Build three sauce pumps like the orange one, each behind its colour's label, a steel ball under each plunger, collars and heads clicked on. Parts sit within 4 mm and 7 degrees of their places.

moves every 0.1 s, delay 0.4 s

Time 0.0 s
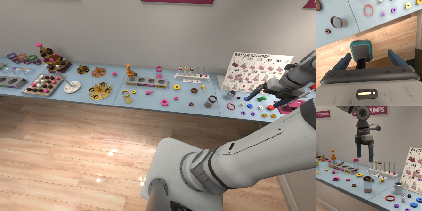C558 R633611325499600499593501464110e570514269

hold
B500500503
B500500512
B500500526
B500500542
R499500501 B500500557
B500501571
R499500501 B501501585
B500501596
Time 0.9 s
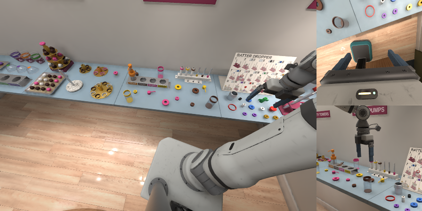C558 R633611325499600500593501464110e570514269

B500502605
B501503610
R499500500500499500500 B502505613
B501504611
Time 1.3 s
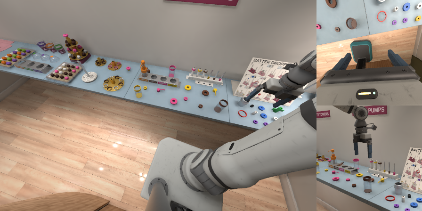C558 R633611325499600500593501464110e571514269

B499504607
B500508598
B500509588
B498507580
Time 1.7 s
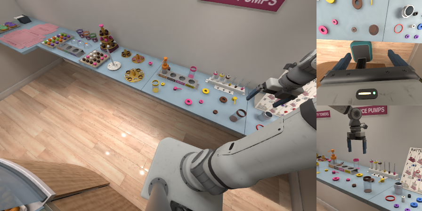C558 R633611325499600499594500465110e571514268

R503499495 B500510569
B501512553
B501510539
R502499497500501500500 B502511526
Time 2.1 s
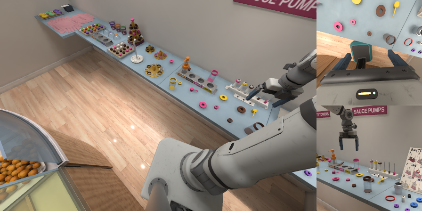C558 R633611325499600499594500465110e571514268

B508512515
R500501501 B518512508
R501501501 B530511500
B540510489
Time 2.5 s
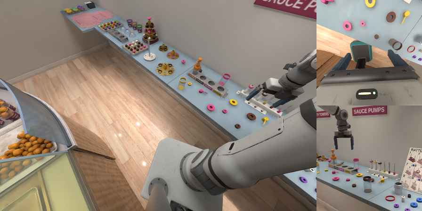C558 R633611325499600499594501465110e570514269

B546508484
B546508482
B543507482
B537507481
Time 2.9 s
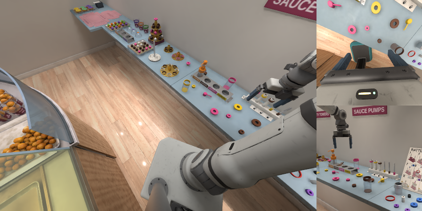C558 R633611325499600500593500464110e570514268

B528507481
B516507481
R500499497 B507507476
B505506471
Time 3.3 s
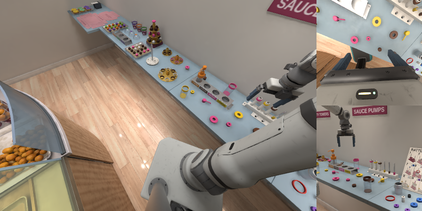C558 R633611325499600499593500464110e569514267

B506505463
B507505448
B508505431
R500499498 B509504417
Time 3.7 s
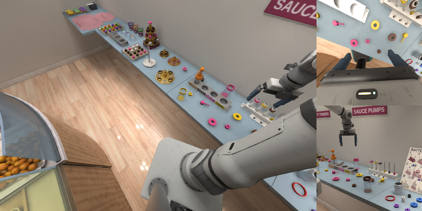C558 R633611325499600499593500464110e570514270

B510503404
B510503393
R500500499 B511502387
R501500499500501500500 B512501383
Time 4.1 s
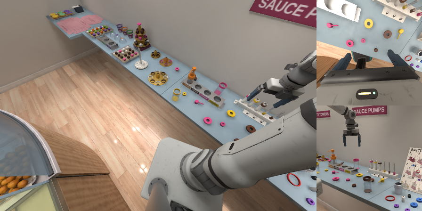C558 R633611325499600499593500464110e570514270

B512501382
R500500500 B510501388
B509499397
B508497410
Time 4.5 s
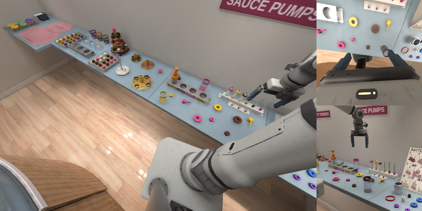C558 R634611324499600499593500464110e569514269

B506498422
R497498499 B504496439
B503494460
R501501502500499500500
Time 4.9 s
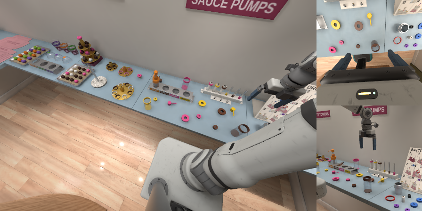C558 R634611324499600499593500463110e569514269

hold
hold
R500501501
hold
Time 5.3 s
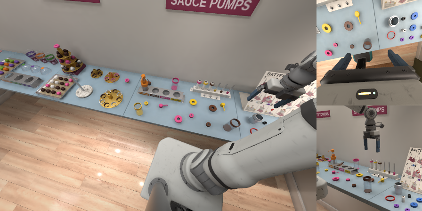C558 R633611324499600499593501463110e570514269

hold
hold
hold
hold
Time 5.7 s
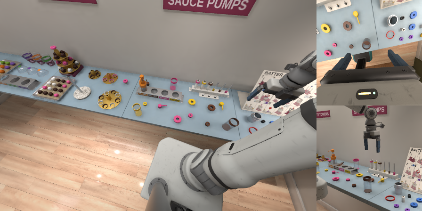C558 R633611325499600499593500464110e570514269

R498508498500499500500 B500500500
R495518496500498500500
R492532494500496500500
R491543494500495500460
R491551494500495500500
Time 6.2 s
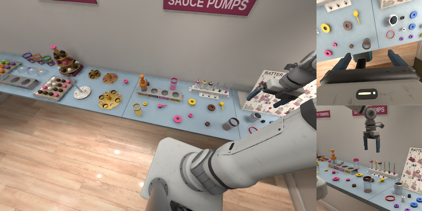C558 R633611325499600499593500464110e570514269

R491552493500494499500
R491551493501494499500
R492548494501495500500
R494539495
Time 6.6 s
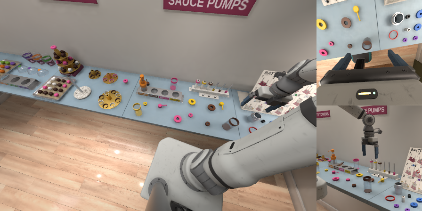C558 R631621323500600499595500468110e572514271

R496527497500499500500
R498513499
hold
hold
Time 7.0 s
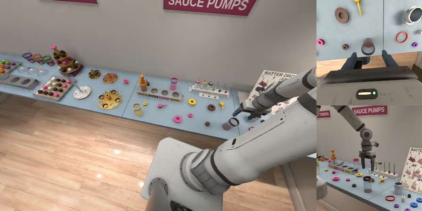C558 R627645320500600500597500477071e580518278

hold
hold
R499509499
R499518498
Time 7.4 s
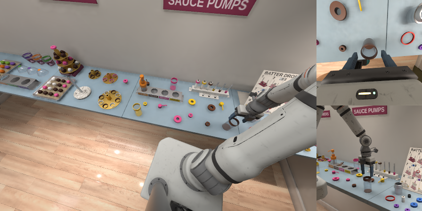C558 R626652319500600500597500477070e583520281

R499522498
R500519499
R500511499
R500504500
hold
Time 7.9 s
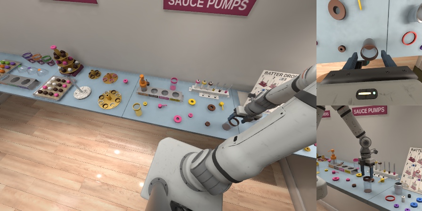C558 R626656319500600500597500477070e585521283

R500500500500500500482
hold
hold
hold
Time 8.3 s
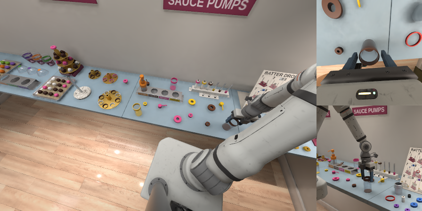C558 R626661318500600500597500477070e588524285

hold
hold
hold
R500499500500500500496
hold
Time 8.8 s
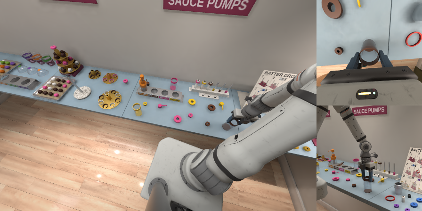C558 R626661318500600500597500477055e588524285

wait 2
R497490502
R492480504
R479474511
R467475519
R459480525
R455486526
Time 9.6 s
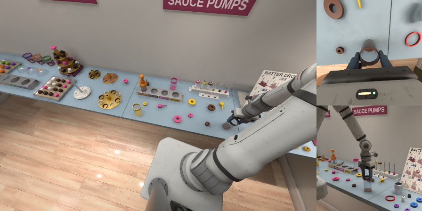C558 R625658319500600500597500477055e587523285

R453492527
R453496528
R452498528
R453499528
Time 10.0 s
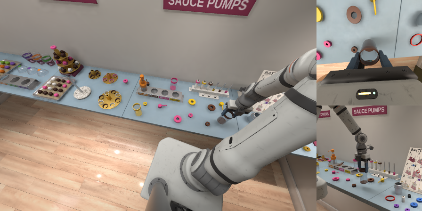C558 R611649327501600500597499477055e576518282

R453499528
R452499528
R452499528
R452498529
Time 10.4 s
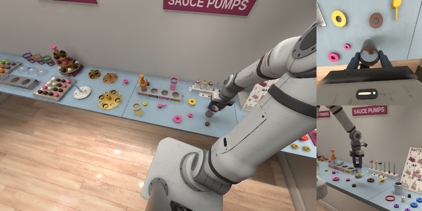C558 R592647338501600499597499477055e567517284

R453499528
R453499528
R453499528
R452499528
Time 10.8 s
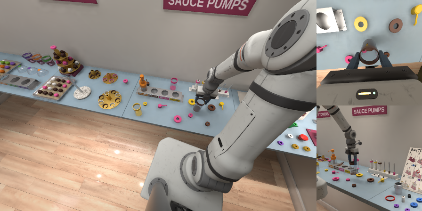C558 R574647348501600499597499477055e560518289

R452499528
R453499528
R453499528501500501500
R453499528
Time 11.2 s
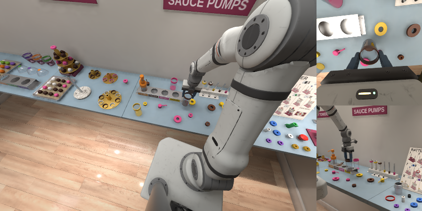C558 R552646361501600499597499477055e552520296

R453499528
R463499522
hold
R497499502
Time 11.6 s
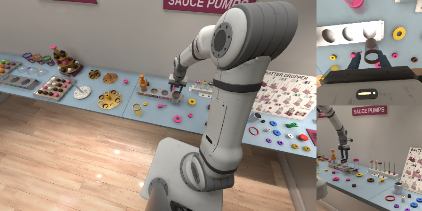C558 R533646373501600500597499477051e544525303

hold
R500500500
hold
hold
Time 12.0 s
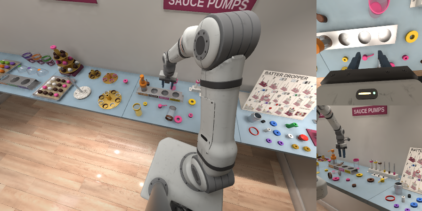C558 R521645380501600500597499477051e538529309

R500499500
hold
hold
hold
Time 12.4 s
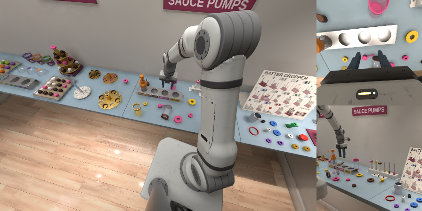C558 R521645380500600500597500477051e538529309

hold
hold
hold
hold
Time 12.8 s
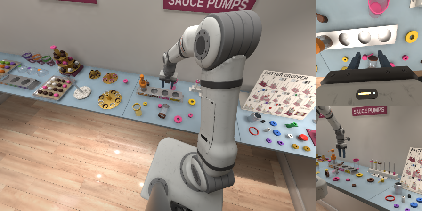C558 R521645380500600500597500477051e538529309

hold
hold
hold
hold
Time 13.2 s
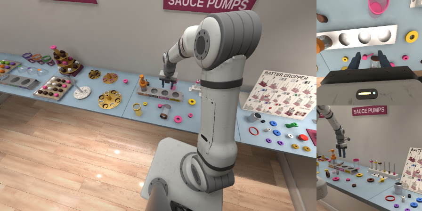C558 R521645380500600500597500477051e538529309

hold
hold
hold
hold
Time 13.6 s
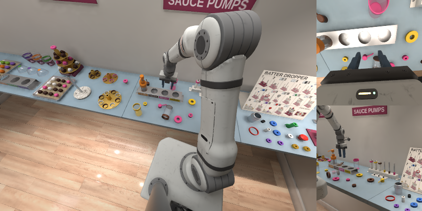C558 R521645380500600500597500477051e538529309

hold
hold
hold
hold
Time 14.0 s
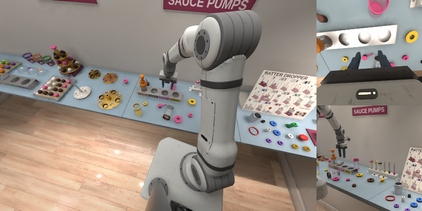C558 R521645380500600500597500477051e538529309

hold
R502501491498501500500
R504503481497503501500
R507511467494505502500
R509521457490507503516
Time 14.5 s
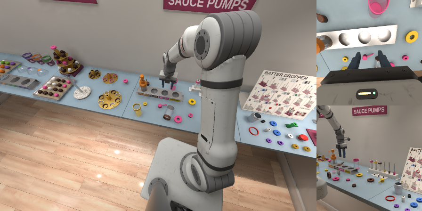C558 R521645380500600500597500477051e538529309

R510529452489508504500
R509531454490508504500
R507527465493506502500
R504521478495503501500
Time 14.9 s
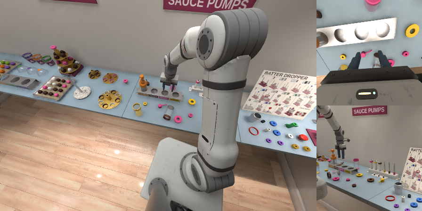C558 R522647373499600496596500474051e539528307

R502512491
R501504497
hold
hold
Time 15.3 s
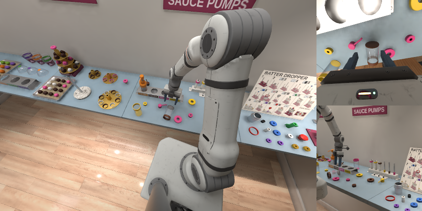C558 R526658356493598483593500464067e540528309

R501509498500501500500
R502519495
R501525495
R500526498
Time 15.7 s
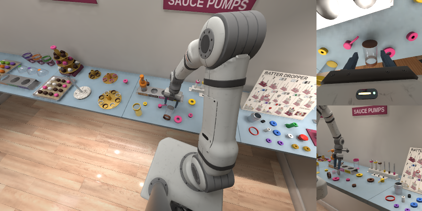C558 R526662352492598481593500463067e541529310

R500524499
R501520500
R501512500
R500504500
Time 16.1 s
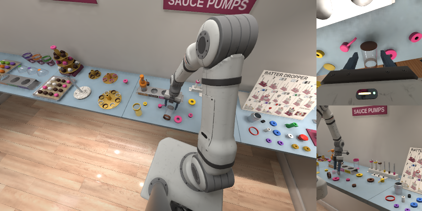C558 R527669351492598481592500462067e540532314

hold
R500499499500500500484
hold
R500500500
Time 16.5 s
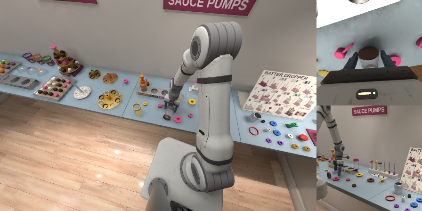C558 R527677351492598481592500462067e539537319

hold
hold
hold
R500500500500500500494
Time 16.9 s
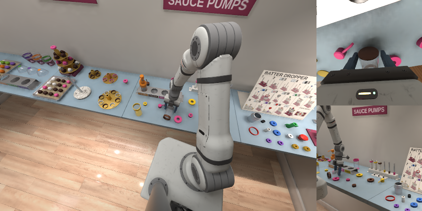C558 R527677351492598481592500462063e539537319

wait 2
R500489500
R499478499500498500500
R494474497500490500500
R488477494500479500500
R485484494500471500500
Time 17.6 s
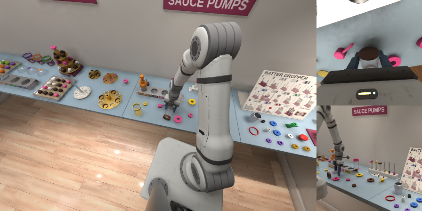C558 R527677351492598481592500462055e539537320

R485491493500467500500
R486496494500466500500
R487498495500466500500
R488499495500466500500
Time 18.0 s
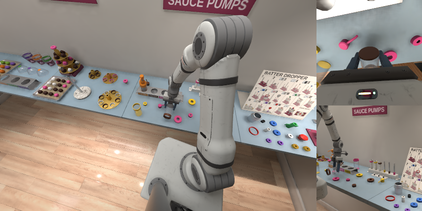C558 R525669350494598480596500471055e538532313

R488499495500466500500
R488500495500466500500
R488501496500466499500
R489501496500466499500
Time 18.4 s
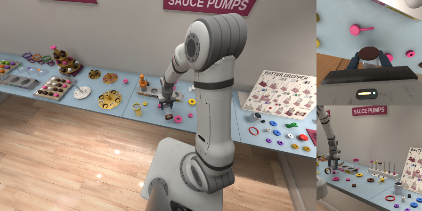C558 R519665348504598480598500518055e532531310

R488501496500466500500
R487502496500466500500
R487502496500466500500
R485503495500465500500
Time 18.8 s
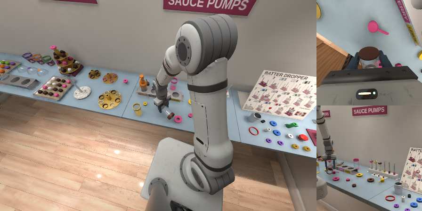C558 R514665345514598485574500568055e527530307

R484505495500466500500
R484511495500470500500
R486517496500476500500
R492520497500486500500
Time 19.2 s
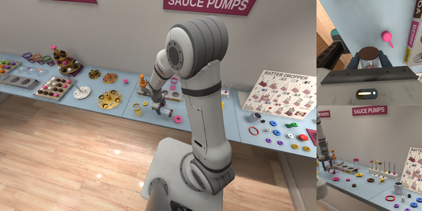C558 R510666344519598492538500592055e522530304

R497520499
R500513500
hold
hold
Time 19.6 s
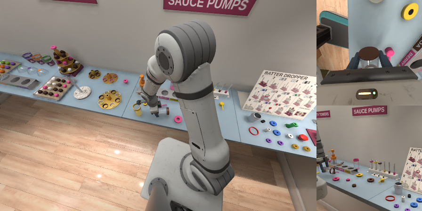C558 R503671342521598502489500599055e516532304

hold
R500501500
R500502500500500500513
R500503500
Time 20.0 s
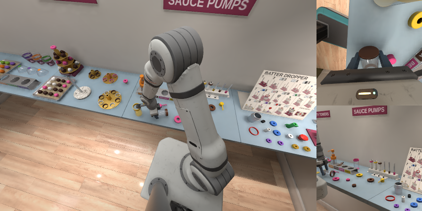C558 R502676342521598503485500599054e513535306

hold
hold
R500497500
R501488499500502500500
R502478500500505499500
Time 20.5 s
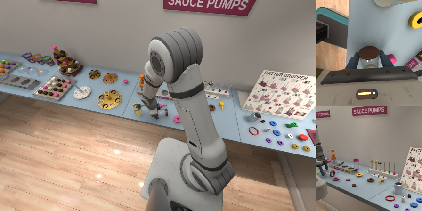C558 R502677342520598503485500599064e513535307

R506473500500513497500
R508472500500521496500
R509478500500526495500
R509485499499528495500
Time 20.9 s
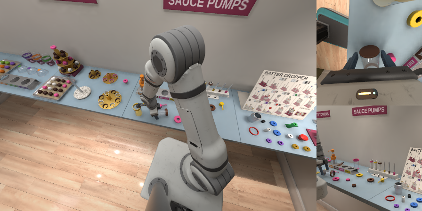C558 R502674341521598503487500599067e514535306

R508491499498528495500
R507493499498527495505
R507494498498527495500
R507495498498527496500
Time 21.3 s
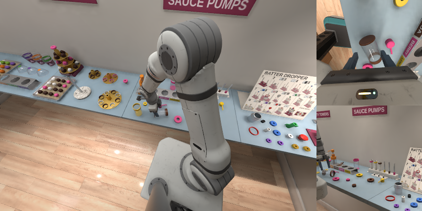C558 R505665342525597497512500599067e518530301

R506496499497527497500
R505497498496527497500
R504497498496527497500
R504497498496527497500
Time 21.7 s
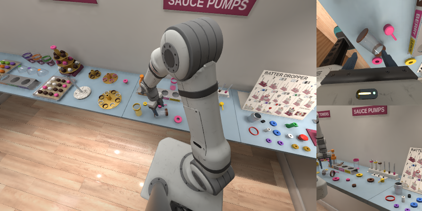C558 R508661341528594482554500584072e520530304

R504498498495527497500
R504498499495527498500
R503498499495527499500
R503498499495527499500
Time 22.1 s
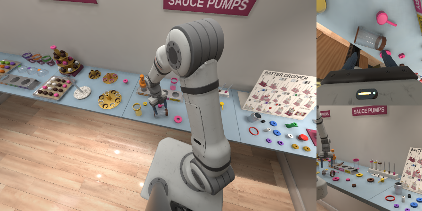C558 R510659340523592467582500557072e523532308

R503499499495527499500
R503499500495527500500
R502499499495526501500
R502499500495527501500
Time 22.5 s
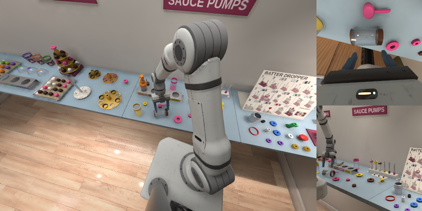C558 R511659340511589455597500525072e527534312

R502499501495527501500
R502498501496527502500
R502498501496527502500
R502498502496527503500
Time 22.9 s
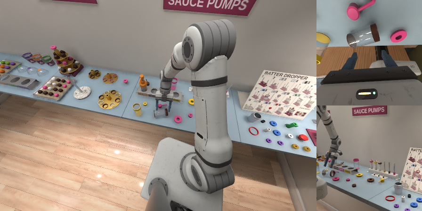C558 R512658339493585448599500486072e533535315

R502499503496527503500
R503499503496527504500
R503499502497527504500
R504499504497527504500
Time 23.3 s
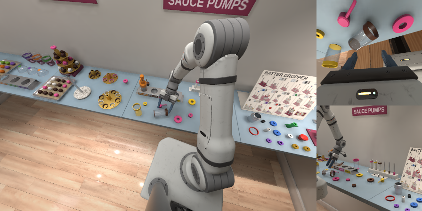C558 R513657340468581451584500445072e540534316

R504500504498527504500
R505501505498526504500
R506503505499524504500
R506505504499521504500
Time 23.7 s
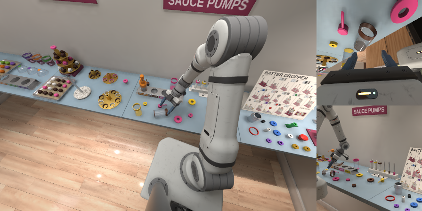C558 R514657341446576464556500417072e547533315

R503504502500513503500
hold
R500500500500500500500
hold
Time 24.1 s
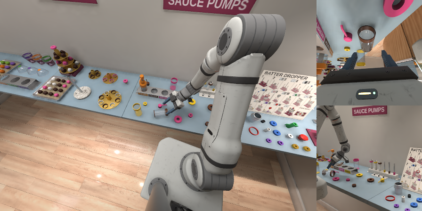C558 R516658344432572484522500403072e553531314

hold
R497510501
R495521501
R496529501
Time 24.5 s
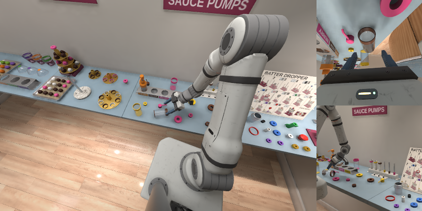C558 R517659344430571490515500401072e555532314

R498529501
R499526500
R500522500
R500513500
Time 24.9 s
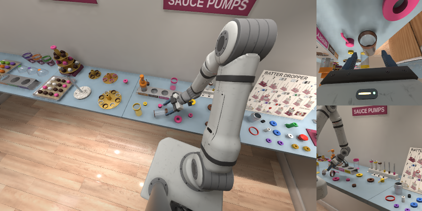C558 R516664344430571489515500401072e555535318

hold
R500500499
R500500499500500500479
hold
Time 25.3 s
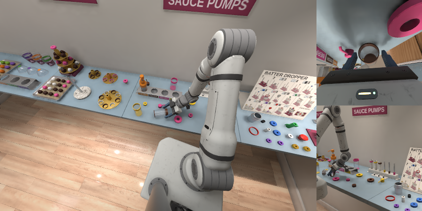C558 R515674344430570489515500401072e555543326

hold
hold
hold
R500500500500500500494
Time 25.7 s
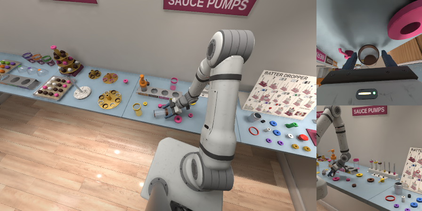C558 R515675344430571489515500401072e555544327

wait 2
R500491500
R500482501500498499500
R498477506501492495500
R496478513502485491500
R495480517504480488500
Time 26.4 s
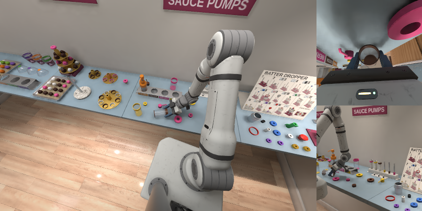C558 R515675344430570489515500401055e555544327

R495482517505477487500
R496483516507476487500
R496484516508476487500
R497486515509476488500
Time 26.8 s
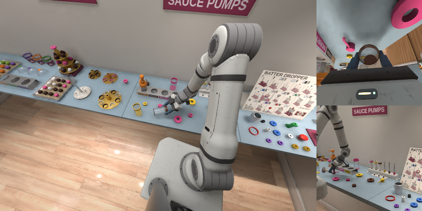C558 R514667347436575483526500403055e552537321

R498486515510475489500
R498486515511475490500
R497487516511476490500
R496487516512476491500
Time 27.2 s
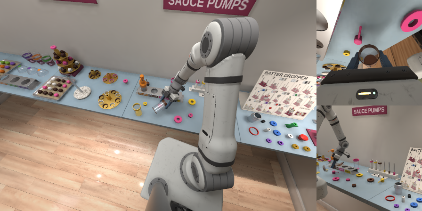C558 R513660354460587472557500418055e543533316

R496487516513476493500
R496487516514476495500
R496487516514476495500
R495487517514476496500
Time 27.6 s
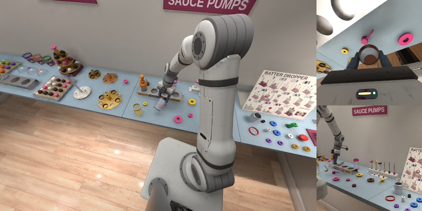C558 R512655360484596476582500443055e537531312

R495487517515476498500
R495486517515476499500
R494486516515476500500
R492486517515476502500
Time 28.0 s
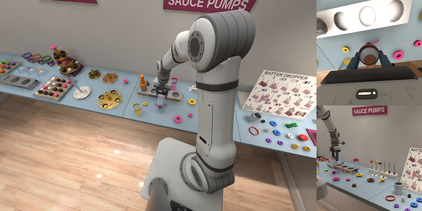C558 R510650367498600493597500475055e533528306

R492487516515476503500
R492487516514476504500
R491488516513476505500
R491489516512477506500
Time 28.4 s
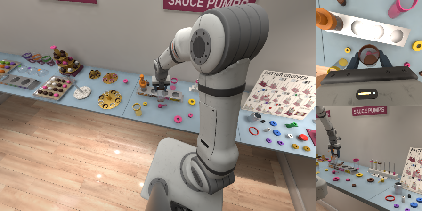C558 R508644374499599514599500510055e533525301

R492490514511479507500
R492492513510480507500
R492493513509480507500
R491495514509479508500
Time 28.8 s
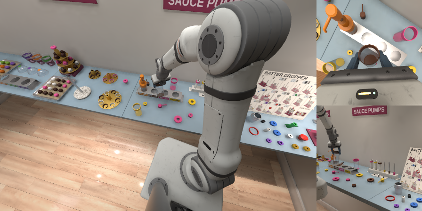C558 R504639381485594531590500544055e536522297

R489496515509478510500
R487501516509477511500
R487514517508478511500
R489526515506482510500
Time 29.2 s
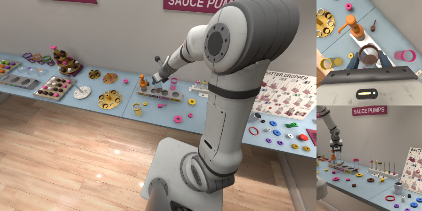C558 R501636386468587537576501565055e539523299

R494530509504489507500
R498524503502495503500
R500513500
hold
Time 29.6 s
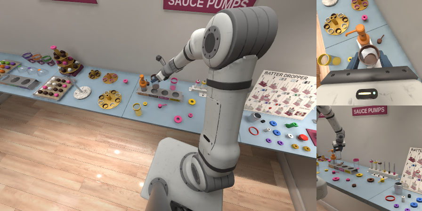C558 R496636393445577533552500586055e541528309

hold
hold
hold
R500500499
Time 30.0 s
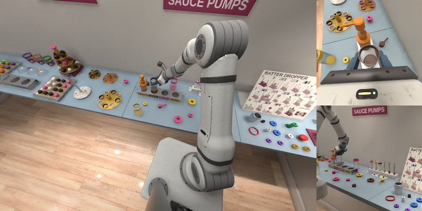C558 R494647396434570528539500592055e542536319

R499504496
R499509494
R500513496
R500514499
R500515500
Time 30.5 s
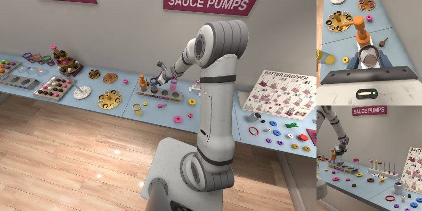C558 R494647396434570528539500592055e542536319

R500516500
R500516499
R500515499
R500512500
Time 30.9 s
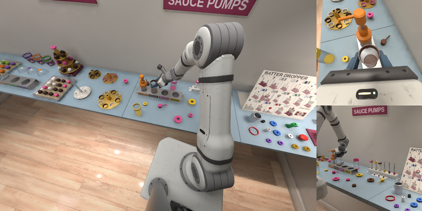C558 R494651394434570528539500592055e541538321

R500509500
hold
hold
R500501499500500499513
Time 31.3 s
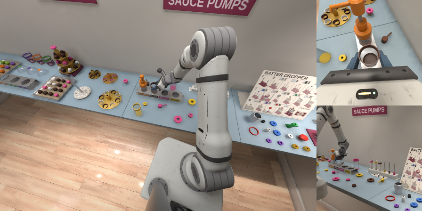C558 R494658394434570528539500592055e540541324

hold
hold
hold
hold
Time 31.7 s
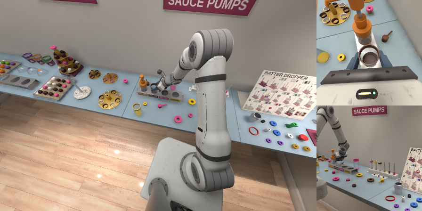C558 R494660395434570528539500592055e540543326

hold
R500498500
R500489500
R500479500
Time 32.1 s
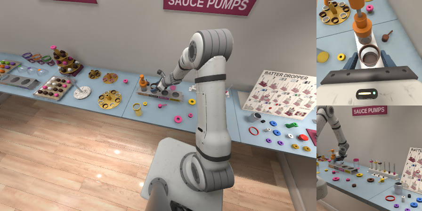C558 R494661394435570528539500592068e540543325

R500471500
R499471497
R493477489498500497500
R485485477496500492503
R477493465494500486500
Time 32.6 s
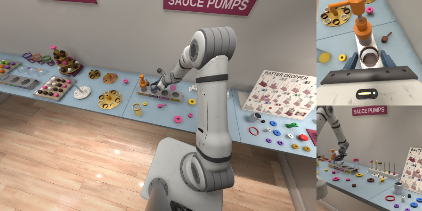C558 R494657394435570528539500592068e540540323

R474498458492500482500
R474501457491499480500
R475503460491500480500
R476505459491500479500
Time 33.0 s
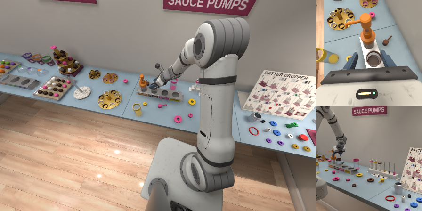C558 R491647390439574526539500592068e539533315

R475505456490500477500
R475505455491500478500
R476507457492501480500
R481508465494501485500
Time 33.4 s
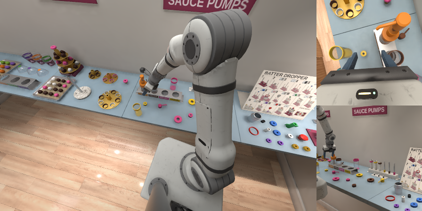C558 R482647375458589517539500592071e529527304

R486509476496500491500
R492507487497500496500
hold
hold
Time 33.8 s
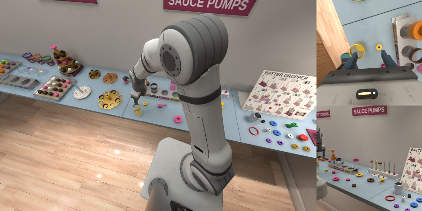C558 R470650354491600504539500592071e517528298

hold
R501509498
R502518496
R502522497
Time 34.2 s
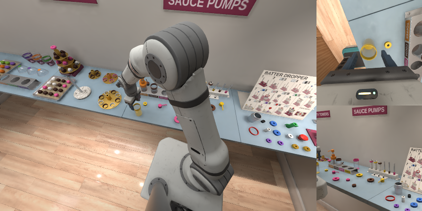C558 R466652347500600500539500592071e512530297

R501519499
R501511500
hold
hold
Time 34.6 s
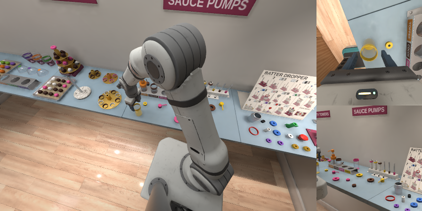C558 R467656347500600500539500592071e510531298

R500499499500500500481
hold
hold
hold
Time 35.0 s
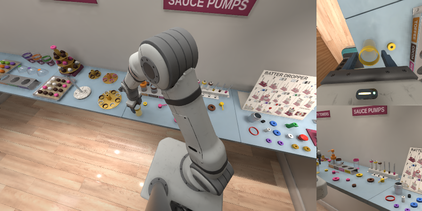C558 R467661346500600500539500592071e509533300

hold
hold
R500500500500500500495
hold
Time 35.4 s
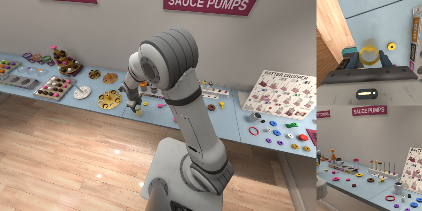C558 R467661346500600500539500592057e509533300

hold
R503490502500501500500
R508480505500503500500
R520473511501508500500
R533474517500514500500
R542479522500520500500
R546485524500524500500
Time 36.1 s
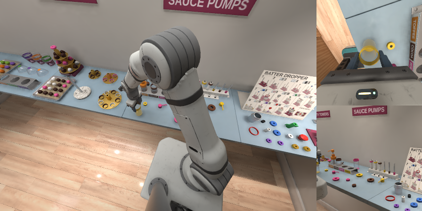C558 R468658347500600500540500592055e510533299

R547491525500527499500
R548494525500529499500
R548496526500530500500
R548496526500531500500
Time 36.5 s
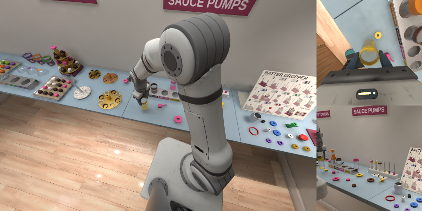C558 R482649354499600500560500580055e519527298

R548497526500531500500
R548498525500531500500
R548498525500529500500
R548498525500528499500
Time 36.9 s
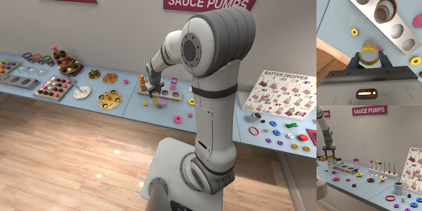C558 R499647363500600500584500554055e529526301

R547500525500525499500
R544502523501521499500
R534504518501515500500
R522505512500509500500
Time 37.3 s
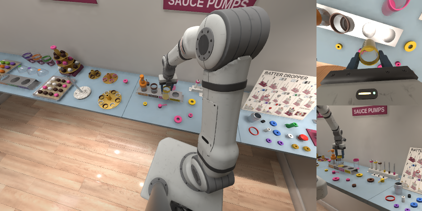C558 R521646375499600500600501507055e537527306

R511503506500504500500
hold
R500500499
hold
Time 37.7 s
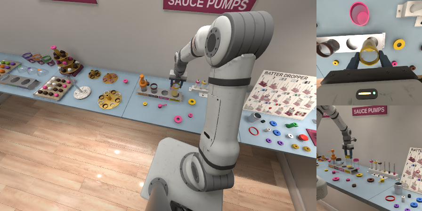C558 R537647383500600500598500481055e545530311

hold
hold
R500504497
R501508495
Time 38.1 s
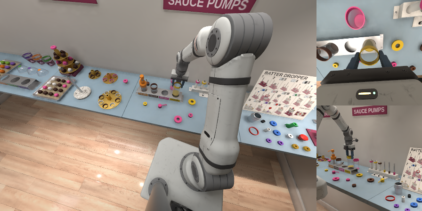C558 R540647385500600500597500478055e546531313

R501511496
R500511499
R500514500
R500516500
R500516500
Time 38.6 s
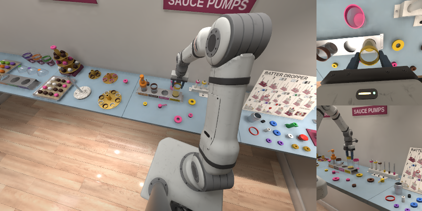C558 R540649384500600500597500478055e546531313

R500515500
R500512500
R500508499
R500504499
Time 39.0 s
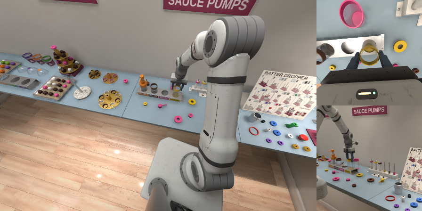C558 R540655384500600500597500478055e546533316

hold
hold
R500501500
R500500500500500500512
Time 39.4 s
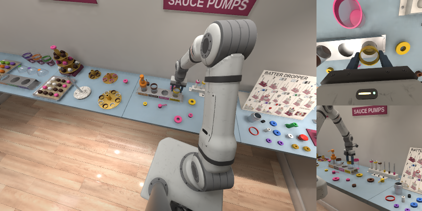C558 R540660384500600500597500478056e546535318

hold
hold
R500499500
R500497500
R500489500
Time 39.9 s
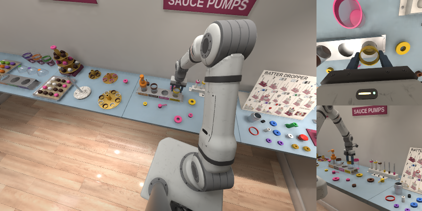C558 R540660384500600500597500478055e545535318

R500481501
R499475506
R499475515
R497482530
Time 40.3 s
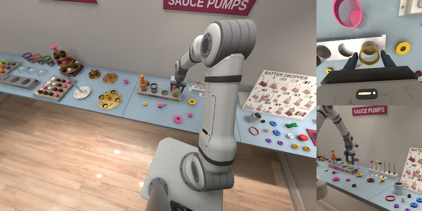C558 R540660384500600500597500478067e546535318

R497491542500500500503
R496500548
R496505545
R497509533
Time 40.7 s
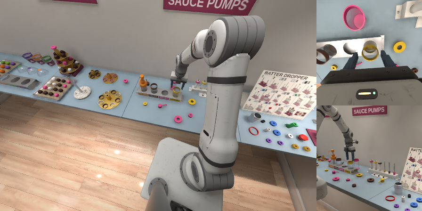C558 R539651387500600500597500478067e546533315

R498510521
R499506510
R500502503
hold
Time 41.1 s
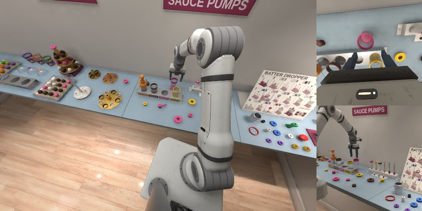C558 R538649403500600500597500478070e545542325

hold
R500509499
R500518499
R500522499
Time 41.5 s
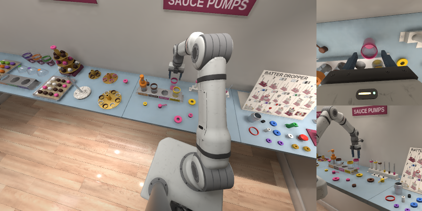C558 R537652411500600500597500478070e544547330

R500519500
R500511500
hold
hold
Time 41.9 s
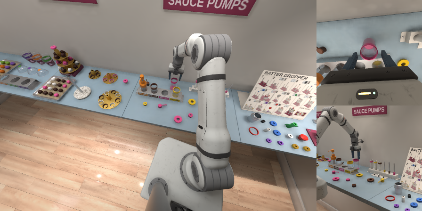C558 R537655410500600500597500478070e544549331

R500499499500500500482
hold
hold
hold
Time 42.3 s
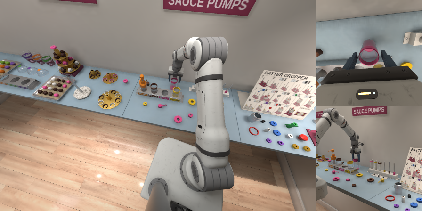C558 R537661410500600500597500478070e544551333

R500500500500500500495
hold
hold
R500489500
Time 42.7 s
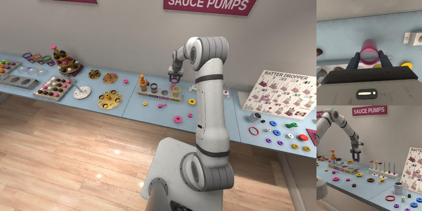C558 R537661410500600500597500478056e544551333

R499478499
R495467495
R489464488
R479472478
R470483468
R465493462
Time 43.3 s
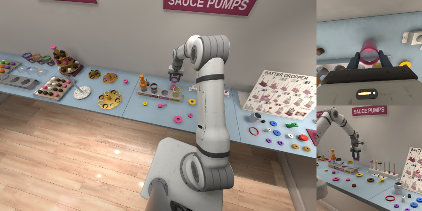C558 R537658410500600500597500478055e544549331

R466500463
R474506471
R483509482
R492507492
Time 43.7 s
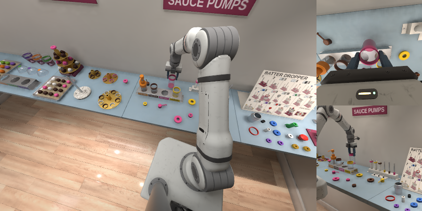C558 R529646402500600501597500478055e541539322

hold
hold
hold
R500499500
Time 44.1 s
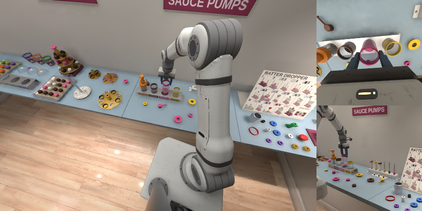C558 R518647390500600501598500478055e536534316

hold
hold
R500499500
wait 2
R500503499
R501506498
R501509499
R500510500
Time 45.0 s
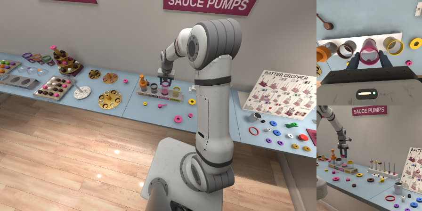C558 R518648389500600500597500478055e536534316

R500513500
R500515499
R500516499
R500515500
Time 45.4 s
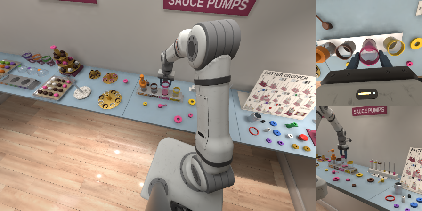C558 R518650389500600500597500478055e536535316

R500512500
R500508500
R500504499
R500501500
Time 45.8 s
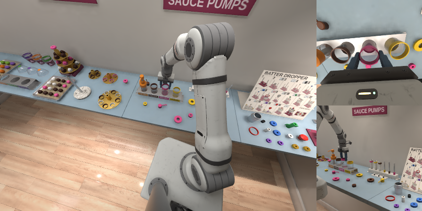C558 R518655389500600500597500478055e535538319

hold
hold
R500501500500500500513
hold
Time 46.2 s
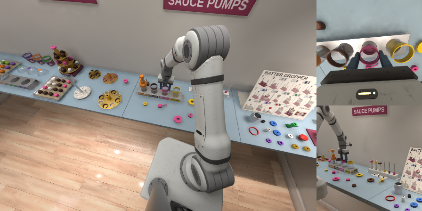C558 R518660389500600500597500478055e534539321

hold
hold
R500493500
R500483500
R501475496
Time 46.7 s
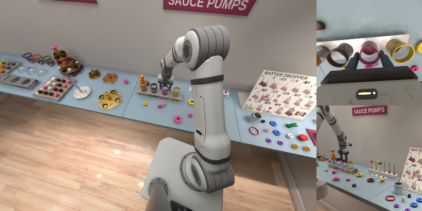C558 R518660389500600500597500478064e534539321

R504474490
R508481479
R514493465
R518505454500500500504
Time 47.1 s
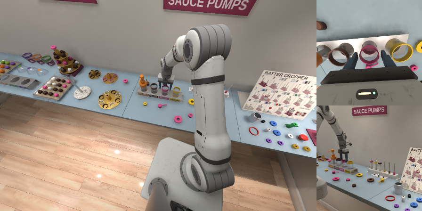C558 R518657389500600500597500478068e535538320

R519512450
R519516450
R519518452
R520520452
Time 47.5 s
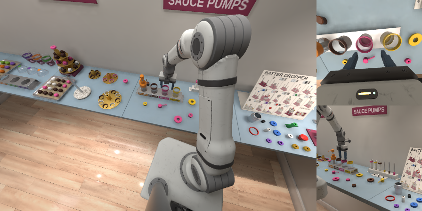C558 R521650380500600500597500478068e537531311

R519521452
R518522453
R518522454
R515521461
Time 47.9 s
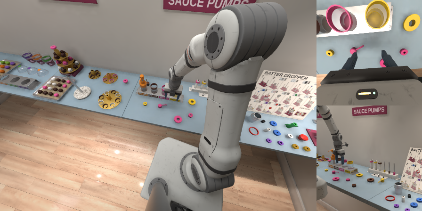C558 R528655362500600501598501478072e541524302

R511518473
R506512485
R503506494
hold
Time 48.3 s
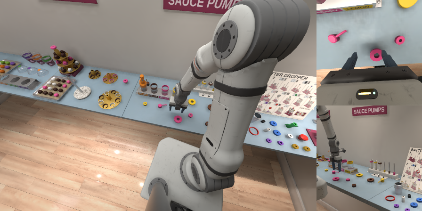C558 R537665340500600501597500478072e544523300

hold
hold
hold
R501508499
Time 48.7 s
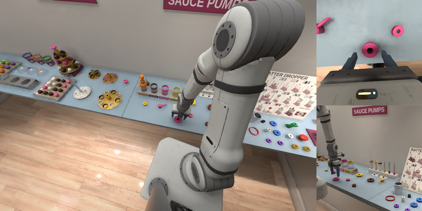C558 R540670332500600501597500478072e544524302

R502517499
R501520500
R500517500
R500510499
hold
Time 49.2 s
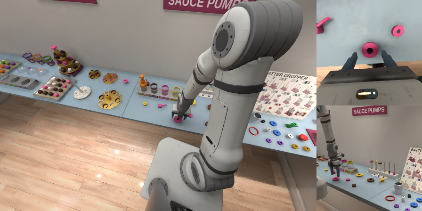C558 R540672332500600501597500478072e544525303

R500500500
R500500500500500500482
hold
hold
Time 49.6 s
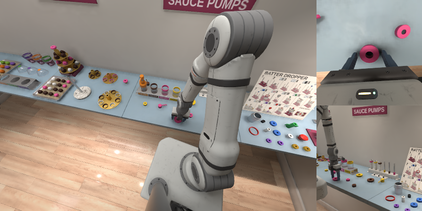C558 R541679332500600500597500478072e544529310

R500499500
hold
hold
R500500500500500500496
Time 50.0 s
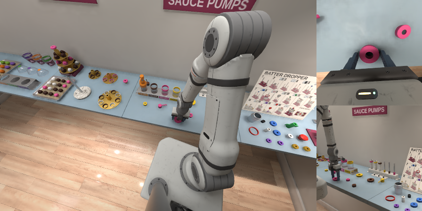C558 R541679332500600500597500478062e543529311

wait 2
R498491504
R496481511
R491473522
R487470532
R484469539
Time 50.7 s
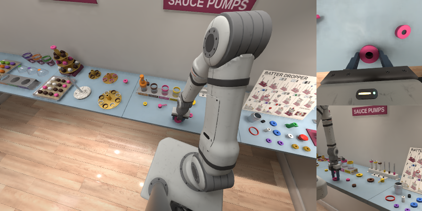C558 R541679332500600500597500478057e543529311

R483471542
R483472543
R483474544
R483475544
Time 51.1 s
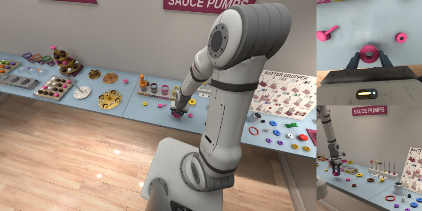C558 R537669340500600500597500478057e543525304

R482476544
R482477545
R482480545
R483487543
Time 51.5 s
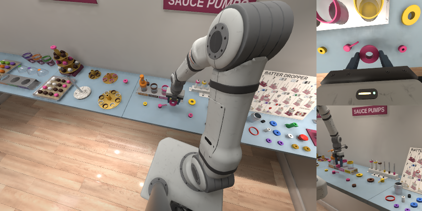C558 R530657358500600500597500478057e541524303

R484494538
R489504527
R495511514
R499510505
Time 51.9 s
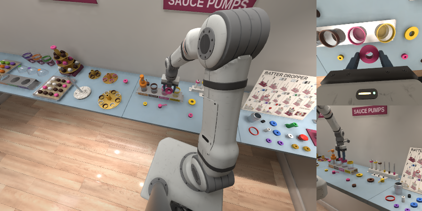C558 R523648377500600500597500478057e538528308

hold
hold
hold
R500503499
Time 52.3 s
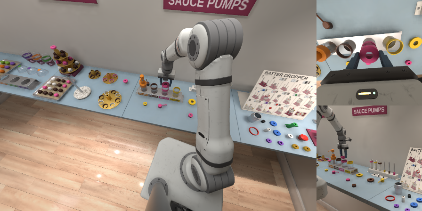C558 R518648389500600500598500478057e536534316

R500507499
R500510499
R500510500
R500509500
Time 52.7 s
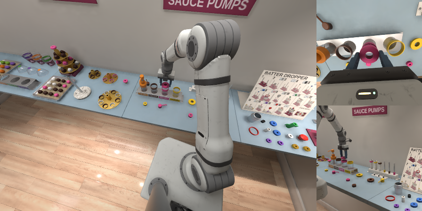C558 R518649389500600500597500478057e536535316

R500507499
R500504499
hold
R500501500
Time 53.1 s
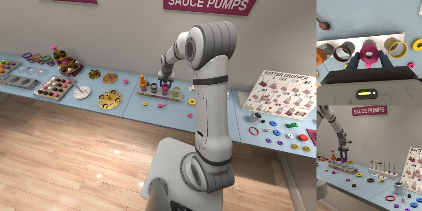C558 R518653389500600500597500478057e535536318

hold
R500501500500500500513
hold
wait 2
R500498500
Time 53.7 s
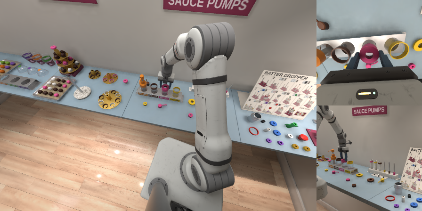C558 R518655389500600500597500478057e535537319

R500489500
R502480499
R511477496
R523480492500500500503
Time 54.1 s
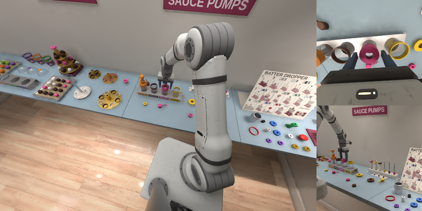C558 R518655389500600500597500478070e535537319

R538488488
R549496485
R553502483
R554506482
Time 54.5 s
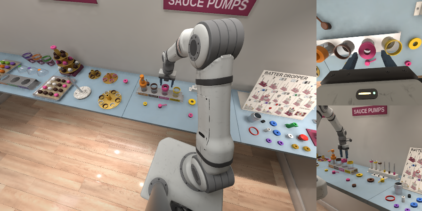C558 R521648388500600500597500478070e537534316

R553509482
R553513483
R551519484
R547526484
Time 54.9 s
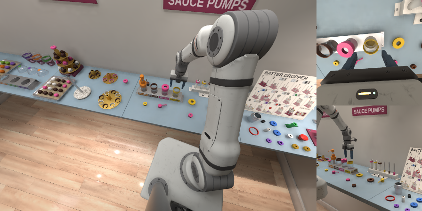C558 R538646382499600500597501478073e545529310

R539534487
R530540490
R517537494
R507527497500500499500
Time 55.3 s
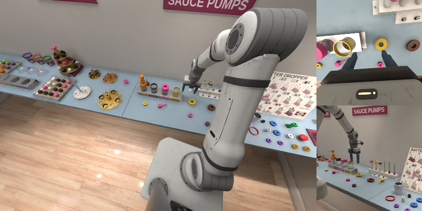C558 R562653374499600500597501478073e555528309

R502514499
hold
hold
hold
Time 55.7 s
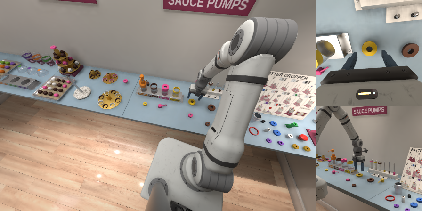C558 R573668371499600500597501478073e563534315

R498508500
R498517501
R498521501
R499517500
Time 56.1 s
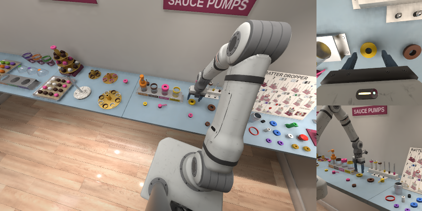C558 R573670371500600500597500478073e563536318

R500510499
hold
hold
R500499500500500500481
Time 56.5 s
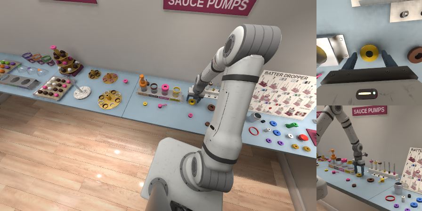C558 R572677371500600500598500478073e564539321

hold
hold
hold
hold
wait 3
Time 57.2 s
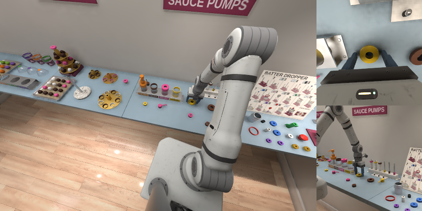C558 R573679371500600500597500478073e564540323

hold
R500500500500500500496
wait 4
R500501500
hold
hold
R499489500
R498476500
R494460502
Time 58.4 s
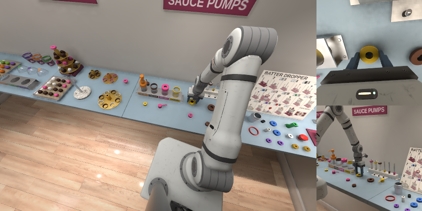C558 R573679371500600500597500478057e564540323

R489451504
R480449508
R471454512
R461465516
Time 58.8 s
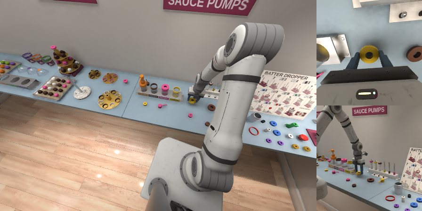C558 R572674371500600500598500478057e563538320

R454475519
R451485520
R453493518
R466503513
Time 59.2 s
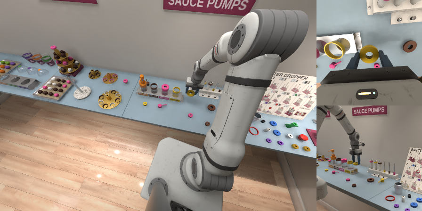C558 R563652375500600501597500478057e557529310

R480510508
R492509504
hold
hold
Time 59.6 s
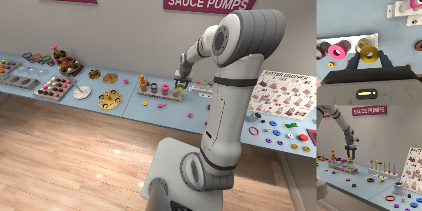C558 R543647383501600500598499478057e549529310

hold
hold
R500503499
R500506499
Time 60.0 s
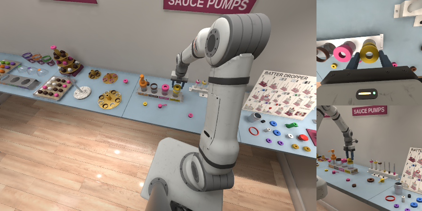C558 R540650384500600500598500478057e546531313

R500508499
R500508500
R500508500
R501507500
R501505499
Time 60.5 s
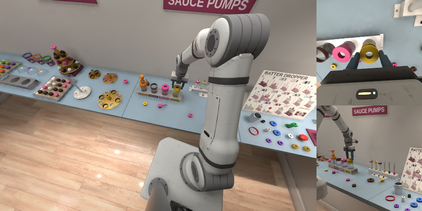C558 R540651384500600500598500478057e546531314

hold
R500501499
hold
hold
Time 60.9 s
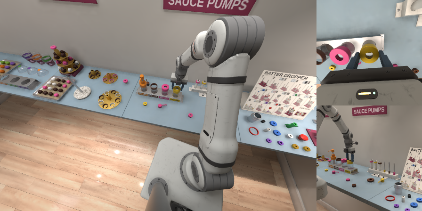C558 R540654384500600500598500478057e546533315

R500500499
R500500499500500500513
hold
hold
R500499500
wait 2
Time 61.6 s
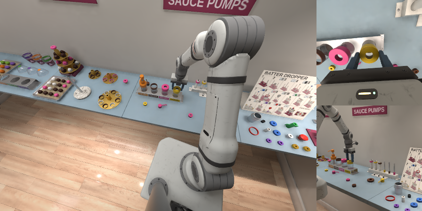C558 R540654384500600500598500478057e546533315

R500498500
R502490499
R506481498
R516477493
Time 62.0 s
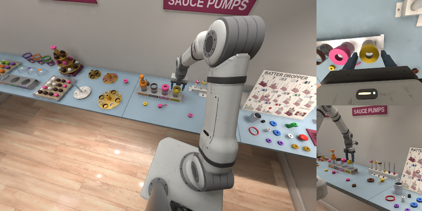C558 R540654384500600500598500478070e546533315

R528480489500500500503
R539491485
R546502483
R548510481
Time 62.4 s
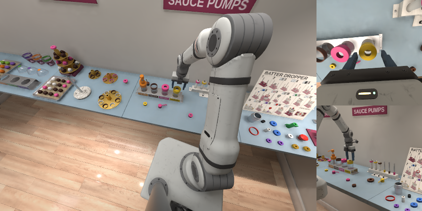C558 R542649383500600501598500478070e547531313

R548515481
R547517482
R547519482
R547519482
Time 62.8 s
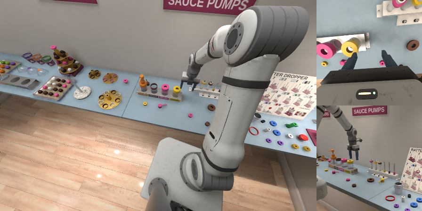C558 R558647377500600501598500478073e553527307

R546520482
R546520482
R546520482
R544521482499500499500
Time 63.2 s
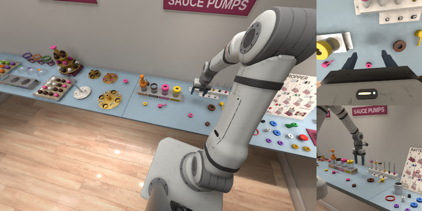C558 R578654369499600501598501478073e563527307

R541521484
R531519488
R520515493
R509508497
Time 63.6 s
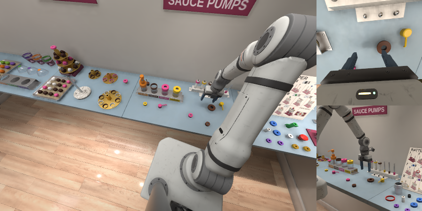C558 R597662362499600501598501478073e573530308

hold
hold
hold
hold
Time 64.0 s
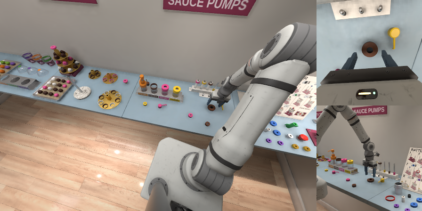C558 R609670357500600500598500478073e582535310

R499509499
R499518499
R499522500
R500518500
R500510500
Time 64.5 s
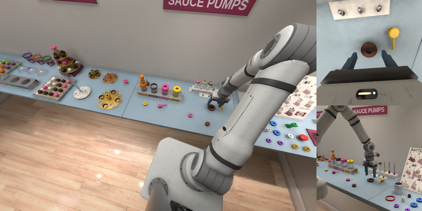C558 R609670357500600500598500478073e583535310

R500504500
hold
R500500499500500500481
hold
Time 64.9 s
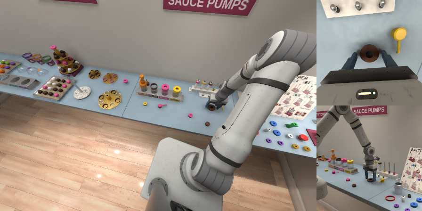C558 R608678357500600500598500478073e585540314

R500499500
hold
hold
hold
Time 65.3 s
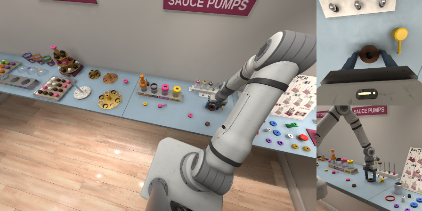C558 R609679357500600500598500478073e585540315

hold
R500500500500500500496
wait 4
R499489500
R497476500
R490462502
R482455505
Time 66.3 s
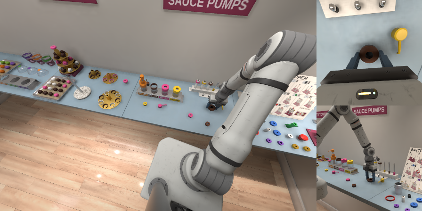C558 R609679357500600500598500478057e585540315

R472456509
R464462512
R456471514
R452478516
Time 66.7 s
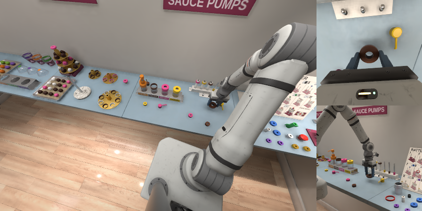C558 R606668358500600500598500478057e582535311

R449486517
R448490517
R447492517
R447493517
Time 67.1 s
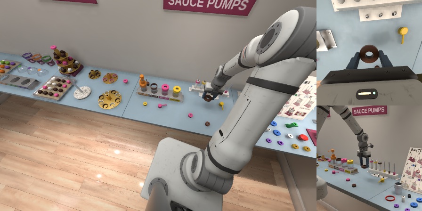C558 R590653363501600500598499478056e570527304

R447493517
R447494517
R447493517
R447494517501500501500
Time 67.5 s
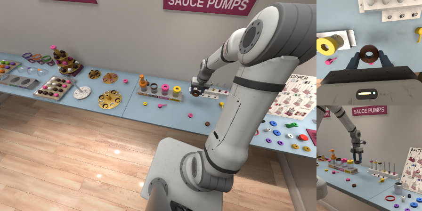C558 R568649370501600500598499478056e560525304

R447493517
R447493517
R447494517
R447495517500500501500
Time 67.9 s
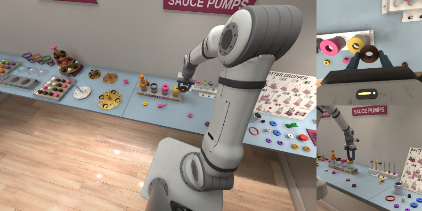C558 R546646377501600500598499478056e550526307

R447496517
R447498517
R449505517
R454511515
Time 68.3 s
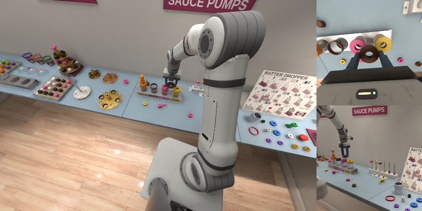C558 R524643385501600500598499478056e540529310

R468516511
R483517506
R494512502
hold
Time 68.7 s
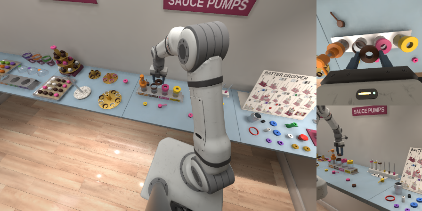C558 R503644392500600500598499478056e530536316

hold
hold
hold
hold
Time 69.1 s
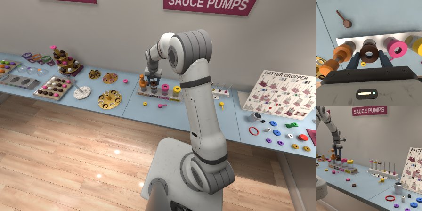C558 R496650394500600500597500478056e525542320

R500503499
R500506499
R500509499
R500509500
R501508500
R501507500
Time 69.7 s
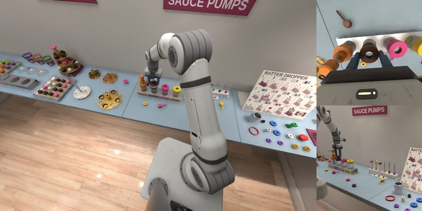C558 R496650394500600500598500478056e525542320

hold
hold
hold
R500501500500500500513
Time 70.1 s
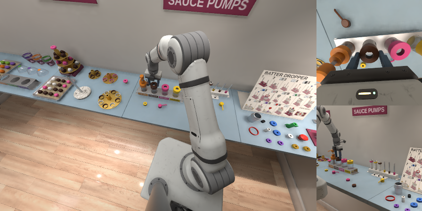C558 R496653394500600500598500478056e524543322

hold
hold
hold
hold
hold
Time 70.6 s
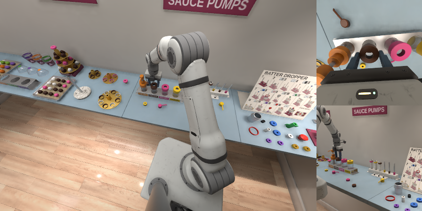C558 R496655394500600500598500478056e524544322

R500495500
R500486500
R507481501500502500500
R519481502500504500500
R534485504500507500472
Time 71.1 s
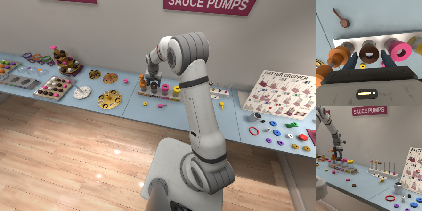C558 R496655394500600500598500478069e524544322

R545489506500510500500
R552493507500513500500
R554496507500515500500
R553498507500516500500
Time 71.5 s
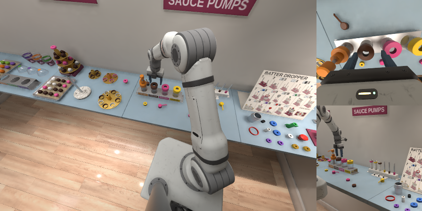C558 R501648394500600500597500474069e527541320

R553498507500517500500
R553499506500518500500
R554499507500518500500
R554500507500518499500
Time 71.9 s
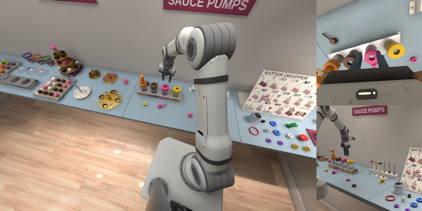C558 R520645397500600500591500459041e537538319

R554500507500518499500
R553499507500517500500
R553499507500516500500
R553501507500515500500
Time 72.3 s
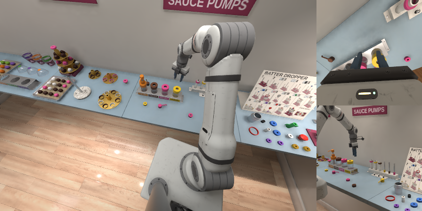C558 R545645400499600500576501435041e547537321

R551503506500513499500
R544505505500510499500
R531507504500507500500
R518506503500504500500
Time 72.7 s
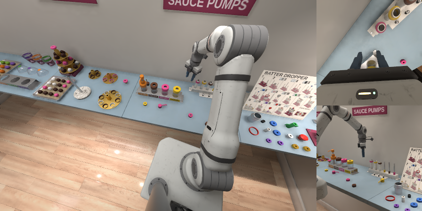C558 R567645403500600500557500418041e557539323

hold
hold
hold
hold
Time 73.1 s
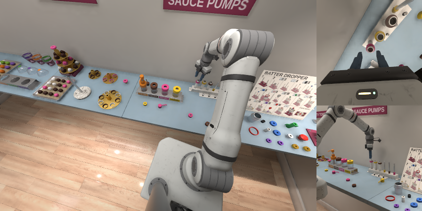C558 R583647405499600500546500411041e566543325

R500509498
R499517497
R499520498
R499517499
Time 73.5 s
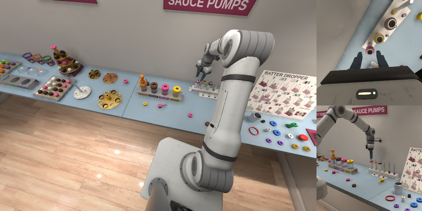C558 R584647405500600500545500411041e567544326

R500511499
hold
hold
R500499500500500500486
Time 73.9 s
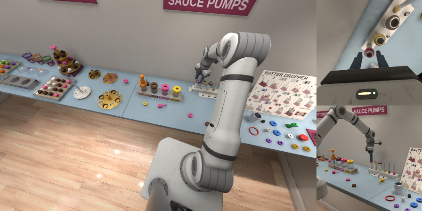C558 R584654405500600500545500411041e567546327

hold
hold
hold
hold
R500500500500500500494
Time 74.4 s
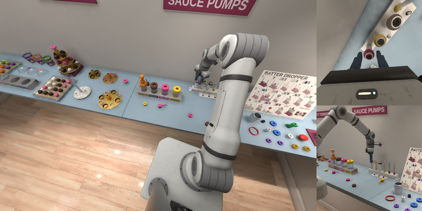C558 R584656404500600500545500411041e567547328

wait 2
R500491500
R500480500
R499469499
R497464498500499500500
R486460497500496500500
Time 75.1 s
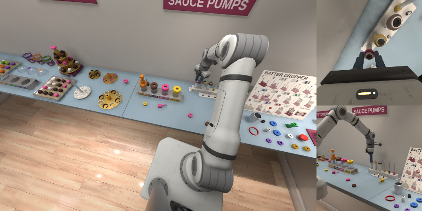C558 R584656405500600500545500411030e567547328

R474458494500493500500
R461463490500488500500
R454471488500484500500
R449480488500480500500
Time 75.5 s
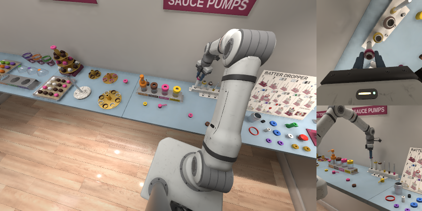C558 R583645404500600500546500411030e566542324

R447484488500478500500
R446488487500476500500
R445490487499476500500
R445491487499476500500
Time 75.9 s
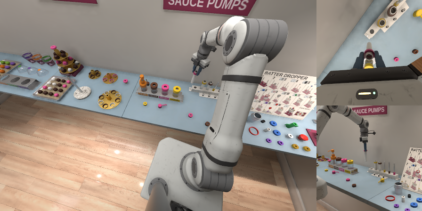C558 R569630401500600500560500420030e559534316

R445493488500477500500
R446496487500479501500
R449500487500482501500
R462506491500488500500
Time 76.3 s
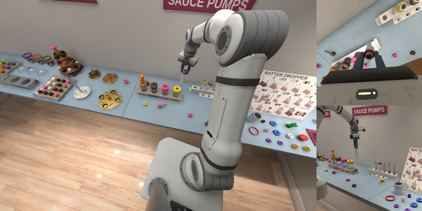C558 R547624396500600500583500444030e549529310

R476510495500493500500
R489508498
R497503499
hold
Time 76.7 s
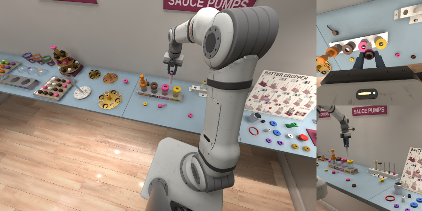C558 R524623390500600500596500472030e541527306

hold
hold
hold
R500503499
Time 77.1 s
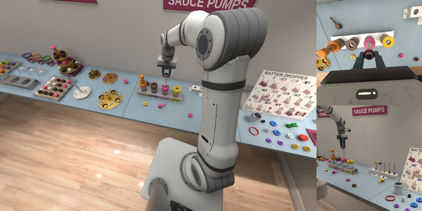C558 R518626389500600500597500478030e538528307

R500506498
R500508499
R500509500
R500512500
R500516500
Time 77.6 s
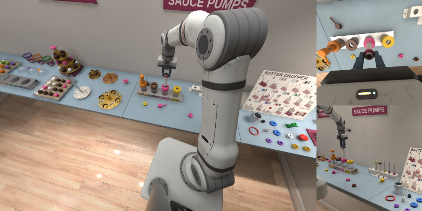C558 R518626389500600500597500477030e538528307

R500523500
R500528500
R500530500
R500530500
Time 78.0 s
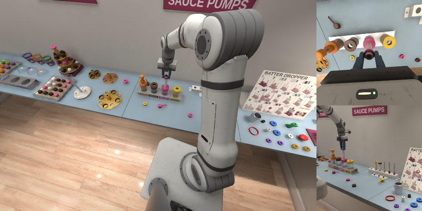C558 R518629389500600500597500477030e538528308

R500528499
R500524500
R500517500
R500511500
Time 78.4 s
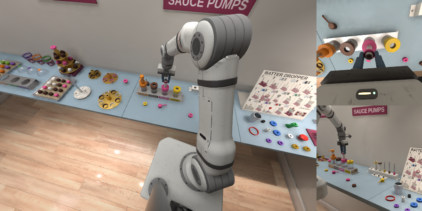C558 R518639389500600500597500477030e536532312

hold
R500501500
hold
hold
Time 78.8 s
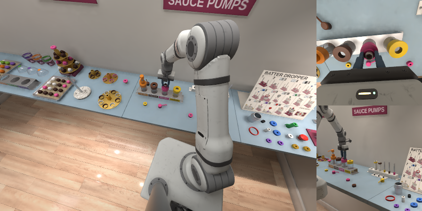C558 R518650389500600500597500477030e535536317

R500501500500500500510
hold
hold
hold
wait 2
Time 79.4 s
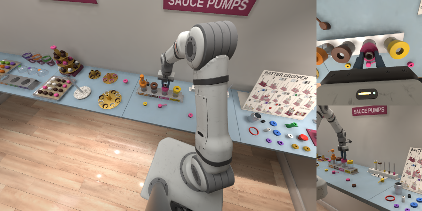C558 R518652389500600500597500477030e535536317

R500494499
R500484499
R501477500
R503476500
R511481502500502500500
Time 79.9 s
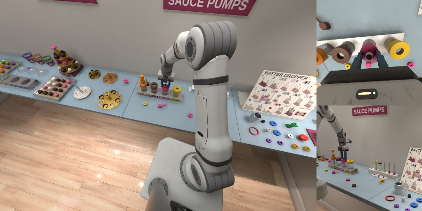C558 R518652389500600500597500477040e535536317

R525487505500506500500
R539494507500510500500
R548498508500513500500
R552500509500516500500
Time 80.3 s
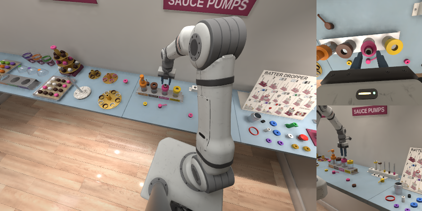C558 R519644389500600500597500477040e536533314

R553501509500518500500
R553502509500519500500
R553503509500520500500
R553503509500520500500
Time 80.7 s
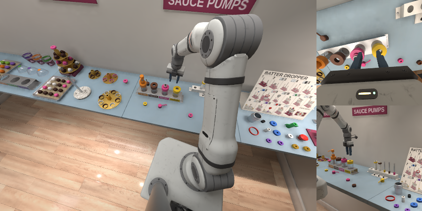C558 R533641391500600500594500465040e543532314

R553503509500520500500
R553503508500519499500
R553504508500518499500
R552504509500517500500
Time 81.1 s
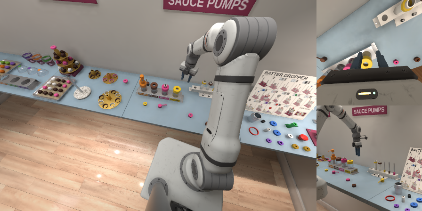C558 R557642395500600500579500438040e553533316

R550506509500515500500
R543507507500512500500
R531508505500508499500
R518507503
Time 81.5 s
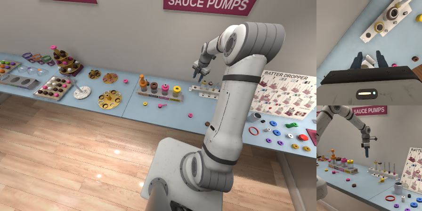C558 R580644399500600500559500419040e563537320

hold
hold
hold
hold
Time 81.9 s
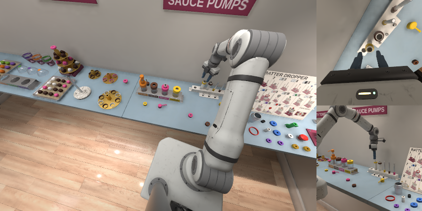C558 R595647402500600500546500411040e572543323

hold
R500509499
R499518499
R500522499
R500518500
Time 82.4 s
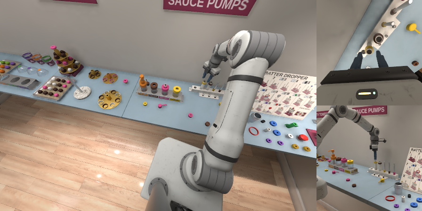C558 R596647402500600500546500411040e573544324

R500510499
hold
hold
R500499500500501500487
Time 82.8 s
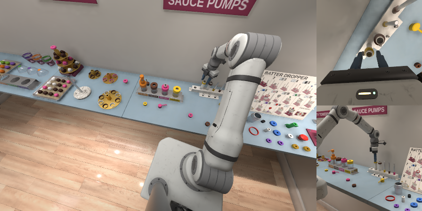C558 R596653402500600500546500411040e573546326

R500500500
hold
hold
R500500500501500500494
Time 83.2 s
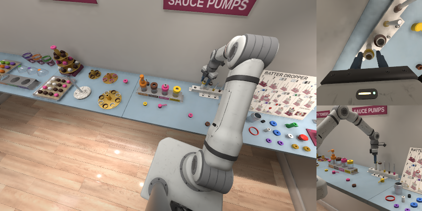C558 R596656402500600500546500411040e573547327

hold
hold
hold
R500491500
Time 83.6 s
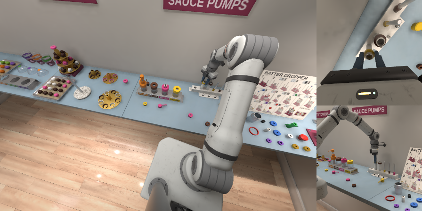C558 R596656402500600500545500411031e573547327

R500482500
R500474500
R499473499499499500500
R493473498499498500500
R485475495500495500500
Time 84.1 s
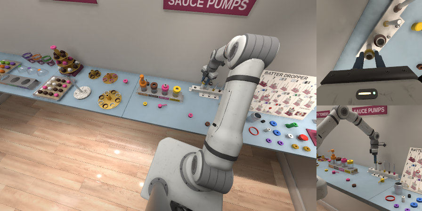C558 R596655402500600500545500411031e573546326

R472475491500490500500
R460476487500485500500
R454478486500480500500
R452479485500477500500
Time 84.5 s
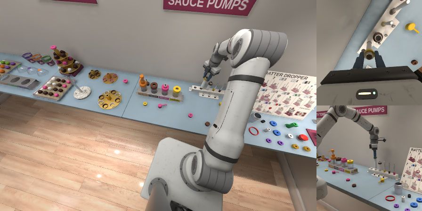C558 R595644401500600500546500411031e572542322

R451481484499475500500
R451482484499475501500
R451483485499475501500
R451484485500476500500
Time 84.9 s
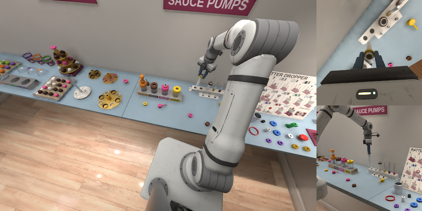C558 R581634397501600500563500423030e564533315

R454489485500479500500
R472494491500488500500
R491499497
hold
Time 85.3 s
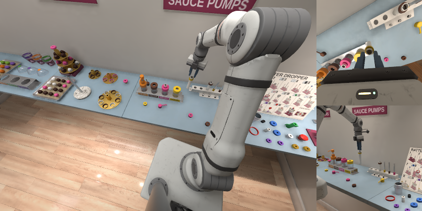C558 R560627390500600500587500450025e555527307

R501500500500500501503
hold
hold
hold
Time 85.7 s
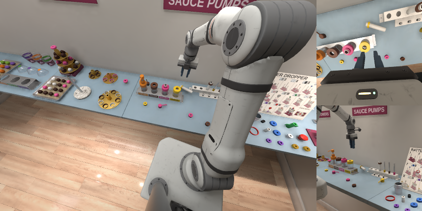C558 R548624387501600500595499468025e550524303

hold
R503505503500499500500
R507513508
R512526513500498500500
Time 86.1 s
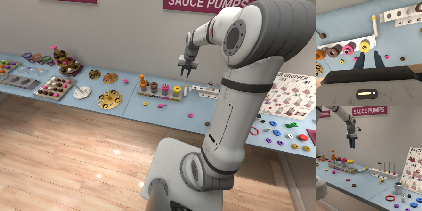C558 R548624387500600500595500468028e550524303

R515536516500496500500
R517543517500495500500
R517546518500496500500
R516547518500496500500
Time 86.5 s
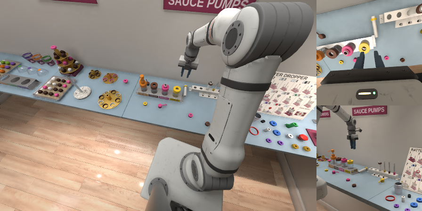C558 R549625388500600500595500469028e551525305

R516547517500495499500
R516545516501496499500
R514543514501497500500
R510534511
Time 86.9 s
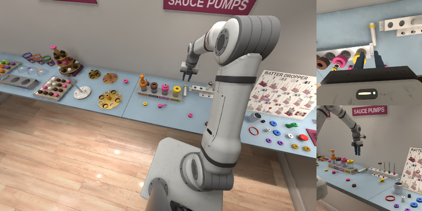C558 R556643395499600500597500474028e553534317

R506524506500499500500
R502511503
hold
hold
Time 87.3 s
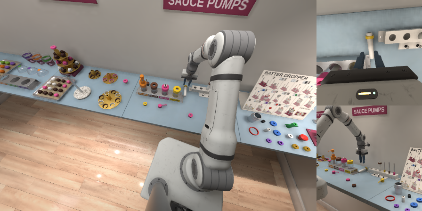C558 R562662402500600500598500480028e557546329

R500500499
R500502499
R499511499500499500500
R499521499
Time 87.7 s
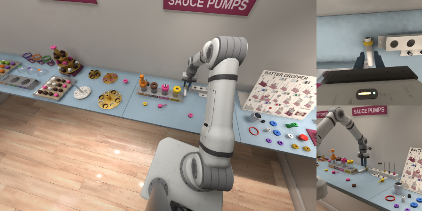C558 R564669404500600500598500481028e558550332

R499527500
R500524500
R500514499
hold
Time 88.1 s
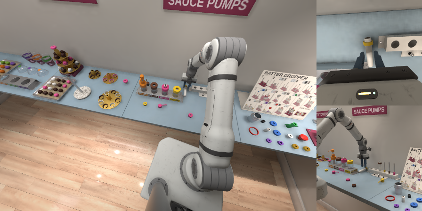C558 R564672403500600500598500482028e558551333

hold
R500500500500500500489
hold
hold
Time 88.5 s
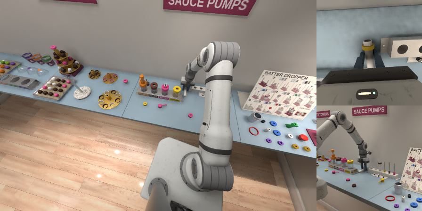C558 R564680403500600500598500482028e558556336

R500499500
hold
hold
R500499500500500500494
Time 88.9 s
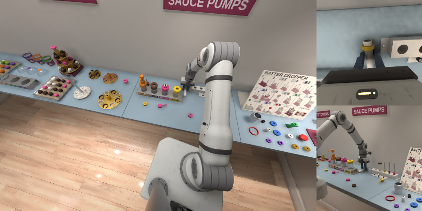C558 R564680403500600500598500482028e558556337

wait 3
R500489500
R500479499
R500474497
R502477493
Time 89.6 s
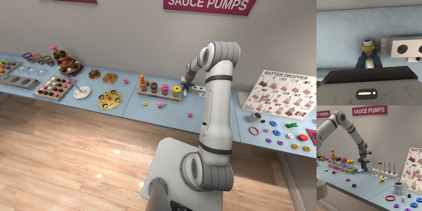C558 R564680403500600500598500482021e558556336

R506483480500499500500
R511489466500498500500
R514493454500497500500
R516495449500496500500
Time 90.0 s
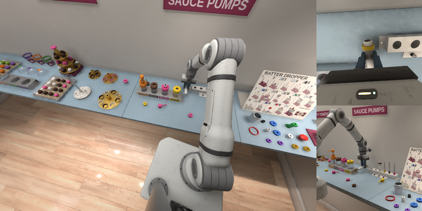C558 R564673403500600500598500482021e558552334

R516497447500496500500
R516499447499496500500
R516501447499496500500
R516502448499496499500
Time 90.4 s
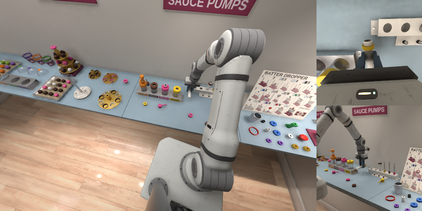C558 R568668390500600500599500484021e560542326

R516506449500496499500
R515510453500497500500
R511517465
R506523480499499500500
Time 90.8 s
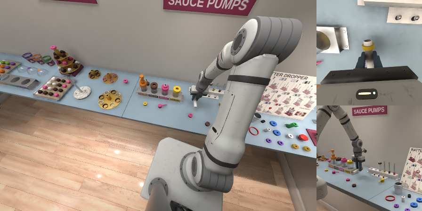C558 R575667365499600500600501491021e564533315

R502526492
R501523498
R500513500
hold
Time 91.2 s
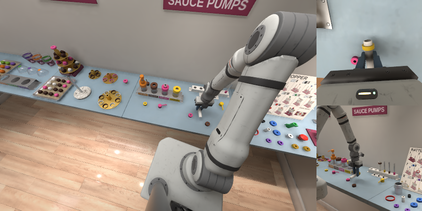C558 R580673349499600501600501494021e568530309

hold
R500500500
hold
hold
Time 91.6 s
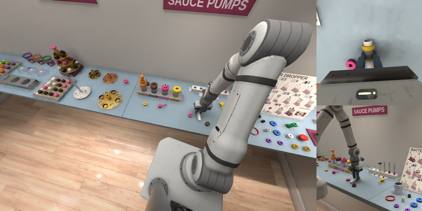C558 R581680347500600500600500495021e571535315

hold
R500500500500500500521
hold
hold
hold
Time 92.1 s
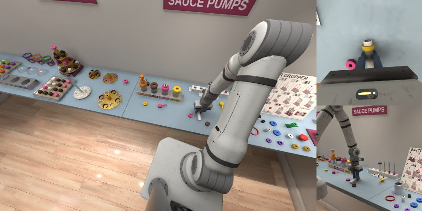C558 R581680347500600500600500495021e571535315

hold
hold
R500496501499500500500
R500487503496500500500
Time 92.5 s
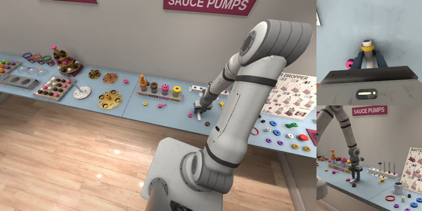C558 R581680347500600500600500495041e571535315

R500480505490500500500
R500478507482500501500
R500480508475500501503
R500483508472500501500
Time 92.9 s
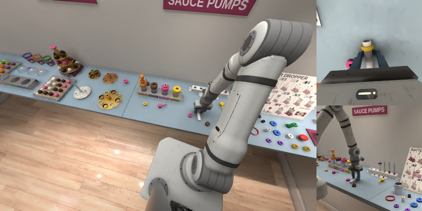C558 R581679347500600499600500495042e570534315

R500486507471500501500
R501487507471500502500
R501490508473500502500
R500496508478500501500
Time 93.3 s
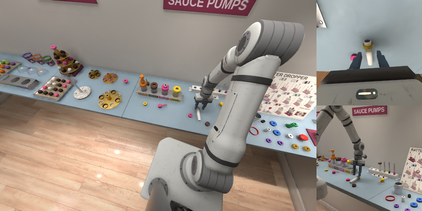C558 R581671350499597476600500495044e568535316

R500500506484500500500
hold
hold
hold
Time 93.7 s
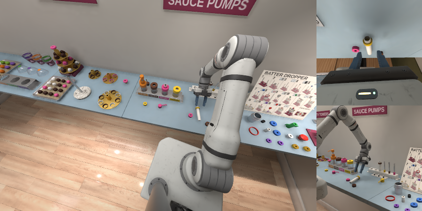C558 R581665353497580440600500495045e569548329

hold
R499509501
R498518500
R498524500500499501500
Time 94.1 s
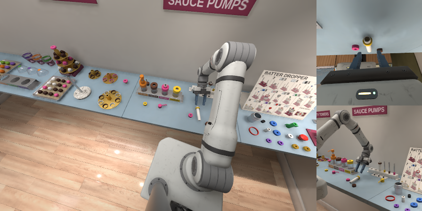C558 R581665355497571429600500495045e569556334

R499523500
R500521500500500500500
R500517500
R500511500
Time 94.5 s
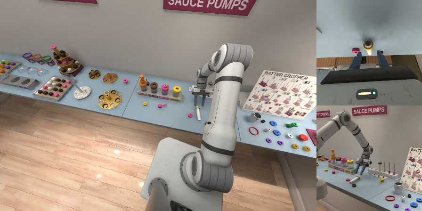C558 R581669355497571430600500495045e569558336

hold
hold
R500499500500500500482
hold
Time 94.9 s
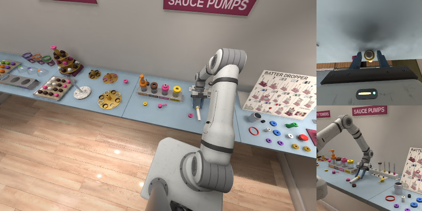C558 R580678355497571429600500495045e570564339

hold
hold
hold
hold
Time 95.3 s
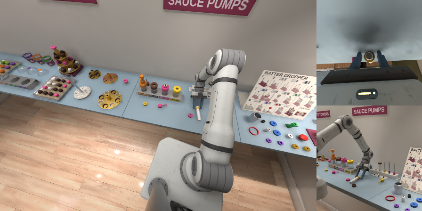C558 R580678355497571429600500495045e570565340

hold
R500500500500500500495
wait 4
R498490500501500500500
R495479502503500500500
R487467507510502499500
R479461513516504499500
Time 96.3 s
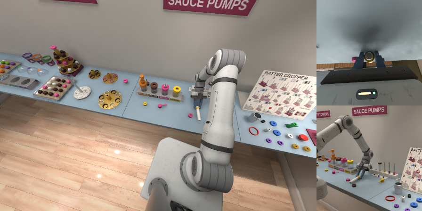C558 R580678355497571429600500495031e570565340

R475458517522505498500
R474460518526506498500
R475462518527507497500
R476464518527507497500
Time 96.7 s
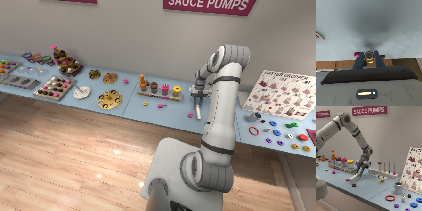C558 R579673356497573432600500495031e568557335

R477465518527506496500
R478466517527506495500
R479466517527506495500
R480466517527507494500
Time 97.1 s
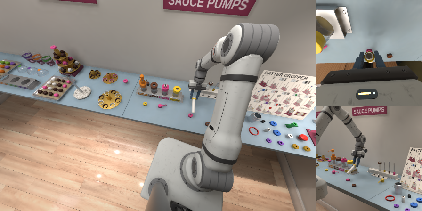C558 R568655364495593464599499486031e561536318

R480465518527507493500
R479465517526506492500
R478467516524505493500
R479469516523505493500
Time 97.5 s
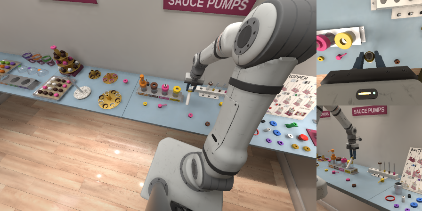C558 R558641372501600503597500477031e554522299

R479475515521505493500
R478483515519505493500
R482495512515504495500
R489508508509502498500
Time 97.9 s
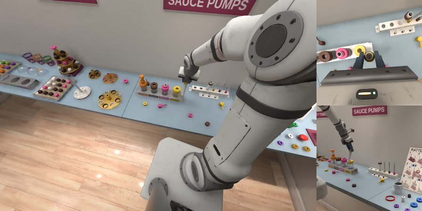C558 R550626379514591538595499468031e549515283

R496512503504501499500
hold
hold
R501499500
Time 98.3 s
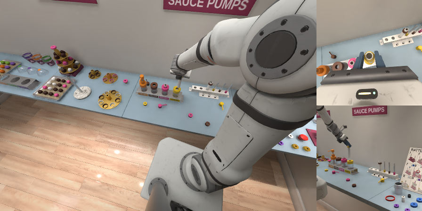C558 R542619384525576560592499462031e544515280

hold
hold
R502505501
R504510502
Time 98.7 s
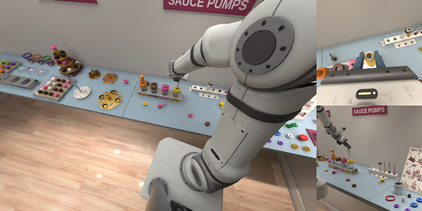C558 R540622385526574562592500461031e543516283

R503513502
R501514500
R500514499
R500517500
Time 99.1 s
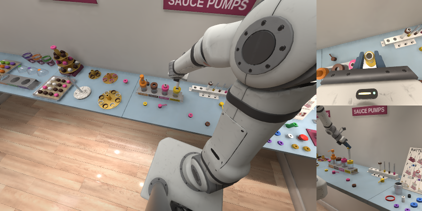C558 R541623386526574562592500461031e543516284

R500523500
R499528500
R499530500
R499531500
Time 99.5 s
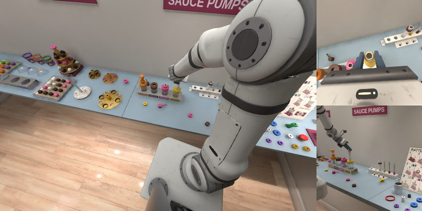C558 R542629386526574562592500461031e542517288

R500528499
R500524499
R500517499
R500511500
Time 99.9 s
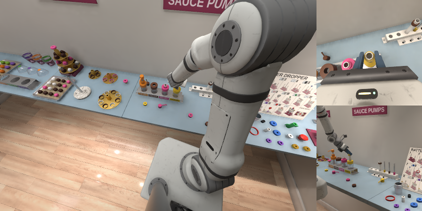C558 R541638386526574562592500461031e540521296

hold
R500502500
hold
hold
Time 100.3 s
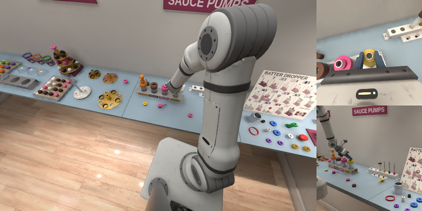C558 R541650386526574563592500461031e538526304

R500501500
R500499500499500501510
hold
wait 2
R500498500
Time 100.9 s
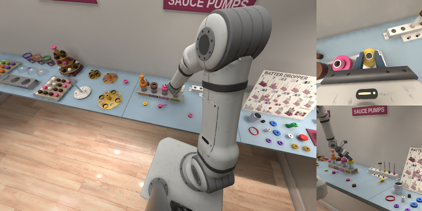C558 R541650386526573563592500461031e537526305

R500488500
R500476500
R500462500
R502452500
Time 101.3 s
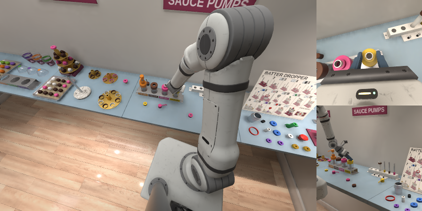C558 R541650386526574562592500461041e538526305

R509450502499500500500
R518455504497499501500
R528470507493498502500
R535484508491498503500
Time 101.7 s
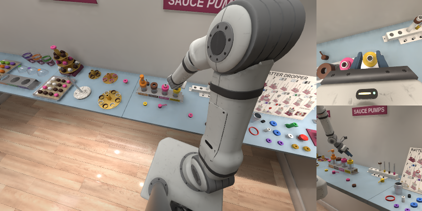C558 R541639386526574562592500461041e540522297

R539495509490498503500
R540503508488497504500
R540508508487496504500
R543513509485496505500
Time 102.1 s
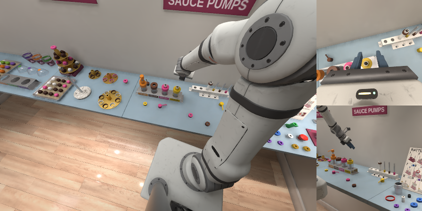C558 R548624388524577559593500462041e546516285

R546518509483496505500
R549520509483495506500
R549520508483495505500
R549521508483496504500
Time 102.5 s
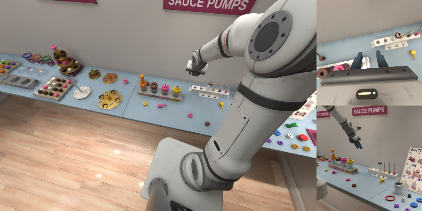C558 R564624391517587546594500466041e552517289

R548522508484496504500
R546524509486497503500
R543525508489497502500
R532524506492498501500
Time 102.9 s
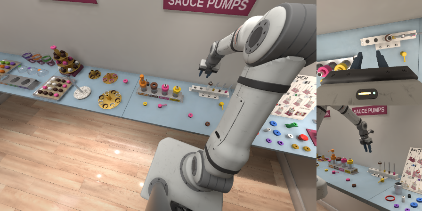C558 R586632395506598521596500473041e563525303

R519520504496499501500
R508512501
hold
R500500500500500499500
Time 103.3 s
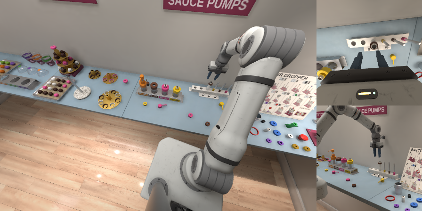C558 R605642398500600502597500477041e575539318

R500499500
hold
hold
hold
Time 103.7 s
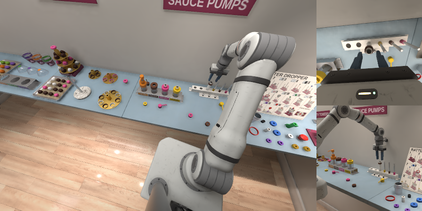C558 R608647399500600500597500478041e579544323

R499509500
R499519500
R499523499
R500519500
R500510499
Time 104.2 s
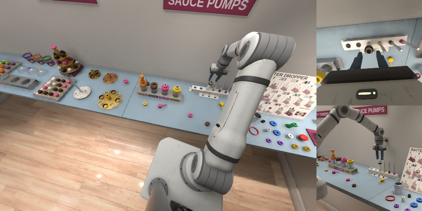C558 R608647399500600500597500478041e579544323

R500503500
hold
R500500500500500500486
hold
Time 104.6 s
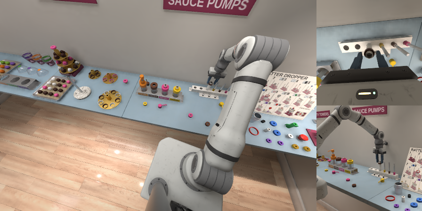C558 R608655399500600500597500478041e579547325

hold
hold
hold
hold
R500500500500500500494
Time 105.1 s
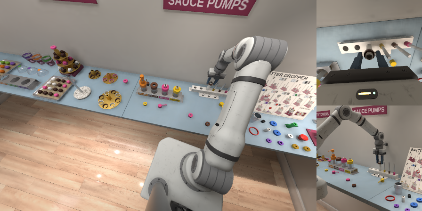C558 R608656399500600500597500478041e579548325

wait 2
R500491499
R500482499
R500474500
R498472500
R493474500
R484476499
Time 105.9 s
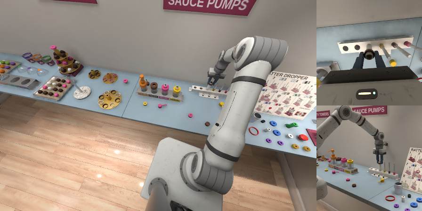C558 R608656399500600500597500478031e579547325

R470479498
R457480498
R449482498
R448484497
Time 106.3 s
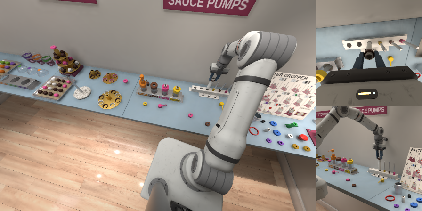C558 R607644399500600500597500478031e577543322

R448485497500500501500
R447486498
R447487498
R447487498
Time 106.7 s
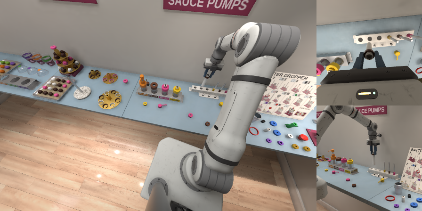C558 R591636398501600500597499478031e569536318

R447487497
R447487497
R447487497
R447486498
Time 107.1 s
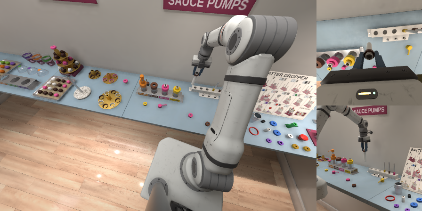C558 R572631398500600500597500478031e559532314

R447486497
R447487497
R447488498
R447490498
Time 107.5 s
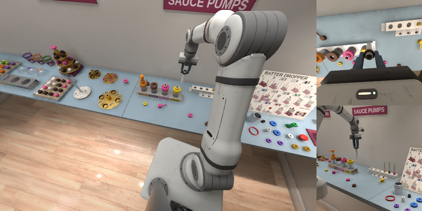C558 R550625396500600500597500478031e550529311

R447493498
R447497497
R451506497
R459515498500500501500
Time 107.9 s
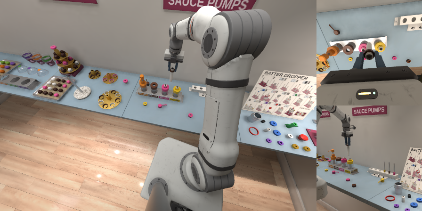C558 R528620395501600500597499478031e541529309

R474520499
R487519500
R496512500
hold
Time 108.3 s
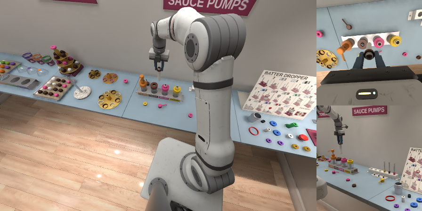C558 R504618394501600500597499478031e532531310

hold
R501500499
hold
hold
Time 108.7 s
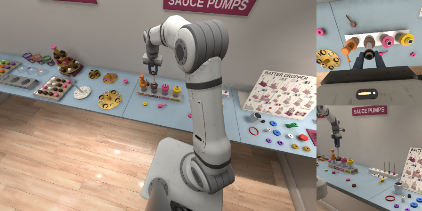C558 R496625394500600500597500478031e528534313

R501502500
R501506499
R501509499
R500509499
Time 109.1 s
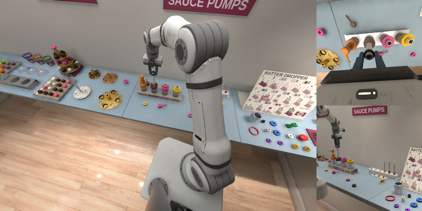C558 R496626394500600500597500478031e528534313

R500512500
R500516500
R500522500
R500527500
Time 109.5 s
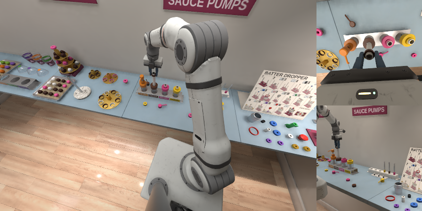C558 R496628394500600500597500478031e528535313

R500530500
R500531500
R500528500
R500524500
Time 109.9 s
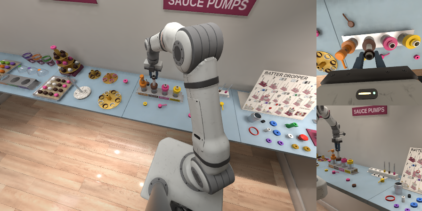C558 R496636394500600500597500478031e527536315

R500517500
R500511499
hold
R500502500
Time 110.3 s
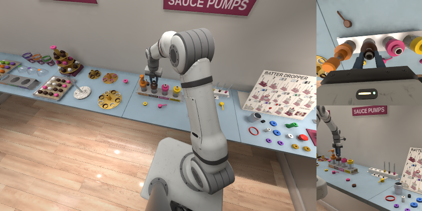C558 R496647394500600500597500477031e525541319

R500502500
hold
hold
R500501500
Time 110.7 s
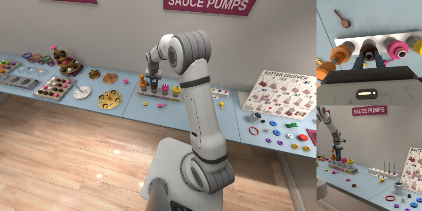C558 R496652394500600500597500477031e525543321

R500500500500500500510
R500499500500500500509
hold
R500499500
R500498500
R501489500
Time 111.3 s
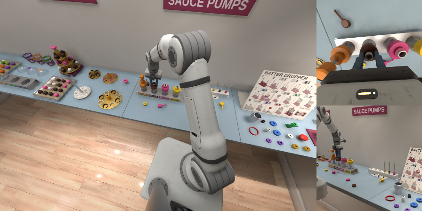C558 R496652394500600500597500477036e525543321

R504477499
R512465499
R522461499500500500485
R535468498
R546481497
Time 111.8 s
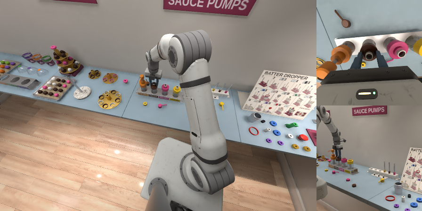C558 R497650394500600500597500477040e525542320

R553495498
R554505498
R554513497
R553516497
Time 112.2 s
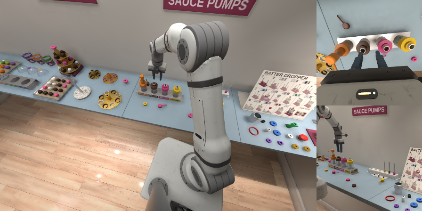C558 R505636393500600500597500478033e531535315

R553517498
R553517498
R553517497
R552517497
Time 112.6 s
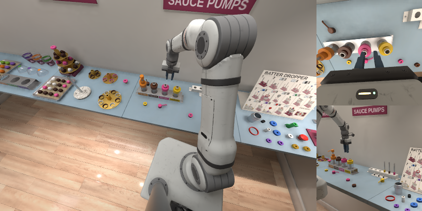C558 R527637392499600500597501478025e541531313

R552517497500500499500
R553517498
R553517498
R552518497
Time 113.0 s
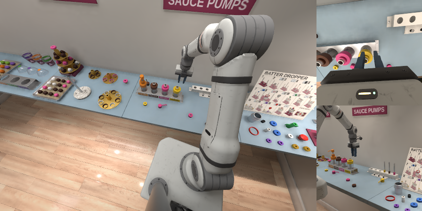C558 R549644391499600500597501478025e551532315

R551521497
R550523498
R546527498
R540530498
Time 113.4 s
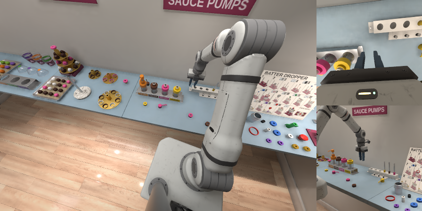C558 R571652390499600500597500478025e561535318

R527528498
R514523499
R505512500
R501504500
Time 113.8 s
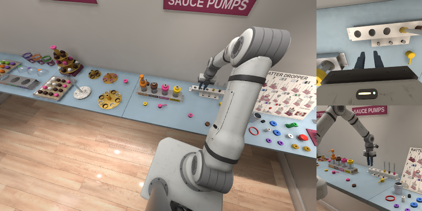C558 R592661389499600500597501478025e572541322

hold
hold
hold
R499507500
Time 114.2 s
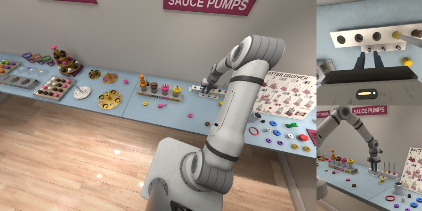C558 R600671389500600500597500478025e577547326

R499514499
R499517499
R500513500
R500507500
hold
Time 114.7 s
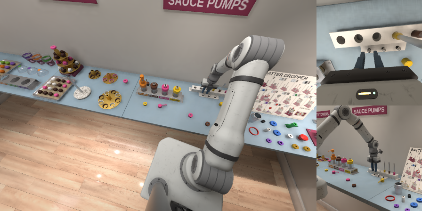C558 R600671389500600500597500478025e577548326

hold
R500500500500500500485
hold
hold
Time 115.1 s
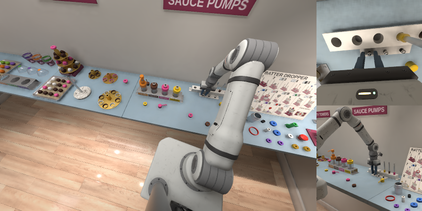C558 R599677389500600500597500478025e578551328

hold
hold
R499499500500500500497
hold
hold
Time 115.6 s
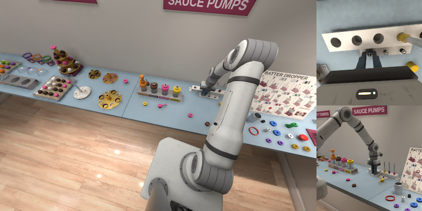C558 R599678389500600500597500478018e578551329

R500500499
hold
hold
hold
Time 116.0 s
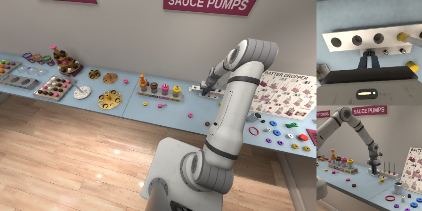C558 R599677389500600500597500478011e578551329

R498490500
R494480500
R484469499
R474465498
R465465497
R459468496
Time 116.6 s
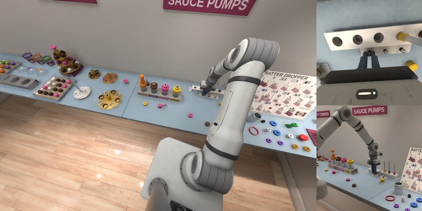C558 R599675389500600500597500478011e578550328

R456472496
R455475496
R454477496
R453478496
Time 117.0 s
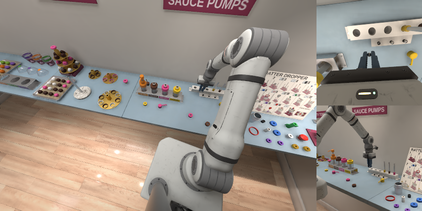C558 R587661388500600500597500478011e571541322

R452479496
R452480496
R453481496
R456484497
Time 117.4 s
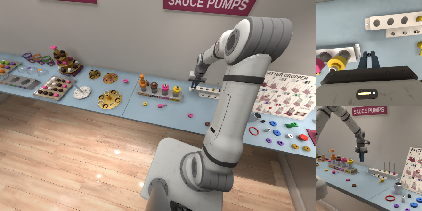C558 R568651386500600500597500478011e560533316

R465491497
R476497498
R488499499
hold
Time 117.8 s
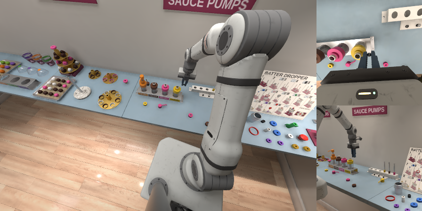C558 R549643385501600500597499478011e551529310

hold
R501500500
hold
hold
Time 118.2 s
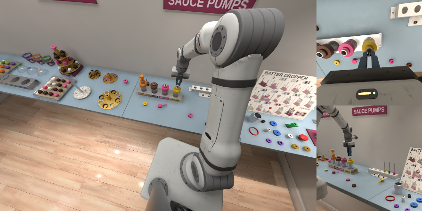C558 R540641384500600500597499478011e546528309

R501508499
R501516499
R501516499
R500511500
hold
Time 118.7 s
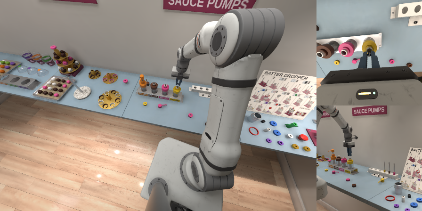C558 R540641384500600500597500478011e546528309

hold
R500500500
hold
R500500500500500500512
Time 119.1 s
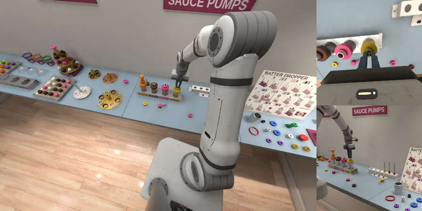C558 R540646383500600500597500478011e546530311

hold
hold
hold
R500498499
R501493500
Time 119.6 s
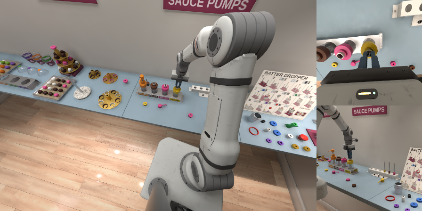C558 R540647384500600500597500478011e546530312

R505487501
R518486503
R532489504
R545494506
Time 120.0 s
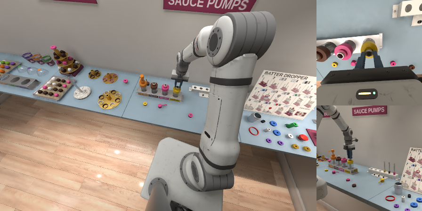C558 R540647384500600500597500478023e546530312

R551496508
R554498509
R555499508
R555499509
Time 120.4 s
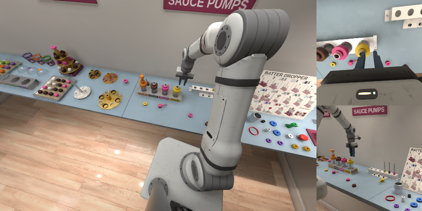C558 R549642385500600500597500478023e549528310

R554500508
R554500508
R554500508
R555501508
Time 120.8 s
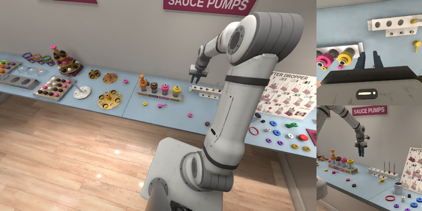C558 R572641389499600500597500478023e559530312

R554502509
R553502509
R549503507
R539506505
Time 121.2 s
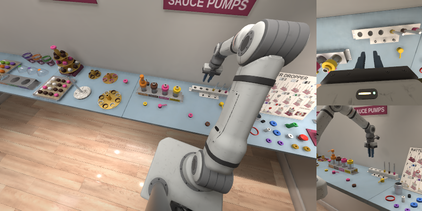C558 R594641392499600500597501478023e569535315

R526507504
R512505502
hold
hold
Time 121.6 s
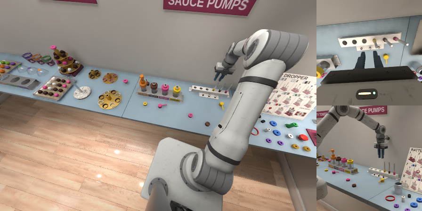C558 R616642395499600500597501478023e580542319

hold
R500511501
R500521501
R499525500
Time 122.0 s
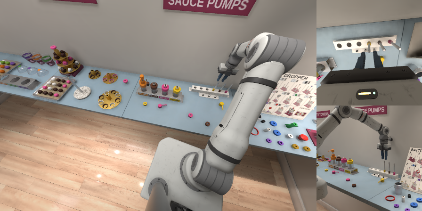C558 R621644396499600500597501478023e584545321

R499521500
R500512499
R500505500
R500500500
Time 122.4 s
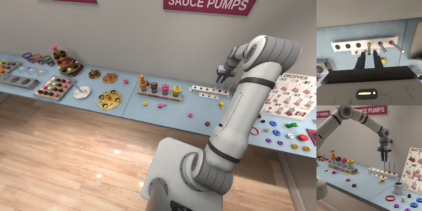C558 R620650396500600500597500478023e585547322

R500499500500500500483
hold
hold
hold
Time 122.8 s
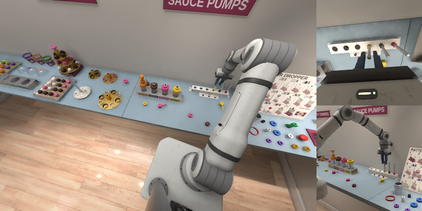C558 R620654396500600500597500478023e585549324

hold
hold
hold
hold
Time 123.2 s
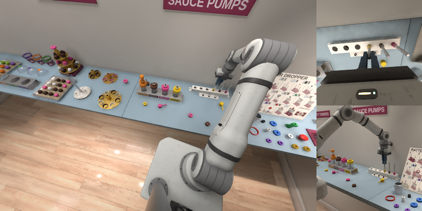C558 R620654396500600500597500478009e586549324

R500491499
R500482499
R500474500
R498472500
R491473499
R482476496
R468477495
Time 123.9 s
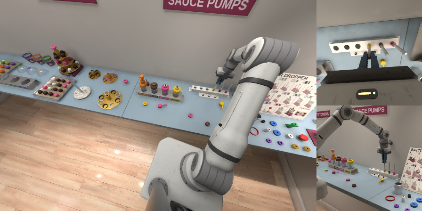C558 R620651396500600500597500478009e585547323

R456478493
R449481492
R447483492
R447484492
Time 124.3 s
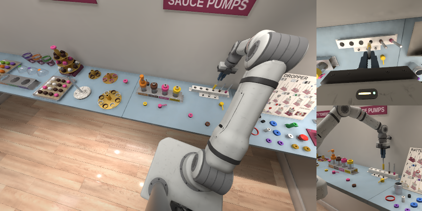C558 R617640396500600500597500478009e582542319

R447485492
R447485491
R447485491
R447485492
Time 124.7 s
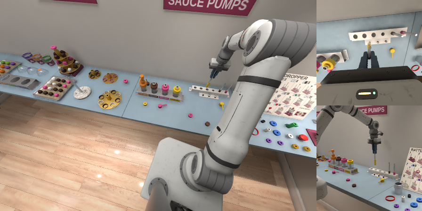C558 R597632393500600500597500478009e571533313

R447486492
R447486492
R447486492
R451488492
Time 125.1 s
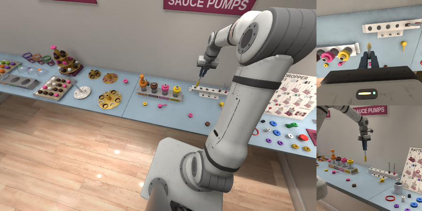C558 R575626389500600500597500478009e561527306

R457491493
R471498495
R485504497
R495505499
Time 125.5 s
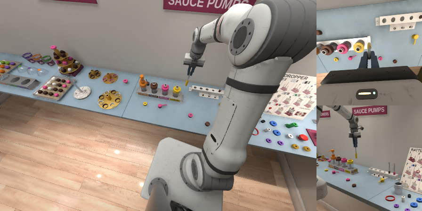C558 R556620386500600500597500478009e552523301

hold
R500500500
hold
hold
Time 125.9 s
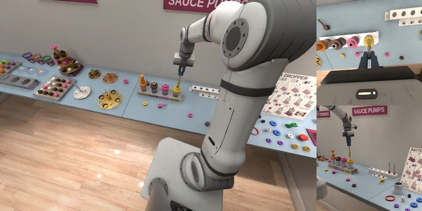C558 R540618384501600500597499478009e547522299

R501502500
R501504500
R501506500
R500506500
R500506500
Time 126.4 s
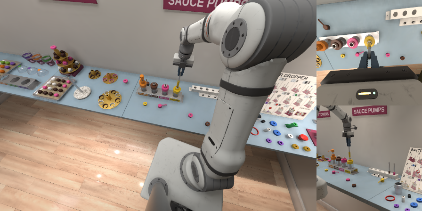C558 R540619384500600500597500478009e547522299

R500505500
R500504500
hold
R500502500
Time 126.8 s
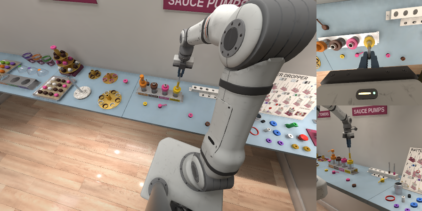C558 R540622384500600500597500478009e547523300

R500500500
hold
hold
hold
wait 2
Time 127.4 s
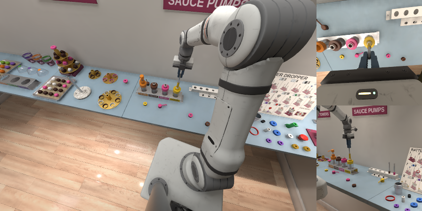C558 R540623384500600500597500478009e547523301

R500506500
R500513500
R500523500
R499531501
R499535501
R499535501
R499533500
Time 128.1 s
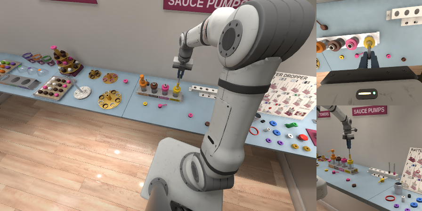C558 R540625384500600500597500478009e547523302

R500530500
R500523500
R499515501
R499509500
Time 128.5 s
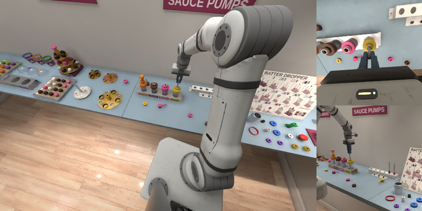C558 R540637384500600500597500478009e546526307

hold
hold
R500504500
R500502500500500501513
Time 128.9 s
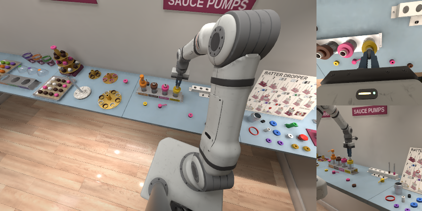C558 R540643384500600500597500477009e546529310

hold
hold
R499501500
hold
R500499500
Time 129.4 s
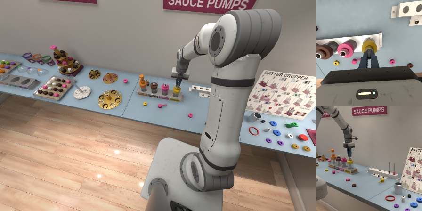C558 R540643384500600500597500478009e546529310

R500498500
R500489500
R501479500
R504471500
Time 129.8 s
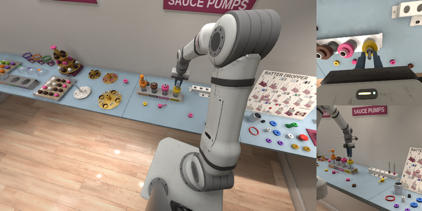C558 R540643384500600500597500478022e546529310

R510471500
R523482501
R536497501500500499503
R545512501
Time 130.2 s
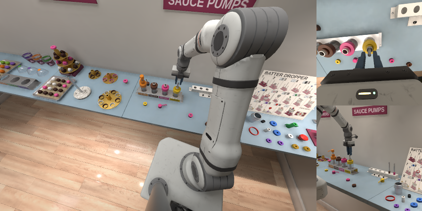C558 R540638384500600500597500478022e547527308

R548521501
R548526501
R548527502500500500500
R547529501
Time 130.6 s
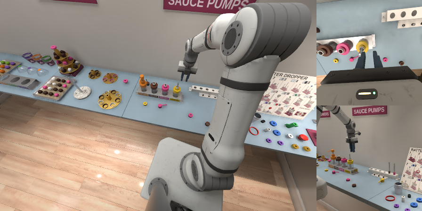C558 R551632384500600500597500478022e550525305

R547529501
R547529501
R546529501
R546529502
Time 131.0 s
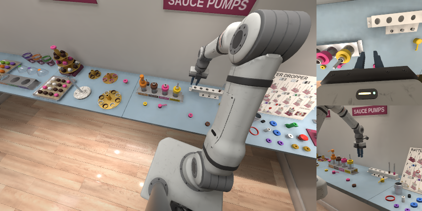C558 R571643385500600500597500478025e559529310

R546529501
R544530501
R541530500
R531525501
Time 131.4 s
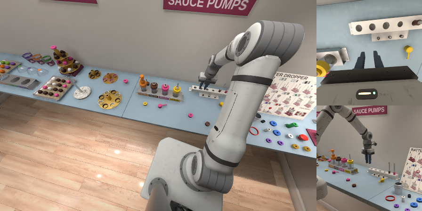C558 R590655385499600500597501478025e569536316

R520518501
R508510500
hold
R500500500
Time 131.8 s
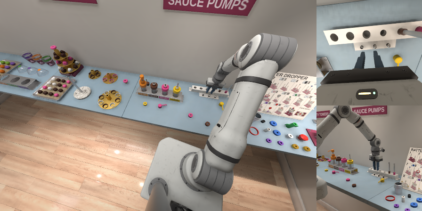C558 R608668386499600500597501477025e580545322

R500499500
hold
hold
R500506500
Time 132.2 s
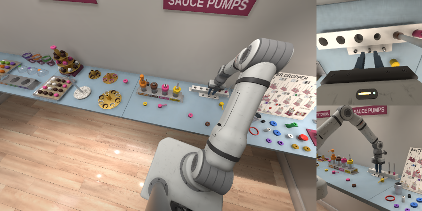C558 R611672386500600500597500478025e584549324

R500512500
R501515500
R500512500
R500507499
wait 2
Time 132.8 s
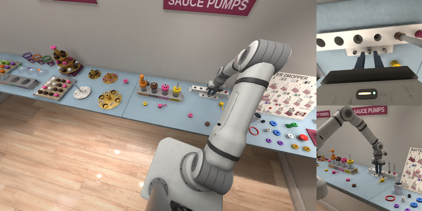C558 R612674386500600500597500478025e584550325

R500500500500500500485
hold
hold
hold
R500499500500500500497
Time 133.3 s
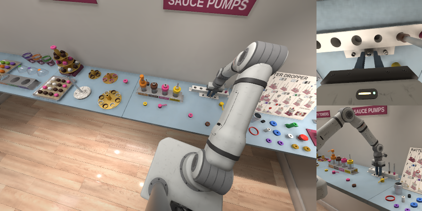C558 R612677386500600500597500478025e585552327

hold
hold
hold
R499489500
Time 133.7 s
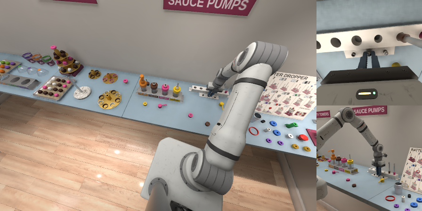C558 R612677386500600500597500478011e585552327

R497477500
R491463500
R485457500
R476455501
R467459502
R459465503
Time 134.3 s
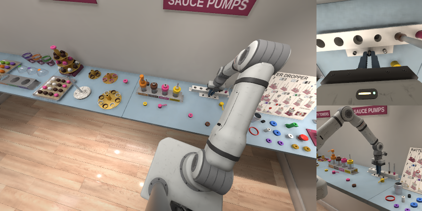C558 R611673386500600500597500478011e584550325

R455471503
R452477503
R450481503
R448484503
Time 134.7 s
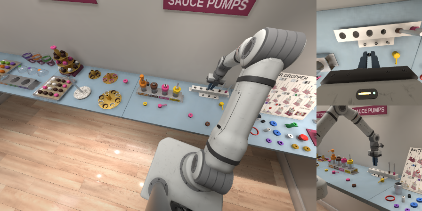C558 R602655387500600500597500478011e576539318

R447486503
R447486504
R448486504
R448486503
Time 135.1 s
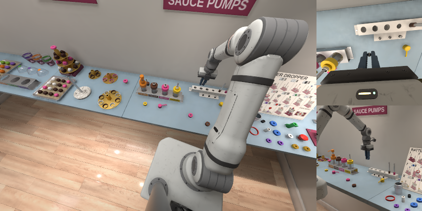C558 R582645388500600500597500477011e565533314

R448486503
R447486503
R447487504
R448487504
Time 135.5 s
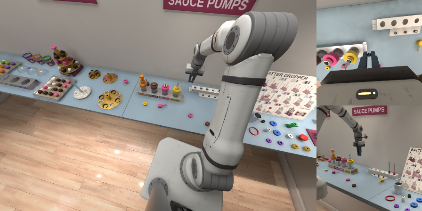C558 R560639390500600500597500477011e555530312

R448487504
R448488503
R447491503
R447498503
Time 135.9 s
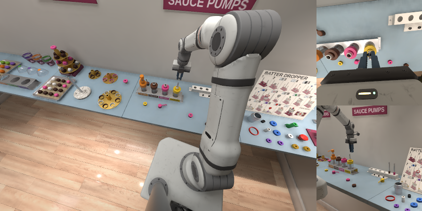C558 R538633391501600500597499477011e546529310

R448505504500500501500
R456517503
R467527502
R481529501
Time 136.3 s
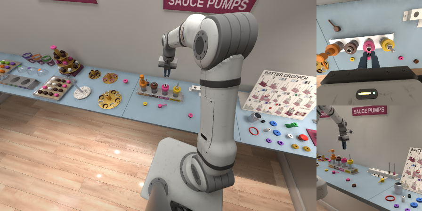C558 R519629392501600500597499478011e537530311

R491523501
R498513500
hold
hold
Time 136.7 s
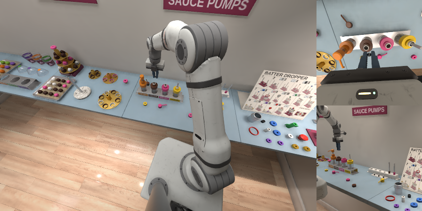C558 R500633394500600500597500477011e528536315

hold
R501508500
R502515499
R502516499
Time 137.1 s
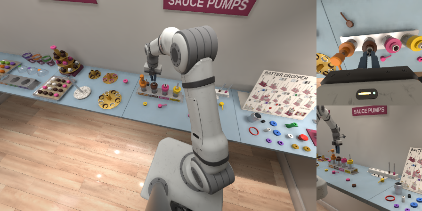C558 R496641394500600500597500477011e526539317

R501510500
R500504500
hold
hold
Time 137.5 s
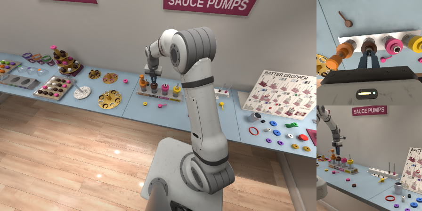C558 R496645394500600500597500477011e526540318

hold
R500500500500500500512
hold
hold
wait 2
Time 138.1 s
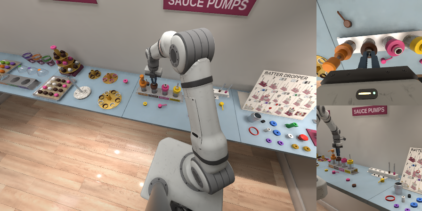C558 R496647394500600500597500477011e525541319

hold
R501496500
R502489499
R510486499
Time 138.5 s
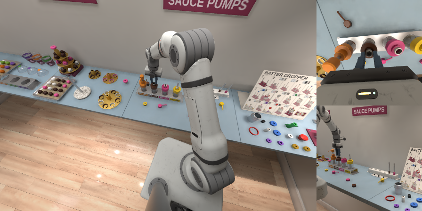C558 R496647394500600500597500477023e525541319

R524487500
R539492500
R548495500
R553496500
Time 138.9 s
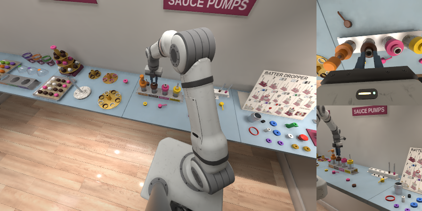C558 R497645394500600500597500478023e526540319

R554497500
R554499500
R554500500
R554500500
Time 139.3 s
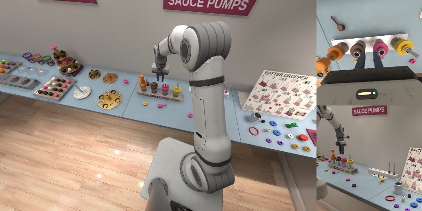C558 R511641394500600500597500477023e533536316

R555500499500500499500
R555500499
R554500500
R554500500
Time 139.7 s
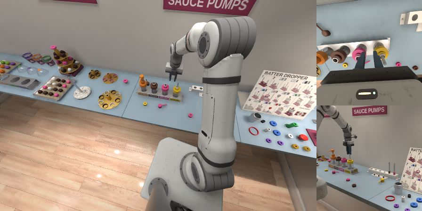C558 R533641394499600500597501477023e543533315

R554500500
R554500500
R554500500
R554500500
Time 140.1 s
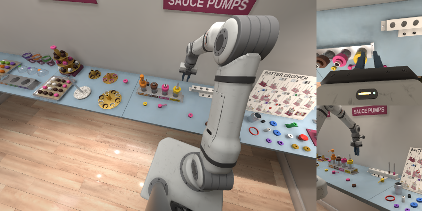C558 R553641394500600500597500478023e553532315

R554499500
R554500500
R554500500
R554500500
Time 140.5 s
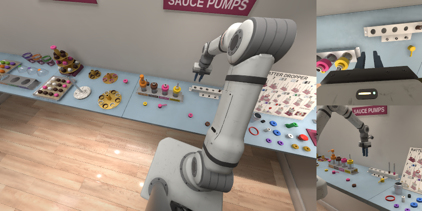C558 R579641394499600500597501477023e564534316

R554501499
R553502499500500499500
R552503500
R544505500
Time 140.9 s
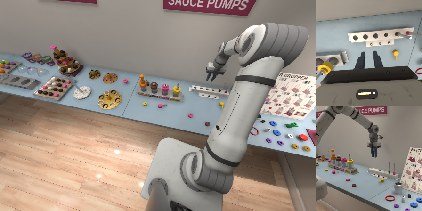C558 R601641394499600500597501477023e574537317

R532507500
R518506500
R507503500
hold
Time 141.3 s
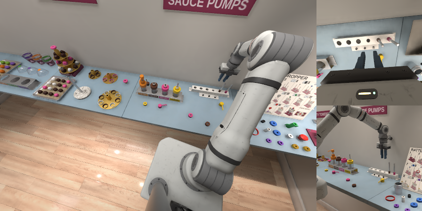C558 R623642394500600500597500477023e585543319

hold
hold
hold
R500510500
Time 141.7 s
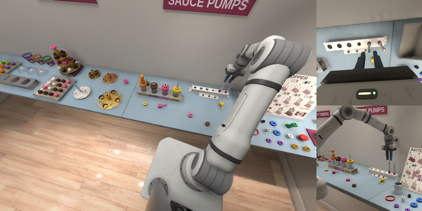C558 R633644394500600500597500478023e590548320

R500521500
R499526500
R500521500
R500512500
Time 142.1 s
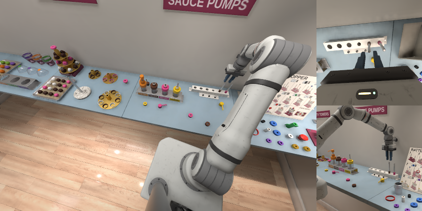C558 R633644394500600500597500478023e590548320

hold
hold
R499499499500500500483
hold
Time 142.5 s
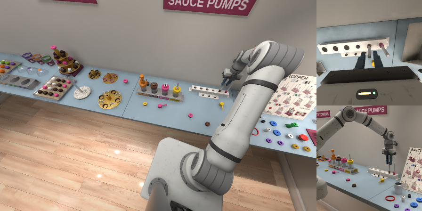C558 R633654394500600500597500477023e591551322

hold
hold
hold
hold
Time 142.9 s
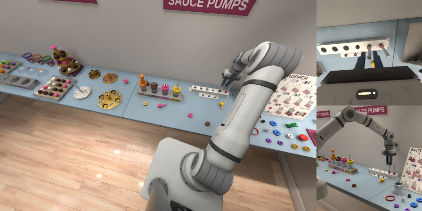C558 R632654394500600500597500477020e592551323

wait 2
R500491500
R500481500
R500473500
R498471500
R491473500
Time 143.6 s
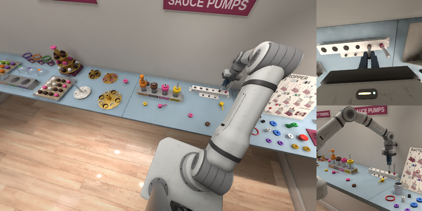C558 R632654394500600500597500477009e592551323

R480477500
R465480500
R452482500
R445485500
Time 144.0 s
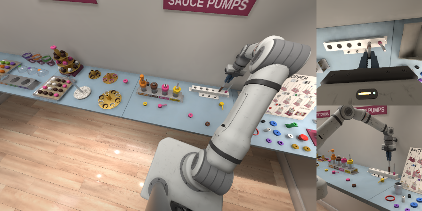C558 R632645394500600500597500477009e590548320

R444487500
R445488500
R444489500
R444489500
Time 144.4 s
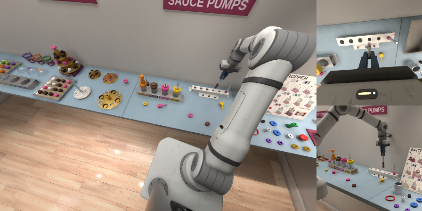C558 R619636394500600500597500477009e582540317

R444489500
R444489500
R444489500
R444489500
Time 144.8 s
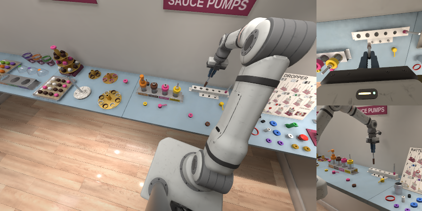C558 R593631394501600500597499477009e570533313

R444490500500500501500
R444490500
R444489500
R444489500
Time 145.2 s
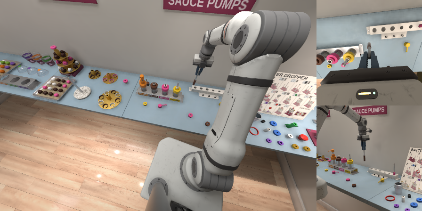C558 R570626394501600500597499477009e560529310

R444489500
R444490500
R444490500
R444491500
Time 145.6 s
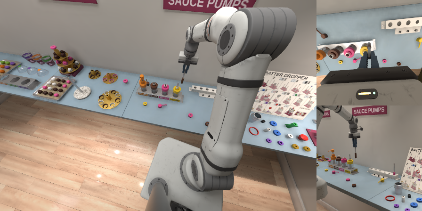C558 R546622394500600500597500477009e550527308

R444492500
R444495500
R448499500
R460505500
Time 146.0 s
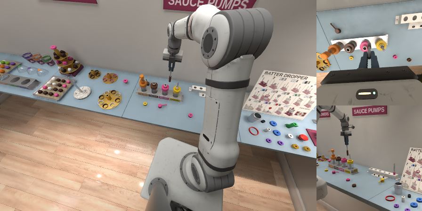C558 R526618394501600500597499477009e541528308

R475510500
R489507500
hold
R501500500
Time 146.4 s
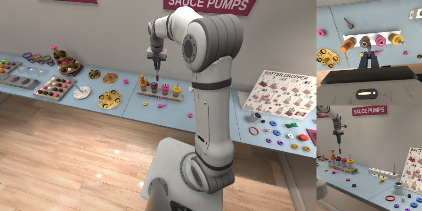C558 R501616394501600500597499477009e532531310

R501500500
hold
hold
R500501499
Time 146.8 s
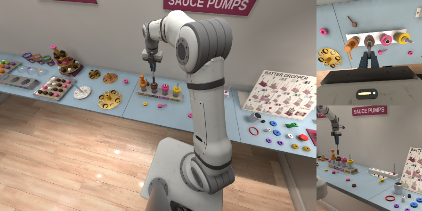C558 R496619394500600500597500477009e528533311

R501503499
R501505499
R501506499
R500506499
R500505500
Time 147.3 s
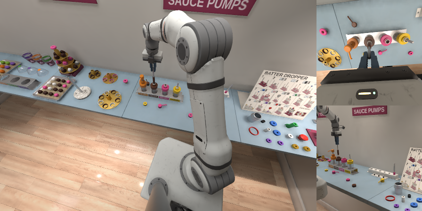C558 R496619394500600500597500477009e528533311

R500505500
R500505500
hold
hold
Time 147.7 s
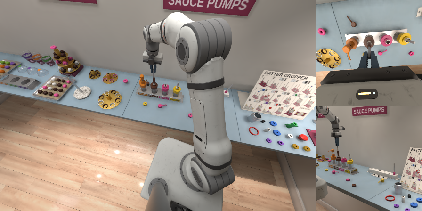C558 R496621394500600500597500477009e528533312

R500500500
hold
hold
hold
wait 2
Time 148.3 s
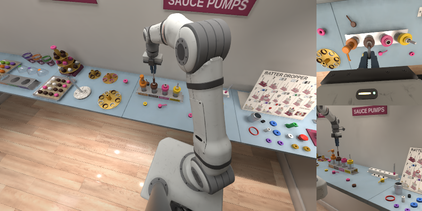C558 R496623394500600500597500477009e528533312

R500506500
R500514500
R500524500
R499531501
R499534501
R499534500
R500533500
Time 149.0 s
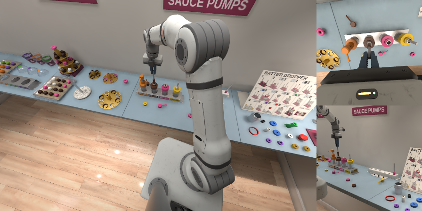C558 R496625394500600500597500477009e528534313

R500531500
R500523500
R500516500
hold
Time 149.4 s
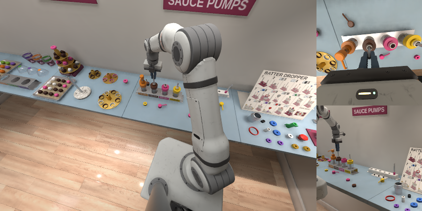C558 R496635394500600500597500477009e526537316

hold
R499508501
hold
R499507500
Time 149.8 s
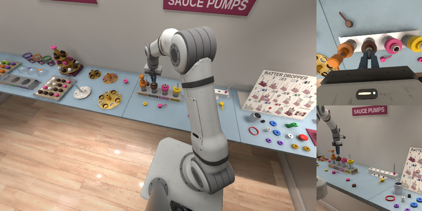C558 R496643394500600500597500477009e525539319

R500505500
R500502500500500501513
hold
R500501500
hold
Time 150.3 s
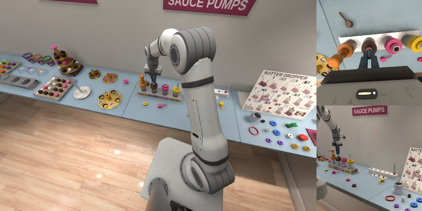C558 R496643394500600500597500477009e525540319

hold
hold
R500498500
R500489500
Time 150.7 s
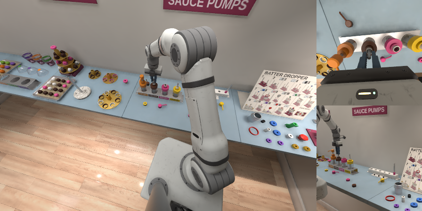C558 R496643394500600500597500477014e526539318

R502477500
R508464499
R516456499
R529461498
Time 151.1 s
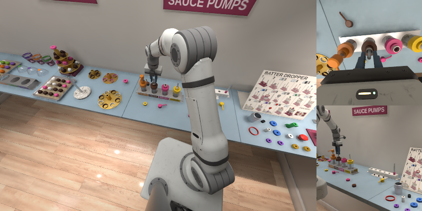C558 R496643394500600500597500477022e526539318

R540472496500500499503
R549488496
R552501496
R553512496
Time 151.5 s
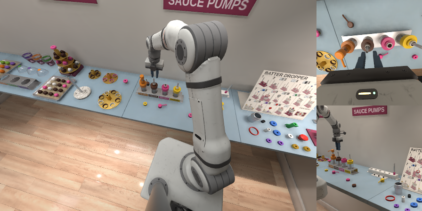C558 R500630394499600500597501477022e529534313

R553518496
R552520496
R551520495
R551520495
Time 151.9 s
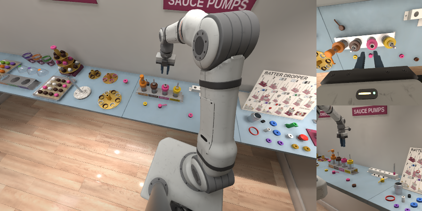C558 R518623392500600500597500477025e538529309

R551521496
R552521496
R552521496
R551520496
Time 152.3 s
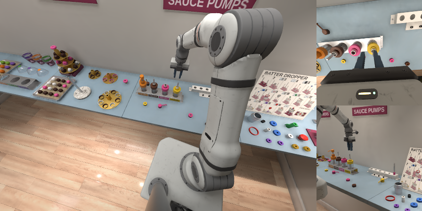C558 R537630391500600500597500477025e547528309

R551520496
R551521496
R551521495
R551520496
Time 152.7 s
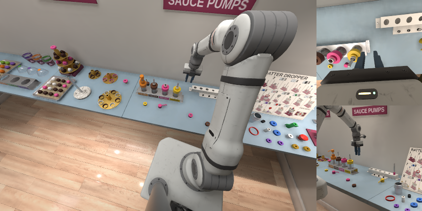C558 R561640389500600500597500477025e556530311

R551520496
R552521496
R551521496
R551522496
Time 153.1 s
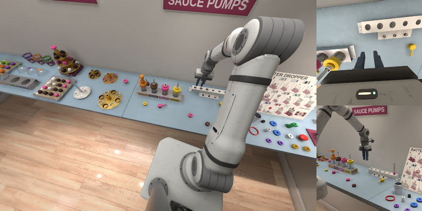C558 R583649387499600500597501477025e566534315

R549523495
R542522496
R532520497
R518519499
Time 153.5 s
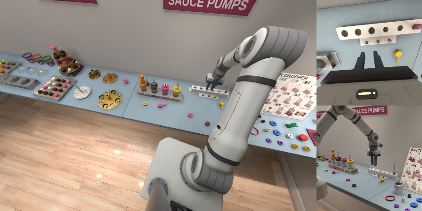C558 R604657385499600500597501477025e578540318

R507517500
R501510500
R500503499
hold
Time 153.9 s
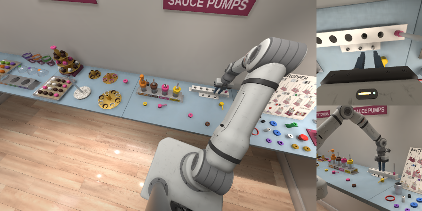C558 R622667384499600500597501477025e588548321

hold
R500506499
R500513498
R500515498
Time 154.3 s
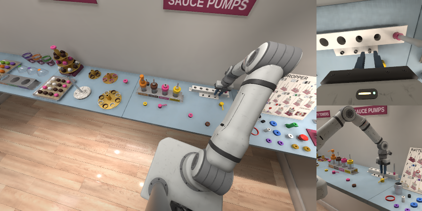C558 R624671384500600500597500477025e590551323

R500512500
R500507500
hold
hold
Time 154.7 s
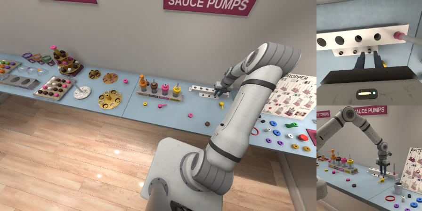C558 R624674383500600500597500477025e591552324

R500499500500500500485
hold
hold
hold
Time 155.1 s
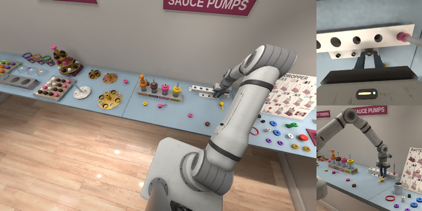C558 R624677383500600500597500477025e591554325

R500500500500500500497
hold
hold
R498488500
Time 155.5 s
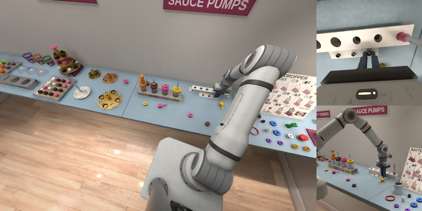C558 R624677383500600500597500477011e591554325

R494476500
R483464500
R471459501
R461460503
R454465502
R450471502
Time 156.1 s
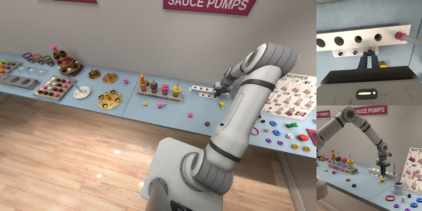C558 R623673383500600500597500477011e590551323

R448475502
R447478503
R446480503
R446480503
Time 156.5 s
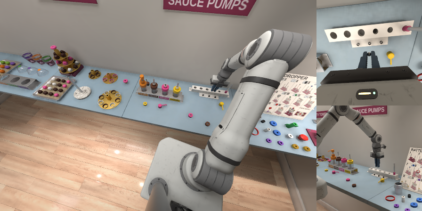C558 R608657384500600500597500477011e579540317

R446480502
R446480503
R445480503
R445480503
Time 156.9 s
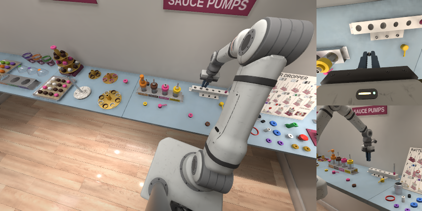C558 R589648385500600500597500477011e567532313

R446480503
R446481503
R445484503
R444489503
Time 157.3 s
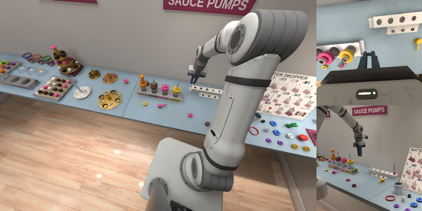C558 R566640386500600500597500477011e556528309

R445496503
R452510502
R462522502
R477527502
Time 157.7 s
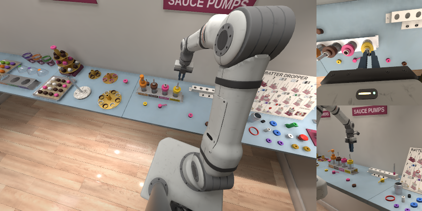C558 R543632387501600500597499477011e547527307

R490525501
R498515499
hold
hold
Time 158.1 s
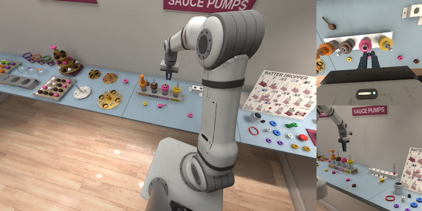C558 R522633388501600500597499477011e538530310

hold
R500508500
R500515500
R500515500
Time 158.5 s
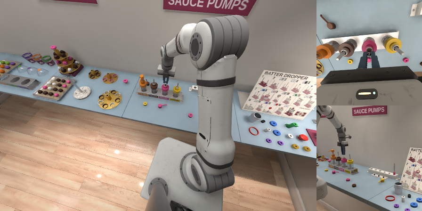C558 R518641389500600500597500477011e536532313

R500510500
hold
hold
R500500500
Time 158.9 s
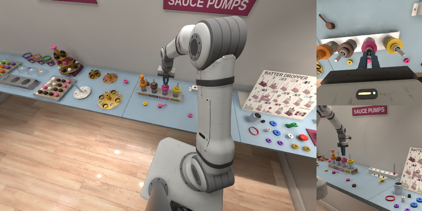C558 R518643389500600500597500477011e536533314

hold
R500500500500500500512
hold
hold
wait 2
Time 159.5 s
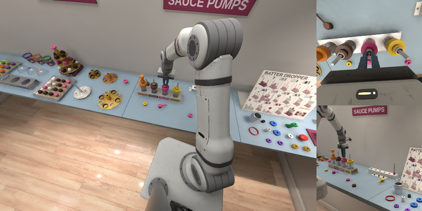C558 R518647389500600500597500477011e536534315

hold
R501498499
R502489499
R505478500
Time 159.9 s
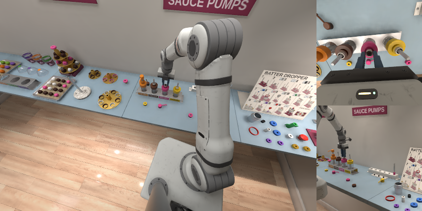C558 R518647389500600500597500477023e536534315

R516467501
R529464500
R542471500
R550482500
R554492501
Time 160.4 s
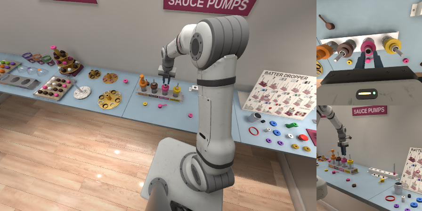C558 R520641389500600500597500477023e537532313

R555498501
R556503501
R556505501
R556506501
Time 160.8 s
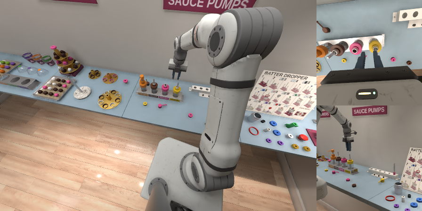C558 R537630389500600500597500477023e545527308

R555506501
R555506501
R555506501
R556506501
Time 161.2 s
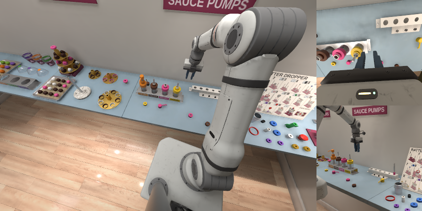C558 R561632389499600500597500477023e554527308

R556506501
R555506500
R555506500
R555506500
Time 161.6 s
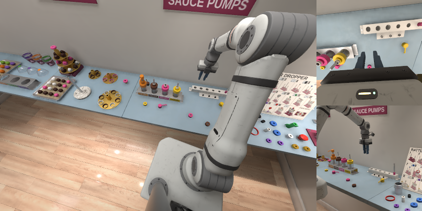C558 R584634390499600500597501477023e564530310

R556506501500500499500
R556506501
R555507501
R553508501
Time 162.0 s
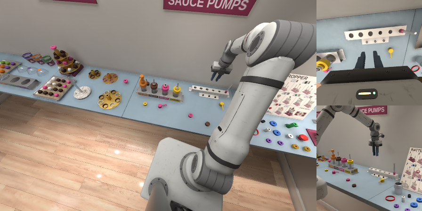C558 R607637390499600500597501477023e575534313

R550510500
R539511500
R526510500
R512505500
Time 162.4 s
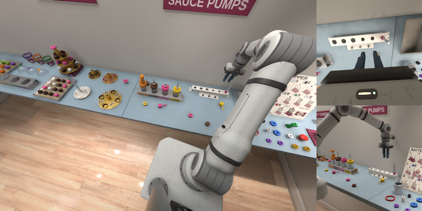C558 R630640390499600500597500478023e586542316

R504501500
R500500500
hold
hold
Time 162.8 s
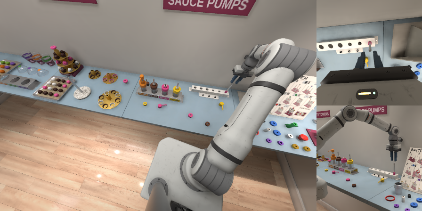C558 R644644391499600500597501477023e596550319

hold
R499510501
R499521501
R499526501
R500522500
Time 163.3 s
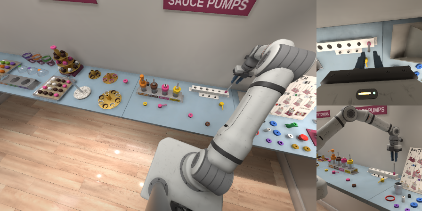C558 R645644391500600500597500477023e596551319

R500513500
R500504500
hold
R499499499500500500483
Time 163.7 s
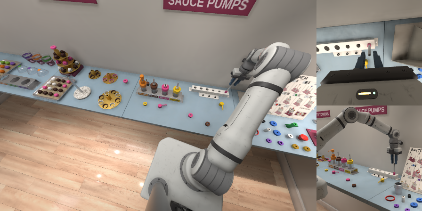C558 R645651391500600500597500477023e597553321

hold
R500500500
hold
hold
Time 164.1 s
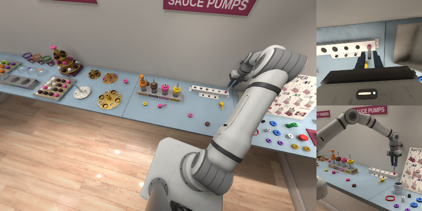C558 R645654391500600500597500477023e598555322

hold
hold
hold
R500491500
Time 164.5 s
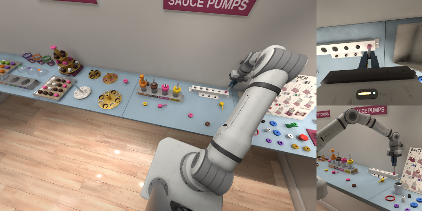C558 R645654391500600500597500477009e598555322

R500481500
R500473500
R498471499
R491472500
R480474500
R465476499
R454478498
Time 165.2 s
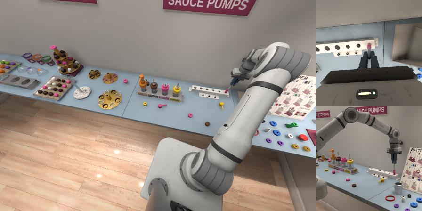C558 R645648391500600500597500477009e597552320

R447479499
R446481499
R446482499
R446483499
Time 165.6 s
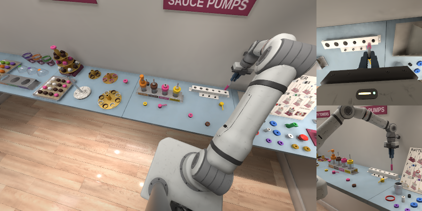C558 R637637391500600500597500477009e591545317

R445483499
R445484499
R445484499
R446484499
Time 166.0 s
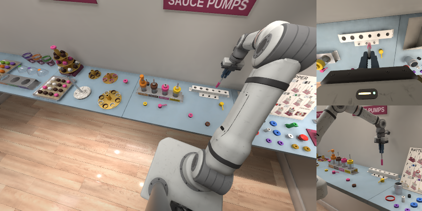C558 R615629391500600500597500477009e578535312

R446483499
R446483499
R445483499
R445484499500500501500
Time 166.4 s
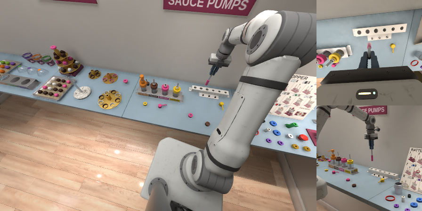C558 R595623390500600500597499477009e567528307

R446484499
R446484499
R445485499
R444487499
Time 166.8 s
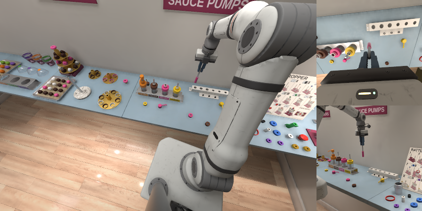C558 R569615390501600500597499477009e558525303

R444492499
R445500499
R453514499
R463525500
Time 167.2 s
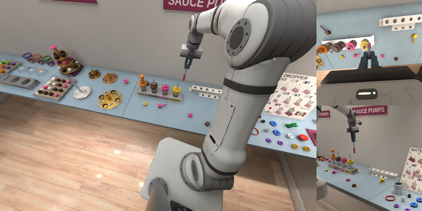C558 R546609389500600500597500477009e549523301

R478528500
R490524500
R498514499
R500505500
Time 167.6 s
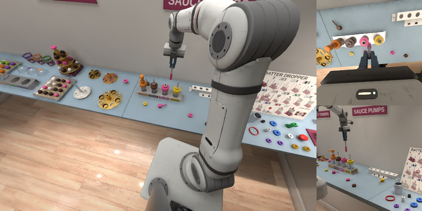C558 R524609389501600500597499477009e542524302

hold
hold
R500501500
R500503499
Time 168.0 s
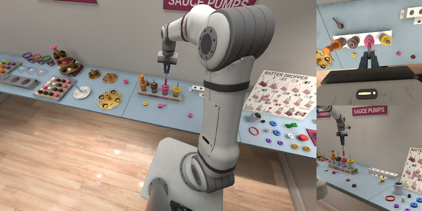C558 R518619389500600500597499477008e538526305

R500505499
R500506499
R500506500
R500506500
R500505500
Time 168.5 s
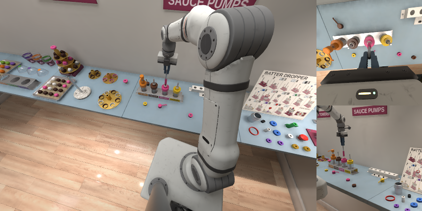C558 R518620389500600500597500477008e538526305

R500504500
hold
R500502500
R500500500
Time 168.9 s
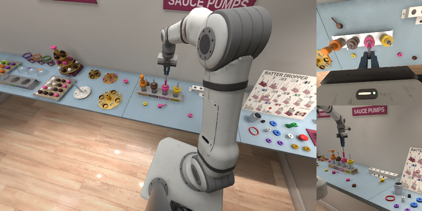C558 R518622389500600500597500477008e538527306

hold
hold
hold
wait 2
R500506500
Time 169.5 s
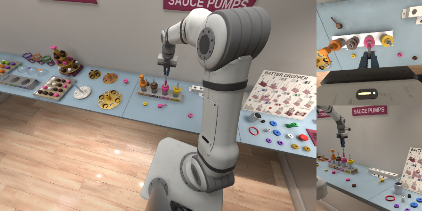C558 R518623389500600500597500477008e538527306

R500513500
R500523500
R500531500
R500534500
R500533500
R500532500
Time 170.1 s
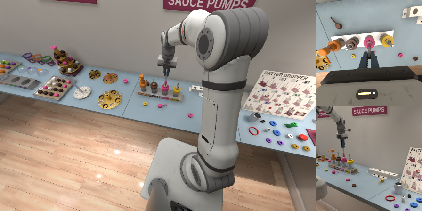C558 R518625389500600500597500477008e538527307

R500530500
R500523500
R500515500
hold
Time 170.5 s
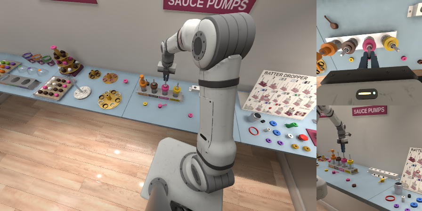C558 R518637389500600500597500477008e537530311

R500507500
hold
hold
R500504500
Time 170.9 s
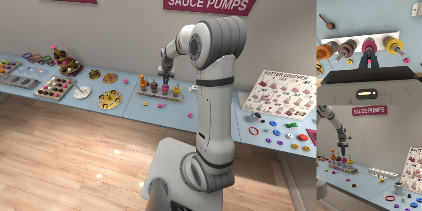C558 R518643389500600500597500477008e536533314

R500502500500500500513
R500501500
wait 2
R500498499
R500488499
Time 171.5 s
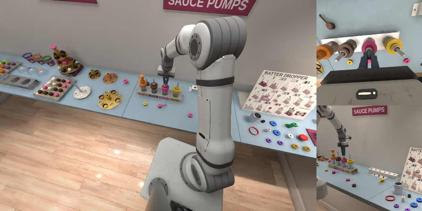C558 R518643389500600500597500477008e536533314

R500477500
R501471500
R503472498
R511483490
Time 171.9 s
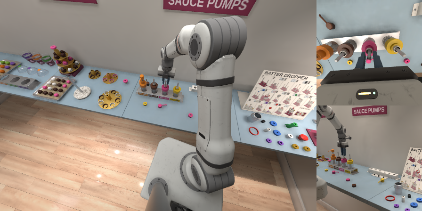C558 R518643389500600500597500477021e536533314

R521495481500500500524
R532507472
R538514467
R541518465
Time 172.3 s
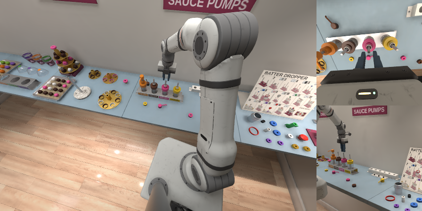C558 R518634389500600500597500477021e538529309

R541520465
R540521465
R540522465
R540521465
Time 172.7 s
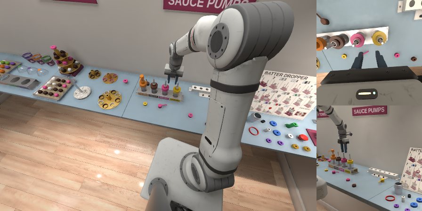C558 R528633380500600500597500477037e543524302

R540521465
R540521465
R540522465
R540522465
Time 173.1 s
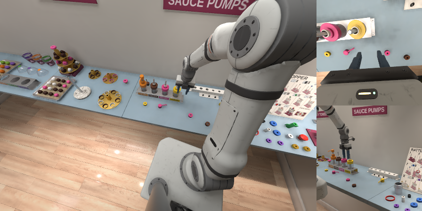C558 R547643363500600500597500477045e550520296

R541522465
R541522465
R540522465
R539523466
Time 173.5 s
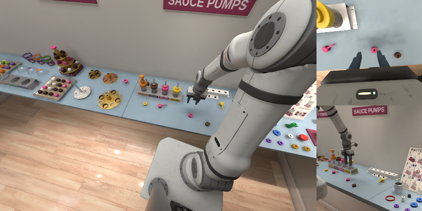C558 R564652349499600500597501477045e557519293

R536523469
R528521476
R519517484
R509510492
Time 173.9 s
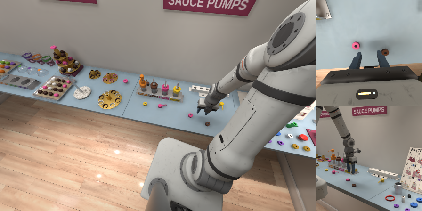C558 R578660336499600500597501477045e566520293

hold
hold
hold
hold
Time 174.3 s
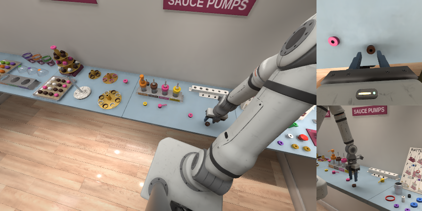C558 R592670324499600500597501477045e576524296

R500510501
R499519501
R499523501
R500519501
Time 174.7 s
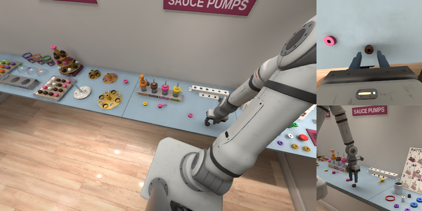C558 R593671323499600500597501477045e577524296

R500511500
hold
hold
R500500499500500500460
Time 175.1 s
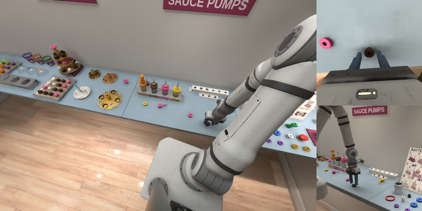C558 R593677323500600500597500477045e580529302

R500500500500500500460
R500500500500500500460
R500500500500500500462
hold
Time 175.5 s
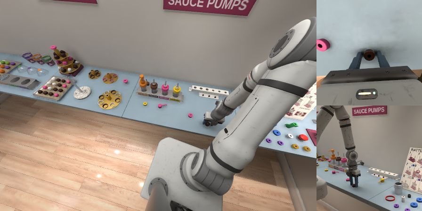C558 R593680324500600500597500477045e582531305

hold
hold
hold
R497490502
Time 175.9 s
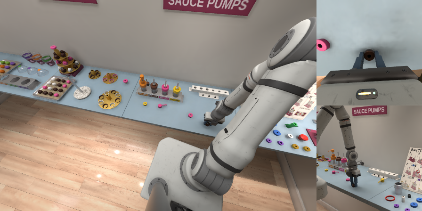C558 R593680324500600500597500477031e582531305

R492480506
R481472513
R472470520
R465471526
R461474528
R460477529
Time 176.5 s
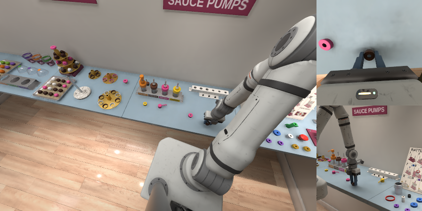C558 R591676325500600500597500477031e579528302

R459480529
R459481530
R459481530
R459481530
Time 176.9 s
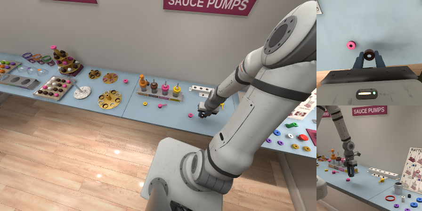C558 R578664334500600500597500477031e565522296

R458482530
R458482530
R459482530
R459481529
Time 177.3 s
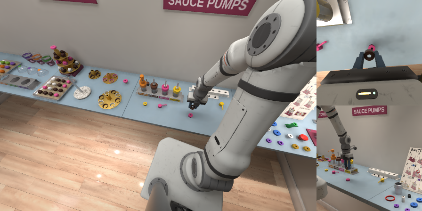C558 R561656347500600500597499477031e556520295

R459482529
R459482530
R459482530
R459481530
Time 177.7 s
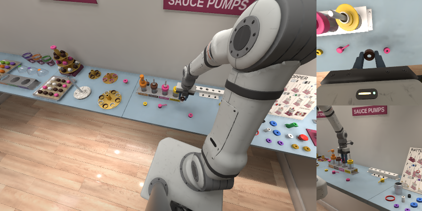C558 R544648359501600500597499477031e548521297

R459481529
R459482529
R459483530
R460484530
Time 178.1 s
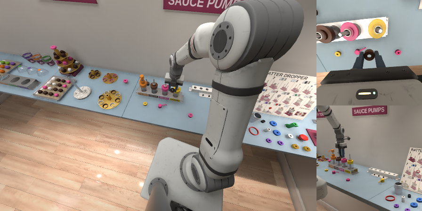C558 R527641371501600500597499477031e541523301

R462487528
R470493522
R479498514
R490500507
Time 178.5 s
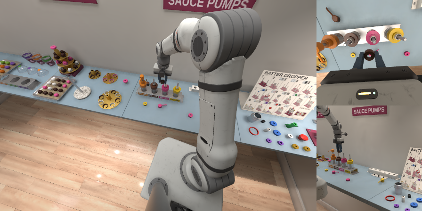C558 R512634382501600500597499477031e534528307

R497500502
hold
hold
R501507501
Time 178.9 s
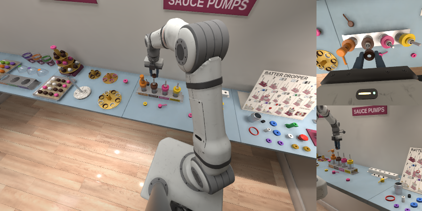C558 R497630393500600500597499477031e528535313

R502514501
R501518501
R500517500
R500515499
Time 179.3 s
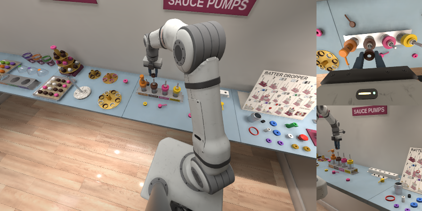C558 R496630394500600500597500477031e527535314

R500512500
R500510500
R500510500
R500513500
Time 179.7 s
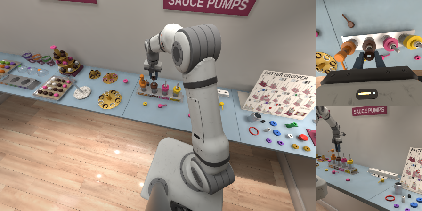C558 R496637394500600500597500477031e527537316

R500516500
R500515499
R500511500
R500511500
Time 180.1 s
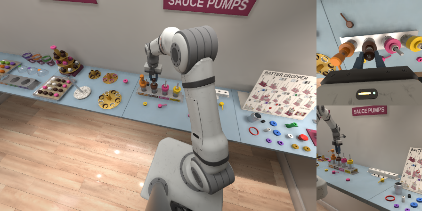C558 R496642394500600500597500477031e526539318

R500513500
R500516500
R500513500
R500513500
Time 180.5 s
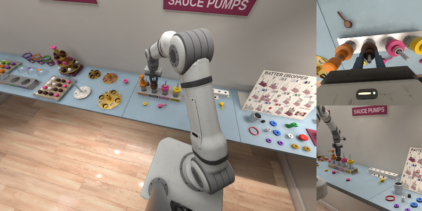C558 R496647394500600500597500477031e525541320

hold
hold
R500508500
R500503500499500500513
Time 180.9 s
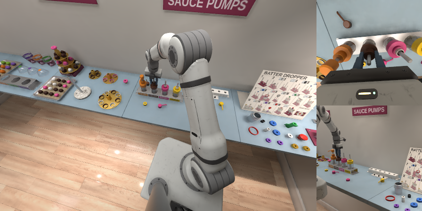C558 R496649395500600501597500477031e524542321

R500502500
hold
R500501500
hold
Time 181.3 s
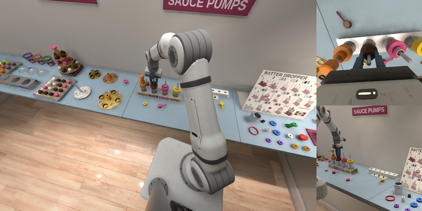C558 R496649395500600501597500477031e525542321

hold
R499498500
R499490499
R498481497
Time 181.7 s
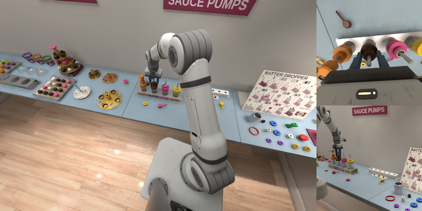C558 R496650394500600500597500477044e525542320

R495477491
R490481484
R484494475
R479507469500500500503
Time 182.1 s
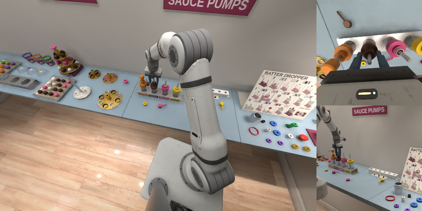C558 R496648394500600500597500477044e525541320

R477520465
R477528466
R480534468
R482537471
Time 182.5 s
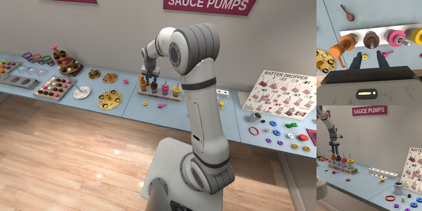C558 R492641388500600500597500477044e524536314

R485540477
R489540483
R494534490
R497524496
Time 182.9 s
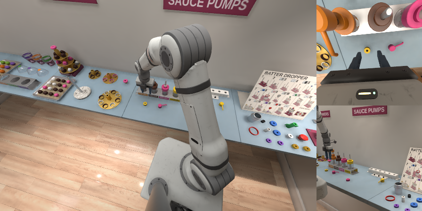C558 R482654372500600500597500477047e519535310

R499512499
hold
hold
hold
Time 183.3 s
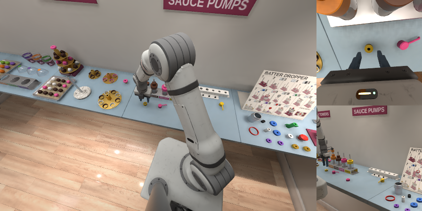C558 R478669366500600500597500477047e512541313

hold
R500509501
R500519502
R500523501
R500519501
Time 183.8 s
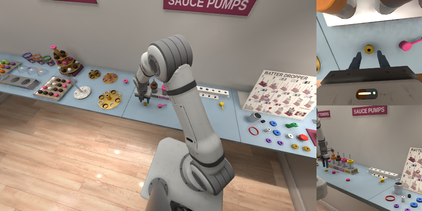C558 R478671366500600500597500477047e511543314

R500511500
hold
hold
R501499499500500500460
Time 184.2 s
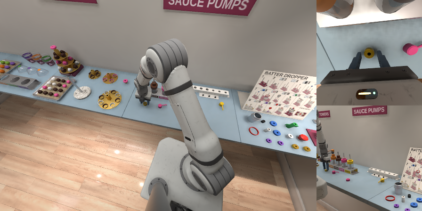C558 R478678366500600500597500477047e510546317

R500500499500500500460
R500500500500500500460
R500500500500500500460
hold
hold
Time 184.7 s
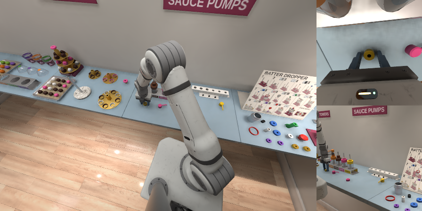C558 R478680367500600500597500477047e509548318

hold
hold
R502493501
R506486502
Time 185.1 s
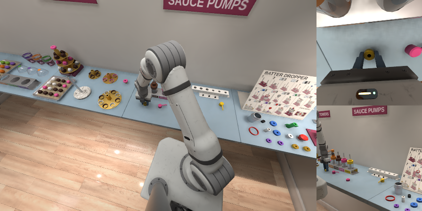C558 R478680367500600500597500477031e509548318

R516478504
R526473507
R535468510
R540465511
R541464511
R541464511
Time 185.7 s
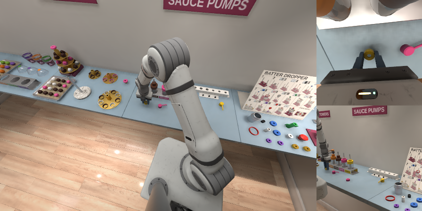C558 R481675368500600500597500477031e512544317

R541464512
R542464512
R542464511
R541464511
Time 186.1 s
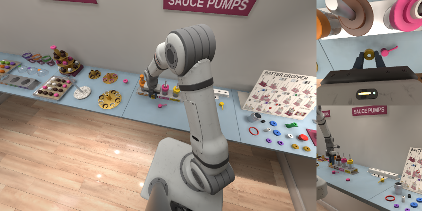C558 R497661372500600500597500477031e524535313

R541465512
R542467512
R541471512
R538476510
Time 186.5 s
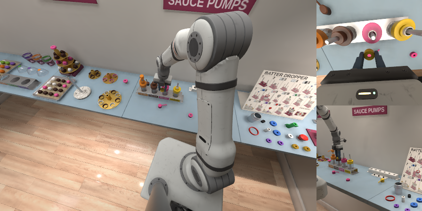C558 R514646377499600500597501477031e535528307

R528488508
R518498505
R508503503
hold
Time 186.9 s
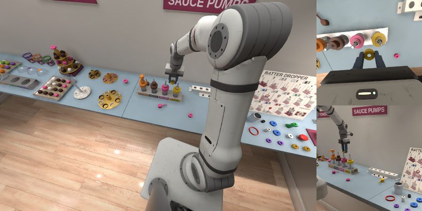C558 R529633381499600500597501478031e543525303

hold
hold
R500507499
R500514498
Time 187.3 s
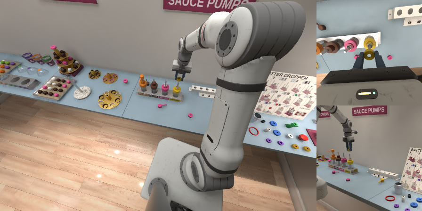C558 R540630384500600500597500478031e547525303

R500518499
R500518500
R500515500
R500512500
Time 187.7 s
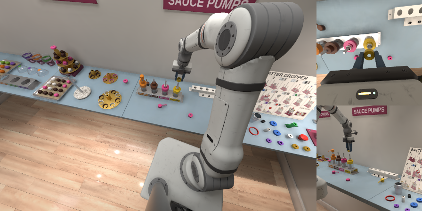C558 R540631384500600500597500477031e547525304

R500510499
R500510499
R500513500
R500516500
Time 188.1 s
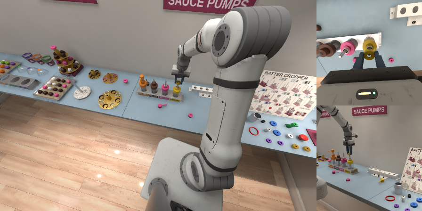C558 R540638384500600500597500477031e546527307

R500515500
R500512500
R500511500
R500513500
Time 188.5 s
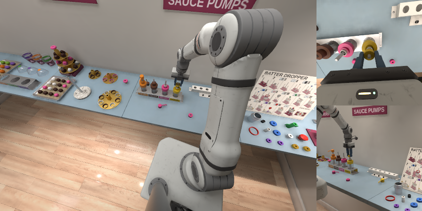C558 R540643384500600500597500477031e546528309

R499514500
R500513500
R500513500
hold
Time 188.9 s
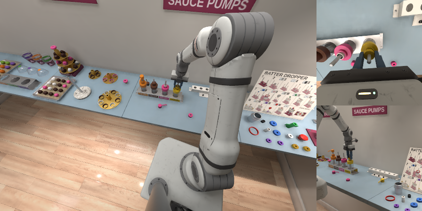C558 R540649384500600500597500477031e546530312

hold
R500507500
R500502500499500500513
R500501500
hold
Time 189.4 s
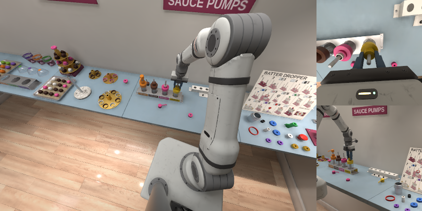C558 R540649385500600501597500477031e546531314

hold
hold
hold
R500498500
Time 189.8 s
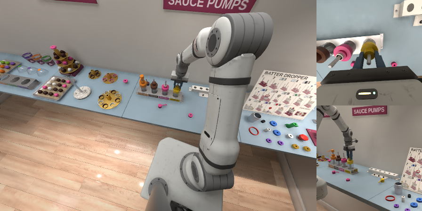C558 R540649384500600501597500478031e546531312

R500488500
R500476500
R500463499
R500457499
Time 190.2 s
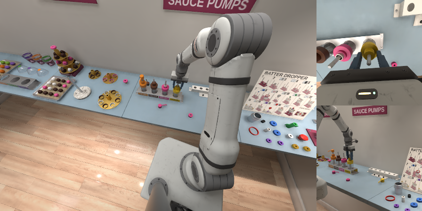C558 R540649384500600500597500477044e546531313

R502465496
R506480490
R513500479
R518516469500500500503
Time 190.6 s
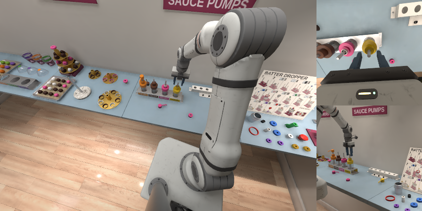C558 R540638384500600500597500477044e546528308

R521528463
R522533462
R523536463
R523537463
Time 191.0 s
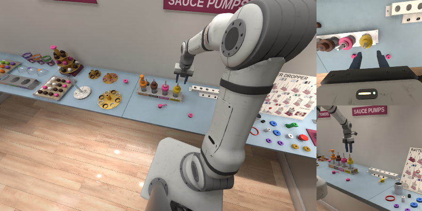C558 R543633378500600500597500477044e548523301

R522537463
R521538463
R521538464
R520537467
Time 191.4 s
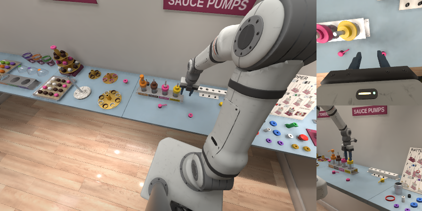C558 R553647362500600501597501478047e551521297

R515531475
R509522484
R504512493
hold
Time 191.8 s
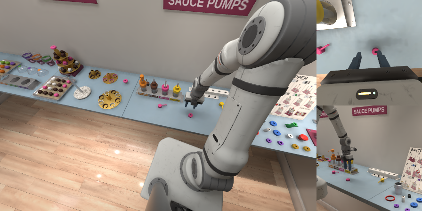C558 R561663347499600501597501477047e556522300

hold
R500499500
R500501500
R500509499
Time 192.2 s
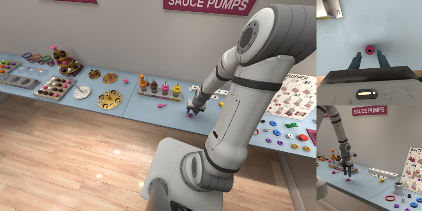C558 R565671341500600500597501478047e560526305

R501518499
R501522499
R500520500
R500512499
hold
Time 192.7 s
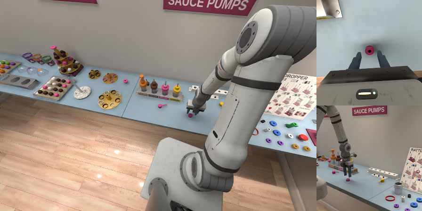C558 R565672341500600501597500477047e560527307

hold
R500500500500500500460
R500500500500500500460
R500500500500500500460
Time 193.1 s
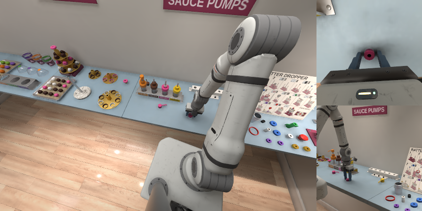C558 R565679341500600500597500477047e561532314

R500499500500500500463
hold
hold
hold
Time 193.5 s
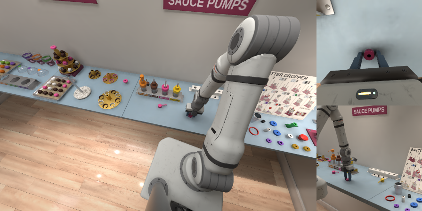C558 R565680340500600500597500477037e561532314

hold
R495492504
R490482510
R482472518
R476468524
R471465529
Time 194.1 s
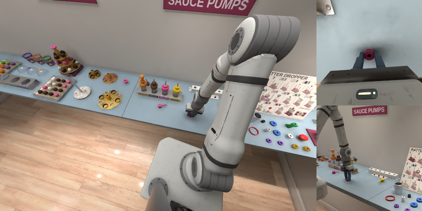C558 R565680341500600500597500477030e561532314

R470465530
R470465530
R470466530
R470466531
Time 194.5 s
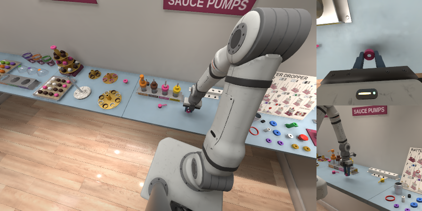C558 R559670347500600500597500478030e555527307

R470467531
R470467531
R470467530
R470467530
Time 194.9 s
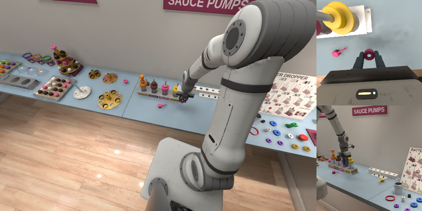C558 R548657358500600500597500477030e549524302

R469469531
R470473531
R472478528
R480489521
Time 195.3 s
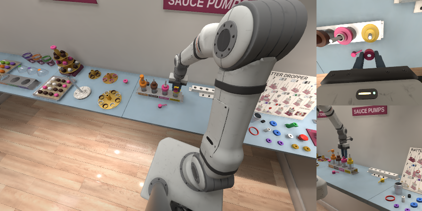C558 R535643371500600500597500478030e544524301

R488499513
R494504506
hold
hold
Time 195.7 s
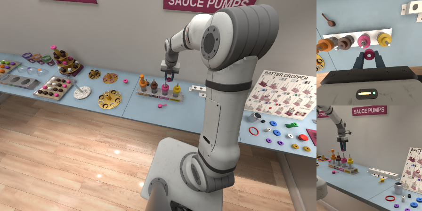C558 R521630385500600500597500478030e539527306

hold
R501507500
R501513500
R501517500
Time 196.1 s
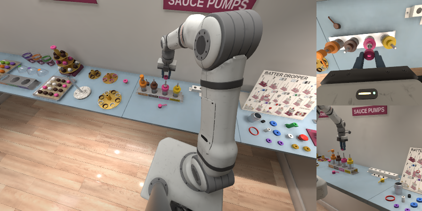C558 R518630389500600500597500478030e538529308

R501517499
R500515499
R500512500
R500510500
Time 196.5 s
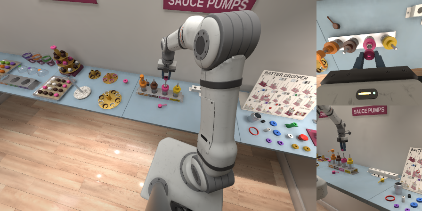C558 R518632389500600500597500478030e537529309

R500510500
R500513500
R500516500
R500515499
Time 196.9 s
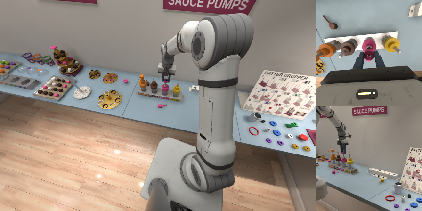C558 R518639389500600500597500478030e537531312

R500511500
R500511500
R500513500
R500513500
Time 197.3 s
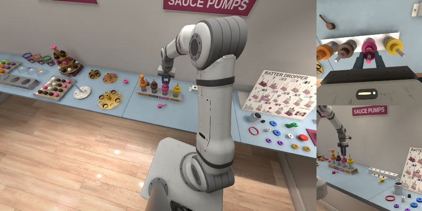C558 R518644389500600500597500478030e536533314

R500513500
R500513500
hold
hold
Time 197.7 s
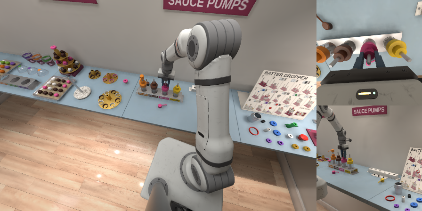C558 R518649389500600500597500478030e536535316

R500507500
R500502500499500500514
R500501500
hold
hold
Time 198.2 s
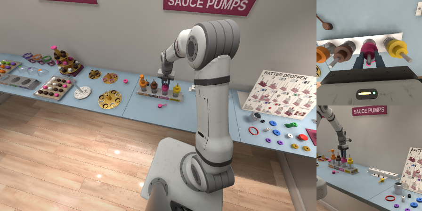C558 R518649390500600501597500478030e535535317

R500497499
R500489500
R500478500
R502466499
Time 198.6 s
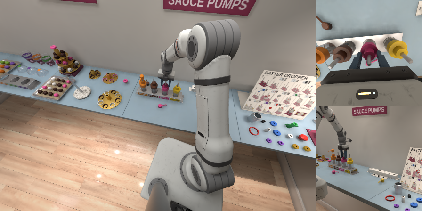C558 R518649389500600500597500478044e536535316

R507459498
R520464496
R533475493
R544488491
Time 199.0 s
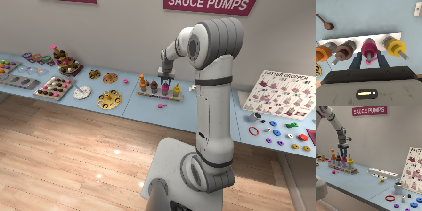C558 R518645389500600500597500478044e536533314

R550498490500501500500
R552506489
R552510489
R552512489500501499500
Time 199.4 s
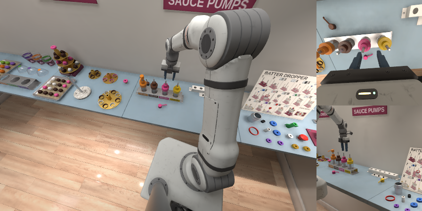C558 R526631387500600500597500477044e541527307

R552513489
R551513489
R551514489
R551514490499501499500
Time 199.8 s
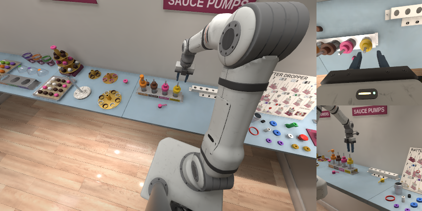C558 R547632383499600500597501477044e550525304

R551514490
R551513490500501500500
R551513489500501500500
R551513489
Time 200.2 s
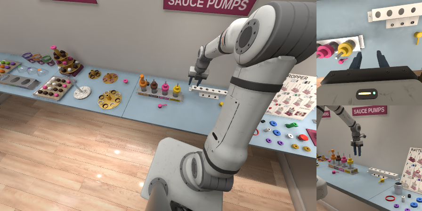C558 R568638378499600501597501476044e558525303

R551514489500501499500
R551516489
R550517489
R549520490
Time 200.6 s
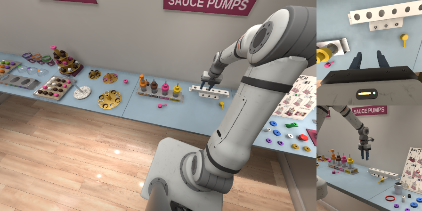C558 R589643374499600500597501474044e568527305

R546524491500501499500
R541529492
R534533493
R521530495
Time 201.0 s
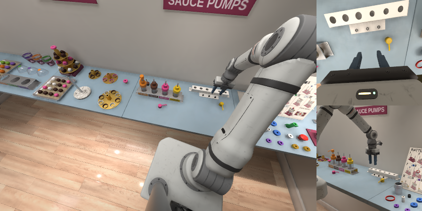C558 R608649370499600500596501473044e579531307

R510524498
R503513499
hold
hold
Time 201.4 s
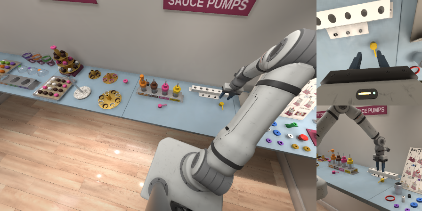C558 R628662366500600500596500473044e590539310

R499499500
hold
hold
R500507500
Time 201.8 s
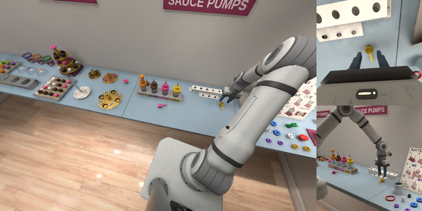C558 R630669365500600500596500473044e593543313

R500515500
R500520500
R500521500
R500518500
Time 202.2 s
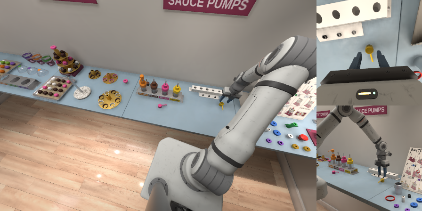C558 R630669365500600500596500473044e593542313

R500515500
R500508500
hold
hold
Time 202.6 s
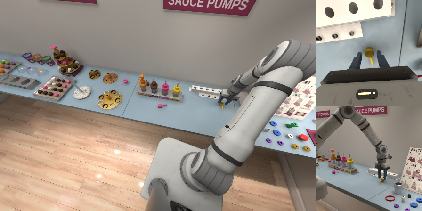C558 R630676366500600500596500473044e595547316

R500499500500500500460
R500500500500500500460
R500500500500500500460
R500500500500500500464
hold
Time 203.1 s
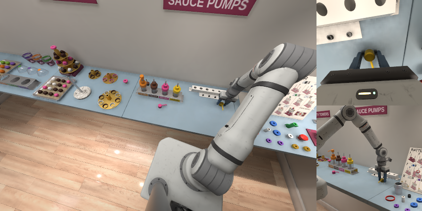C558 R630680366500600500596500473044e597549317

hold
hold
hold
hold
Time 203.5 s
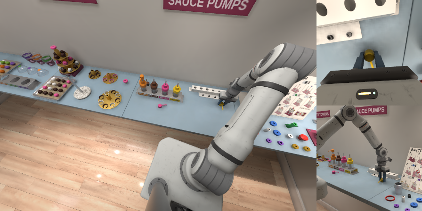C558 R630680366500600500596500473029e597549317

hold
R498492500
R495484501
R484477503
R471474505500501500500
R461472508
R456472509500502501500
R454474509
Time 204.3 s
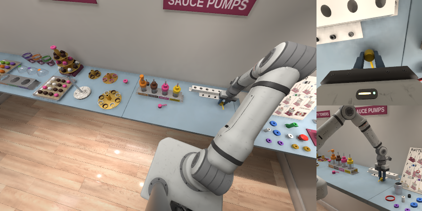C558 R629677366500600500596500473028e595547316

R453475509500502501500
R452474509500502500500
R452474509500502500500
R453475510
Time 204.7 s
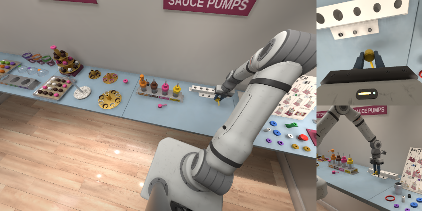C558 R615666369500600500596500471028e585538314

R453476510500502501500
R453475509
R453475509500502501500
R453475510500502501500
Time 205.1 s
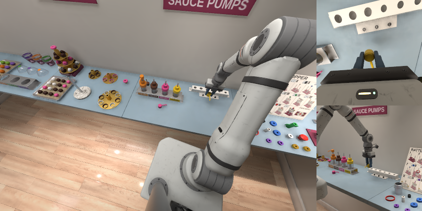C558 R598656372500600500595500469028e572531310

R453476510500502500500
R452475510500502500500
R452476509
R453477509500502501500
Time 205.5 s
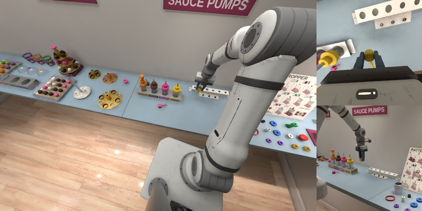C558 R576645377500600500594500466028e562527306

R456480509
R464487507
R475495505
R488499502
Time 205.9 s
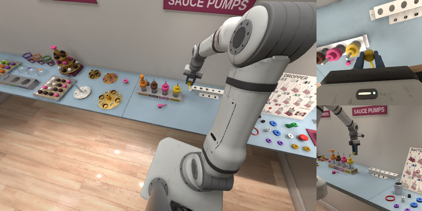C558 R556635381501600500593499463028e553524303

hold
hold
hold
R500508501500501500500
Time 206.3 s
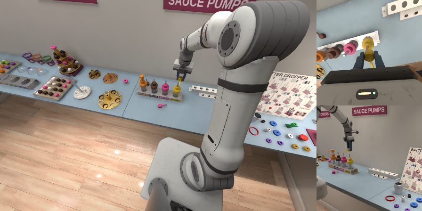C558 R541629384500600500593500462028e547524303

R500515501500502500500
R500516501
R501512500
R501510499
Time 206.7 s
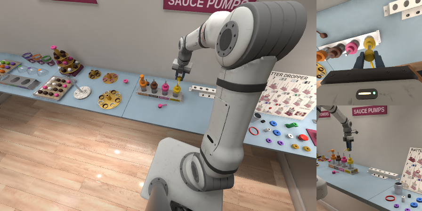C558 R540629384500600500593500462028e547524303

R500509500
R500509500
R500509499
R500512499
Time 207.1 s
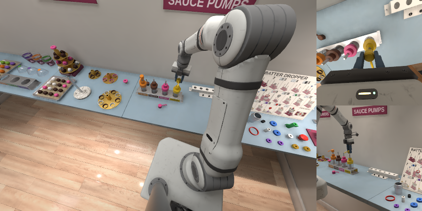C558 R540635384500600500592500461028e547526306

R500513500
R500515500
R500516500
R500514500
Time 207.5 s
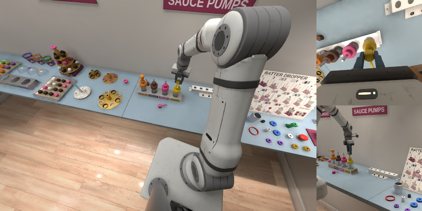C558 R540637384500600500592500461028e547527308

hold
hold
R500508499
R500503499499500500514
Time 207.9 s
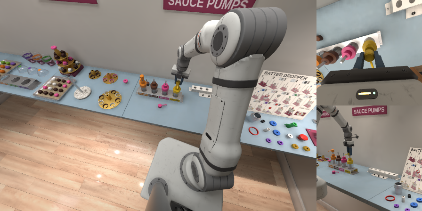C558 R540639385500600501592500460028e546528309

R500501500
hold
hold
R500498500
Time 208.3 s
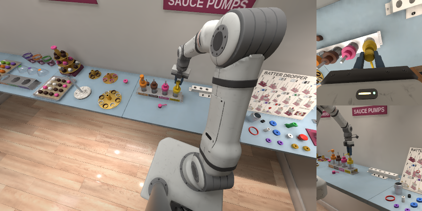C558 R540639385500600501592500460028e546527309

R500490500
R500480500
R499475498500499500500
R496478497500496500500
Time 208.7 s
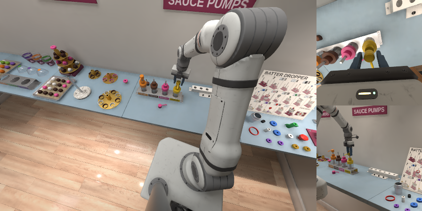C558 R540639384500600500592500460042e546527308

R488486491500487500500
R480494486500477500500
R476500482500471500500
R477503483500468500500
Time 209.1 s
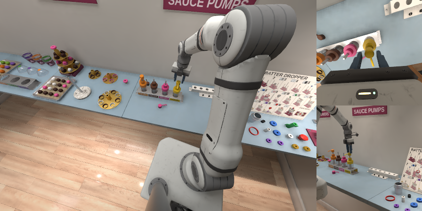C558 R540633384500600500592500461042e547525305

R478504484500467500500
R479505485500467499500
R480506485500467499500
R480507485500467500500
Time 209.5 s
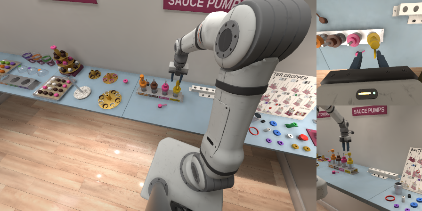C558 R533629379500600500599500488042e544523300

R480509485500467500500
R480514485500467500500
R478523485499468500500
R478532484499469500500
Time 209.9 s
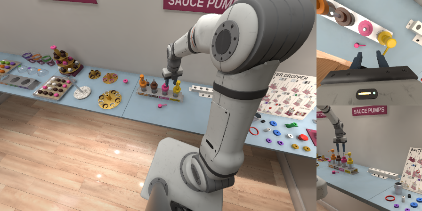C558 R524632373501600500593499536042e541521297

R481541486500475500500
R485547489500482500500
R490549493500489500500
R493547496500494500500
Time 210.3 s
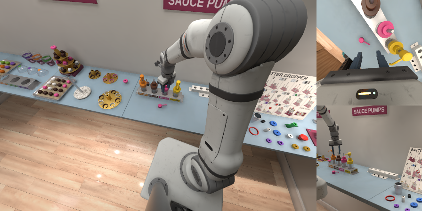C558 R515638366500600500567500574042e537522296

R497538497
R499526498
R500513499
R500504500
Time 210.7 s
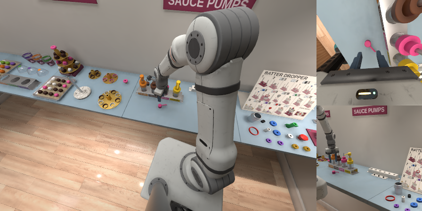C558 R509654362500600500544500590042e531528305

hold
hold
hold
R500507500500499500500
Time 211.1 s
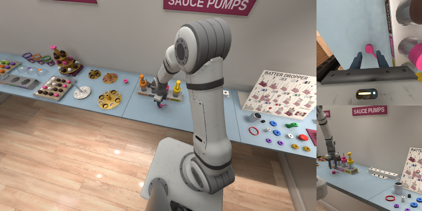C558 R508668361500600500541500591042e528533311

R499515500
R499521500
R499521500
R500519500
R500515500
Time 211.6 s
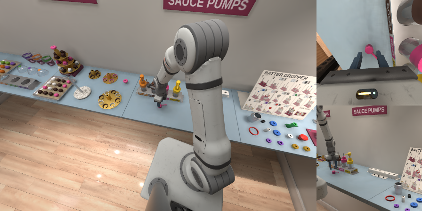C558 R508669361500600500541500591042e527534312

R500508500
R500502500
hold
R500500500500500500460
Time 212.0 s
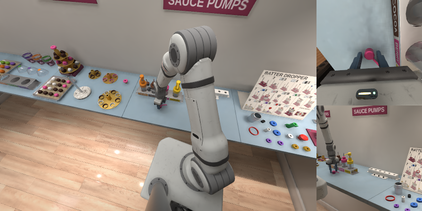C558 R508679361500600500541500591042e525539317

R500500500500500500460
R500500500500500500460
R500499500500500500462
hold
hold
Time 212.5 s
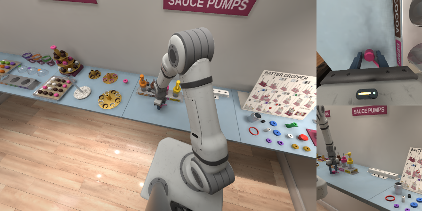C558 R508680361500600500541500591042e525540319

R500500500
hold
hold
hold
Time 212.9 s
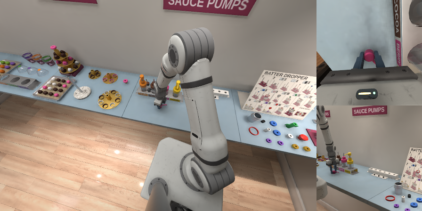C558 R508680361500600500541500591029e525540318

hold
R500489500500501500500
R501477502500503500500
R503463506500509501500
R504455511500517501500
R506453515500525500500
R507457516500530500500
R506464516500533500500
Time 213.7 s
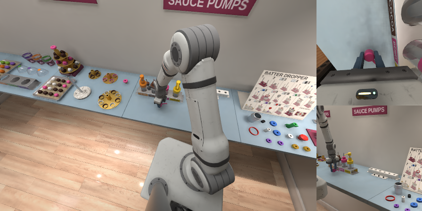C558 R508674361500600500544500590029e526537316

R505470516500534500500
R505475515500534500500
R505477515500534500500
R506478514500534500500
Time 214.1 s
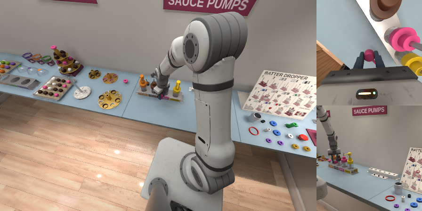C558 R510657367500600500569500572029e531529308

R506479514500534500500
R505480514500534501500
R505480514500534501500
R505480515500534500500
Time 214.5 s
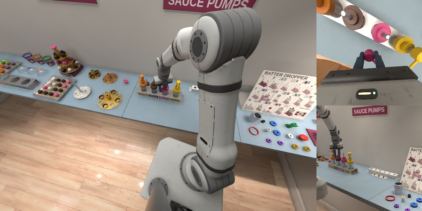C558 R512645374500600500597500525029e534527305

R506480515500534500500
R506481517500534500500
R507482517500533501500
R505490515500525500500
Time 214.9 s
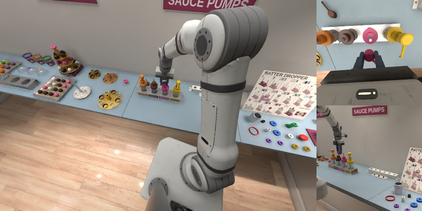C558 R514637379500600500598500482029e536527305

R504499510500517500500
R502503506500508500500
R501501502
hold
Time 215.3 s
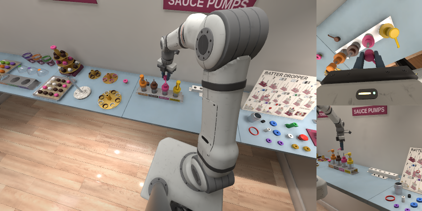C558 R517628387500600500575500434029e538527306

hold
R500507500
R500514500500501500500
R500516500
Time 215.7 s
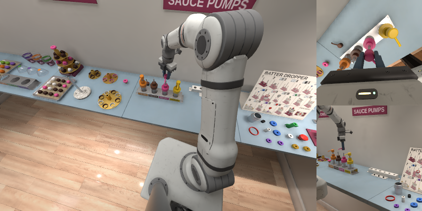C558 R518629389500600500568500427029e538528308

R500512499
R500509499
R500508500
R499509500
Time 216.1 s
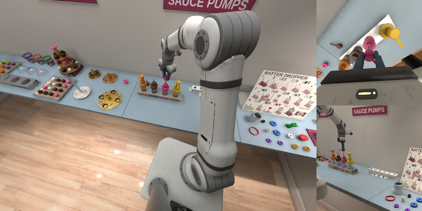C558 R518633389500600500567500426029e537529309

R500509499
R500511498
R500514499
R500515500
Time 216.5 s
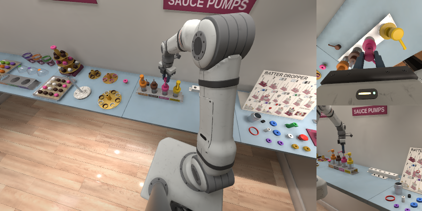C558 R518637389500600500567500426029e537530311

R500518499
hold
R500513499
hold
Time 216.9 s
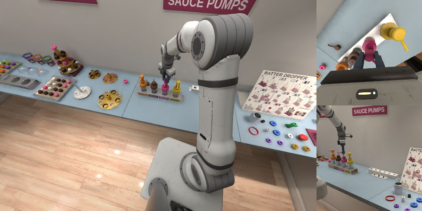C558 R518638389500600501567501426029e537531312

hold
R500507499
R500503499499499500513
R500502499
hold
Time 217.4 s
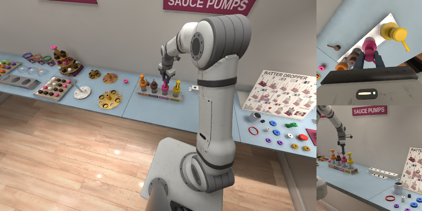C558 R518639389500600501567501426029e536531313

R500500500
R500497500
R500488500
R500479500500501500500
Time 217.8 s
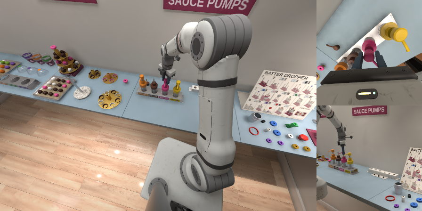C558 R518640388500600500568500427040e537531312

R498475501500502500500
R495479504500505500500
R486487513500514500500
R477495520500524500503
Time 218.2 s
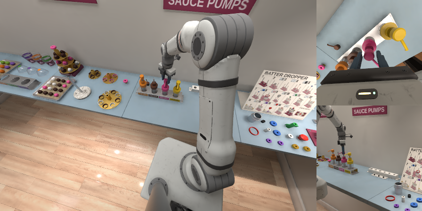C558 R518638388500600500568500427042e537531311

R472501524500531500500
R473504523500534500500
R476505521500535501500
R477505520500536501500
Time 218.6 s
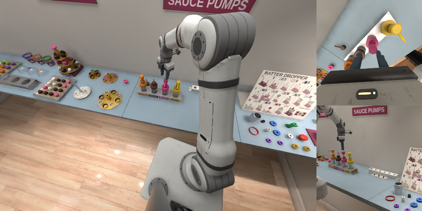C558 R514629392500600500557500418042e536530310

R477505520500536501500
R477507520500535500500
R476510520501535500500
R476513520501535500500
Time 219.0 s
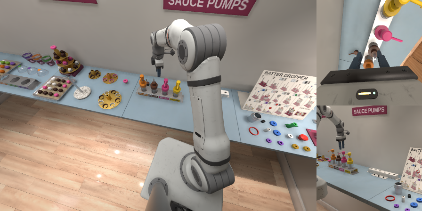C558 R503631401500600500511500401045e530538318

R475520521500535501500
R475529522500534501500
R477540521500529500500
R481547517501522500500
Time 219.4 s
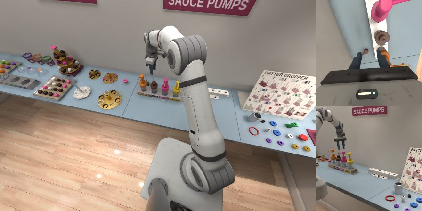C558 R495634409500600500467500406045e525547325

R486551511501514500500
R491549507501508501500
R496540504
R499529502
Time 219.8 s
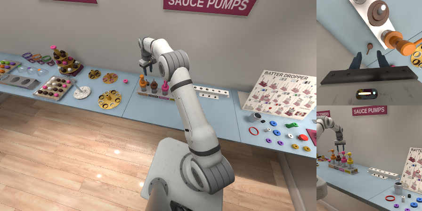C558 R484648419501600499425500434045e518563334

R500515500500500500500
hold
hold
hold
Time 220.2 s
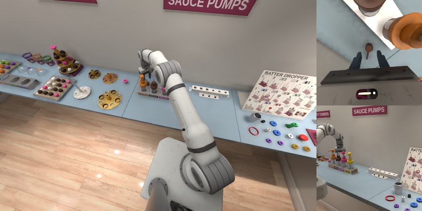C558 R480666421500600500418500442045e515577340

hold
R501511499
R501522499
R501528499
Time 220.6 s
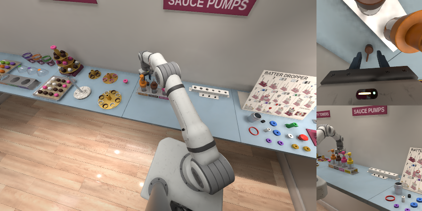C558 R480669421500600500418500442045e514580340

R500524500
R500514499
hold
R500500500
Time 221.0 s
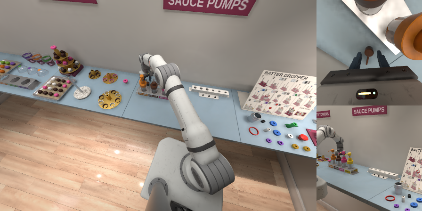C558 R480675421500600500418500442045e514581341

R500500500500500500460
R500500500500500500460
R500499500500500500460
hold
R500500500500500500465
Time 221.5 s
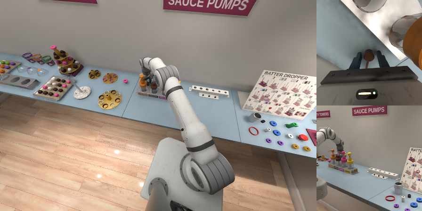C558 R480680421500600500418500442045e514585342

hold
hold
hold
R501488499
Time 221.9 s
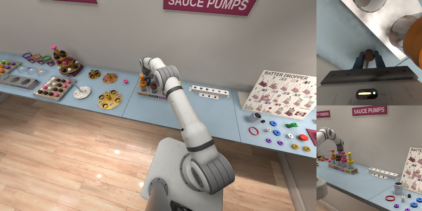C558 R480680421500600500418500442031e514585342

R501475499
R501459499500498500500
R501451497500495500500
R503445495500491500500
R504444492500486500500
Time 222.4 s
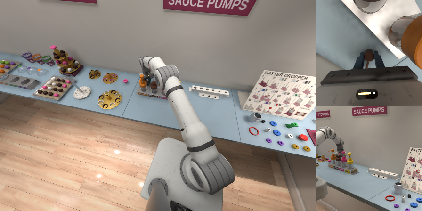C558 R481679421500600500418500442028e514584342

R506446490500478500500
R507452487500471499500
R508462486500467499500
R507471487500465499500
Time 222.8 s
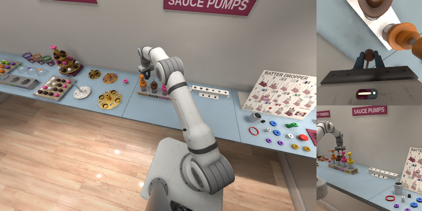C558 R481659420500600500423500437028e516572338

R507479488499464500500
R507484489499464500500
R507487489500465500500
R506490489500465499500
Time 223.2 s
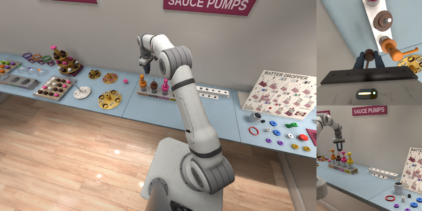C558 R484639415500600501452501412028e518558331

R506492488500465499500
R506493489500464499500
R506494489500464500500
R506494489499465500500
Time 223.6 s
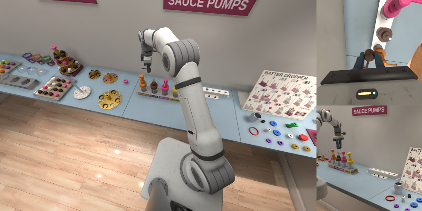C558 R487632410500600500502500400028e521550327

R506495489499465500500
R506495489500465500500
R507495488500464499500
R508495487500464499500
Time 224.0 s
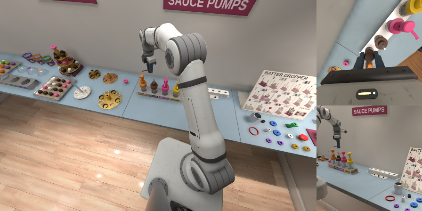C558 R489629406500600500551500414028e523545323

R508497486500465500500
R508499486500466500500
R507504487500472500500
R506509490500480499500
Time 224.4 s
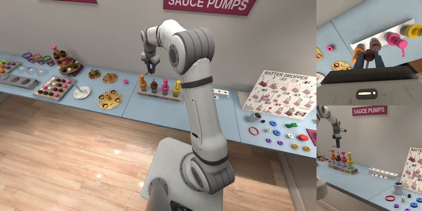C558 R492627400500600500590500455028e525540319

R503507494500489500500
R501503498
hold
R500500500
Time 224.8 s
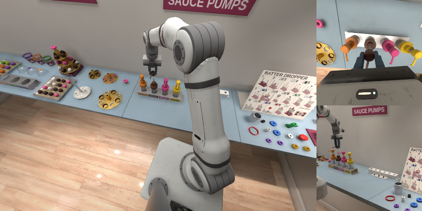C558 R496628395500600500600500498028e527536314

R500501500
R500507500
R500513500500499500500
R501514500
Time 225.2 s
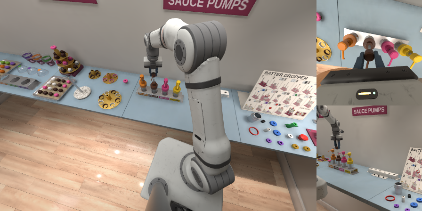C558 R496629394500600500600500504028e527535314

R501511500
R500509500
R499508500
R499509500
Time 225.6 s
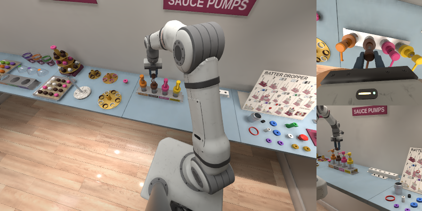C558 R496633394500600500600500505028e527536314

R500509500
R500511499
R500513500
R500515500
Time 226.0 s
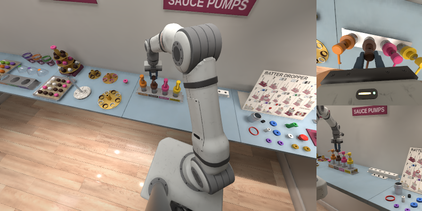C558 R496636394500600500600500505028e527537316

R500515500
R500514499
hold
hold
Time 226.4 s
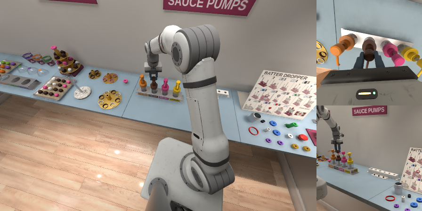C558 R496639395500600501600500505028e526538317

R500509500
R500504500499500499514
R500503500
hold
hold
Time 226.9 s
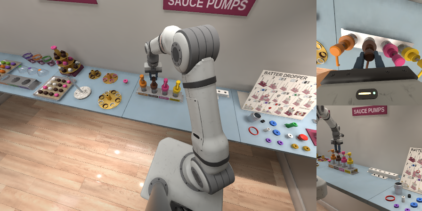C558 R496639395499600501600500505028e526538318

hold
hold
R500498500
R500490500
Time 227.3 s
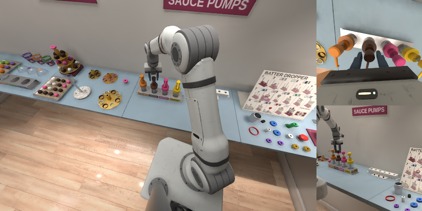C558 R496640394500600500600500505041e526538317

R501481499
R504478496
R509482493
R521486484
R532487475500500500540
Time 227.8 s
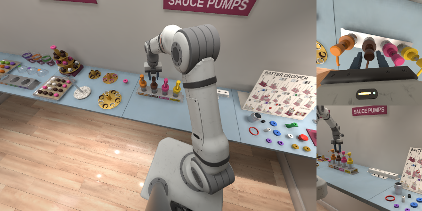C558 R496638394500600500600500505042e526538316

R539487468500500500540
R541489466500500500540
R541491466499500500540
R542491466499500500540
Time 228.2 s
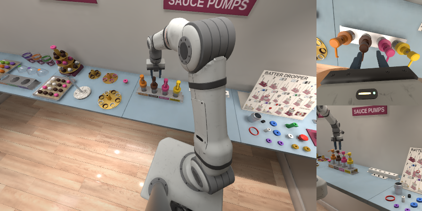C558 R502630389500600500600500505042e530532311

R542491466500500500540
R542491466500500499540
R542492465
R542492466
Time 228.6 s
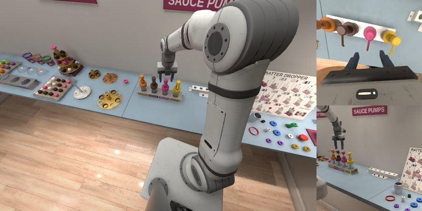C558 R519626375500600500600500505065e539522298

R543492466
R543491466
R541491466
R539492468
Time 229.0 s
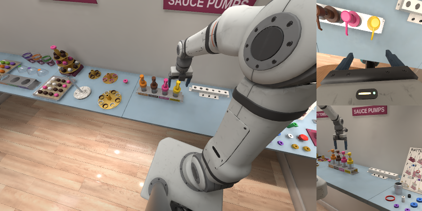C558 R537622361500600500600500505101e547516284

R531494475
R522496483
R511498492
hold
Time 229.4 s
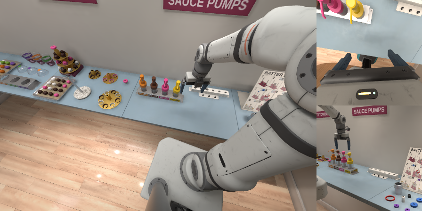C558 R554619347500600500600500505110e551512269

hold
hold
hold
hold
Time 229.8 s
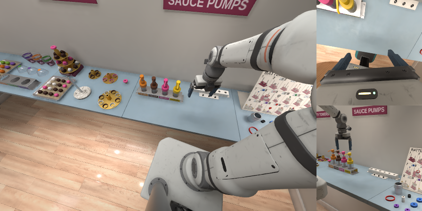C558 R562617340500600500600500505110e552511261

hold
hold
hold
hold
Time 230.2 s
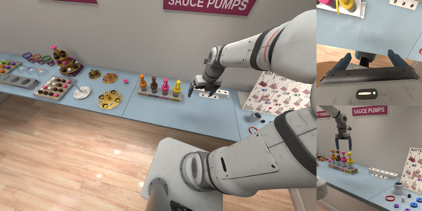C558 R562617341500600500600500505110e552511261

hold
hold
hold
hold
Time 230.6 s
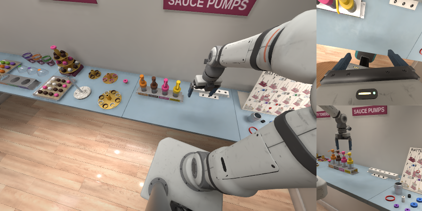C558 R562617341500600500600500505110e552511261

done
